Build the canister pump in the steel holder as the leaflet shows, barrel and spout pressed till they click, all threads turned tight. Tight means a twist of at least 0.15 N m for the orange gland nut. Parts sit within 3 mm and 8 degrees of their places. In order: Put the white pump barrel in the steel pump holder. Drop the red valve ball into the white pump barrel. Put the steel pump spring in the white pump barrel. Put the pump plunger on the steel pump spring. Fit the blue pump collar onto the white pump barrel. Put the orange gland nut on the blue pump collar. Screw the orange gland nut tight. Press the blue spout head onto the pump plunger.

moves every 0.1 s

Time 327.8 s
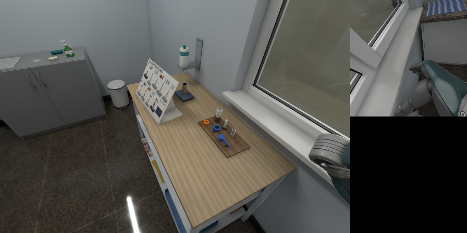C541 R638621312557567547540527412096t515488623i521606624m504606625r487607622l472604602e616532253 E504541

R499499499
E506510
E520534
E537564
E549585
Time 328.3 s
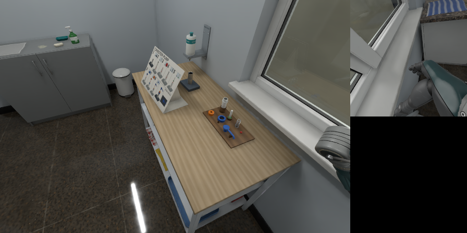C547 R643619305560567543535527410096t515488623i521606624m504606625r487607622l472604602e617530247 E507547

E549584
E535560
hold
hold
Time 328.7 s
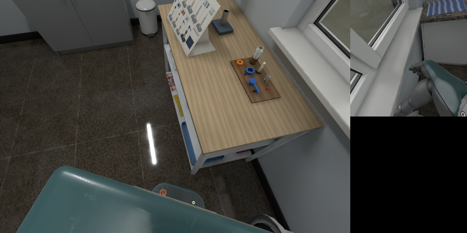C563 R653614285566567533519527406096t515488623i521606624m504606625r487607622l472604602e618525232 E517563

hold
hold
hold
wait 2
B502505500
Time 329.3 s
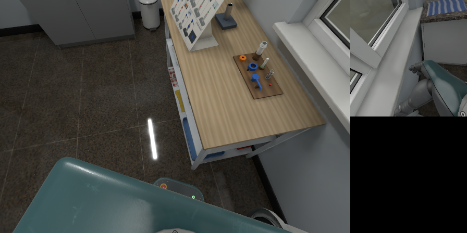C564 R654614284566567533519527406096t515488623i521606624m504606625r487607622l472604602e618525231 E517564

B507515500
B513529500
B519541500
B524550501
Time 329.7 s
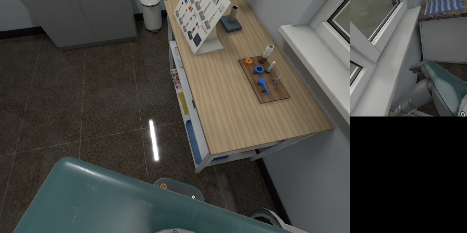C564 R653614284566567533519527406096t515488623i521606624m504606625r487607622l472604602e619524231 E517564

B527557501
B529561501
B529563500
B529561500
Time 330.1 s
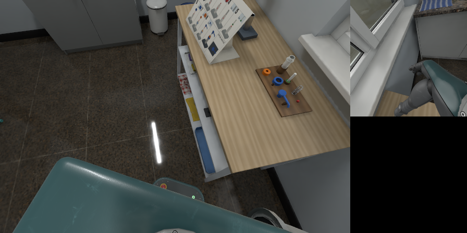C564 R653614284566567532519527406096t515488623i521606624m504606625r487607622l472604602e621525229 E517564

B527557500
B524550501
B519542501
B514531500
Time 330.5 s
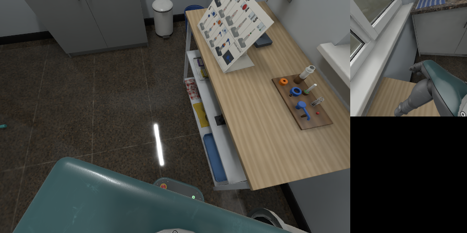C564 R654614283566567532519527406096t515488623i521606624m504606625r487607622l472604602e620525229 E517564

B508519500
hold
hold
hold
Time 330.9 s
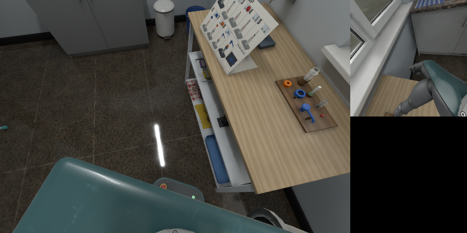C564 R654614283566568533518527406096t515488623i521606624m504606625r487607622l472604602e618525230 E517564

hold
hold
hold
hold
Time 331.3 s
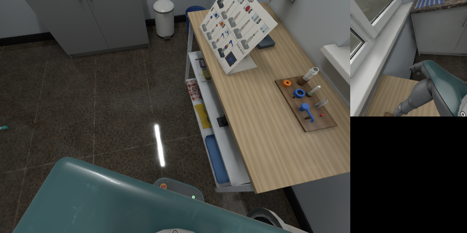C564 R653614284566567533519527406096t515488623i521606624m504606625r487607622l472604602e618525231 E517564

hold
hold
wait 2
R498500499
R495504499502502503500
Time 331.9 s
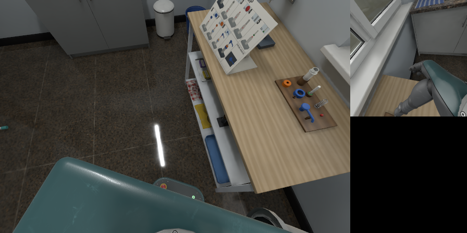C564 R654614284566567533519527406096t515488623i521606624m504606625r487607622l472604602e618525231 E517564

R490510500506504507500
R485516500509507511500
R479521501513510515500e504513487
R473525504517514519500e504514486
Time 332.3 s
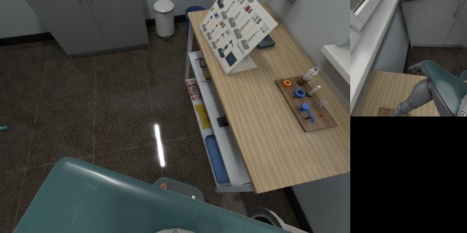C564 R648620284560572535506540408096t515488623i521606624m504606625r487607622l472604602e619528228 E517564

R466527508520517523500e504517483
R461525512523520526500e504522478
R457521518526524529500
R455513525529529533500
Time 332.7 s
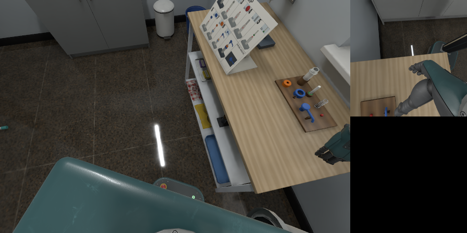C564 R633631289545578544465561429096t515488623i521606624m504606625r487607622l472604602e621536220 E517564

R457504531531534536500
R463492537533538537500
R472479540534542539500
R486467539534545541500
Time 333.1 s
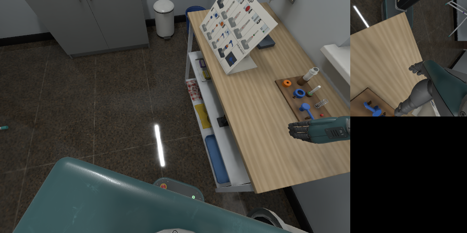C564 R618629304533574558413548488096t515488623i521606624m504606625r487607622l472604602e620548207 E517564

R503457535533548543500e488539462
R522451527533550544500e485537464
R540449514532552546500e481537463
R555452498531552547500e477539463
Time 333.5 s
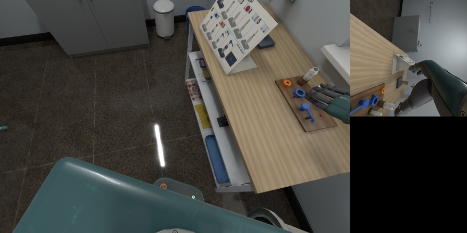C564 R626611316535566567421482559096t515488623i521606624m504606625r487607622l472604602e615562193 E517564

R567459481529552547500
R574470464528551547500
R575482449527550547500
R571495436526548546500
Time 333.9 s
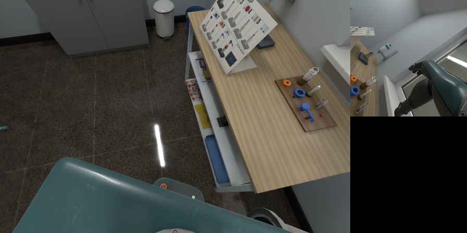C564 R654599304539565565503428570096t515488623i521606624m504606625r487607622l472604602e604576181 E517564

R562507428524545544500e466532476
R551518423523542541500e465531479
R539526423521538539500e466527482
R528531426519535536500e469522485
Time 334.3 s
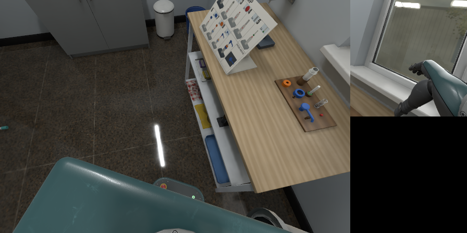C564 R676605275538567563574436523096t515488623i521606624m504606625r487607622l472604602e591587172 E517564

R517533433517531532500e472519488
R508532441515527528500e475516490
R502529449513523524500
R498525459511518520500
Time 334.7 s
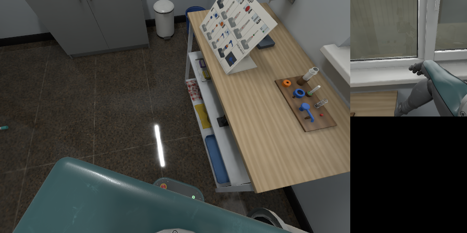C564 R680618250535568565594472479096t515488623i521606624m504606625r487607622l472604602e580594167 E517564

R496520469508514516500
R496514479506510511500
R497508489503506506500
R498503496
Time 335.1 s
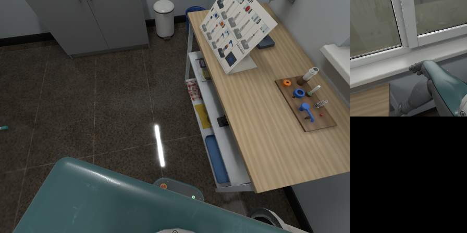C564 R679624240534567566592490463096t515488623i521606624m504606625r487607622l472604602e575596165 E517564

R499500500500500501500
hold
hold
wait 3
R498499502
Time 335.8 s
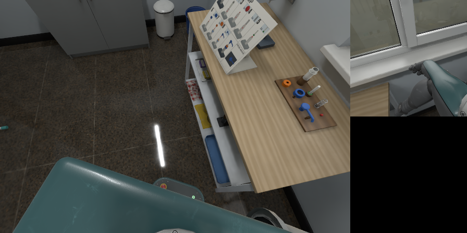C564 R679624240533568566592491463096t515488623i521606624m504606625r487607622l472604602e575595165 E517564

hold
hold
hold
B502501500
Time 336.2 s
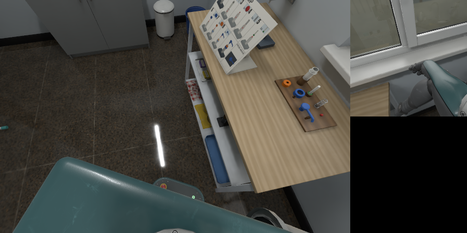C564 R679624240533568566592491463096t515488623i521606624m504606625r487607622l472604602e575595165 E517564

B506503500
B514506500
B522509500
B530512500
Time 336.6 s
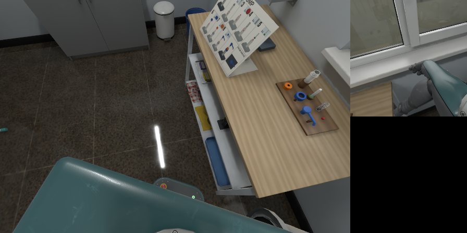C564 R679624241533567566592491463096t515488623i521606624m504606625r487607622l472604602e575596165 E517564

B537516500
B544519500
B550521499
B554523499
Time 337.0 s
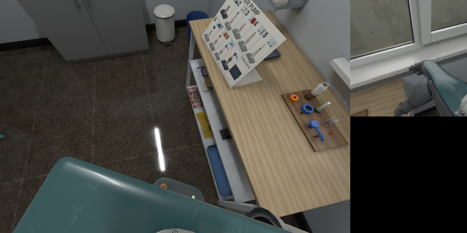C564 R679624241533567566592491463096t515488623i521606624m504606625r487607622l472604602e576596163 E517564

B559525499
B563527500
B567528500
B569529500
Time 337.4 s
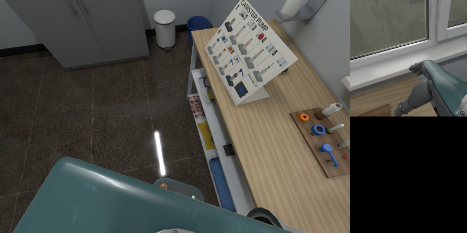C564 R679624241533567566592491463096t515488623i521606624m504606625r487607622l472604602e575595162 E517564

B570530500
B571530499
B571530499
B570530499
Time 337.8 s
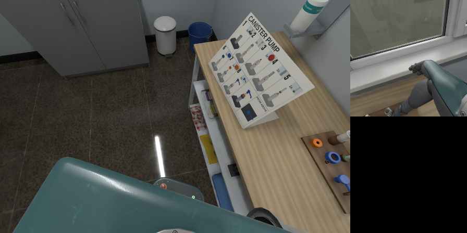C564 R679624240533568566592491463096t515488623i521606624m504606625r487607622l472604602e575595161 E517564

B568529500
B565528500
B562526499
B558524499
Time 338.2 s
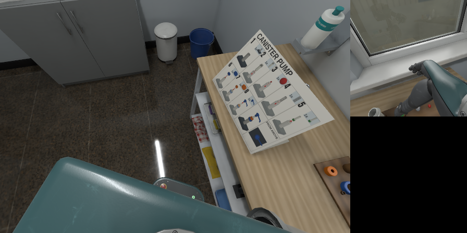C564 R679624240533568566592491463096t515488623i521606624m504606625r487607622l472604602e576595162 E517564

B553522499
B547520500
B540517500
B534514500
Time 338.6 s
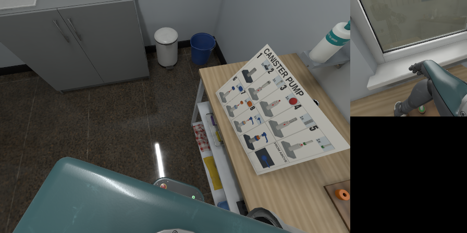C564 R679624240533568566592491463096t515488623i521606624m504606625r487607622l472604602e575595163 E517564

B527511500
B519509500
B511505500
hold
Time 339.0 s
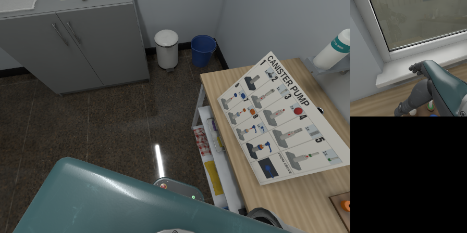C564 R679624240533568566592491463096t515488623i521606624m504606625r487607622l472604602e575595164 E517564

hold
hold
hold
hold
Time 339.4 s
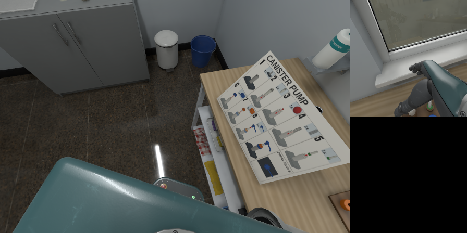C564 R679624241533568566592491463096t515488623i521606624m504606625r487607622l472604602e575595165 E517564

hold
hold
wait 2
E491497
E469488
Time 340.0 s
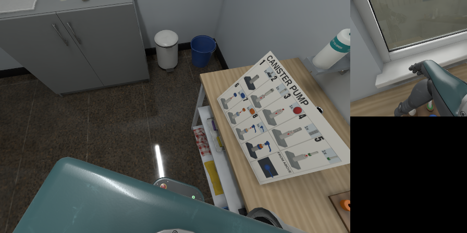C564 R679624241533568566593491463096t515488623i521606624m504606625r487607622l472604602e575595165 E517564

E437475
E403461
E373448
E351439
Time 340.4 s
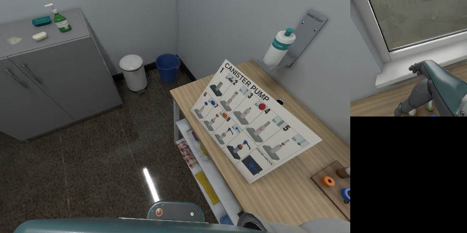C557 R668626295511568573599491494096t515488623i521606624m504606625r487607622l472604602e593597191 E499557

E339434
E337434
E347438
E367446
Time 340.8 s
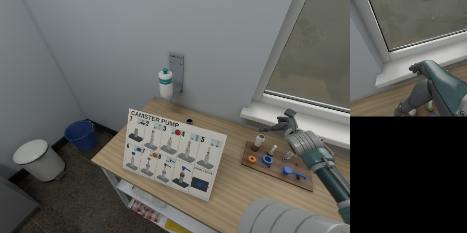C541 R596631382464568564583491555096t515488623i521606624m504606625r487607622l472604602e599602254 E461541

E396458
E432472
hold
hold
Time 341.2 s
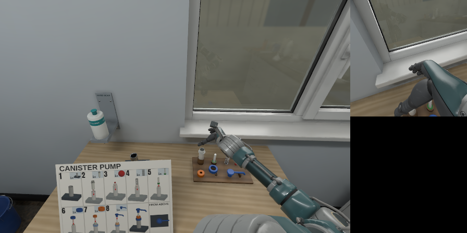C533 R536634405444568548558491581096t515488623i521606624m504606625r487607622l472604602e584605286 E441533

hold
hold
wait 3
Rm500497500
Ri498500500m500480498r500487501l500497502
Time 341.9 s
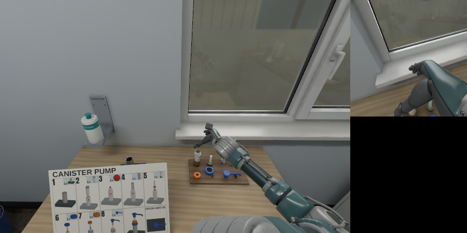C533 R533634406443568547556491582096t515488623i521606624m504604625r487606622l472604602e583606288 E440533

Ri496500500m500453483r500460494l502476507
Ri495500500m502444459r502439468l506444494
Rm502460454r503449451l507439465
Ri498500500m502484467r502476453l504462454
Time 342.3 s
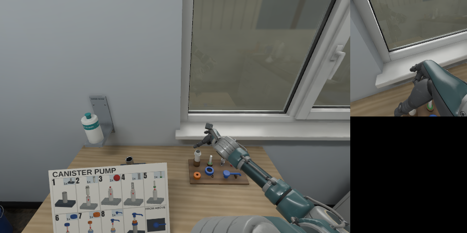C533 R533634406443568547556491582072t515488623i516604624m506544582r490541583l478540585e583606288 E440533

Rr501495474l501490464
Rl500501488
Rt500501500i500499500r500500497l501501495
R500503497499497500500t500506501i500493501
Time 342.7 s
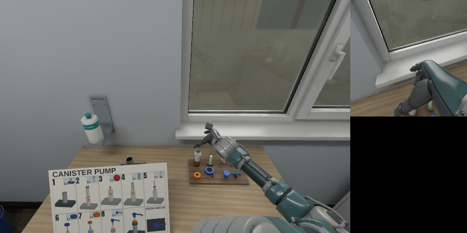C533 R533634405443568547556491582070t515489623i516604624m506543575r490540566l479539561e583606288 E440533

R502506495498494499500t500512501i500489501e507488501
R504512492496490499500t500515501i500486501e511481502
R505516490495486499500t500513500i500486500e514473505
R505518490494485498500t500512500i500487500e515465510
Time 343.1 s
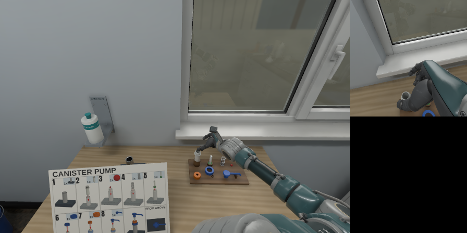C533 R534640402438571533543495590045t515505624i516587625m506543575r490540566l479539560e588599288 E440533

R503518492495485498500t500513500i500488500e512461517
R500516495496488499500t500511500i500491500m500500499l500500499e507466519
R499513497497492499500t499500500i500499500e502476518
R498507498498496500500t500502500i500499500e500486512
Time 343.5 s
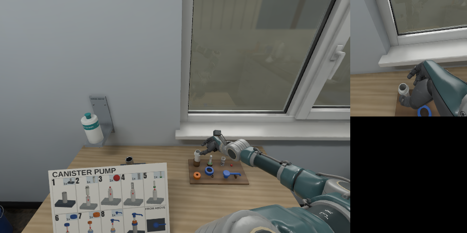C533 R535646400435573520529499596032t515514624i516578625m506543574r490540566l479539559e591587293 E440533

Rt501511498i501487498m500500499r500500499
R498500499t500499500i499500500m500501500r501500500
Rt500499500i499502500m500500501r500500501
Rm500500501r500500501
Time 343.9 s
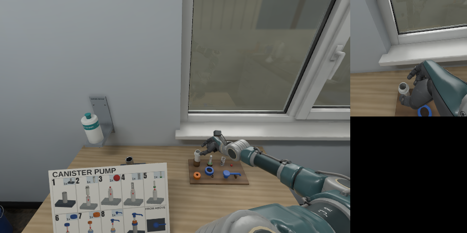C533 R535646400434573520529500596029t515516624i515576625m506543574r490540566l479539559e591586294 E440533

R499502501t500501500i500499500
R500507505t500506500i500494500m500500499r500500499e495505508
R499513509t500503500i500498500m500501500r500500499e491513509
R493517508t500505500i500497500m500500499e488523507
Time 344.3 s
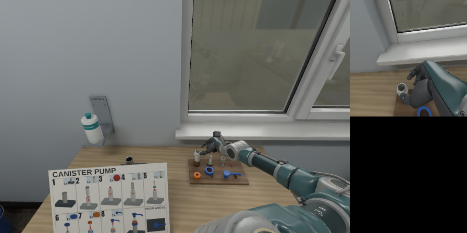C533 R535650403434573520529500596024t515520624i515573625m506544574r490540566l479539559e589588296 E440533

R487517505t500499500i500502500m500500501r500500501e486527505
R486514502e487525503
R488509501e490517503
R493504500e494509503
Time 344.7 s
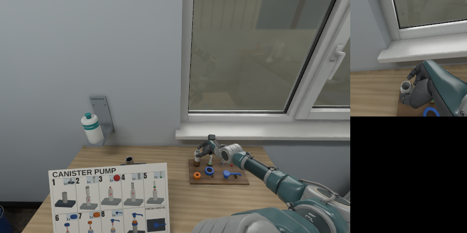C533 R531655404434573520529500596025t515519624i515575625m506543575r490540566l479539559e585597296 E440533

hold
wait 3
Rt500504500i500497500
Rt500505500i500496500
Ri500496500
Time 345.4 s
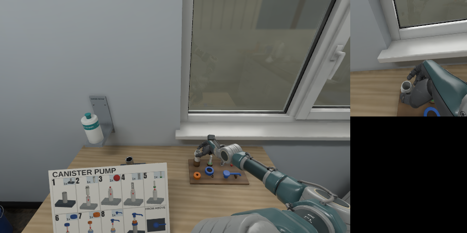C533 R531655404434573520529500596022t515522624i515573625m506543575r490540566l479539559e584598296 E440533

Rt500504500i500496500
Rt500503500i500496500
Rt500503500i500496500
Rt500504500i500496500
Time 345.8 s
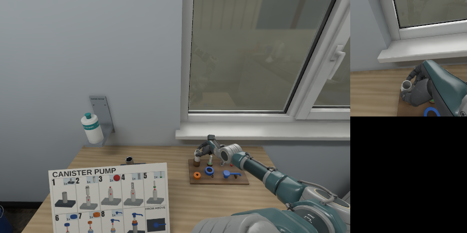C533 R531655404434573520529500596016t515526624i515568625m506543575r490540566l479539559e584598296 E440533

Ri500496500
Rt500499500i500496500
Rt500503499i500497499m500500499r500500499
Rt501508498i501493498m500500497r500500497l500500498
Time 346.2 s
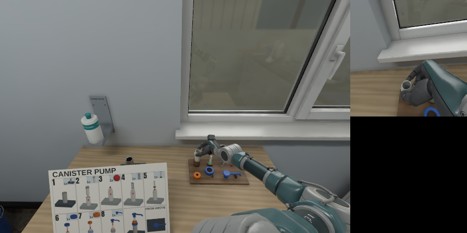C533 R531655404434573520529500596014t515526624i515566625m506543574r490540566l479539559e584598296 E440533

Rt501513497i501491497l501500497
R499497499m500500497r500500497
R499488499i501490497m500500497r500500497l501501497e499503498
R499479499m500500497r500500497e498508495
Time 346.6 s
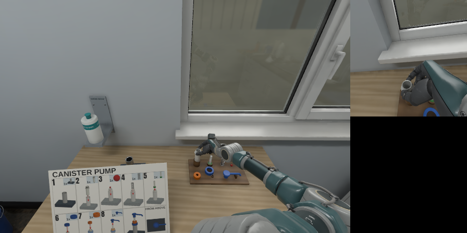C533 R531653404434573520529500596012t515528624i515565625m506544570r490540562l479540555e584599295 E440533

R498474499m500500497r500500497l500501498e497510494
R496472499500498499500m500500497r500500497l500500498e496509497
R489469499500493499500e495506502
R480467498500488500500m500500497r500501497l500501498e497498510
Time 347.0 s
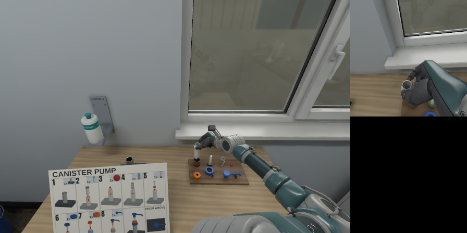C533 R528641404434573516523500597012t515528624i515565625m506544567r490540559l479540553e583602294 E440533

R466469497500484500500
R455473495500482500500m500500497
R447477495500480500500
R446482495500480500500m500501498r499501499l500501499
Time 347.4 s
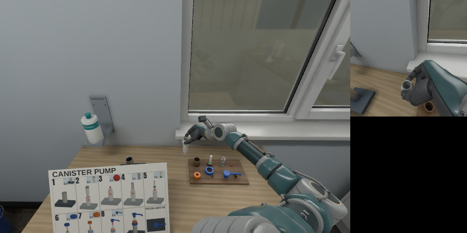C533 R510631402432573499498500600012t515528624i515565625m507544564r490541557l478541552e581598302 E440533

R445485495500480500500
R445487495500480500500
R444488494500480500500t500511497r500502499
R444490494500481500500e475487536
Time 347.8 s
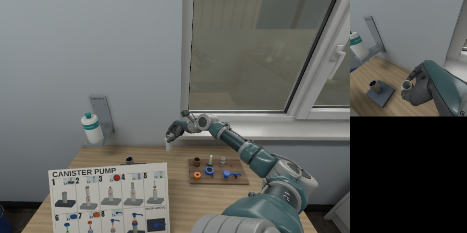C533 R488626399435573480471501596012t515528624i515565625m507545563r490542556l478542551e574595315 E440533

R443493494500481500500e472485536
R445494494500481501500e469484535
R450495495500483501500e467486532
R455496495501484500500
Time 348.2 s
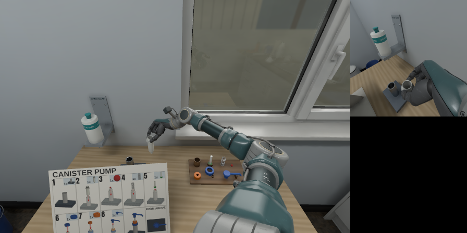C533 R468625397442573464448501585012t515528624i515566625m507545563r490543556l478542551e563589328 E440533

R459498495501486500500
R461500495500487500500
R462501495500487500500
R465502495500490500500
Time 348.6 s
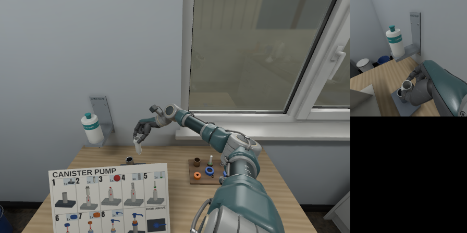C533 R452625396450573454433501574012t515528624i515566625m507545563r490543556l478542551e548589337 E440533

R470503495501494501500
R481503496
R493501497501499500500
R500499498500500500500
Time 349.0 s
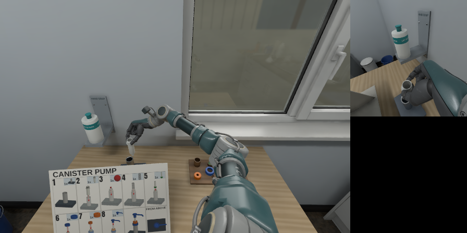C533 R446626395452573452430500571012t515528624i515566625m507545563r490543556l478542551e540593338 E440533

hold
hold
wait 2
R501498498
R502498497
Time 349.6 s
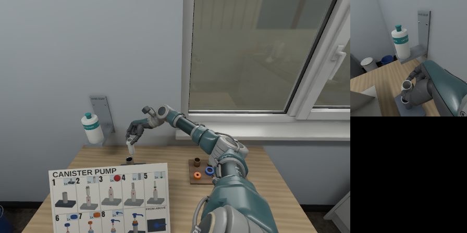C533 R446626395451573452430500571012t515528624i515566625m507545563r490543556l478542551e540593338 E440533

hold
hold
hold
R495500494
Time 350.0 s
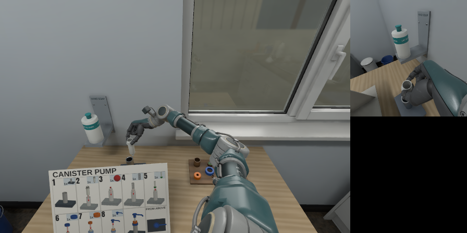C533 R446626395451573452430500571012t515528624i515566625m507545563r490543556l478542551e541593338 E440533

R490503489
R488507488
R492512491
R496515495
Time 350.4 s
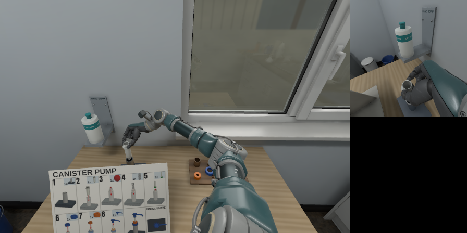C533 R442630391451573452430500571012t515528624i515566625m506545563r490543556l478542551e540595338 E440533

R500517497
R501519498
R501521499
R500527499500500500500
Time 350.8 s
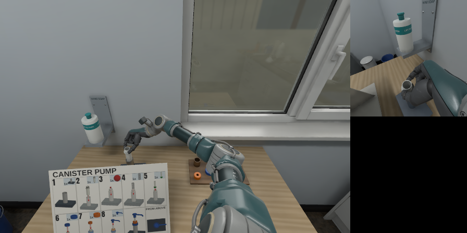C533 R442638391451573452430500571012t515528624i515566625m507545563r490543556l478542551e538599336 E440533

R500532499
R500529498
R501521499
R501511498
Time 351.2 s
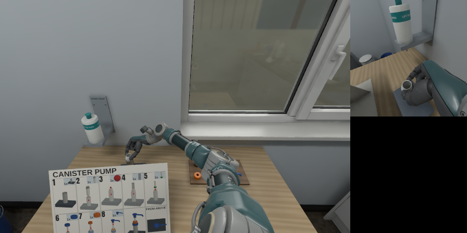C533 R442649391451573452430500571012t515528624i515566625m507545563r490543556l478542551e534604334 E440533

hold
hold
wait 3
R500499499t503519494i503482494m500500501r500500501l500499501
R500501499t504530488i505472488
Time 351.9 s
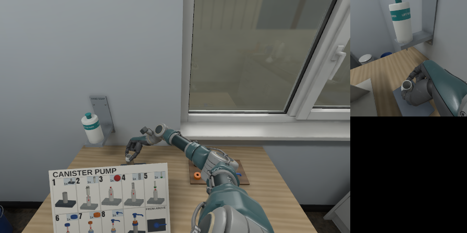C533 R442650391451573452430500571012t515528624i515565625m507545563r490543556l478542551e534605334 E440533

R501503499t504533486i506469486
R501506499l501500500
R500509499m500500499r500500499
R500513498t503533486l500501499
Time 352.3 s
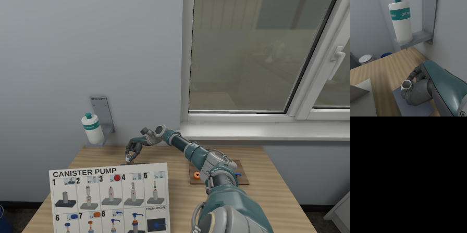C533 R441651392451573452430499571011t517529624i515565624m507545563r490543557l478541552e532606334 E440533

R501517498
R501520498
R500520498
R500519498
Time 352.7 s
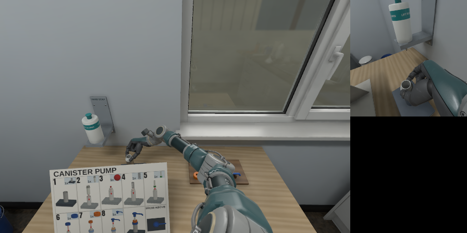C532 R441652394449572453430497571012t518528624i516564624m507545563r490543556l478542551e530607335 E440533

R500513498
R500506497
R500500497
R500495497e507493504
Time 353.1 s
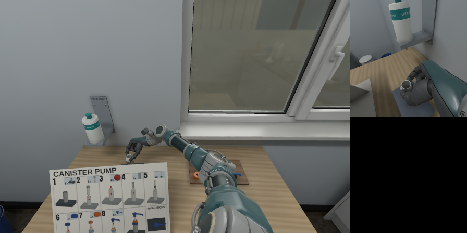C533 R442651392451573452430499571012t517528624i515564624m507545563r490543556l478542551e532606334 E440533

R500493498
R500492498
hold
R501493498
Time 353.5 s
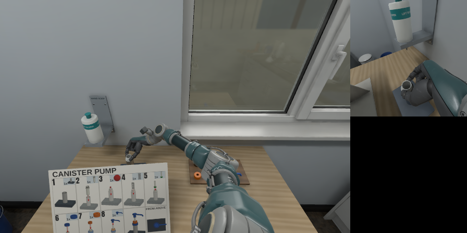C533 R442650391452573452430501571012t515528624i515565624m507545563r490543556l478542551e534604334 E440533

hold
hold
Rt504525491i505475491
R501494499500501500500t501509498i501491498
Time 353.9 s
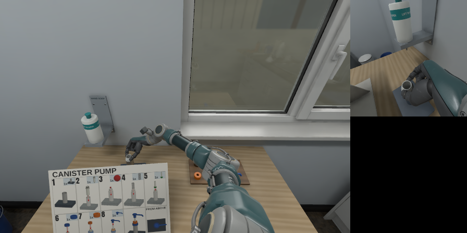C533 R442650391452573452430500572011t515528624i516565625m507545563r490543556l478542551e535604333 E440533

Rt501500500i499501500
R502493500t501499500i498502500
R507486504t502499500i499502500
R514480508500501500500t501499500i500503500
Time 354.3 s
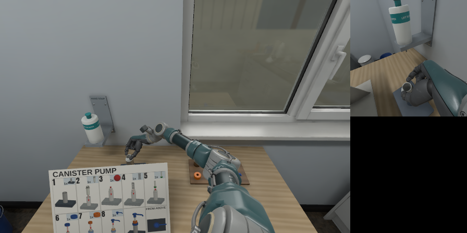C533 R442647392451573453431500572015t515526624i516566625m507545563r490543556l478542551e536603335 E440533

R528477510500506500500t500495500i499504500m500499502r500499502l500499501
R541479508500511500500t500496500m500499506r500498504l501498503
R549485504500514499500m500499508r500499503l501498506
R550491501499514499500i500501500m500499507r500499506l501499504e545489483
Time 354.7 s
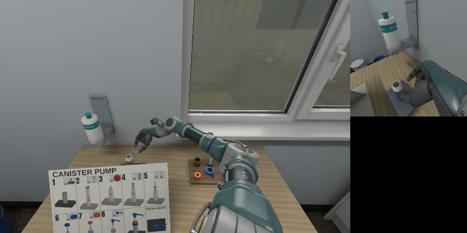C533 R456638396445573460441500581020t515522624i515570625m507543568r490541559l478540554e550594333 E440533

R552496499499515500500m500500502e540505474
R557500499500516500500m500500502r500500504l500500502e540511467
R561502498500517500500m500500502r500500502
R561503497500517499500r500500502
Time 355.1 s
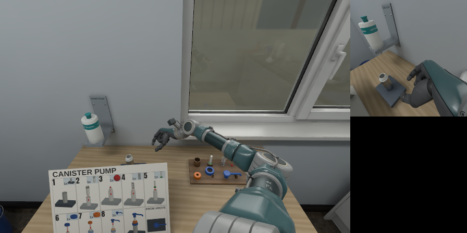C533 R478638397438573472460500591020t515522624i515571625m507543572r490541564l478540557e567596322 E440533

R561505497500517499500m500500502l500500502
R560506497500517500500m500501502e528505464
R560509496500517500500r500499501l501500501
R559510496500517500500l501499501
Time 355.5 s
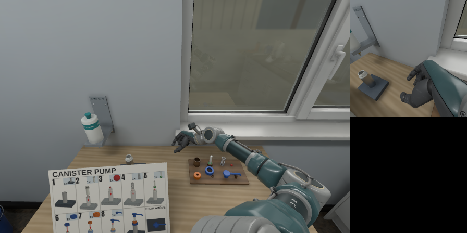C533 R502640397433573488483500598020t515522624i515571625m507543574r490541566l478540559e579597307 E440533

R558511497500517499500e513513464
R557512497500517499500e508517465
R557514496500517500500e507514467
R557515496500517500500e505511470
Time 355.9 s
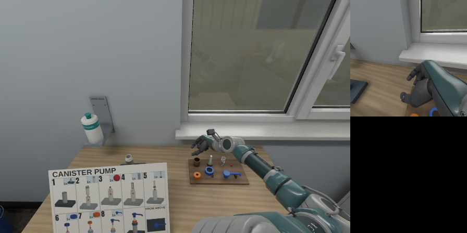C533 R526645396433574504506500600020t515522624i515571625m507544574r490540566l479539560e584602292 E440533

R557515496500516499500e499517471
R556516496500517499500e496518474
R554517496500517500500
R554518497500517500500
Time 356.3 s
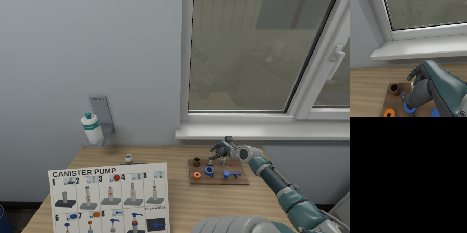C533 R549651395436574519529500596020t515522624i515571625m507544574r490540566l479539560e584608280 E440533

R554520496500517500500
R554521497500517499500
R552523497500517499500
R550524498500516499500
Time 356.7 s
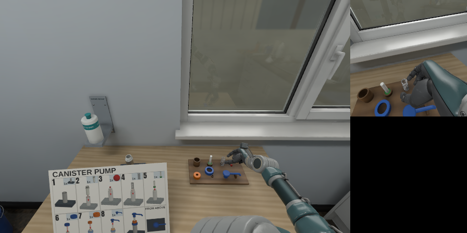C533 R571660395442574534550500586020t515522624i515571625m507544574r490540566l479539560e583611275 E440533

R540524499501513499500
R528523500
R514516500500502500500
R505507501
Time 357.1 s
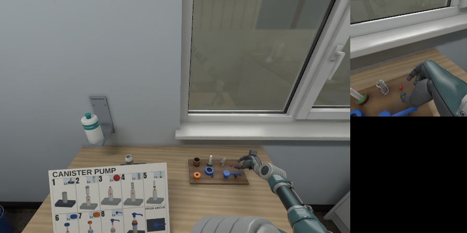C533 R584669395446574540560500580020t515522624i515571625m507544574r490540566l479539560e580614276 E440533

hold
hold
R498499499
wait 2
R497500500
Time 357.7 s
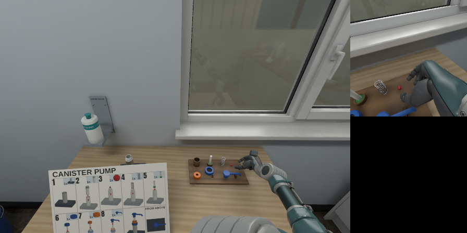C533 R585670395446574540560500580020t515522624i515571625m507544574r490540566l479539560e580614277 E440533

hold
hold
R498499500
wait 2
R497503503t500501500i500499500
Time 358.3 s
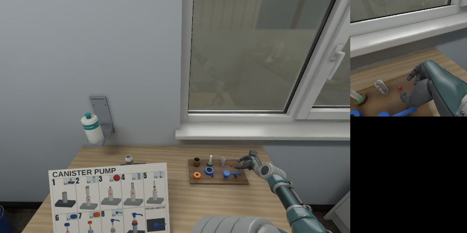C533 R584670395446574540560500580020t515522624i515571625m507544574r490540566l479539560e580614277 E440533

R495508507t500505499i500496499m500500499r500500499l500500499
R490512511t500502500i500499500m499500500r500501500l500501500
R486514511i500499500l500501500
R487514508t500504500i500496500m500500499r500500499l500500499
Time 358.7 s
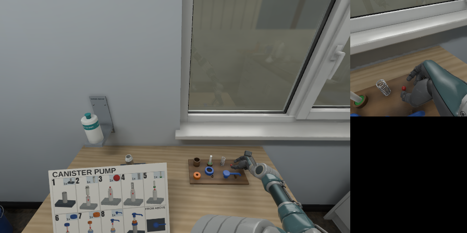C533 R581675399446574540560500580017t515524624i515570625m506543574r490541566l479540560e577616281 E440533

R492511504t500499500i500501500m500500501r500499500l500499500
R496505501t500504499i500497499m500500499r500500499
Rt500499500i500500501m500500501r500500501
R498501499t499503500i500497500
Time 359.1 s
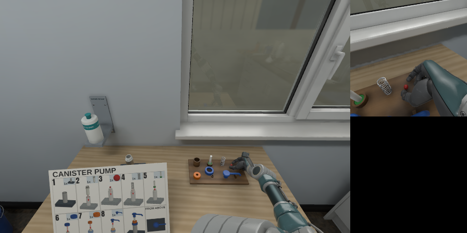C533 R580677400446574540560500580014t516527624i515567625m506543574r490540566l478539559e575618283 E440533

Rt500507499i501494499m500500498r500500498l501501498
Rt500511498i501490498m500500497
Rt500508498i501493498m500500497r500500497l501501497
R498499499t499505499i500496499m500500497r500500497l501500497
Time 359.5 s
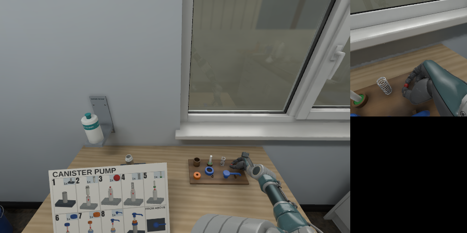C533 R580678400446574540560500580002t517535623i517560623m506543571r490540563l479540557e575618283 E440533

R498498499t499501500i500499500m500500497r500500497
Rt498498501i499502501m500500497r500500497l500500498
Rt499498501m500500497r500501498
Rt499499500i499500500l500501499
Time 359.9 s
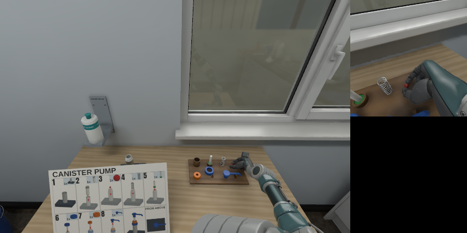C533 R580677400446574540560500580004t516534623i516561624m506543567r491540560l479540554e575618283 E440533

Rm500501500l500501500
Rt499501500i500499500r499501500
Rm500500501
hold
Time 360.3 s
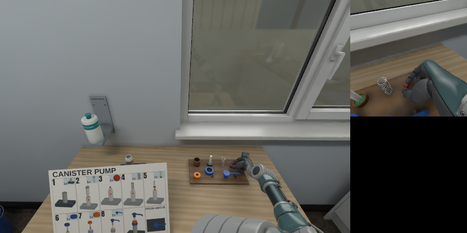C533 R580677400446574540560500580003t516534623i516561624m506544568r490541560l479541554e575618283 E440533

hold
R497488499500499500500i500499500
R495475499500497499500e512488498
R487461499500492499500e517482497
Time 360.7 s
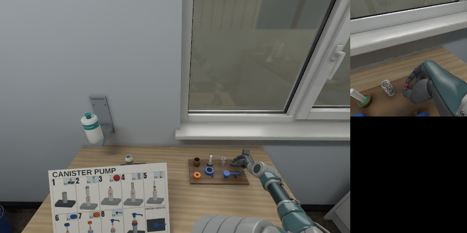C533 R579671400446575539558500582003t515534623i516561625m506544568r490541560l479541554e577616282 E440533

R479454499500489500500t500501500e517480499
R471450499500486500500e515480501
R466450498500485500500t500502500i500498500e514480503
R463451498500485500500t500503499i500497499m500500499e507488505
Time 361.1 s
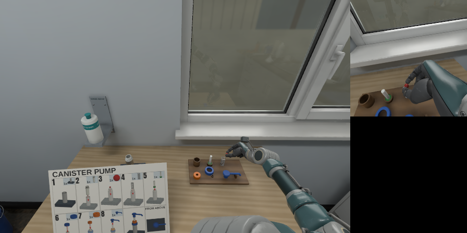C533 R567652399439575528541500591002t515535623i516560625m506544568r490541560l479541554e584607281 E440533

R461452498500485500500i501496499r500500499l500500499e501495508
R460454498500485500500t501504499i501495499m500501498r500501498l500500498e499497511
R458456498500485500500t501505499i501495499m500501498e496500515
R456459498500486500500m500501497r500501498l500501498e495499518
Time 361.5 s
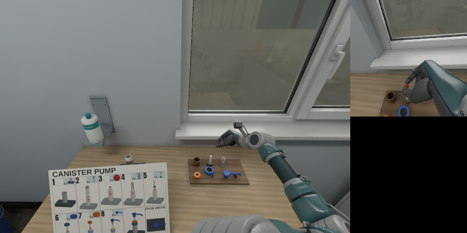C533 R551634398435575515522500597001t515536623i516559625m507545565r490542558l478541553e585605284 E440533

R454461498500486500500t500506498i500494498r500501498e497494521
R451464498500485500500r500501498e499488524
R449466497500485500500m500500499l500500499
R447471497500485501500t501504499i501496499
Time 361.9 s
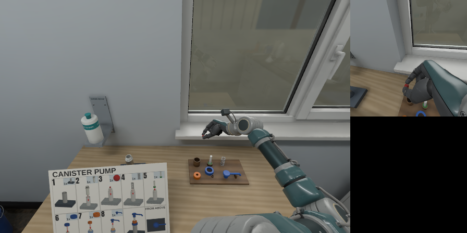C533 R532620397434575502502500600001t515536623i516559625m507545563r490543556l478542551e584602292 E440533

R444475497500485501500l501500500
R442481497500485500500t500502500i500497500m500500501r500499501l501500501
R441486497500485500500t500501500i500498500m500499503r500499502l501499502
R440494497500486500500t500502500r500499503l501499502e486488533
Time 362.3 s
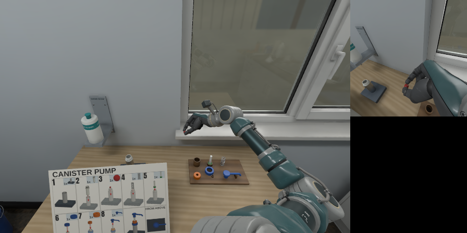C533 R509613396434574488481500598002t515535624i516559625m507544565r490542558l479541552e581598303 E440533

R440500497500486500500t500503500i500497499m500499503l500499502
R440506497500486500500
R442511497500486500500t501504499i501496499l500500501
R443518497500485500500t501505498
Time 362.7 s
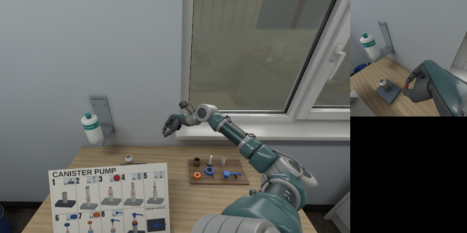C533 R485616395438575475462500593001t515536624i516559625m507543567r490542559l478540554e574594316 E440533

R444522496500485501500t501506498i501495498m500501499r500500499l501500500
R446526497500486501500i501493498m500501498l500501499e471488531
R450528497500487500500t501507498r500501498l500501498
R456529497501488500500m500501498r500501498
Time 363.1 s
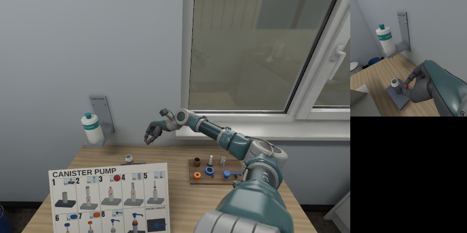C533 R465627393445574462445501583000t516536624i516559625m507544565r490542558l478541553e562589329 E440533

R460528498501488501500i501493498m500501498r500501498l500501498
R461530498501489501500
R458532497500488500500
R459532496500490500500
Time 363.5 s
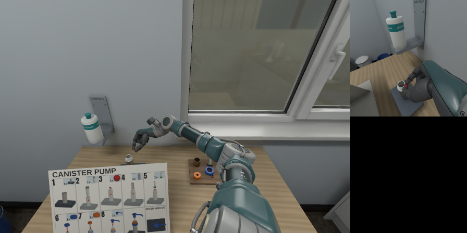C533 R449640393452574454432501573001t516536624i516558625m507545563r490543557l478542551e545596335 E440533

R466526496
R479518497
R492508497501500500500t500506498i500494498
Rt500503499i500497499m500499501l501499501
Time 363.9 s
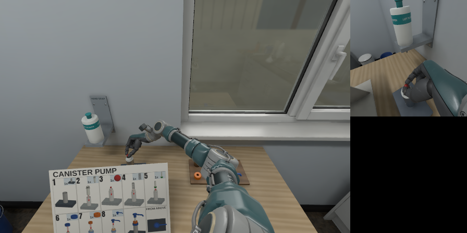C533 R442646392453574453429500571001t515536624i516559625m507545563r490543556l478542551e534603335 E440533

R501498499m500499502r500499502l501499502
Rm500499503r500499503
Rt500503499i500497499r500499502
R500499498500501500500t500501500i500499500m500500499r500500499
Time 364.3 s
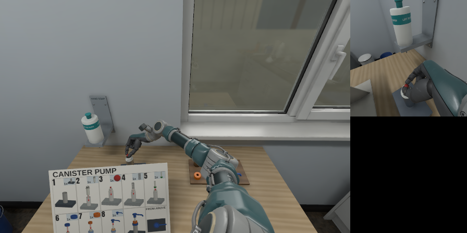C533 R441646392453574453430500571001t515536624i516559625m507544566r490542559l479541553e534603335 E440533

Rt500499500i500501500l500500499
Rt500499500i500501500
Rt500498500i500502500r500501499
Rt500497500i499503500
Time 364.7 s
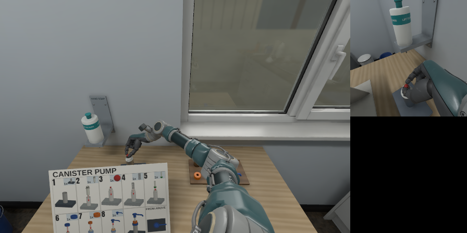C533 R441646392452574453430500571004t515534624i516561625m507544564r490543557l478541552e534603335 E440533

R501498499t500494500i499505500m500500501
R505489502t500489500i499510500m500501503r500500503l500499502
R511479505500502500500t500486500i500510500m500500504r500498506l501497503
R525474507500506500500r500499504l500499505
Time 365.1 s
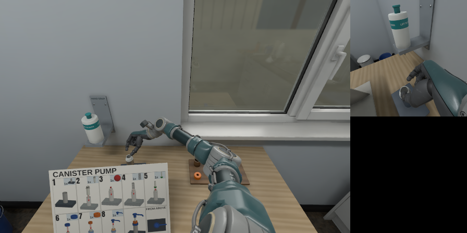C533 R444641394452574454431500573021t515522624i515571625m507545568r490542561l479539555e536601335 E440533

R539478506500511500500t500496500m499500505r499500503
R548485503500514500500m499499505r499500502l500500503
R549491500500515501500i500501500m500499505e547491482
R551497499500515501500m500500502r500500502l501500502e540508473
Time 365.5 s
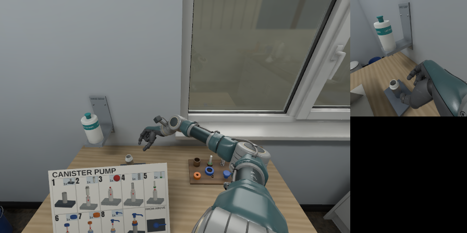C533 R462635396443574464447500585024t515520624i515573625m506543573r490541564l478539558e554593332 E440533

R556502499500516500500m500500501r500500502e538515467
R560503499500517500500m500500501e538510465
R561504498500518500500r500499501
R561506498500518500500
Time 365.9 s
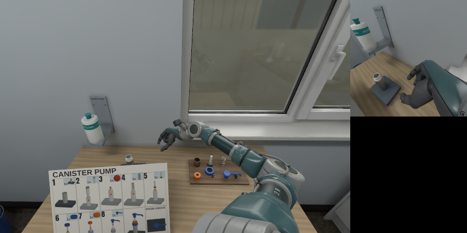C533 R485637397436574479468499595024t515520624i515574625m506543574r490541566l479539559e570597318 E440533

R560507497500517500500
R559508497500517500500
R558509497499517500500
R558510497499518500500e518503467
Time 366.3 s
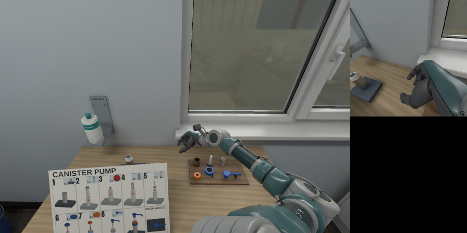C533 R509640397433574495492500600024t515520624i515574625m506543574r490541566l479539559e580601303 E440533

R557511497500518500500e516502469
R557511497500517500500e509511468
R556512498500517500500e501519468
R556513498500517500500
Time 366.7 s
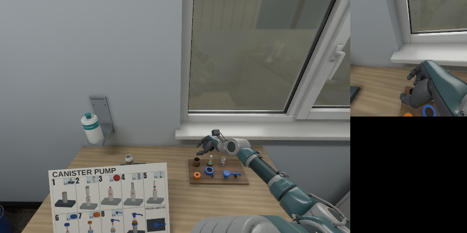C533 R532645397433573511516500599024t515520624i515574625m506543574r490541566l479539559e584604289 E440533

R555514497500518500500
R556515497500518500500
R555515498500518500500
R553517499500517500500
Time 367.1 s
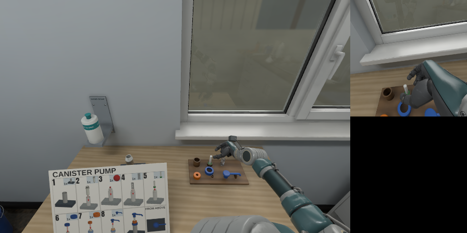C533 R555651397438573527540500592024t515520624i515574625m506543574r490541566l479539559e584608279 E440533

R551519499500517500500
R543520499500513500500
R531520501500508500500
R517515502
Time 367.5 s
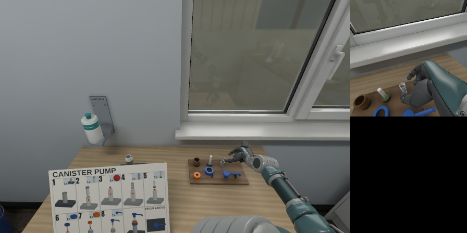C533 R571659397442573536553500585024t515520624i515574625m506543574r490541566l479539559e583611276 E440533

hold
hold
R498499499
hold
R498500500t500502500i500498500
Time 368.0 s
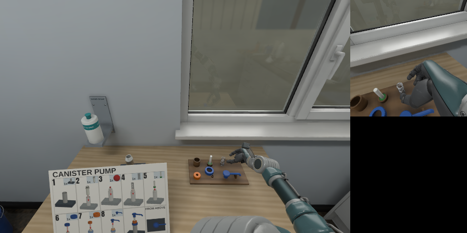C533 R572660397442573536553500585024t515520624i515574625m506543574r490541566l479539559e583611277 E440533

R497503505t500503500i500496500m500500499
R495507509t500501500i500498500m499500500
R491512511t500503500i500497500m499500500
R486515509t500500501i499500500m500500501
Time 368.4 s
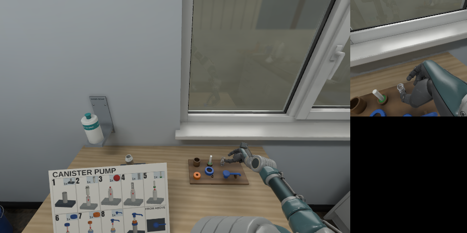C533 R571663400442573536553500585020t515522624i515571625m506543574r490541566l479539559e581612280 E440533

R486513507
R489510504t500499500i500501500
R494505502
hold
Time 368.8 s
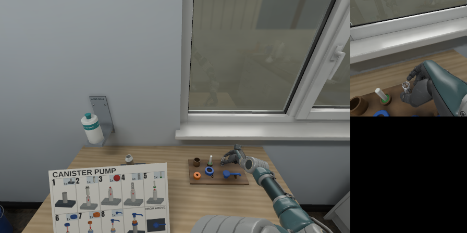C533 R567667402442573536553500585020t515522624i515572626m506543575r490541566l479539559e578615283 E440533

hold
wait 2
Rt500503500i500497500
Rt500505500i500495500
Ri500495500
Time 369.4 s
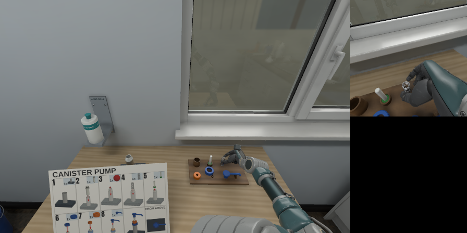C533 R567668402442573536553500585016t515525624i515568626m506543575r490541566l479539559e578615283 E440533

Rt500504500i500494500
Rt500504500i500494500
Ri500494500
Rt499504500i500494500
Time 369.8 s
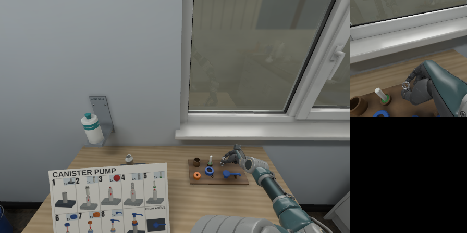C533 R567668402442573536553500585009t515529624i515563626m506543575r490541566l479539559e578615283 E440533

Rt500501500i500497499
Rt500505499i501494498m500500498r500500499l500500499
Rt501509497i501492497m500500497r500500497l500500497
R498498499
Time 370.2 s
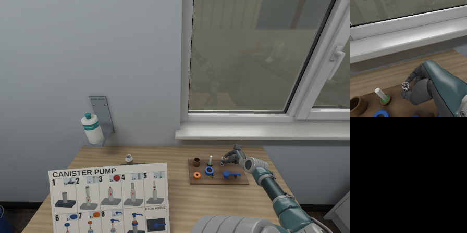C533 R567668402442573536553500585008t515529624i515561625m506543573r490541564l479539558e578615283 E440533

R498490499t501510498i501491498m500500497r500500497
R498479499500499500500m500500497r500500497l501501498e509490501
R492469499500495500500m500500497l501501498
R484464499500491500500m500500497r500500497l501501498
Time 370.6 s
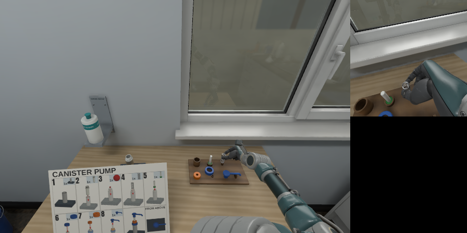C533 R565659402441573534550500587008t515530625i515561626m506544569r490541561l479540555e581611282 E440533

R470462499500486500500m500500497l500500498
R459464499500483500500m500500497r500501497l500500498
R450467498500482500500
R447471497500482500500m500500497r500501498l500501498
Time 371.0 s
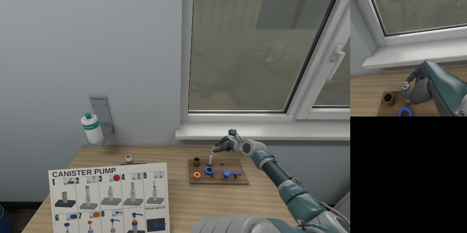C533 R549645401435573520530500596008t515530625i515561626m507544566r490541558l479540553e584605285 E440533

R445474497500482500500
R444477498500481500500
R443480498500481500500t500509497m500501498r500501499l500501499e493493527
R442483497500482500500e492492529
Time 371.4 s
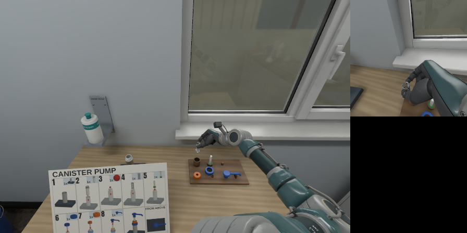C533 R527637400432573503504500600008t515530624i515561626m507544563r490542557l478542551e583603293 E440533

R442485497500482500500e489493530
R441486497500482500500e485495532
R440488497501482500500e482495534
R440491497500482500500
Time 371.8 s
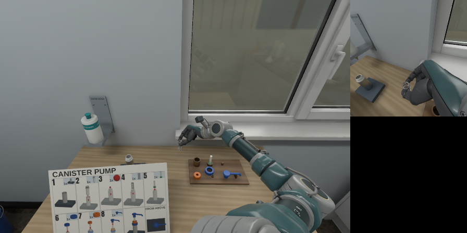C533 R503632399434573486479500598008t515530624i515561626m507545563r490543556l478542551e578600305 E440533

R440493497500482500500
R440494497500482500500
R440497497500482501500
R440498496500482501500
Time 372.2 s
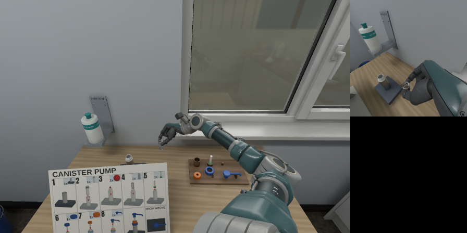C533 R480630397439573469455500589008t515530624i515561626m507545563r490543556l478542551e568597320 E440533

R442500496500483500500
R445501496500484500500e459489534
R449503497500485500500e456496528
R453504498501486500500e452506521
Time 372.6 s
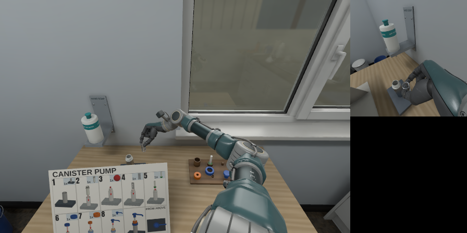C533 R458631396448573456436501577008t515530624i515561626m507545563r490543556l478542551e553593333 E440533

R457505497501488501500
R463505496
R473504496500497500500
R486502497
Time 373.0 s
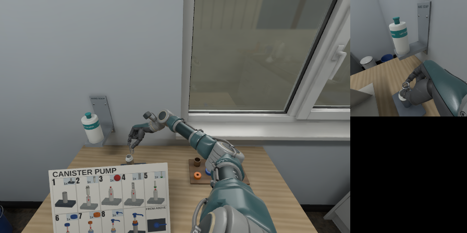C533 R445633395452573452429500571008t515530624i515561626m507545563r490543556l478542551e538598337 E440533

hold
hold
hold
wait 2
R501498497
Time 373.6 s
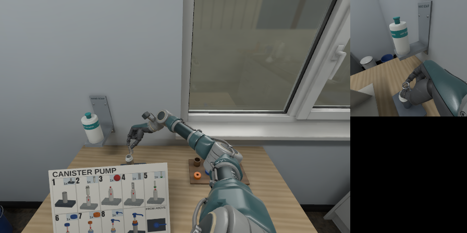C533 R445634396452573452429500571008t515530624i515561626m507545563r490543556l478542551e536598337 E440533

R503498497
hold
hold
R500499498
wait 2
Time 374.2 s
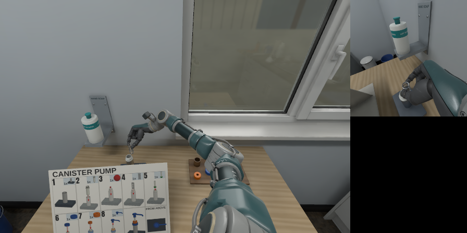C533 R445633395452573452429500571008t515530624i515561626m507545563r490543556l478542551e537598337 E440533

R498500496
R495501492
R492503490
R492503490501500501500
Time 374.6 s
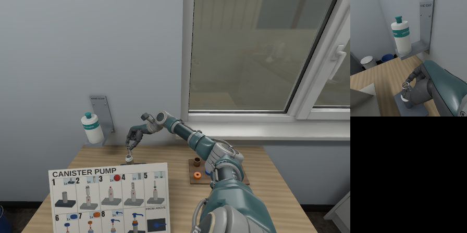C533 R443634393452573452429500571008t515530624i515561626m507545563r490543556l478542551e537598336 E440533

R494503493
R498502496
R500504498
R500507498
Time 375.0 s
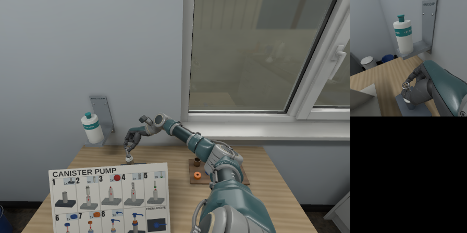C533 R442636392451573452429499571008t515530624i515561626m507545563r490543556l478542551e537600336 E440533

R500512498
R500517498
R501519499
R501517498
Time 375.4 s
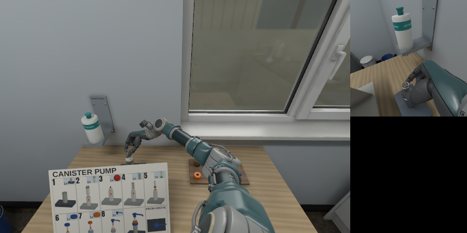C533 R442642392451573452429499571008t515530624i515561626m507545563r490543556l478542551e535603335 E440533

R501510498
hold
hold
R500499499500501500500t501508498i501492497
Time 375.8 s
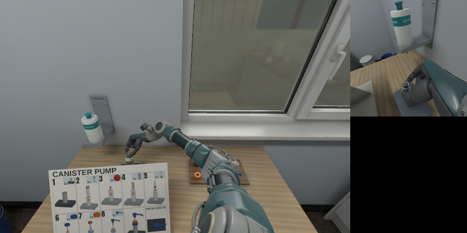C533 R442645392451573452429499571008t515530624i515561626m507545563r490543556l478542551e534604334 E440533

Rt501504499i501496499
R501499498500501500500t500499500i500501500
R501499498
Rt499499500i499502500
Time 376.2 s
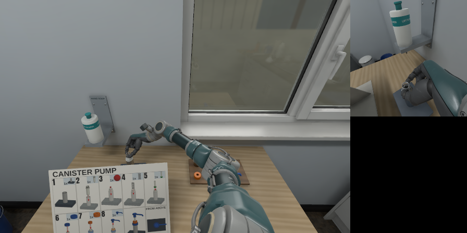C533 R442645392451573453430499572011t515528624i515562626m507545563r490543556l478542551e535604334 E440533

R501497499t500498500i500502500
R504488502t500496500i500504500
R510477507t500495500i500507500m500499505r500499502l501498502
R519470510500503500500t500497500m500499504r500498506l500499503
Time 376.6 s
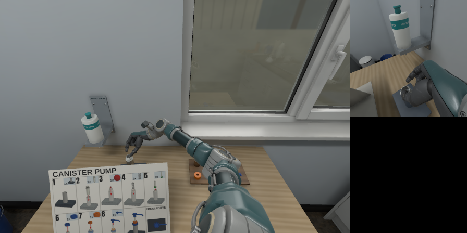C533 R444641394451573453430499572016t515525624i515567626m507545564r490542557l478542551e536602335 E440533

R528472509500507500500t500499500i500503499m500499509r500500505l501498506e527480502
R538480506500512500500t500501500r500499503l500499503e540482495
R546488503500514500500m500500506r500500502l501498503e543493485
R553495500500516500500r500500502l501499503e542507475
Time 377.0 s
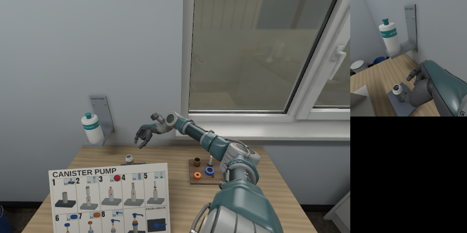C533 R457633397445573460441499581018t515524624i515570625m507543572r490541562l478539556e550596333 E440533

R557499500500517500500r500500502e542509470
R560504499499518500500r500500502l500500502
R560506498499518500500r500500502
R560507497500519500500r500500502l500500501
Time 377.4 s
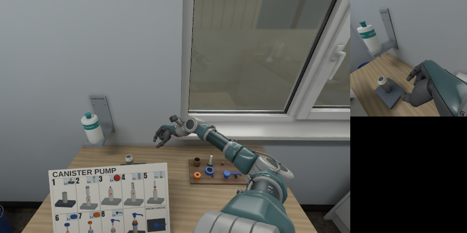C533 R480634398436573475462500593017t515524624i515570625m507543574r490541565l479539559e567599320 E440533

R559508497500519500500r500499501
R559510497500518500500r500499501
R558511497500518500500e522506464
R557512497500518499500
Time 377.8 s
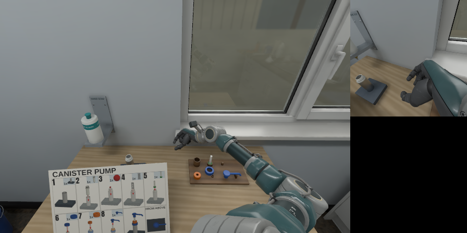C533 R503637398432573492488499599017t515524624i515570625m507543574r490540566l479539560e578602304 E440533

R556513496499518499500
R556514496499518500500
R556515496500518500500
R555517497500519500500
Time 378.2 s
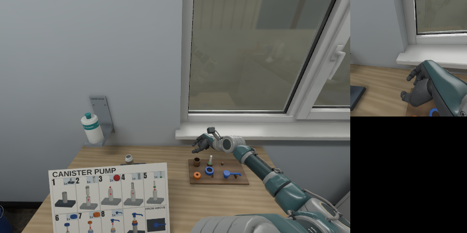C533 R526643398432573509513500599017t515524624i515570625m507543574r490540566l479539560e583605290 E440533

R554518497500519500500
R553520497500518500500e502507479
R550522497500517499500e500507482
R540522499500513499500e498507490
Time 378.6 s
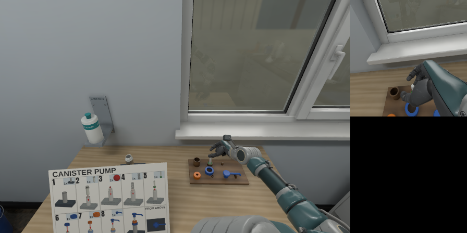C533 R548651397437573525537500593017t515524624i515570625m507543574r490540566l479539560e584608280 E440533

R526521501500507500500e496506498
R512515501500503500500e497503503
R504507500
hold
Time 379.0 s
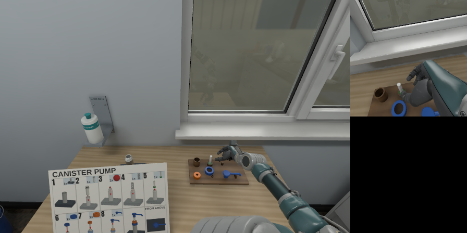C533 R556657398438573530543500590017t515524624i515570625m507543574r490540566l479539560e583609279 E440533

hold
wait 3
R497499500
R496500501
hold
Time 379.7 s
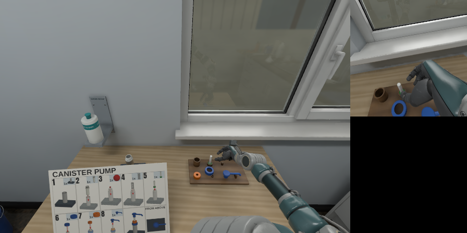C533 R556657398438573530543500590017t515524624i515570625m507543574r490540566l479539560e583609279 E440533

hold
hold
R496503505t500502500i500499500
R493508510t500503500
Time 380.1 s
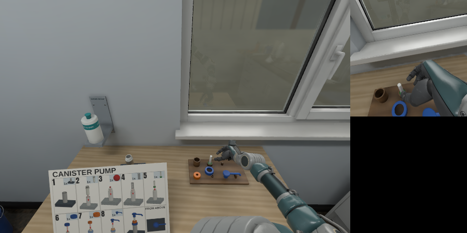C533 R555658399438573530543500590016t515525624i515570625m507543574r490540566l479539560e583610280 E440533

R488513511t500507499i500494499m500500498r500501498l500501498
R486515508t500499500i500501500m499500501r499500500l500501500
R486514505t500503499i500497499m499500500
R489510504t500497501i500501501m500500502r500500501l500500501
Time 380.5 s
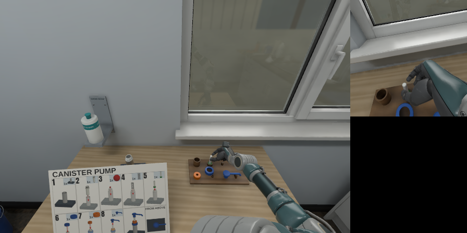C533 R550664403438573529543500590012t515528624i516567624m506543574r490540566l479540559e579613285 E440533

R494506502t500502500i500498500m500500501
Rt500506499i500495499m500500498r500500498l500500498
Rt500499500i499500500m500501500r500500501l500499500
Rm500500501r500500501
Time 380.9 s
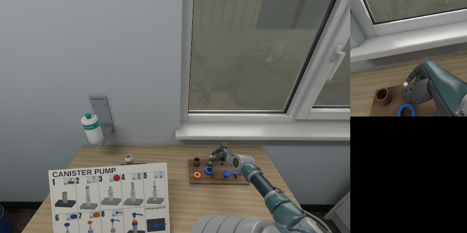C533 R550665403438573530543500590010t515530624i515566625m506544573r490540566l478539559e578614286 E440533

Rr500500501
Rm500500501
Rt500499500
hold
R499499498
hold
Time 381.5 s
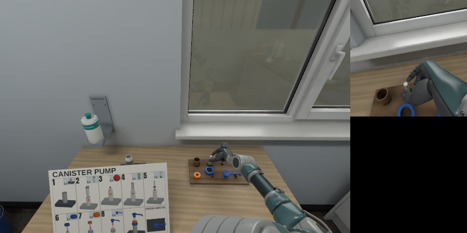C533 R550665403439573529543500590014t515527624i515568625m506543574r490540566l478539559e578614285 E440533

R499499499
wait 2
Rt500504500i500496500
hold
Rt500504500i501495500
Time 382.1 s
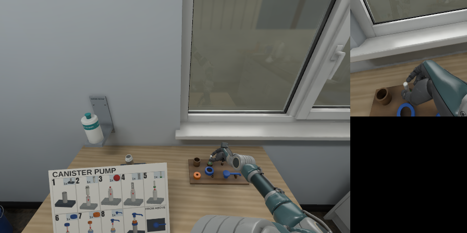C533 R550665403439573529543500590010t515529624i515565625m506543574r490540566l478539559e578614285 E440533

Rt500504500i501495500
Ri501495500
Rt500504500i500495500
Rt500504500i500495500
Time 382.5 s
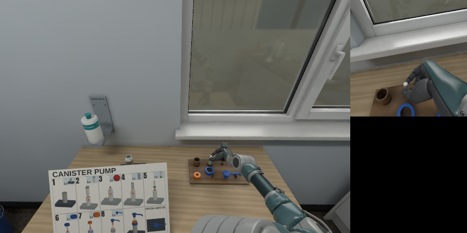C533 R550665403439573529543500590004t515533624i516559625m506544575r490540566l478539559e578614285 E440533

Rt500504500i500495500
Rt500502499i500497499
Rt501509497i502491496m500500497r500500498l501501498
Rt502515494i503485493r500500497l501501497
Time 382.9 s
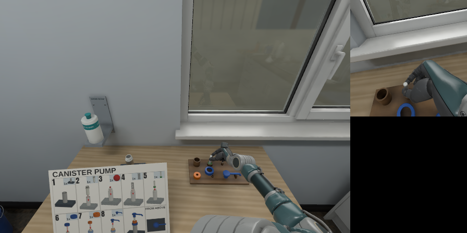C533 R550665403439573529543500590001t515534624i516557625m506544574r490540566l478539559e578614285 E440533

Rt502517494i503485494m500500497r500500497
R499494499i502485494m500500497r500500497l501500497
R499484499500499500500m500500497r500500497
R493472499500495500500m500500497r500500497l500501498
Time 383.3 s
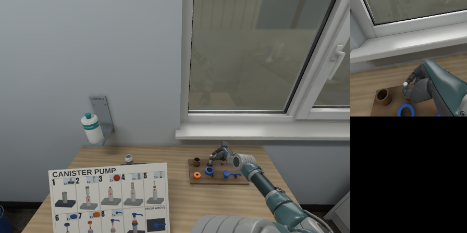C533 R550663403438573529543500590000t515535624i516557625m506544570r490540562l479539555e579613285 E440533

R482463499500490500500m500500497r500500497l500500498
R468462498500485500500
R457465497500481500500m500500497r500501497l500501498
R448470497500480500500
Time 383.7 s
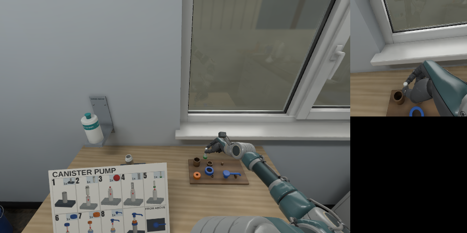C533 R539649402434573517526500597000t515535624i516557625m507544567r490540559l479540553e582606289 E440533

R444473497500480500500m500500497l500501498
R442477496500480500500e493491528
R442480496500480500500m500501498r500501499l500501499e490491531
R442482496500481500500
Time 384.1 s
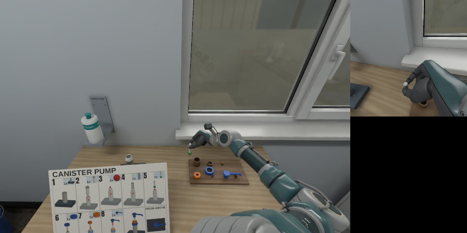C533 R517639400432573499498500600000t515535624i516557625m507544564r490541557l478541551e581602299 E440533

R441484497500481500500
R440486496500480500500m500500499r499501499
R440487496500480500500
R440488496500480500500
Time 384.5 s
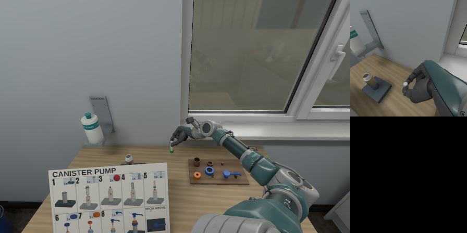C533 R493634399435573480471500596000t515535624i516557625m507545563r490542556l478542551e573600313 E440533

R440489496500481500500
R440491496500481500500e465487538
R441492495500481500500e461486537
R445494496501482501500e459488533
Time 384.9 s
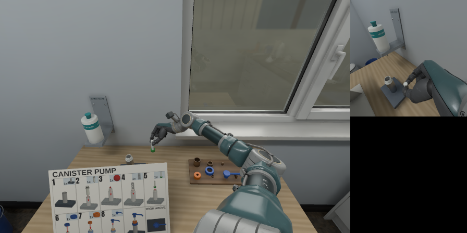C533 R469630397443573463447501585000t515535624i516557625m507545563r490542556l478542551e560595328 E440533

R450496496501484501500e456497526
R455499497500486500500
R460501496500490500500
R466503496500495500500
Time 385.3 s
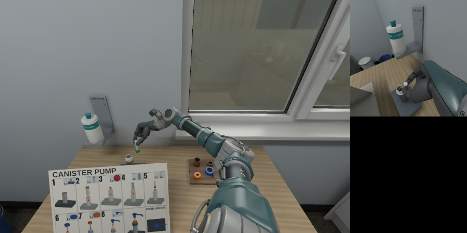C533 R451630396451573453431501572000t515535624i516557625m507545563r490542556l478542551e543595336 E440533

R479502496
R492500497
R500499498501500500500
hold
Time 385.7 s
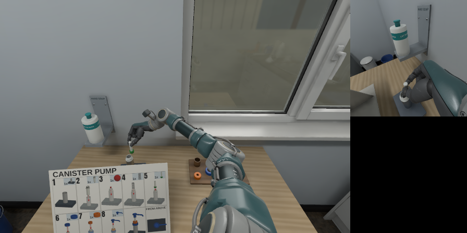C533 R446631395452573452430501571000t515535624i516557625m507545563r490542556l478542551e538597337 E440533

hold
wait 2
R501498498
R501498497
hold
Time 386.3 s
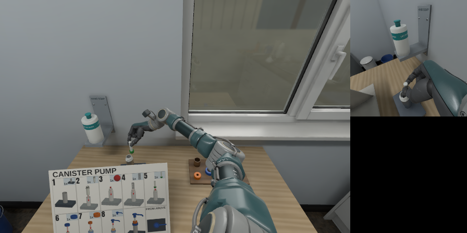C533 R446631395452573452430500571000t515535624i516557625m507545563r490542556l478542551e538597337 E440533

hold
hold
R497501495
R494503492499500500500
R491505490
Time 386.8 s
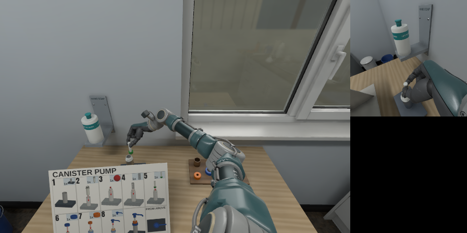C533 R444632394452573452430501571000t515535624i516557625m507545563r490542556l478542551e538597337 E440533

R492505491499500500500
R494504493499500500500
R498502496
R500501498
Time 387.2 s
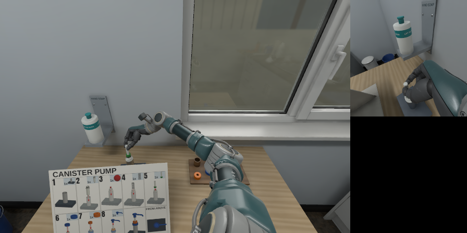C533 R442634392452572450430502571000t515535624i516557625m507545563r490542556l478542551e537599337 E440533

R501503499
R501504499
R501505499
hold
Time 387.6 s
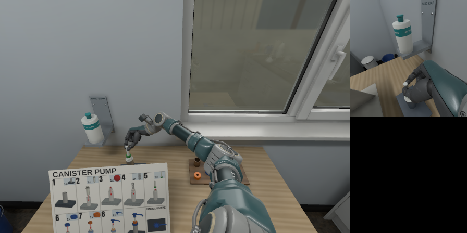C533 R442635392452572451430502571000t515535624i516557625m507545563r490542556l478542551e536599336 E440533

hold
R500501498
hold
hold
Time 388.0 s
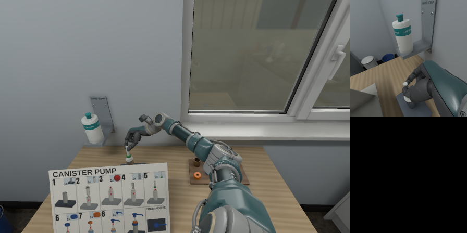C533 R442635392452572451430502571000t516535624i516557625m507545563r490542556l478542551e536600336 E440533

R501504498t502518493i503483493r500501500
R501508498
R501511498
R500512498500500499500
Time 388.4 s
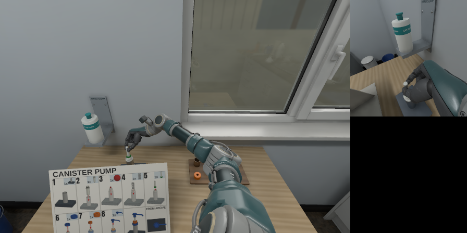C533 R442637392452572451430501571000t516536624i516557625m507545563r490543556l478542551e536601336 E440533

R500510498
R501509498
hold
hold
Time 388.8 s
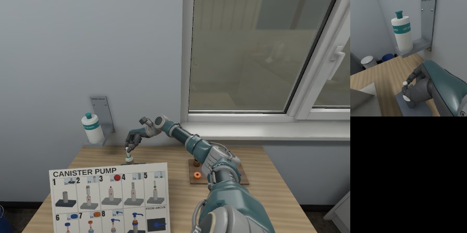C533 R442638393451572451430501571000t517536624i516557625m507545563r490543556l478542551e535601337 E440533

R500505497
R500502497t499518493i503483493
R500499497
R501498498
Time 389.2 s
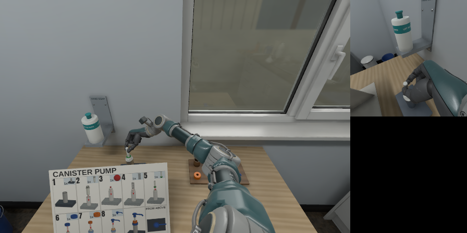C533 R442638392452573451430502571000t516536623i516557625m507545563r490543556l478542551e535601336 E440533

R501498498
hold
hold
Rt500517494i503486495
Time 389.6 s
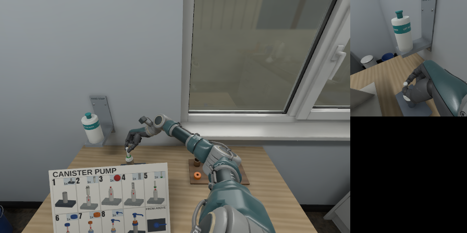C533 R442638392452573451430502571000t516536623i516557625m507545563r490543556l478542551e536600336 E440533

Rt500515495m500500501
Rt499501500i500503501m499495510
Rt499481504i499527503m498506540r500498502l500499501
R500499498t498463502i503535502m498541559r500499503l500500503
Rt500457499i504537499m499559550r500499505l501498504
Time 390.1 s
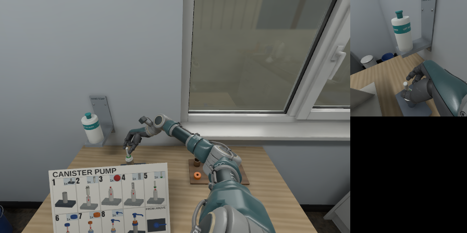C533 R442638392452573451430502571031t514519627i517580628m505549603r490542558l478541552e536600336 E440533

Rt501469496i506523497m501549522r500499504l501498507
Rt501484496i505515496m502523502r500500502
Rt500494498i503507498m501514499r500500502
Rr500500502
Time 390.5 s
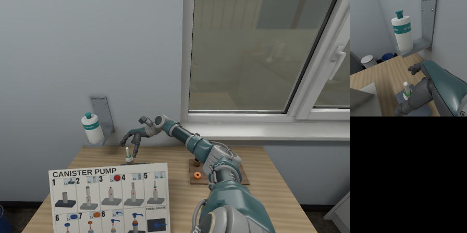C533 R442638392452573451430502571096t515489623i523603625m506600625r490541562l478539559e536600336 E440533

hold
Rr500500502
R502495500t500510502i500495501m500495500r500499503
R506486504t500515502i500489501m500490500
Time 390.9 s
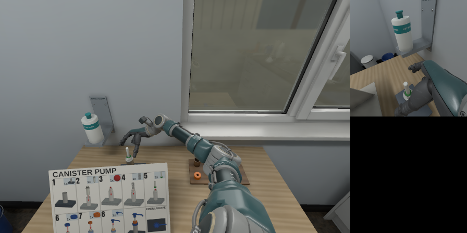C533 R442638392452573450430502571096t515490623i523604625m506606625r490541565l479539559e536600336 E440533

R512479507500502500500t500516501i500488501m500488500
R518480507500506499500t500511500i500489500m500488500
R525488503500510498500t500503500i500490500m500488500
R531496499500514498500t500503500i500496500m500495500
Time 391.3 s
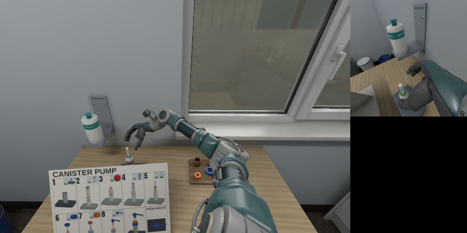C533 R449631395450573454435503576069t515506625i523589626m506590625r490540566l479539559e543595336 E440533

R535501495500517498500i500496500m500495500e543490486
R538504493500520498500t500508500i500499500m500499500r500500499e542501478
R542507492500522497500t500501500i501500500r500501500e538514470
R546511491499524497500t500505500i500498500m500497500e536519464
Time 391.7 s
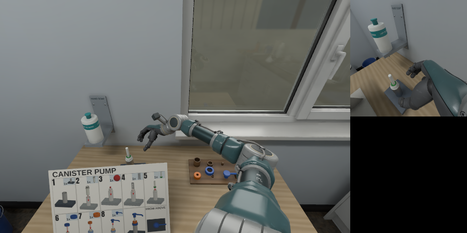C533 R463632394442575469457505590061t515511625i523586626m506586626r490540566l479539559e560594328 E440533

R551512491499526496500t500498500i500499500m500499500r500500501e535519460
R554514490499528496500e532519457
R555516490500529496500
R555517490500530496500
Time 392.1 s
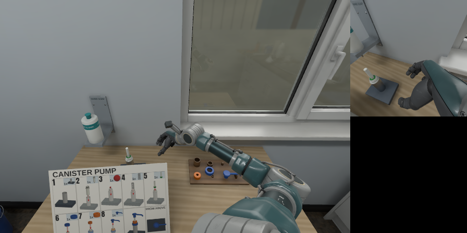C533 R483637392438578491494506600061t515509625i523585626m506585626r490540567l479539559e573602311 E440533

R554518490499530496500r500500499
R553519490499530496500
R552521489499530496500
R552522489499530496500e496526461
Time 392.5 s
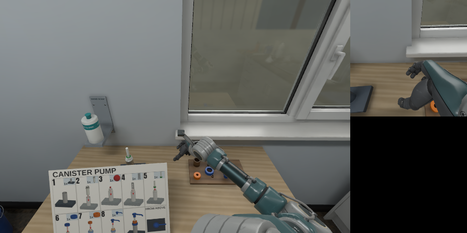C533 R505644389443581516534506594061t515509625i523585626m506585626r490540566l479539559e575614293 E440533

R551522490499530496500e492523466
R550524490499530495500e489522470
R549525490499530495500e484522474
R547526491499530496500e482522478
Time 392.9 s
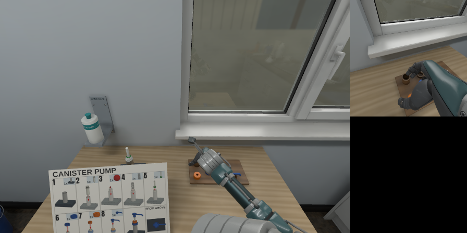C533 R527652387459584536569503572062t515509625i523585626m506585626r490540566l479539559e572622279 E440533

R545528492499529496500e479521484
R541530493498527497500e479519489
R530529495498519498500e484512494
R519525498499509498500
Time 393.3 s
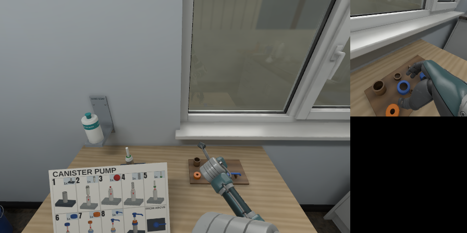C533 R544663385477585547590501544062t515509625i523585626m506585626r490540566l479539559e565629274 E440533

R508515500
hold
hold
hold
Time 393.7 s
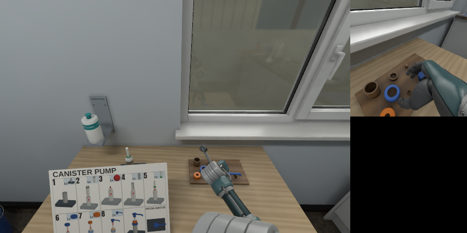C533 R547667385479586547591499542062t515509625i523585626m506585626r490540566l479539559e564629273 E440533

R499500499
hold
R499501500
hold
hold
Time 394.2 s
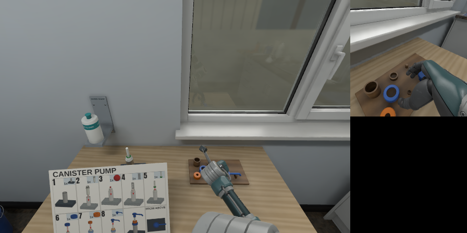C533 R547667385479586547591500542062t515509625i523585626m506585626r490540566l479539559e564630273 E440533

hold
R496499499500504500500
R492498500500508500500
R487497500500512500500
R485497500500515500500
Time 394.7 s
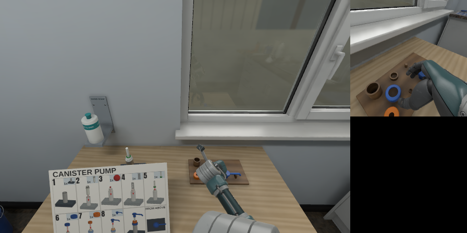C533 R544667385483586549594500533062t515509625i523585626m506585626r490540566l479539559e559632275 E440533

R484498500500516500500
R484498501500517500500e472510519
R485499502500516500500
R487500502500514500500
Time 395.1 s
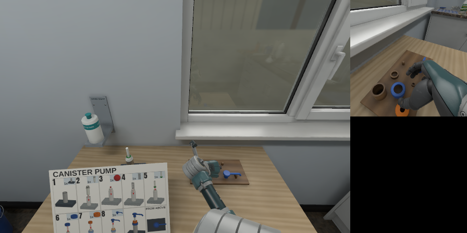C533 R539666386494586551599500511062t515509625i523585626m506585626r490540566l479539559e548637282 E440533

R490503501500510500500
R494504501500507500500
hold
hold
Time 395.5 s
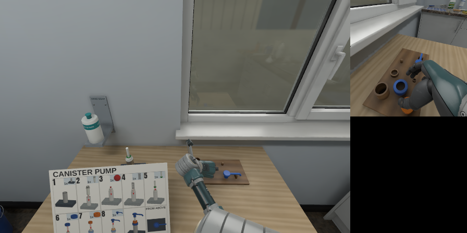C533 R536667387500586551600500501062t515509625i523585626m506585626r490540566l479539559e542638285 E440533

hold
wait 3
R501499499
hold
hold
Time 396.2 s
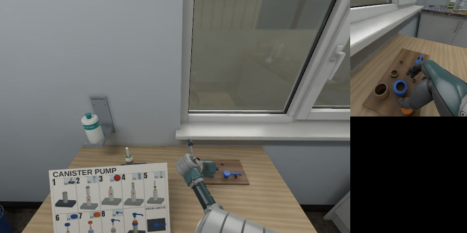C533 R536667387500586551600500501062t515509625i523585626m506585626r490540566l479539559e542638285 E440533

hold
R503504501
R506509504t500505500i500498500m500497500r500500499
R505515508t500501500i500499500m500498500r500500501
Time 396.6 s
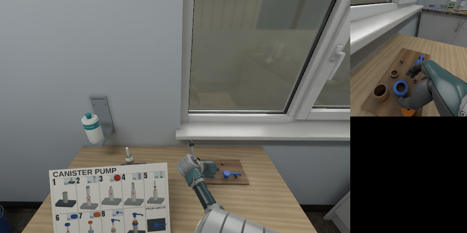C533 R538670388500586551600500501059t515511625i523584626m506584626r490540566l479539559e542638285 E440533

R501518510t500502500r500500501
R499517509t500506499i500497499m500496499r500500499l500500499
R499513507t500500499i500500499m501499500r500500499l500500501
R500506503t500505500i500498500m500497500l501500500
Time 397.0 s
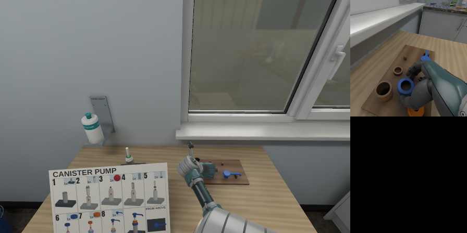C533 R538676392500586551600500501053t515514624i523583625m506581625r490540565l478539559e540638287 E440533

Rt500497500i500500501m500501500r500500501l500500501
hold
Rm500502500
hold
Rt500505500i500496499m500496500
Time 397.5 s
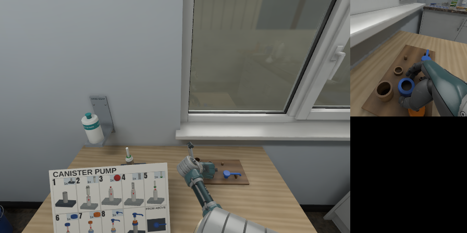C533 R538676392500586551600500501055t515512624i523582626m507581625r490540566l478539560e540638288 E440533

Rl501500500
Rt500505500i500495499
Rt500504500i500495500m500496500
Rt500504500m500496500
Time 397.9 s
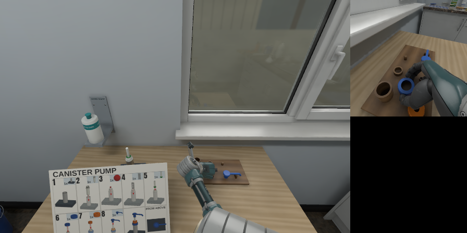C533 R538676392500586551600500501045t515517624i523577625m507578625r490540566l479539560e540638288 E440533

Ri500496500m500496500
Rt500498500i500501500m499496500
Rm499496500
Rt500502500i500499500m499500500
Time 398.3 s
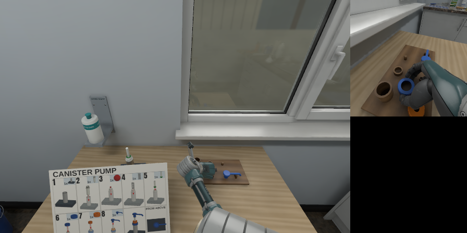C533 R538676392500586551600500501045t515516624i524576625m506575625r490540566l479539560e540638288 E440533

Rt500508499i500497500m500498500r500500498l500500499
Rt501512498i500494499m500497499r500500497l500500497
Rt500512498m500495499
R500494499500498500500i499494500m500494499r500500497l501500497e506498502
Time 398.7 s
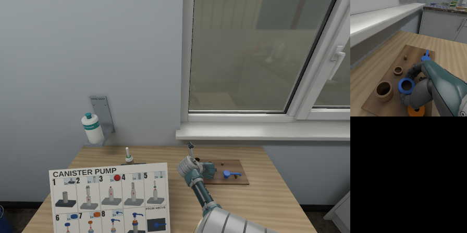C533 R538676392500586551600500501041t515519624i524575625m507575625r490540564l479539557e540638288 E440533

R499483499500495500500i499494500r500500497e512496500
R495470500501487500500t501510499l501501498e520494498
R488461499501478500500r500500497l500500498e527491495
R478457499500471500500e531488496
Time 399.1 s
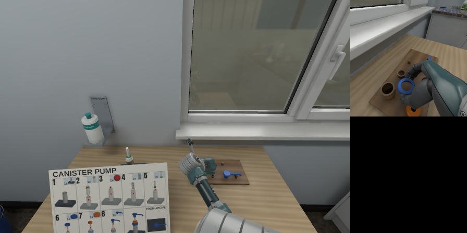C533 R536666392491586551598500517041t515519624i524574626m506574625r490540561l479540555e547636286 E440533

R470458499500468500500r500501497l500500498e530486501
R464462500500467500500t501509499i500496499m500495499l500501498e527484506
R461466500500467500500t500508499m500496499r500501498l500501498e525483510
R458468500500467500500t500509499e522481514
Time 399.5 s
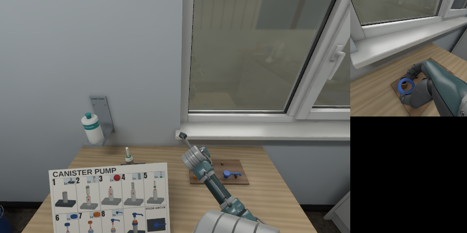C533 R521651392470586542581500558041t515518624i524574625m507574625r490541558l479540552e558630288 E440533

R456471500500467500500t501511498m500495498r499501499l500501499e519480518
R455473500500467500500i499495499l500501499e516479522
R454474501500467501500r500501499e513478526
R453476501500467501500r500501499e510476530
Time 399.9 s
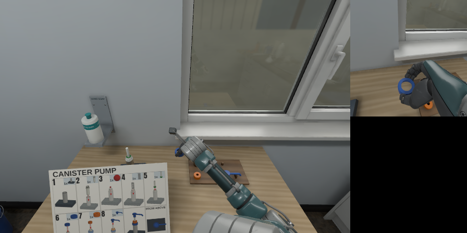C533 R503640392455586524547500588041t515519624i524574625m507574625r490542557l478542551e565622296 E440533

R452478501500468500500e506474534
R451480501500468500500
R450480502500467500500
R449482502500467501500
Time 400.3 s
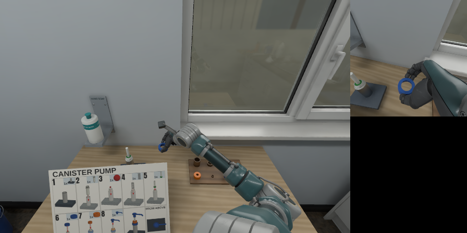C533 R483632391449586502504500600041t515519624i524574625m507574624r490542556l478542551e566611310 E440533

R448483502500467501500
R447486501499468500500
R447487501500468500500
R450491501500470500500
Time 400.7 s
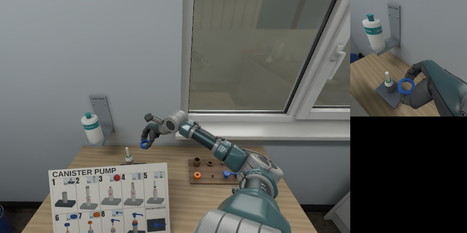C533 R462626391454586479460501591041t515519624i524574625m507574624r490542556l478542551e559598327 E440533

R456495502500473501500
R462498502500477501500
R467503501500483501500
R473508500500490500500
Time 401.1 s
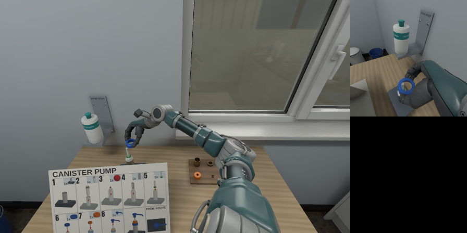C533 R447625391462586465432500574041t515519624i524574625m507574624r490542556l478542551e543595336 E440533

R483508498
hold
R500500499
hold
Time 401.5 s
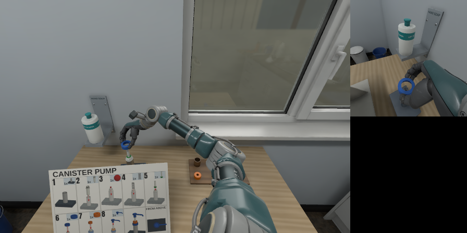C533 R442628391464586464430501571041t515519624i524574625m507574624r490542556l478542551e538597337 E440533

hold
R500509498
R500519498e499506497
R500527498
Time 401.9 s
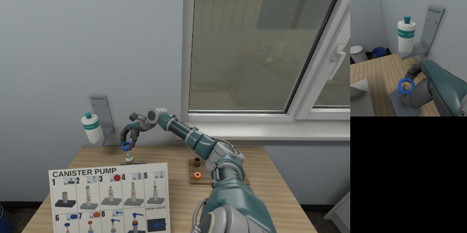C533 R442631391464586464430501571041t515519624i524574625m507574624r490542556l478542551e538598337 E440533

R500528499
R500529498
R500527498
R501522498
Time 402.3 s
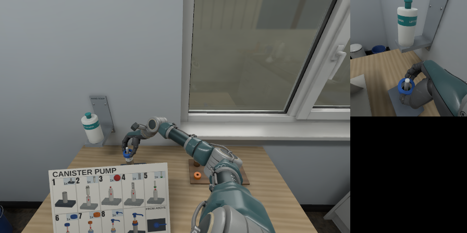C533 R442643391464586464430501571041t515519624i524574625m507574624r490542556l478542551e536603334 E440533

R501517499
R501509499
R500503498
hold
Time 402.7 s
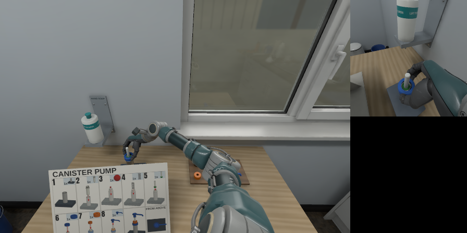C533 R442648392464586464430501571041t515519624i524574625m507574624r490542556l478542551e535605333 E440533

hold
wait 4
R501498498
hold
hold
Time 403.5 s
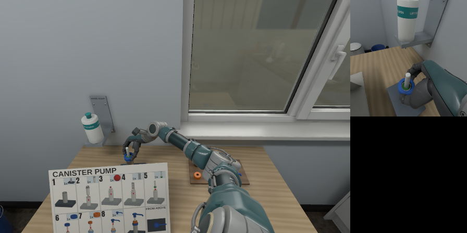C533 R442648391464586464430501571041t515519624i524574625m507574624r490542556l478542551e536605333 E440533

hold
R500500499501500500500
R499501499
R499502498501500500500
R500503498
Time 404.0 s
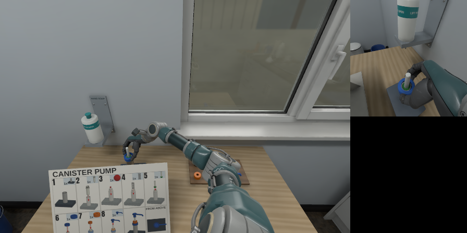C533 R442648392464586465430500571041t515519624i524574625m507574624r490542556l478542551e535605333 E440533

R501506498
R501508498t499511498m499496500r500501500
R500508498
R500507499
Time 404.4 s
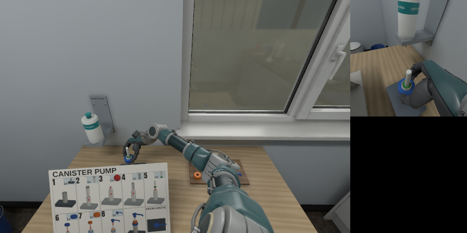C533 R442652391464586465430500571041t515519624i524574625m506575625r490543556l478542551e535606333 E440533

R500504499
hold
hold
Rt500506500i500498500m500498500
R501501498500501500500t499500500i500500501m500500501
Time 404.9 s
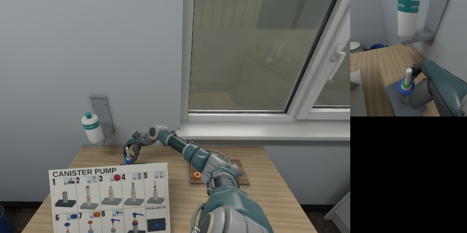C533 R442652392464586465430500571042t515518624i524574625m506574625r490543556l478542551e534607333 E440533

Rt500499500i500501500m500501500
R502499499t500499500i500502500m500502500
R507492505t500498499i500502499m500502499
R515483512501499500500t500497500i500503500m500503500
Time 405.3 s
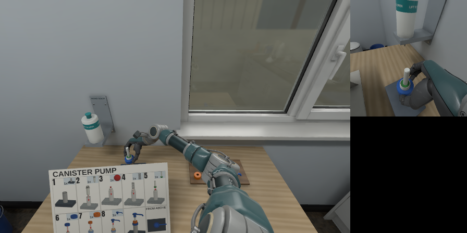C533 R444651393463586465431500572046t515516624i524576625m506577625r490543556l478542551e535606333 E440533

R523477518502499499500t500493500i500507500m500507500r500498503l500499503
R530476518502500497500t500495500r500497504
R541482511504501495500r500497504l501498506
R551488503506501494500r500499505
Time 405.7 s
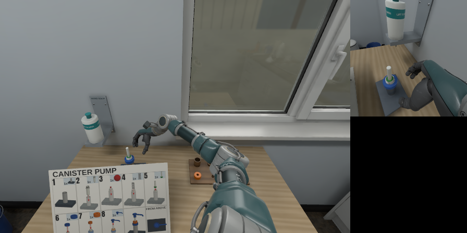C533 R457644399468589469431500572058t514511624i524583625m506583625r490540561l478540556e541600334 E440533

R556496495507501493500r500500504l500500503
R554500491506501493500r500501503l500500502e541489485
R553505487506501492500r500500502l500500502e538499478
R555509485506502492500r500500502
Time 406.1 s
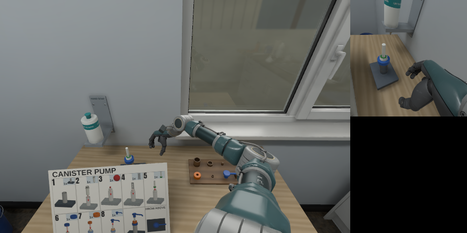C533 R479644397476595478432500573058t514511624i524583625m506583625r490540565l478539559e559595329 E440533

R555511484507502492500
R556512484507501492500
R555514483507501492500
R554516482506501492500
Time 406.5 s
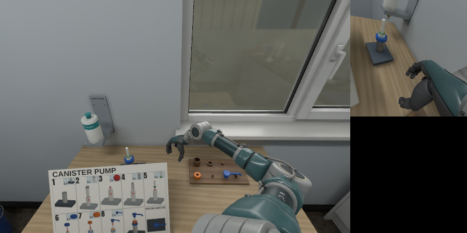C533 R501649391486598488434500575058t514511624i524583625m506583625r490540566l478539559e572598315 E440533

R552518481506502492500e525505464
R550519481506502492500
R548522482507501493500
R545525483506501493500
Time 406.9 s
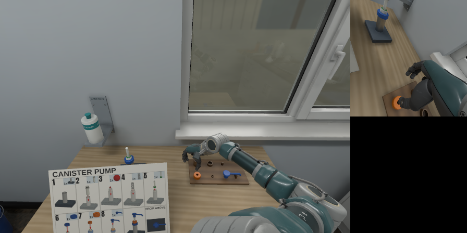C533 R522658384496600497435500576058t515511624i524583625m506583625r490540566l478539559e581600300 E440533

R534525486505501495500
R522523491
R509515495501500498500
hold
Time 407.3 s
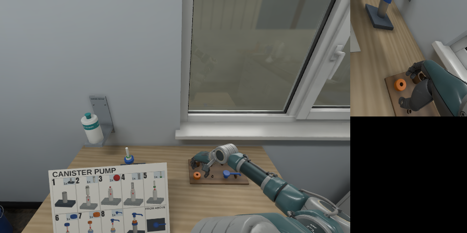C533 R530666381500600500436500577058t515511624i524583625m506583625r490540566l478539559e584603292 E440533

hold
hold
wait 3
R498500500
hold
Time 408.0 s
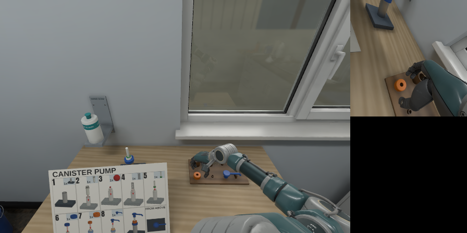C533 R530666381500600500436500577058t515511624i524583625m506583625r490540566l478539559e584603292 E440533

hold
hold
R496504504t500506501i500495500m500495500
R493509508
R494516507i500495500m500495500
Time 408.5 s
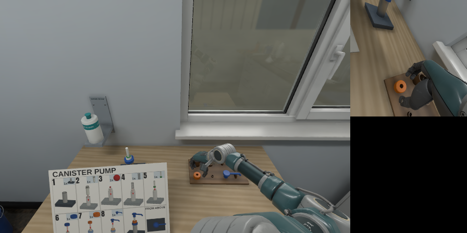C533 R529667383500600500436500577050t515514625i524580625m506580625r490540566l478539559e582604294 E440533

R497521502t501503500i500498500m500498500
R500520499t501507499i499496500m500496499r500500498l501500498
R500515498t500501500i500499500m500499500r500500501l501500500
R499508499t500499500r500500501
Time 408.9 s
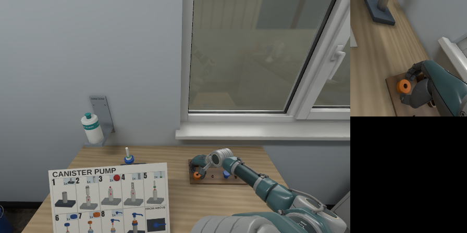C533 R528675384500600500436500577041t515520624i523576625m506576625r490540565l479539558e580606295 E440533

hold
hold
hold
Rt500505500i500495500m500495500
hold
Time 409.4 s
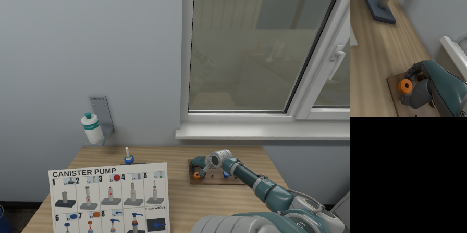C533 R528676384500600500436500577043t515518625i524576625m506576625r490540566l479539559e580607295 E440533

Rt500505500i500495500m501495500
Rt500504500i500495500m501495500
Rt500504500i500495500m500495500
Rt500500499i500499500m500495500
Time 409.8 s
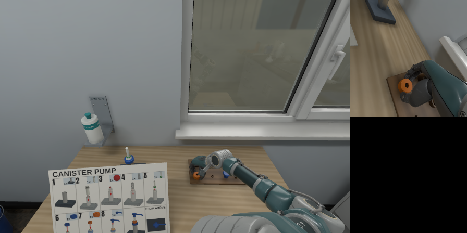C533 R528676384500600500436500577032t515522625i524570626m507569626r490540566l479539559e580607295 E440533

Rt500501500i500499500m500499500
Rt501509498i499495499m500497499r500500499
Rt501517496i499492498m500494497r500500497l500500497
hold
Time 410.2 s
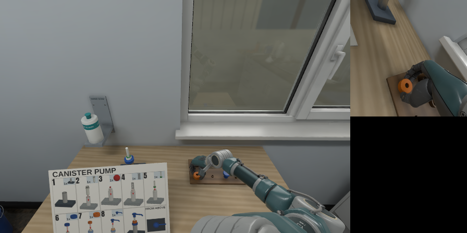C533 R528676384500600500436500577030t515523624i524569626m507568625r490540565l479539559e580607295 E440533

Rt501515497i499492498r500500497e496505499
R500499499r500500497l500500498e489518493
Rr500500497l500500498e482529488
R499499499r500500497l501501498e477533488
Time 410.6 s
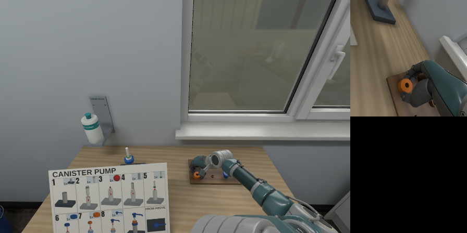C533 R528676384500600500436500577030t515524624i524569625m507568625r490540561l479540555e576613292 E440533

R499499500r500500497l501501498e474531490
R500498500e473528492
R499490499500498500500r500501498l500500498e483515497
R497479499500495500500e497501504
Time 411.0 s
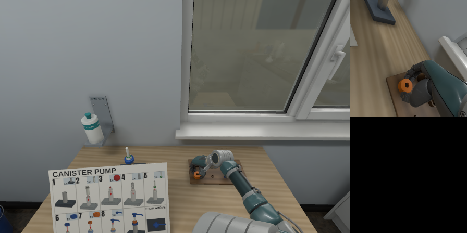C533 R528675384500600500435500576030t515524624i524569625m507568625r491540558l479541553e567623288 E440533

R491466500500490500500
R483459501500486500500r499501499l500501499
R473456502500482499500
R465459502500481499500
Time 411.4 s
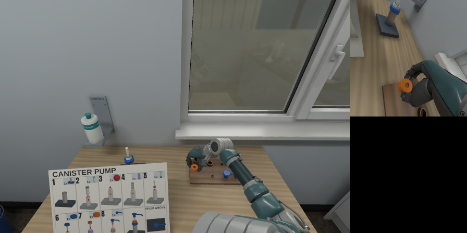C533 R522660385500600500423500563030t515524624i524569625m507568625r490541557l479541552e570618295 E440533

R458463503500481500500m499494498r500501499l500501499
R455467503500481500500
R454470504500480500500
R453472504500480500500
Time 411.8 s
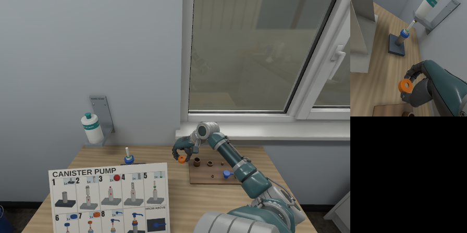C533 R505646386501600500408501540030t515524624i524569625m506568625r490542556l478542551e567612308 E440533

R452475504499481501500
R450477503499481501500t502515496i499491498m500493498r500501499
R449478503500481500500t502517496i499490498m500492498
R449479503501481500500t502520495i499489497m500492497
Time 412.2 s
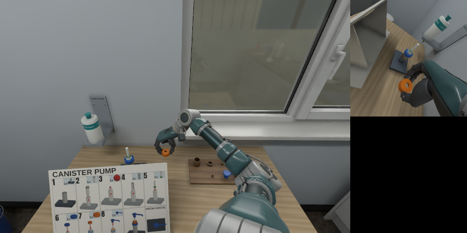C533 R485637388501600500401501514029t515524624i524569626m506567625r490543556l478542551e558603324 E440533

R452482504500482501500m500491497
R455485504500483501500e459488527
R454487504500483501500i498489497e450496522
R452488503500482501500e442498520
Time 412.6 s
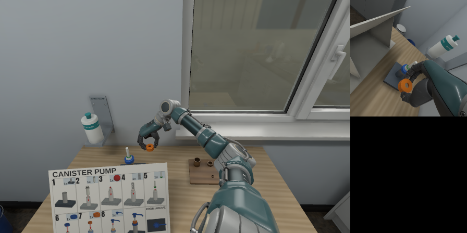C533 R466631390501600500401501490029t515524624i524569625m506567625r490543555l478542551e542597335 E440533

R449489503500482501500
R449491504501482501500
R453494503501485500500
R463498502501491500500
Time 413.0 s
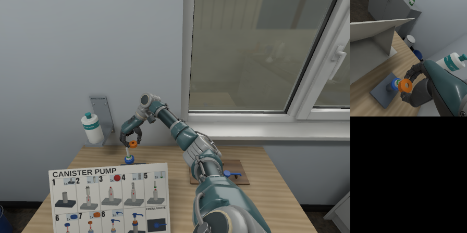C533 R447628392500600500406500466029t515524624i524569625m506567625r490543555l478542551e518595341 E440533

R477500500
R491500499t502519495i499490497m500493497
Rt502515496i499492498m500495498
hold
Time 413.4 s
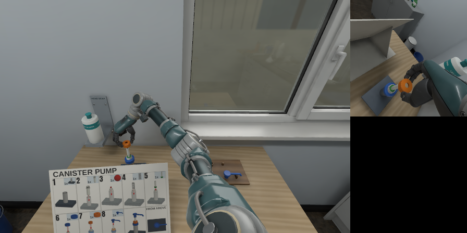C533 R441628393501600500407501463029t515524624i524569625m507567625r490543555l478542551e511593341 E440533

hold
Rt502514497
hold
R501499497
R502499497
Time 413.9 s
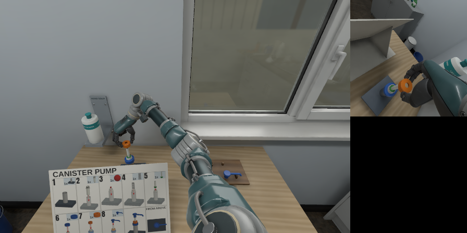C533 R441629393500600500407500463030t515524624i524569625m507568625r490543555l478542551e511594341 E440533

hold
hold
hold
R501503494499500500500
R501507492
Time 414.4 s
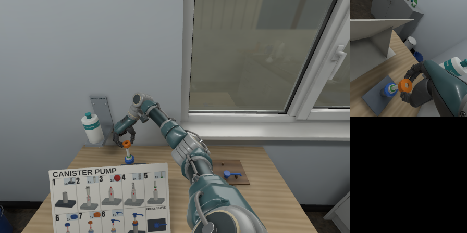C533 R441629392500600500407500463030t515524624i524569625m507568625r490543555l478542551e512594341 E440533

R501511493499500500500
R501512496
R501513497
R501512498
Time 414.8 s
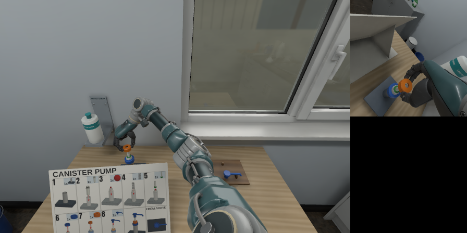C533 R441634391500600499407500463030t515524624i524569625m507568625r490543555l478542551e512596340 E440533

R501507499
hold
R500499498
hold
hold
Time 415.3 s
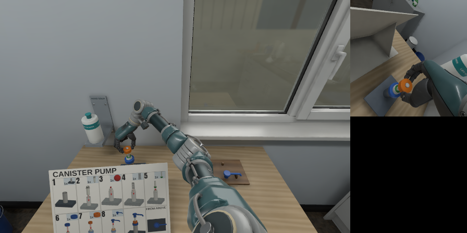C533 R441636391500600499407500463030t515524624i524569625m507568625r490543555l478542551e512597340 E440533

R501508498
R501517498
R501522498
R500519499
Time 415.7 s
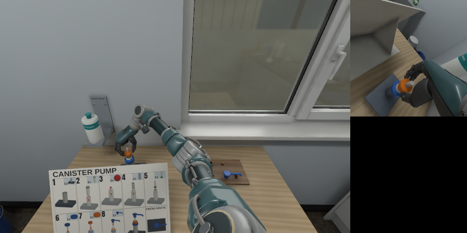C533 R441643391500600499407500463030t515524624i524569625m507568625r490543555l478542551e512599339 E440533

R500516498
R500512498500502500500
R501506498500514500500
R501501498500529500500
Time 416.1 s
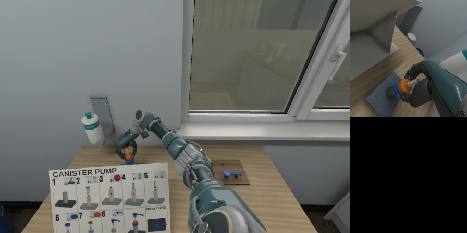C533 R441647391501600499403500475030t515524624i524569625m507567625r490543555l478542551e513601338 E440533

R501500497501543500500t501517496i498491498m499494499
R500500497501551501500t502520495i498489498m499492498e530530479
R500500497501555501500t502521494i498489497e516535473
R500500497500556501500
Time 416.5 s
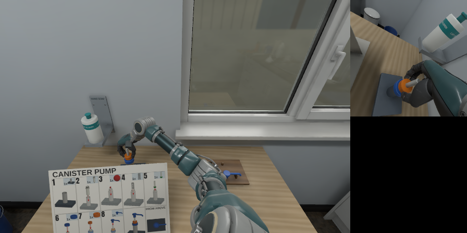C533 R441647391500600499409500542029t514524624i523568625m506567625r490543555l478542551e524612331 E440533

R500500498500540501500
R500499498500519501500
hold
hold
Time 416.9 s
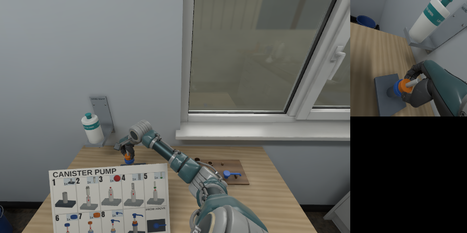C533 R441647391499600499423499564029t513524624i523568625m506567625r490543555l478542551e525616327 E440533

R499500498t505520495m500491497
R499501498t504516497i499491498m500494498
Rt504514497i499492498e498498498
Re498495497
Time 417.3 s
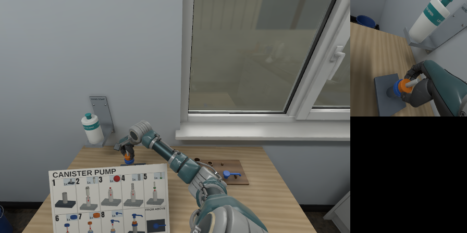C533 R441648391499600499423499564030t514524624i523568625m506567625r490543555l478542551e524617327 E440533

Rt503517496i499491498m500494498e499491496
Rt503520495i499490498m500493498e499488495
Rt504522494i499489497m500492497e499486495
Re499485495
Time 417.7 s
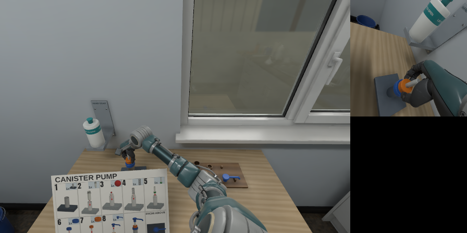C533 R441655391499600499423500564029t514524624i524568625m506567625r490543555l478542551e524619325 E440533

Re498485495
Rt504521494e497484495
Re497485495
Re497486496
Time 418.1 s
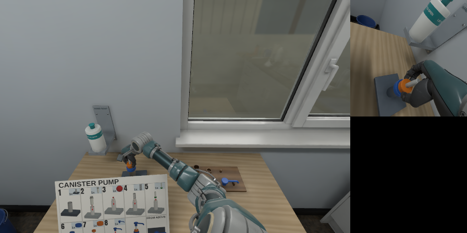C533 R441663391499600499423500564029t514524624i524568625m506567625r490543555l478542551e523621323 E440533

R499500498e497489497
Re497492498
R499499497
hold
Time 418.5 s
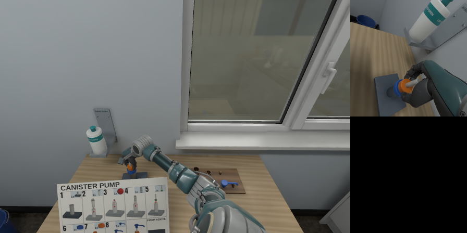C533 R441667391499600499423500564029t514524624i524568625m506567625r490543555l478542551e523622322 E440533

hold
hold
R499499498500513500500
R499500497500526500500
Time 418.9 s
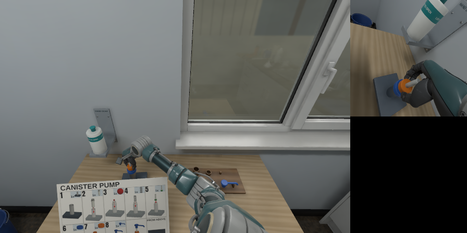C533 R441667391499600499430500571029t514524624i524568625m506567625r490543555l478542551e522622321 E440533

R499500497500539500500
R499500497500546500500
R498499497500550500500
R498499498501551500500
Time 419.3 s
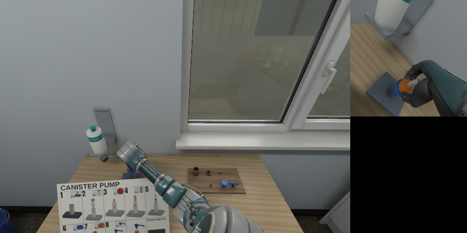C533 R441667391499600500484500599029t513524624i524568625m506567625r490543555l478542551e512628314 E440533

R498500498501551500500
R498500498501551500500
R498499499500551500500
R497499499500550500500t506521494
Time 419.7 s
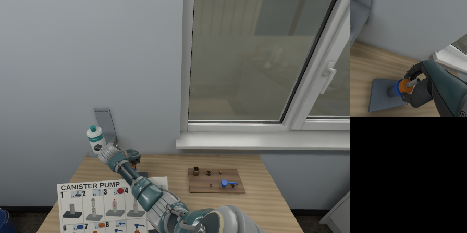C533 R441667391499600501551500586029t513524624i524568625m506567625r490543555l478542551e492627311 E440533

R497499499500544500500
R497499499501536500500
R498499499501522500500
R498499499t508520495
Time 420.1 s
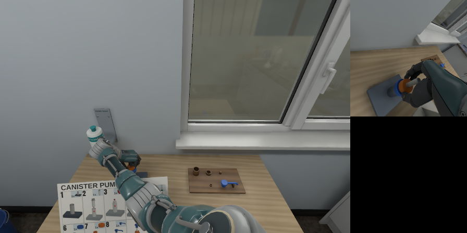C533 R441667391501600501581499558029t513525624i524569625m506568625r490543555l478542551e478618313 E440533

hold
hold
R499499499t503510498i499494499m500495499
R500499499500501501500t499500500i500499500m500500501
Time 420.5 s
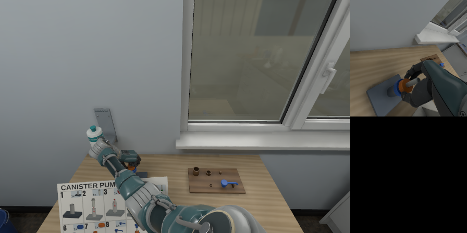C533 R441667390501600501582499558030t514524624i524570625m506568625r490543555l478542551e477617313 E440533

Rt499499500i500501500m500501500
Rt499498500i500501500m500502500
Rt500498500i500502500
R500499498500498500500t500497500i500502500m500502500
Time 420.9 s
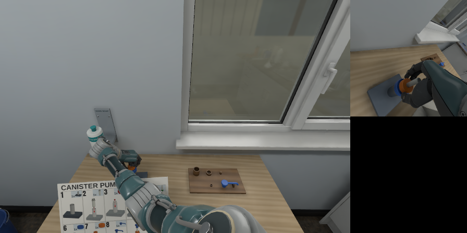C533 R441667390500600501582499557035t513522624i524572626m506571626r490543555l478542551e478617313 E440533

R501499498500487500500t501496500i500505500m500505500r500499504l500498503
R501499499500473500500i500503500m501505499l500499503
R503499499501460500500t502498500m501504499r500498507l501498506e542525495
R502498499501452500500m500501500r500499504l500499504
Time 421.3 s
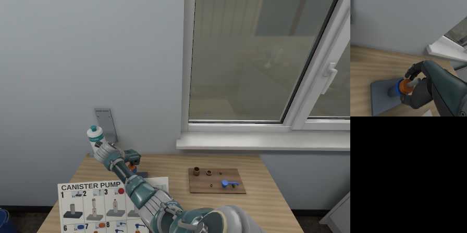C533 R442667390500600501553499585042t514519624i524575626m507576625r490541561l479540555e487625310 E440533

R502499498500449500500r500500502l500500503
R501499499500448500500m500499500r500500502l500500502
R500499500500448500500m500499500
R500499500500447501500e549494517
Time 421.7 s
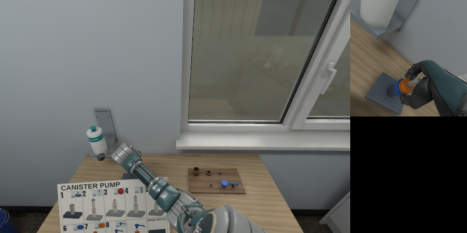C533 R442668390500600500484500599042t515519624i524575626m506576625r490541564l478540558e507630311 E440533

R500498500500448501500r500500502l500500501
R501498499500448501500
R500498500500448501500
R500499500499448500500r500499501l501499501
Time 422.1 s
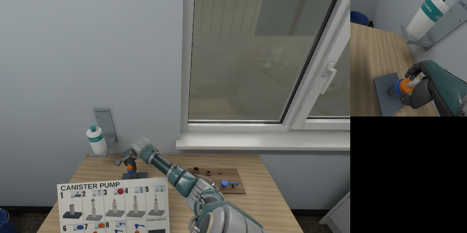C533 R441668390500600500423500564042t515519624i524575626m506575625r490541565l478540559e522623320 E440533

R500498501499449500500
R500498501499451501500
R500498500500456502500
R500498499500463502500
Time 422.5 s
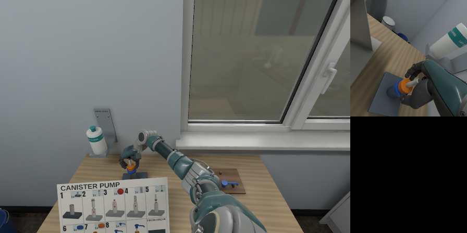C533 R441668391500600499400500505042t515519624i524575626m506575625r490540566l479539560e519614329 E440533

R500498499500476501500
hold
R501498498
hold
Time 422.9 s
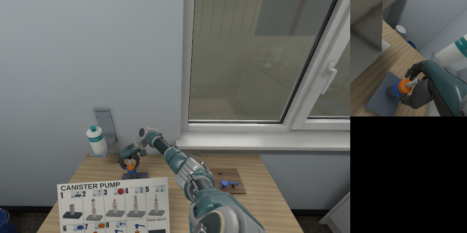C533 R441667391499600499400499490042t515519624i524575626m506575625r490540566l479539560e514611332 E440533

hold
Rt500504500i500494500m500495500
hold
Rt500504500i500494500m500495500
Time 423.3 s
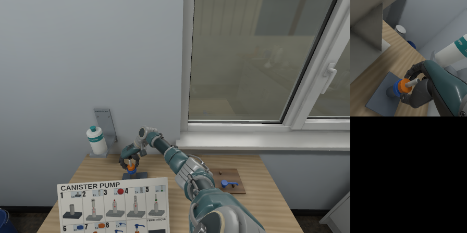C533 R441667391499600499400499490035t515521624i524570626m506571625r490540566l479539560e514611332 E440533

Rt500503500i500494500m500495500
Rt500499500i500499500m500495500
Rm500495500
Rm500498500
Rt501508499i499493499m500497499r500500499l500500499
Rt501514498i499490498m500495498r500500497l500500497
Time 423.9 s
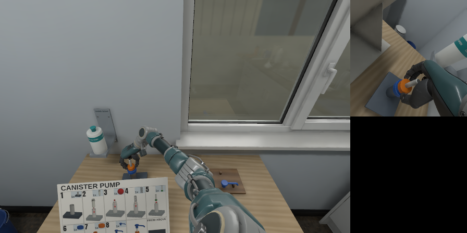C533 R441667391499600499400499490032t515521624i524569626m506567626r490540566l479539560e514611332 E440533

Ri499491498l501500497
R501499498500506500500t501514497m500494497r500500497
R501500498500518500500i499491498r500500497l501501497
R501500498500531500500t502514497e521516487
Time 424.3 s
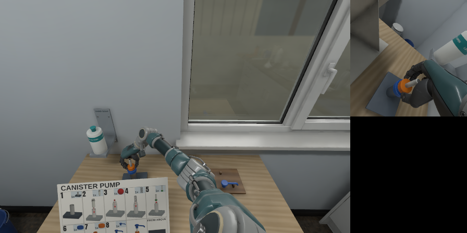C533 R441667391500600499400500500029t514523624i524567626m506566625r491540562l480539556e517612331 E440533

R502500497500542500500t503516496i498490497m500493497r500500497l500500498
R501500497500547500500t503519495i498488497m499491497r500500497l500500498
R501500497500549500500l500500498
R500499497500550500500r499501498l500501498e493522478
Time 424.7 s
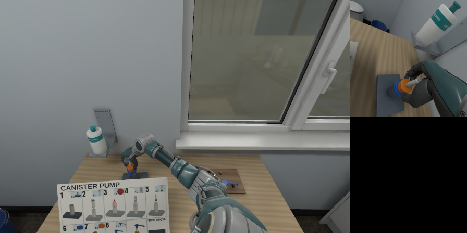C533 R442667391499600499418500557029t514524624i524568626m506566625r491540559l479540553e524619324 E440533

R500499497501552500500
R500499497501553500500
R500499497500553500500t504518496r500501499l500501499
R500499497500552500500
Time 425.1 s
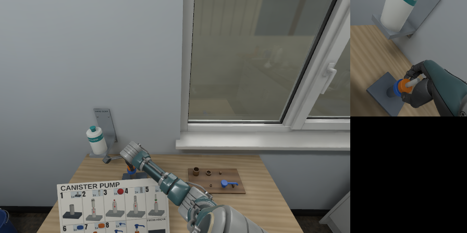C533 R442668391498600500475500597029t514524624i524568626m506566625r490541558l479541552e514628315 E440533

R499499497500552499500
R499499497500553499500t504519495r500501499l500501499
R498500498500553499500
R498499498500550500500
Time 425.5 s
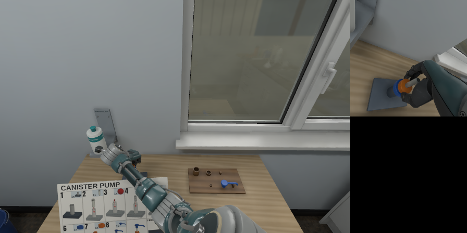C533 R442668391499600501545500589029t514523624i524567626m505566625r490542556l478542551e493627311 E440533

R498499498500544500500r500502499
R498499498500534499500
R498499498499519499500
hold
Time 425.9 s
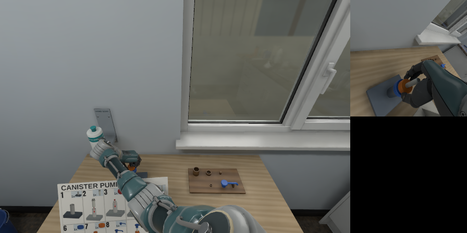C533 R442668390500600502581499558029t513523624i524567626m505566625r490543556l478542551e479618313 E440533

hold
R499499498500500500500t505517496i498489497m500493498
R500499498500501500500t502508499i499495499m500497499
Rt499500500i500501500m500501500
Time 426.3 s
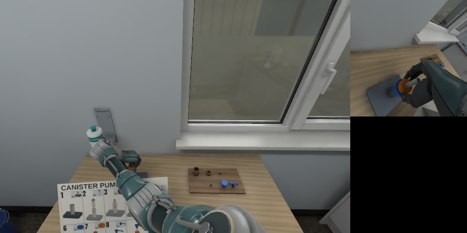C533 R442668390500600502582499557029t514523624i524567626m505566625r490543556l478542551e479618313 E440533

Rt500499500
Rt500498500i500502500m500501500
R501499498500497500500t500498500i500502500m500502500
R501499498500486500500t500496500i500504500m500504500
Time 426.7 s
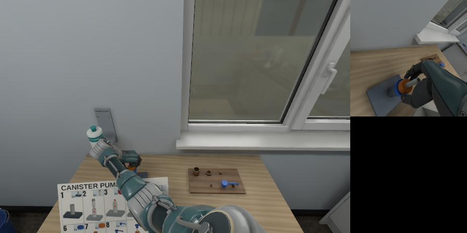C533 R442668390500600501581499559035t513520624i524571626m505569625r490543556l478542551e479618313 E440533

R501499499500473500500t501496500i500506500m500508500r500498504l500498504e529519497
R502499499500460500500t502498500i500505499m501506500l500499503
R502499500500453500500t502500500r500498507l501498505
R501499499500449500500r500499504l500499502
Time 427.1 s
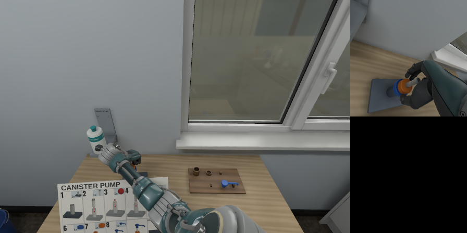C533 R442668390500600501537499593043t515518624i524576625m506575625r490541561l478540555e494627311 E440533

R500499499500448500500i499500500r500500504l501498503
R500499499500447500500r500500502l501499503e552500512
R500499500500448501500i500499500r500500502
R500499500500448501500r500500502
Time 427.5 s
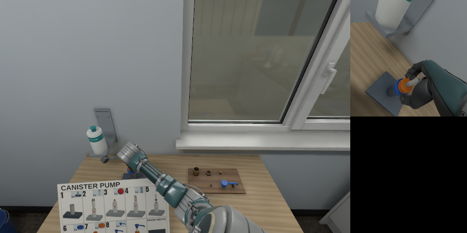C533 R442668391500600500466500594043t515518624i524575625m506576625r490541564l479539558e514628314 E440533

R499499500500448501500l500500501
R499498500500449501500r500499501l500500501
R500498500499450501500
R500498500499451501500
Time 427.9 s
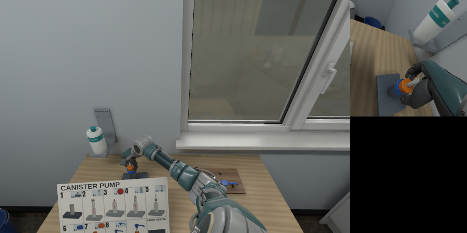C533 R442668390500600499413500550042t515518624i524575625m506576625r490540566l479539559e524620324 E440533

R500498501500451500500
R499498500500455501500
R499498500500462501500
R500498498499476501500
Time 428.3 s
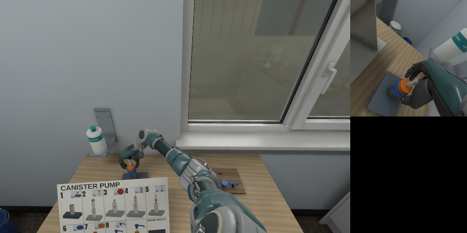C533 R441668391500600499400500495042t515518624i524575625m506576625r490540566l479539559e517612331 E440533

R501498498500489500500
hold
hold
hold
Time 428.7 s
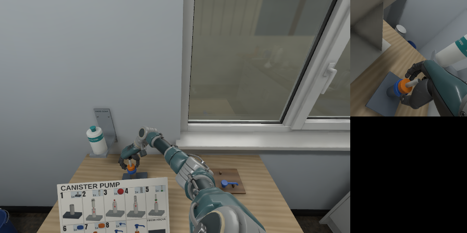C533 R441668391500600499400500490042t515518624i524575625m506576625r490540566l479539559e514610332 E440533

hold
Rt500501500i500499500m500498500
Rt500505500i500496500m500495500
Ri500496500m500495500
Rt500504500i500496500m500495500
Rt500499500i500496500m500495500
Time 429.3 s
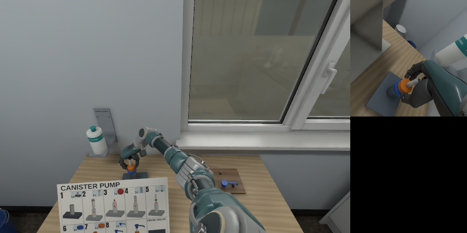C533 R441668391500600499400500490034t515522624i524571625m506570625r490540566l479539559e514610332 E440533

Ri500496500m500495500
Ri500498500m500495500
Rt501506500m500498499
Rt501513498i499496499m500496498r500500498l500501498
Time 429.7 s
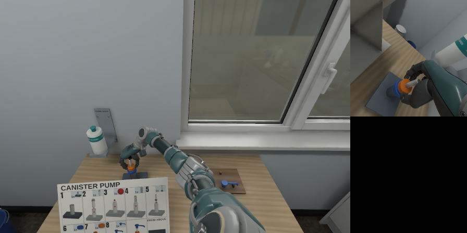C533 R441668391500600499400500490032t515521624i524569625m506567626r490540566l479539559e514610332 E440533

Rt501515497i499494498m500494497r500500497l501500497
R500499498500501500500l501500497
R500499498500510500500t501514497i499492498m499491497r500500497l501500498
R501499498500523500500r500500497l500500498
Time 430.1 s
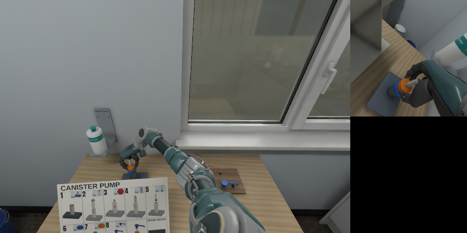C533 R441668391500600499400500495030t515523624i524568625m506566625r491540563l480539556e515611332 E440533

R502499498500536500500t501516497i499492499l500500498e525517486
R502499498500545500500t502517496r500500497l500500498e518525478
R502499498500549500500t502519496i499490498m500490497l500501498
R501499498501550500500t502519495i499489497m500489496r499501497l500501498e499525474
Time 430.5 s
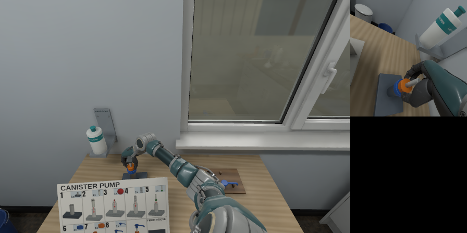C533 R442668391500600499413500549029t514524624i524568625m506567625r491540559l479539553e523619324 E440533

R501499498501551500500
R501499497501552500500l500501499
R501499498500552500500r500501499l500501499
R501499498500553500500
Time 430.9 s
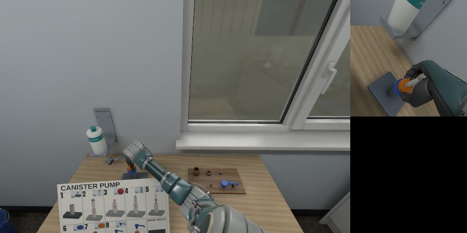C533 R442668391499600500465500593029t514524624i524568625m506566625r490541557l479541552e516628314 E440533

R501499498500553500500
R501499497500553499500m500490496r500501499l500501499
R500499497500552499500
R500499498500552499500
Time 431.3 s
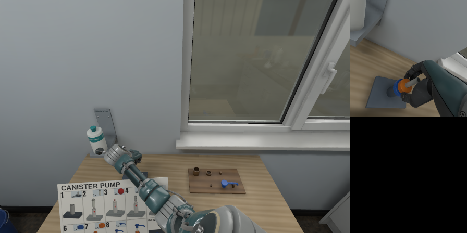C533 R442668390499600501535500594029t514523624i524567625m507566625r490542556l478542551e496629309 E440533

R499499498500548500500t503520495r500501499
R499499498500541499500
R499499498500528499500
R500499498
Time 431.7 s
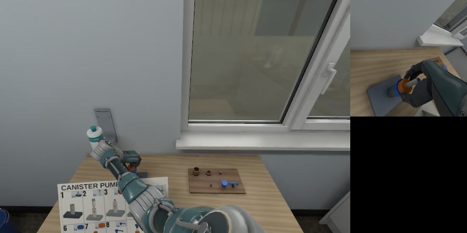C533 R442668390500600502580499561029t513523624i524567625m507566625r490543556l478542551e479619312 E440533

R500499498500504500500t505521495i498491498
hold
hold
Rt503515497i499493498m499494498
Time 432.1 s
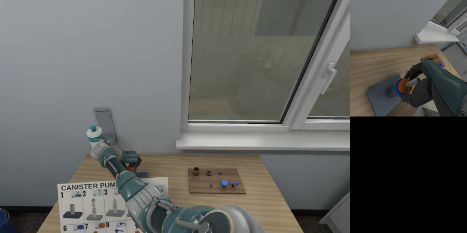C533 R442668390500600502582499558029t514523624i524567625m507566625r490543556l478542551e478619312 E440533

R501499499500501500500t500504499i500498499m500498499
Rt500499500i500501500m500501500
Rt500499500i500501500
R501499498t500498500i500502500m500502500
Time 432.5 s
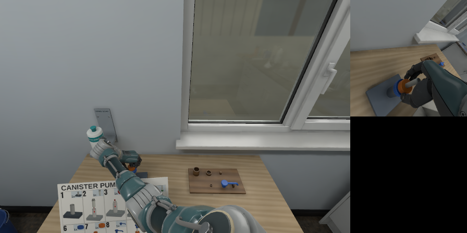C533 R442668390500600501582499557033t514521624i524569625m506567625r490543556l478542551e478618312 E440533

R501499498500497500500t500498500i500503500m500502500
R501499498500486500500t501495500i500506500m500508500r500499502l500499501
R501499499500473500500t501497500r500499504l500498504
R502499499500460500500t501499500r500498508l501497504e541524495
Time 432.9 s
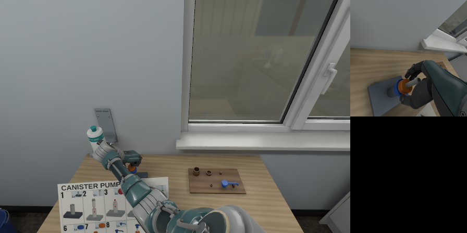C533 R443668390500600501566499575043t514517624i524575625m506575625r490541558l478540553e483623310 E440533

R502499499500453500500l501498505
R501499499500449500500r500500504
R500499499500448500500r500500502
R499499500500447500500t500501500r500500502l500500502
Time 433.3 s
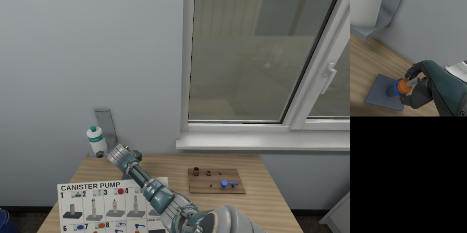C533 R442668390500600500502500600043t515518624i524575625m506575625r490541564l479539557e502630310 E440533

R500499500500448501500e549494518
R500499500500448501500l500500502
R500499500500448501500r500500501
R499499499500448501500
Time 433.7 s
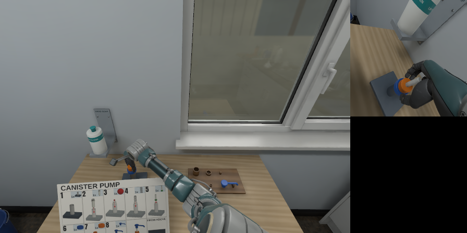C533 R442668391500600500435500576042t515518624i524575625m506575625r490540566l479539559e520626317 E440533

R499499500499448501500
R499499500499449501500e496476525
R499498501500451501500
R499498499500456501500
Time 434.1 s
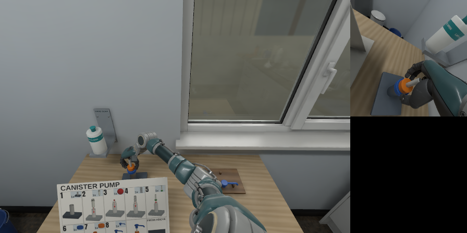C533 R441668391500600499402500518042t515518624i524575625m506575625r490540566l479539559e520617327 E440533

R499497499500463501500
R500498498500476501500
hold
hold
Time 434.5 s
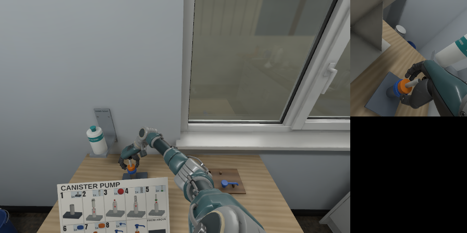C533 R441668391499600499401499490042t515518624i524575625m506575625r490540566l479539559e513611331 E440533

hold
hold
hold
Rt500502500i500498500m500498500
Rt500505500i500495500m500495500
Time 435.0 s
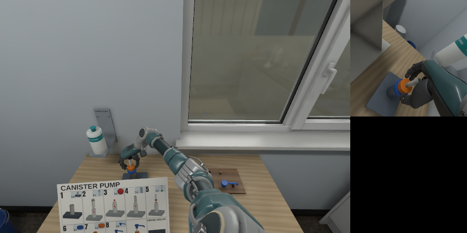C533 R441668391499600499400499490040t515519624i524574625m506575625r490540566l479539559e513611331 E440533

Rt500505500m500495500
Rt500505500i500495500m500495500
Rt500499500i500495500m500495500
Ri500495500m500495500
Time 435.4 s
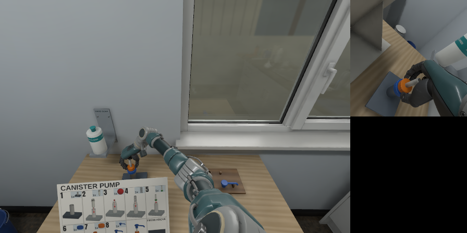C533 R441668391499600499400499490033t515521625i524569626m506568625r490540566l479539559e513611331 E440533

Ri499500500m500495500
Rt500502500i499499500m500499500
Rt501510499i499496499m500498499r500500499
Rt501516496i499492498m500495497r500500497l501501498
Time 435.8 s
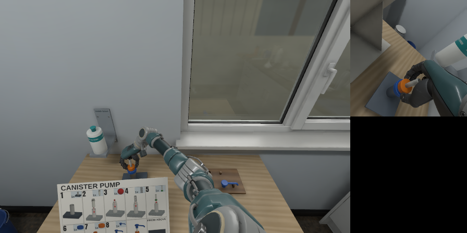C533 R441668391499600499400499490031t515522625i523568626m506567626r490541566l479539559e513611331 E440533

R501499498500501500500t501516496i499492498m500493497
R501499498500512499500i499490498m500492498r500500497l501501497
R501499498500525499500r500500497
R502499498500537500500t502515497i499491498l500500498
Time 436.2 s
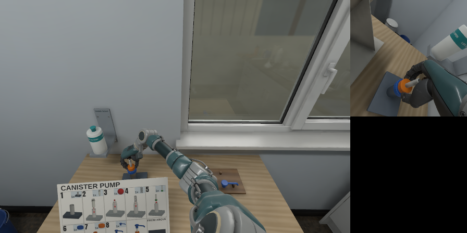C533 R442668391500600499401500512029t514523624i524567626m507566626r490541562l479540556e517614329 E440533

R503499498500545500500t503517497i499491498m499492497r500500497l500500498
R502499498500549500500t503519495i499489497m499491496l500500498e514520480
R502499497501550500500t503520495i498488497m499489496r499500497l500500498
R501499497501551500500l500501498
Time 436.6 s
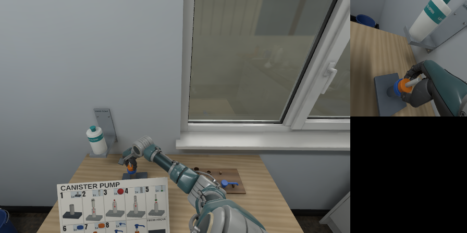C533 R442668391499600499429500570029t514524624i524568626m506566626r490540559l479540553e524621322 E440533

R501499497500552500500r500501498l500501498
R501499497500553500500i499487496r500501498
R502499498500553500500
R501499497500553499500
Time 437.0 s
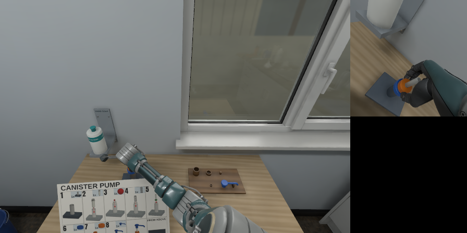C533 R442668391498600500493500600028t515523624i524568626m506566625r490541557l478541552e512629313 E440533

R501499497500553499500m500490496r500501499l500501499
R500499497500552499500
R500499497500552499500
R500499497500547499500
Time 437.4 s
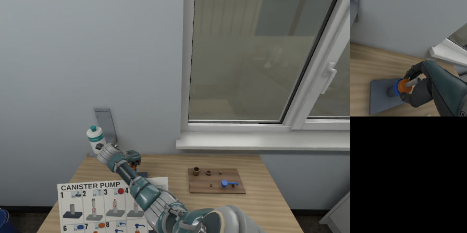C533 R443668390499600501560500580029t515523624i524567625m507565625r490542556l478542551e491626310 E440533

R500498497500540499500
R500498498500526500500
R500498498500512500500i498489497m499491497r499501500
Rt503515497i498492498m499494498
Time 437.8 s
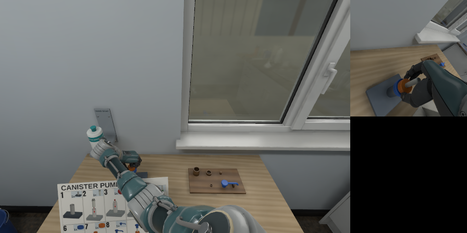C533 R443668390500600501582499558029t514523624i524567625m506565625r490542556l478542551e480619312 E440533

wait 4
R501498499
hold
hold
R501498499500501500500t501510498i499494499m500496499
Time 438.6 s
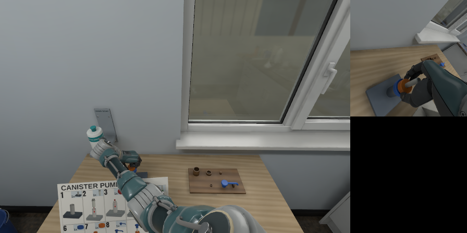C533 R443668390500600501581499558029t515522625i524567626m506565625r489543556l478542551e479619312 E440533

Rt500502500i500499500m500499500
Rt500499500i500501500m500501500
Rt500499500i500502500m500501500
Rt501499500i500502500m500502500
R501498498501498500500t501498500i500503500m500503500
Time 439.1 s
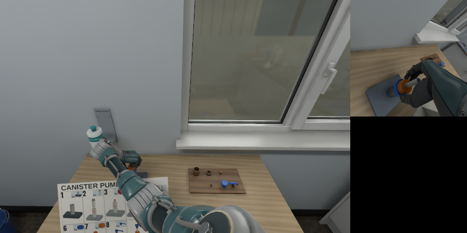C533 R443668390500600501582499557034t515520625i524570626m506568626r489543556l478542551e479618313 E440533

R501499498501487500500t501495500i500506500m500508500r500499502l500499501
R501500499500473500500r501497503l501497503
R502500499500460500500t500499500r500498506l500499504e541523496
R501499499500452500500t500502500r500499504l500499503
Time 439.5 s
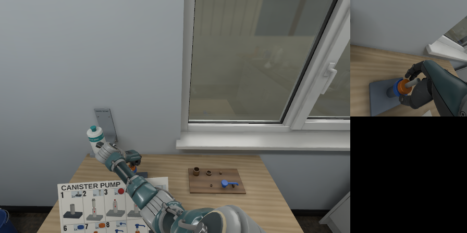C533 R443668390500600501553499585044t515516625i524575626m506575626r490540561l478540554e489625311 E440533

R501499499500449500500r500500503l501499506
R500499500500448500500r500500502
R500499500500448500500r500500502
R500499500500448500500r500500502e549493517
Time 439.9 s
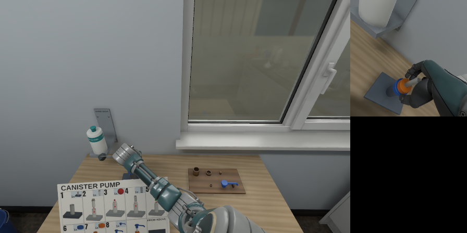C533 R442668391500600500484500599042t516518625i524575626m506575626r490540564l479539559e508630312 E440533

R499499500500448501500r500500502
R500499500500448501500r500500502
R499499499499448501500
R499499499499450501500
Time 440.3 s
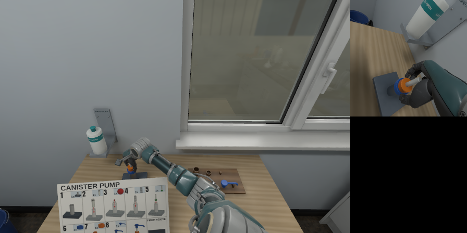C533 R442668391500600499423500564042t516518625i524575626m506575626r490540566l479539559e523623321 E440533

R499498500500451501500
R500499500500451501500
R500498500500455501500
R499498499499462501500
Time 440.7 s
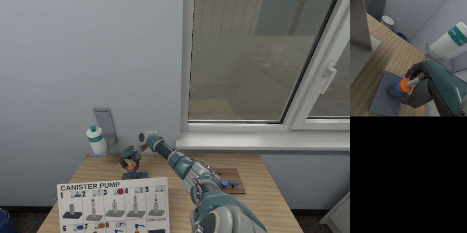C533 R441668391500600499400500506042t516518625i524575626m506575626r490540566l479539559e519614329 E440533

R499498498500475501500
hold
hold
hold
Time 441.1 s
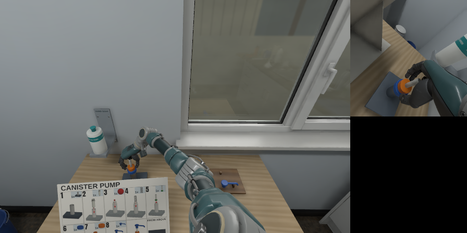C533 R441668391499600499400499490042t516518625i524575626m506575626r490540566l479539559e514611332 E440533

hold
hold
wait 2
R501500498
hold
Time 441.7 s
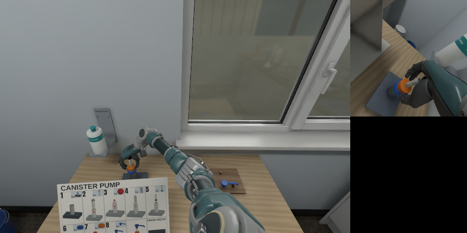C533 R441668391499600499400499491042t516518625i524575626m506575626r490540566l479539559e514611332 E440533

hold
hold
Rt499506500i500494500m501495500
Rm501494500
Rt500506500i500493500m500494500
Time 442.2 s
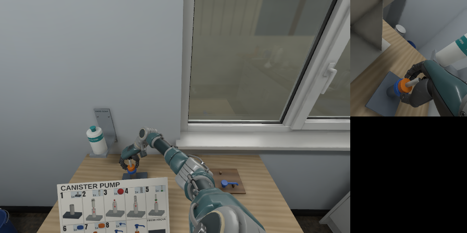C533 R441668391499600499400499491035t515522625i524571626m507571626r490540566l479539559e514611332 E440533

Rt500501499i500493499m500494499
Ri500498499m500494499
Rm500497499
Rt501512498i499494499m500497499
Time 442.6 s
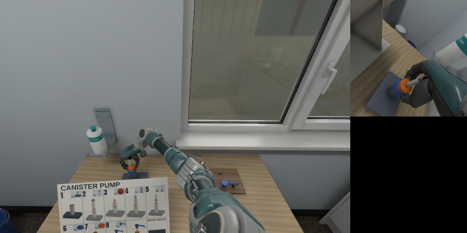C533 R441669391499600499400499491032t515521624i524569625m507567625r490540566l479539559e514611332 E440533

R501498498t502523495i499489498m499493497r500500497l500500498
R501498498500505500500t502524494i499488498m499491497l501500497
R501498498500516499500i499488497m500491496r500500497
R501498498500530499500r500500497l501501497e520514489
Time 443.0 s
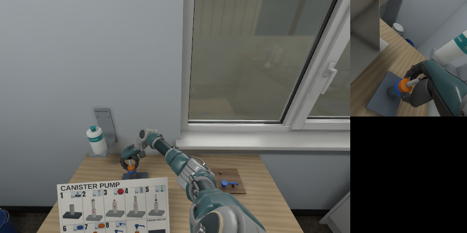C533 R442668391500600499400500499029t514524624i524568626m506567625r490540563l479539557e516612331 E440533

R501499498500541500500i498488496r500500497e521521482
R502498498500547501500t504526492i497486496m499489496l500500498e514526475
R502498498500550500500t505529490i497485495m499487495r500501497l500500498
R502498498500552500500t505530490i498483495m499486495l500500498e492525474
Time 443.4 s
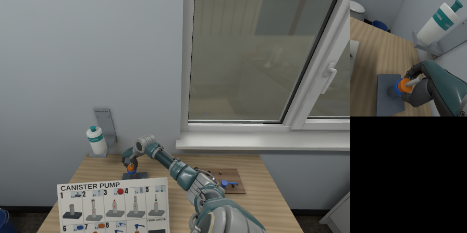C533 R442669391499600499417500556028t514525624i524568626m506567625r490540560l479539554e523621322 E440533

R502498498501553500500i498483495r500501497l500501498
R501498498501553500500l500501498
R501498498500553500500r500501498
R501498498500553500500
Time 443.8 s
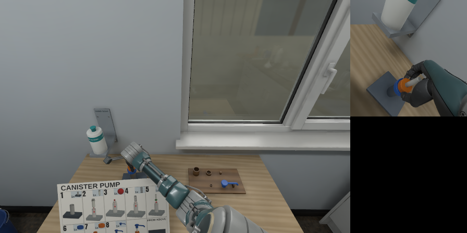C533 R442669391498600500475500597028t515524624i524568626m506566625r490541557l479540552e513630312 E440533

R501498498500553499500
R501497498500553499500r499502499l500501499
R501497498500552499500
R500497498500550499500
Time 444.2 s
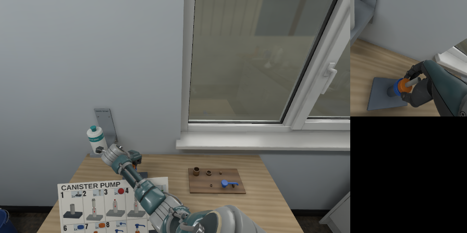C533 R443669390499600501545500589028t514524624i524567626m506566625r490543556l478541551e492628308 E440533

R500497498500544499500
R501497497500534500500t509531489
R502497497501519500500
R502497497t515530490m499486494
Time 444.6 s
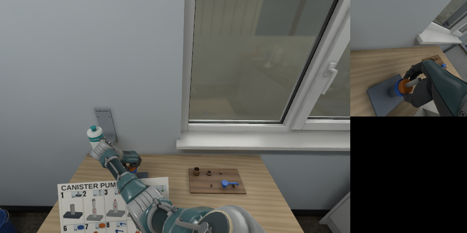C533 R443669390500600501581499559026t507525623i525566625m506566625r490543556l478542551e479620310 E440533

hold
Rt517530490
Rt516528491i496486496m500488495
R502497498499501500500t507513497i498494498m500495498
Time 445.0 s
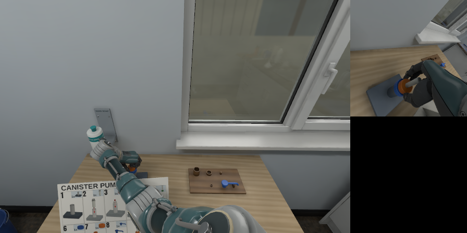C533 R443669390500600502581499559026t508525624i526566626m506566625r490543556l478542551e479619310 E440533

R502497498499502500500t499500500i500500499m500501500
Rt499499500i500501500
Rt500499500i500501500m500502500
Rt500499499i500502500m500503500
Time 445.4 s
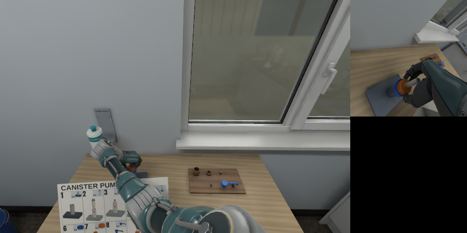C533 R443668390500600501582499557030t507522624i526568626m506567625r490543556l478542551e478619311 E440533

Rt500497499i500504500m500505500
R500491499t504492500i499509500m500509500r500498504l500499504
R500478499500499500500t506491501i499510500m500510500l500499503
R500467498t506494501i498507500r500498507l501498506
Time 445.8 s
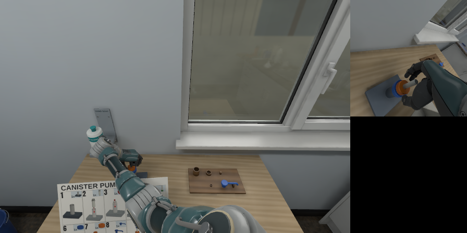C533 R443665390500600501582499557046t510516624i525576625m506576625r490541559l478541553e478618312 E440533

R501463497t504498501r500500504l500500503e502496506
R505467497500498500500r500500502l500500503e506498506
R511475498500496500500r500500502l500500502
R524483497500491500500t501501500r500500502
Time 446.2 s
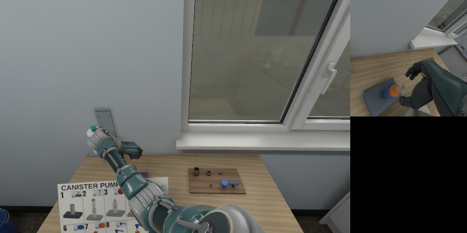C533 R444652390500600501580499560051t514513625i524579625m506579625r490541563l478540557e481619313 E440533

R539486496500487500500r500500502
R552489495500483500500r500500502l501500501
R557491495500482500500
R558494495500481500500
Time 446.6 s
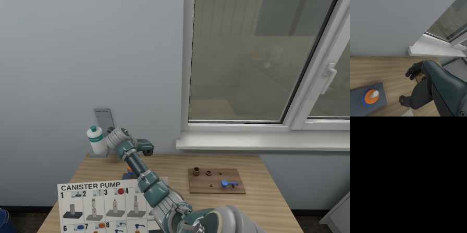C533 R462648388499600501566500575050t515514625i524579625m506579625r490541565l478540559e499629311 E440533

R558496495500481499500r500499501l500499501
R558499495500481499500e564510489
R558501494500481499500e564506486
R558504495500481500500e562503482
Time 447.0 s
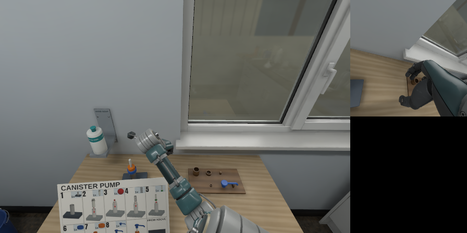C533 R485647387500600501544499590050t515514625i524579625m506579625r490540566l478539560e524634306 E440533

R557506495500481500500e558501478
R557509495500481500500e556497475
R556510495500481499500
R556513495500481499500
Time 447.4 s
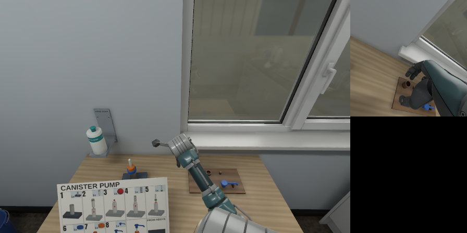C533 R508651385500600500518500598050t515514625i524579625m506579625r490540566l478539560e546633296 E440533

R556515495500481500500
R556517495500481500500
R554519495500481500500
R553522495500481500500
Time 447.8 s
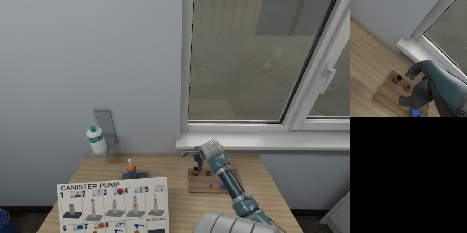C533 R530657384500600500491500600050t515514625i524579625m506579625r490540566l478539560e563628285 E440533

R552524496500481500500
R551525496500481500500
R550526496500481500500
R548529496501481500500
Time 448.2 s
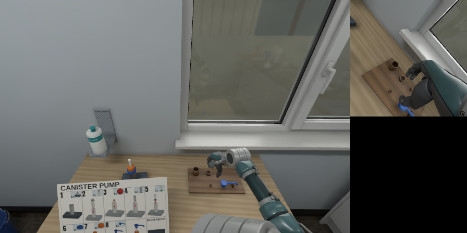C533 R551667383500600500466500594050t515514625i524579625m506579625r490540566l478539560e574620279 E440533

R545531497501482499500
R536529497500487499500
R524524498500493500500
R511516498
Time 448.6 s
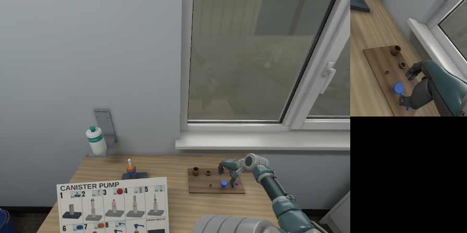C533 R567679381500600500450500586050t515514625i524579625m506579625r490540566l478539560e576617281 E440533

hold
hold
R498499499500500499500
R499500499
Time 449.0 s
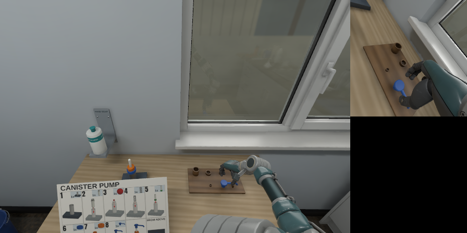C533 R568681381500600500449500586050t515514625i524579625m506579625r490540566l478539560e576617281 E440533

R498501500t500503500i500497500m500497500
R495506504t501505500i500498500m500498500r500500499l501501499
R492511506t500501500i500499500m501500500r500501500l501500500
R493518504t500502500i500499500m500499500r500501500
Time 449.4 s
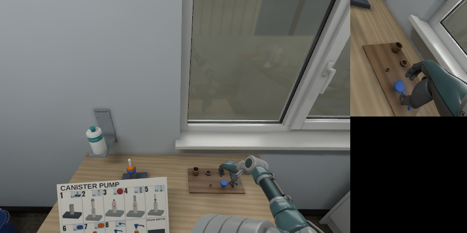C533 R566683383500600500449500586045t515517625i524577625m506577625r490540566l479539559e575618283 E440533

R496520501t500500499m500499500r500500501
R498519499
R499513499
R499507499
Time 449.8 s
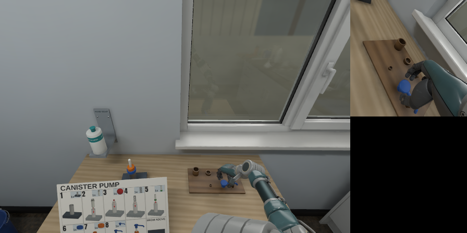C533 R566691383500600500449500586044t515518624i524577626m506577625r490540567l479539560e572620285 E440533

Rt500500501
R499499499
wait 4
R498499500
R498499501
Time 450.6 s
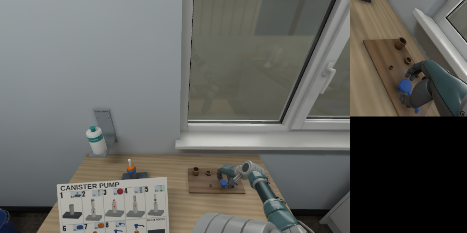C533 R566691383500600500449500586044t515518625i524577626m506576625r490540567l479539560e572621285 E440533

hold
hold
hold
Rt500505500i500496500m500496500
Rt500506500i500495500m500495500
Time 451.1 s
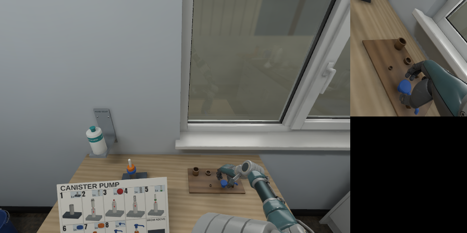C533 R566691383500600500449500586043t515518625i524576626m506576625r490540567l479539560e571621285 E440533

Ri500495500
Rt500505500i500495500m500495500
Rt500502500i500495500m500495500
Rt500500499i500494500
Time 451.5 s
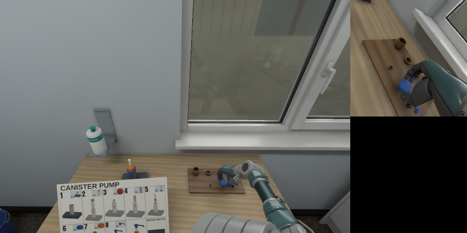C533 R566691383500600500449500586032t515523625i524570626m506569625r490540567l479539560e571621285 E440533

Rt500503499i500498500m500499500
Rt501516496i499495498m500496498r500500498l500501498
Rt502527493i499491497m500492497r500500497l500500497
Rt503527492i498488496m500490496r500500497l501500497
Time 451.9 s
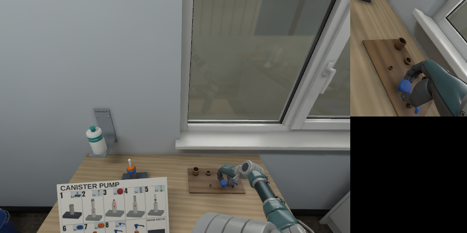C533 R566691383500600500449500586029t515525624i524569625m506569625r490540565l479539558e571621285 E440533

R499496499i498487497m500489496r500500497l501500497
R499488499i498486496r500500497
R497478499m499488496r500500497l501500498
R493469499t503526492r500500497l500500498
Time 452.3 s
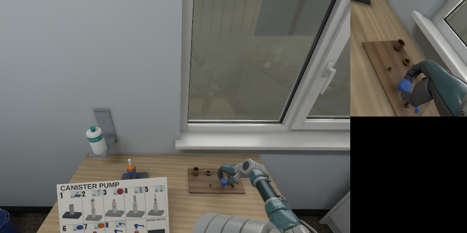C533 R566687383500600500449500586028t515526624i524569625m506568625r490540561l479539555e573619284 E440533

R485464500t503526491l500500498
R473462501500499500500t503527491i498486496m500488495r500501497l500500498
R462463502i498485496l500501498
R454466502r500501498
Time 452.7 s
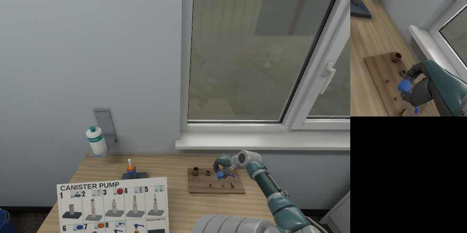C533 R556673384500600500449500586028t515526624i524569625m506568625r490541558l479539553e577616283 E440533

R450470502
R448474502500499500500t503528491r500501499l500501499
R447476503
R446479503
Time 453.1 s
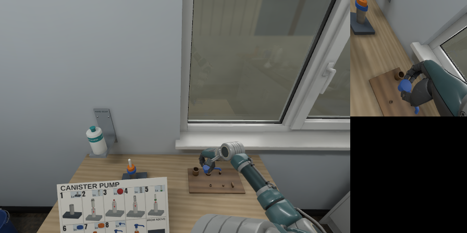C533 R536662385500600500448500585028t515526624i524569625m506568625r490542557l478541551e575616287 E440533

R446480503r499501499l500501500
R446481503500499501500
R446482502
R445484502
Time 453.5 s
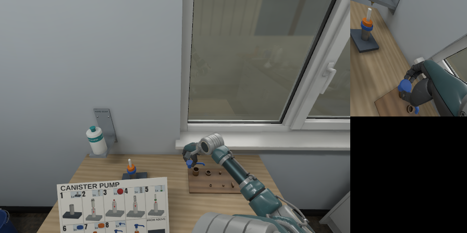C533 R515654387500600500447500585028t515526624i524569625m506568625r490542556l478542551e570617296 E440533

R445485503500499500500
R445486503
R445487502
R444487502
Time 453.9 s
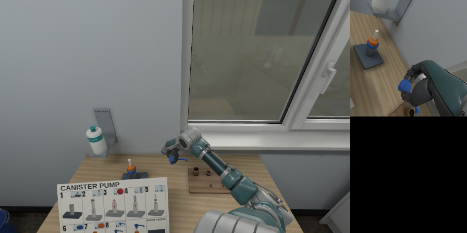C533 R493649388500600500446500584028t515526624i524569625m506568625r490542556l478542551e561617308 E440533

R444488502
R445489503500499500500
R445490502
R445491503
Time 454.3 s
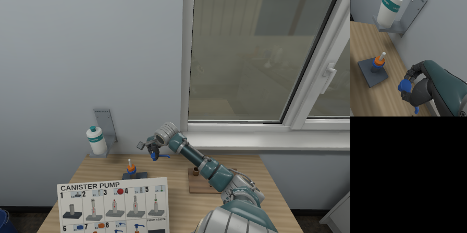C533 R471645390501600500446501584028t515526624i524569625m506568625r490542556l478542551e547616320 E440533

R445493502500499501500e454502518
R446495502
R449497501
R460500501
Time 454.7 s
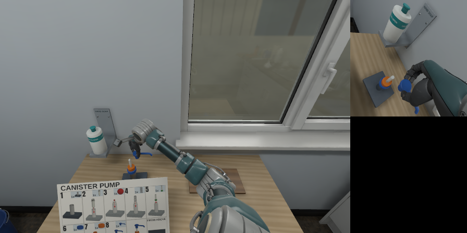C533 R449643391500600499445501583028t515526624i524569625m506568625r490542556l478542551e529616326 E440533

R473502500
R487502499
hold
hold
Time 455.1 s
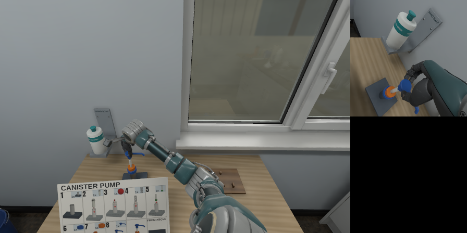C533 R442644392500600500445500583028t515526624i524569625m506568625r490542556l478542551e522617327 E440533

hold
R501499499501500500500
hold
R500500497500499500500
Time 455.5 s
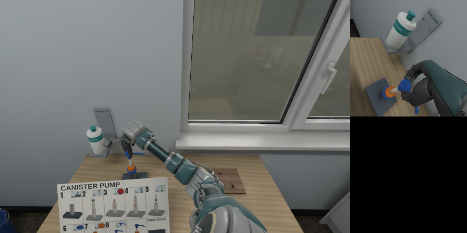C533 R442644392500600500445500583028t515526624i524569625m506568625r490542556l478542551e522617327 E440533

R500502494501497502500
R501505493501495503500
R501508494
R501508497
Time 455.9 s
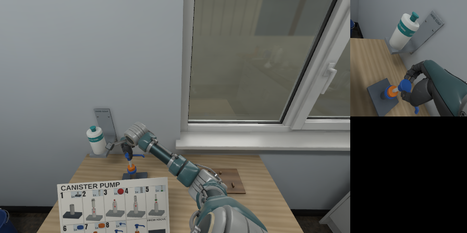C533 R442646390497600501441498581028t515526624i524569625m506568625r490542556l478542551e525618325 E440533

hold
hold
hold
R501503499t503531488i497483495m500486495r500501499
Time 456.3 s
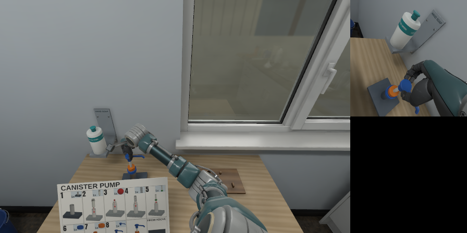C533 R442647390497600501441498581028t515526624i524569625m506568625r490542556l478542551e525619325 E440533

R501507499t503534486i497481494m500485494
R501511499t503535486m500484494
R501513499
R501514499
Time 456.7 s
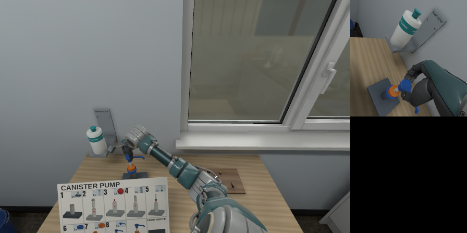C533 R442649391497600501441497581027t515526624i523569625m506568625r490543556l478542551e524619325 E440533

R500516498
R500515498
R501513498
R501509498
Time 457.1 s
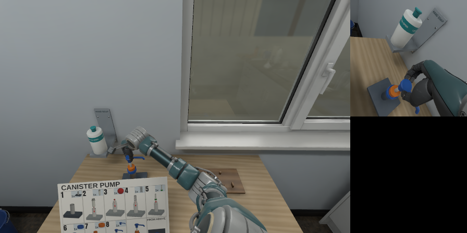C533 R441650392496600502441496581027t515526624i523569625m506568625r490543556l478542551e524620325 E440533

R501505498
R501502498
R501500498
R500500498
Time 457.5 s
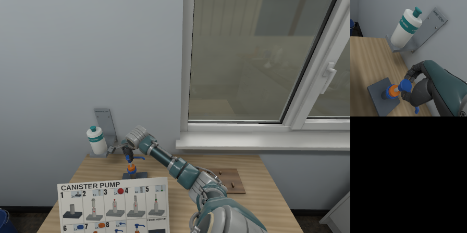C533 R442650391497600501441497581027t515526624i523569625m506568625r490543556l478542551e525619325 E440533

hold
R501500498
hold
R501500498
R501500499500501500500
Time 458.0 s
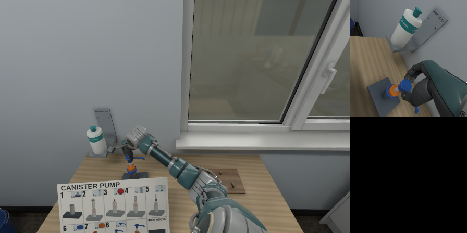C533 R442650391497600501441498581027t515526624i523569625m506568625r490543556l478542551e525619324 E440533

R501500500500502500500
R500500500500503500500
R500500499
hold
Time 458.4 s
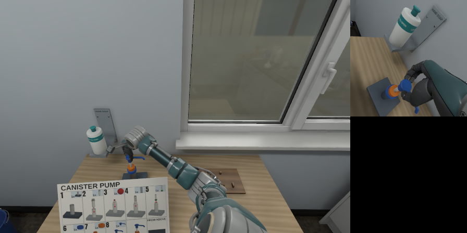C533 R442650391497600501443498582027t515526624i523569625m506568625r490543556l478542551e524619324 E440533

hold
Rt503527490i499486496m500488495
R500500499501501500500t501510498i500495499m500496499
Rt500499500i500501500m500501500
Rt500499500i499502500m500501500
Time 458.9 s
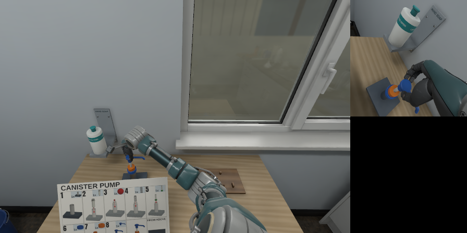C533 R442650391497600501444497583030t514525624i524569625m506569625r490543556l478542551e524620324 E440533

R501500498500500500500t500499500i499502500m500502500
R501498498t500498500i499502500m500502500
R501489498t500494500i500505500m500506500r500499501l500499501
R502478496500499500500t501490500i500509500m500509500r500499502l500500503
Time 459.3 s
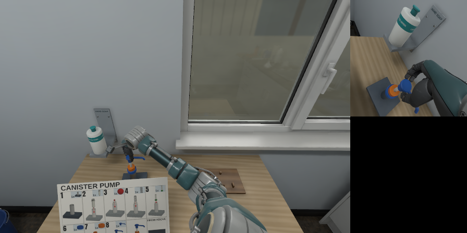C533 R442649391498600501444498583036t514522624i523573625m506572625r490543556l478542551e524619324 E440533

R507470487t501493500i500506500m500506500r500498506l500499504
R513468477i500502500r500499504l501497504
R517468471r500499506l501498505
R517469470r500499505
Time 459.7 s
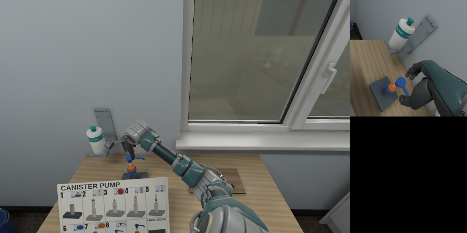C533 R446637384497600501443497582049t515515624i523578625m506579625r490541562l478539556e530618325 E440533

R515475474
R511481479r500500502l501500502
R506489488r500500501
hold
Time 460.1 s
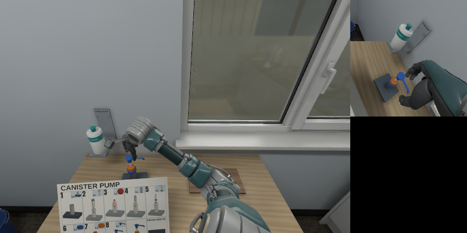C533 R451629376497600501443497582049t515515624i523578625m506579625r490540566l479539560e534617325 E440533

R501499498
hold
hold
hold
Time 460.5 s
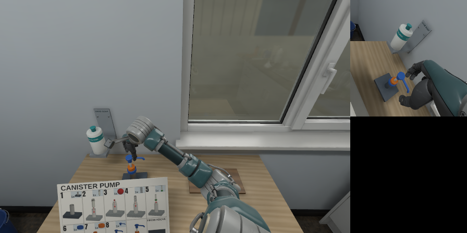C533 R451629376497600501443498582049t515515624i523578625m506579625r490540566l479539560e534617324 E440533

hold
R501499498
hold
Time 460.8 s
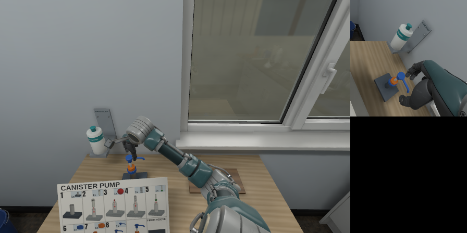C533 R451629376497600501443498582049t515515624i523578625m506579625r490540566l479539560e534617324 E440533

hold
R501500498
hold
hold
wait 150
done
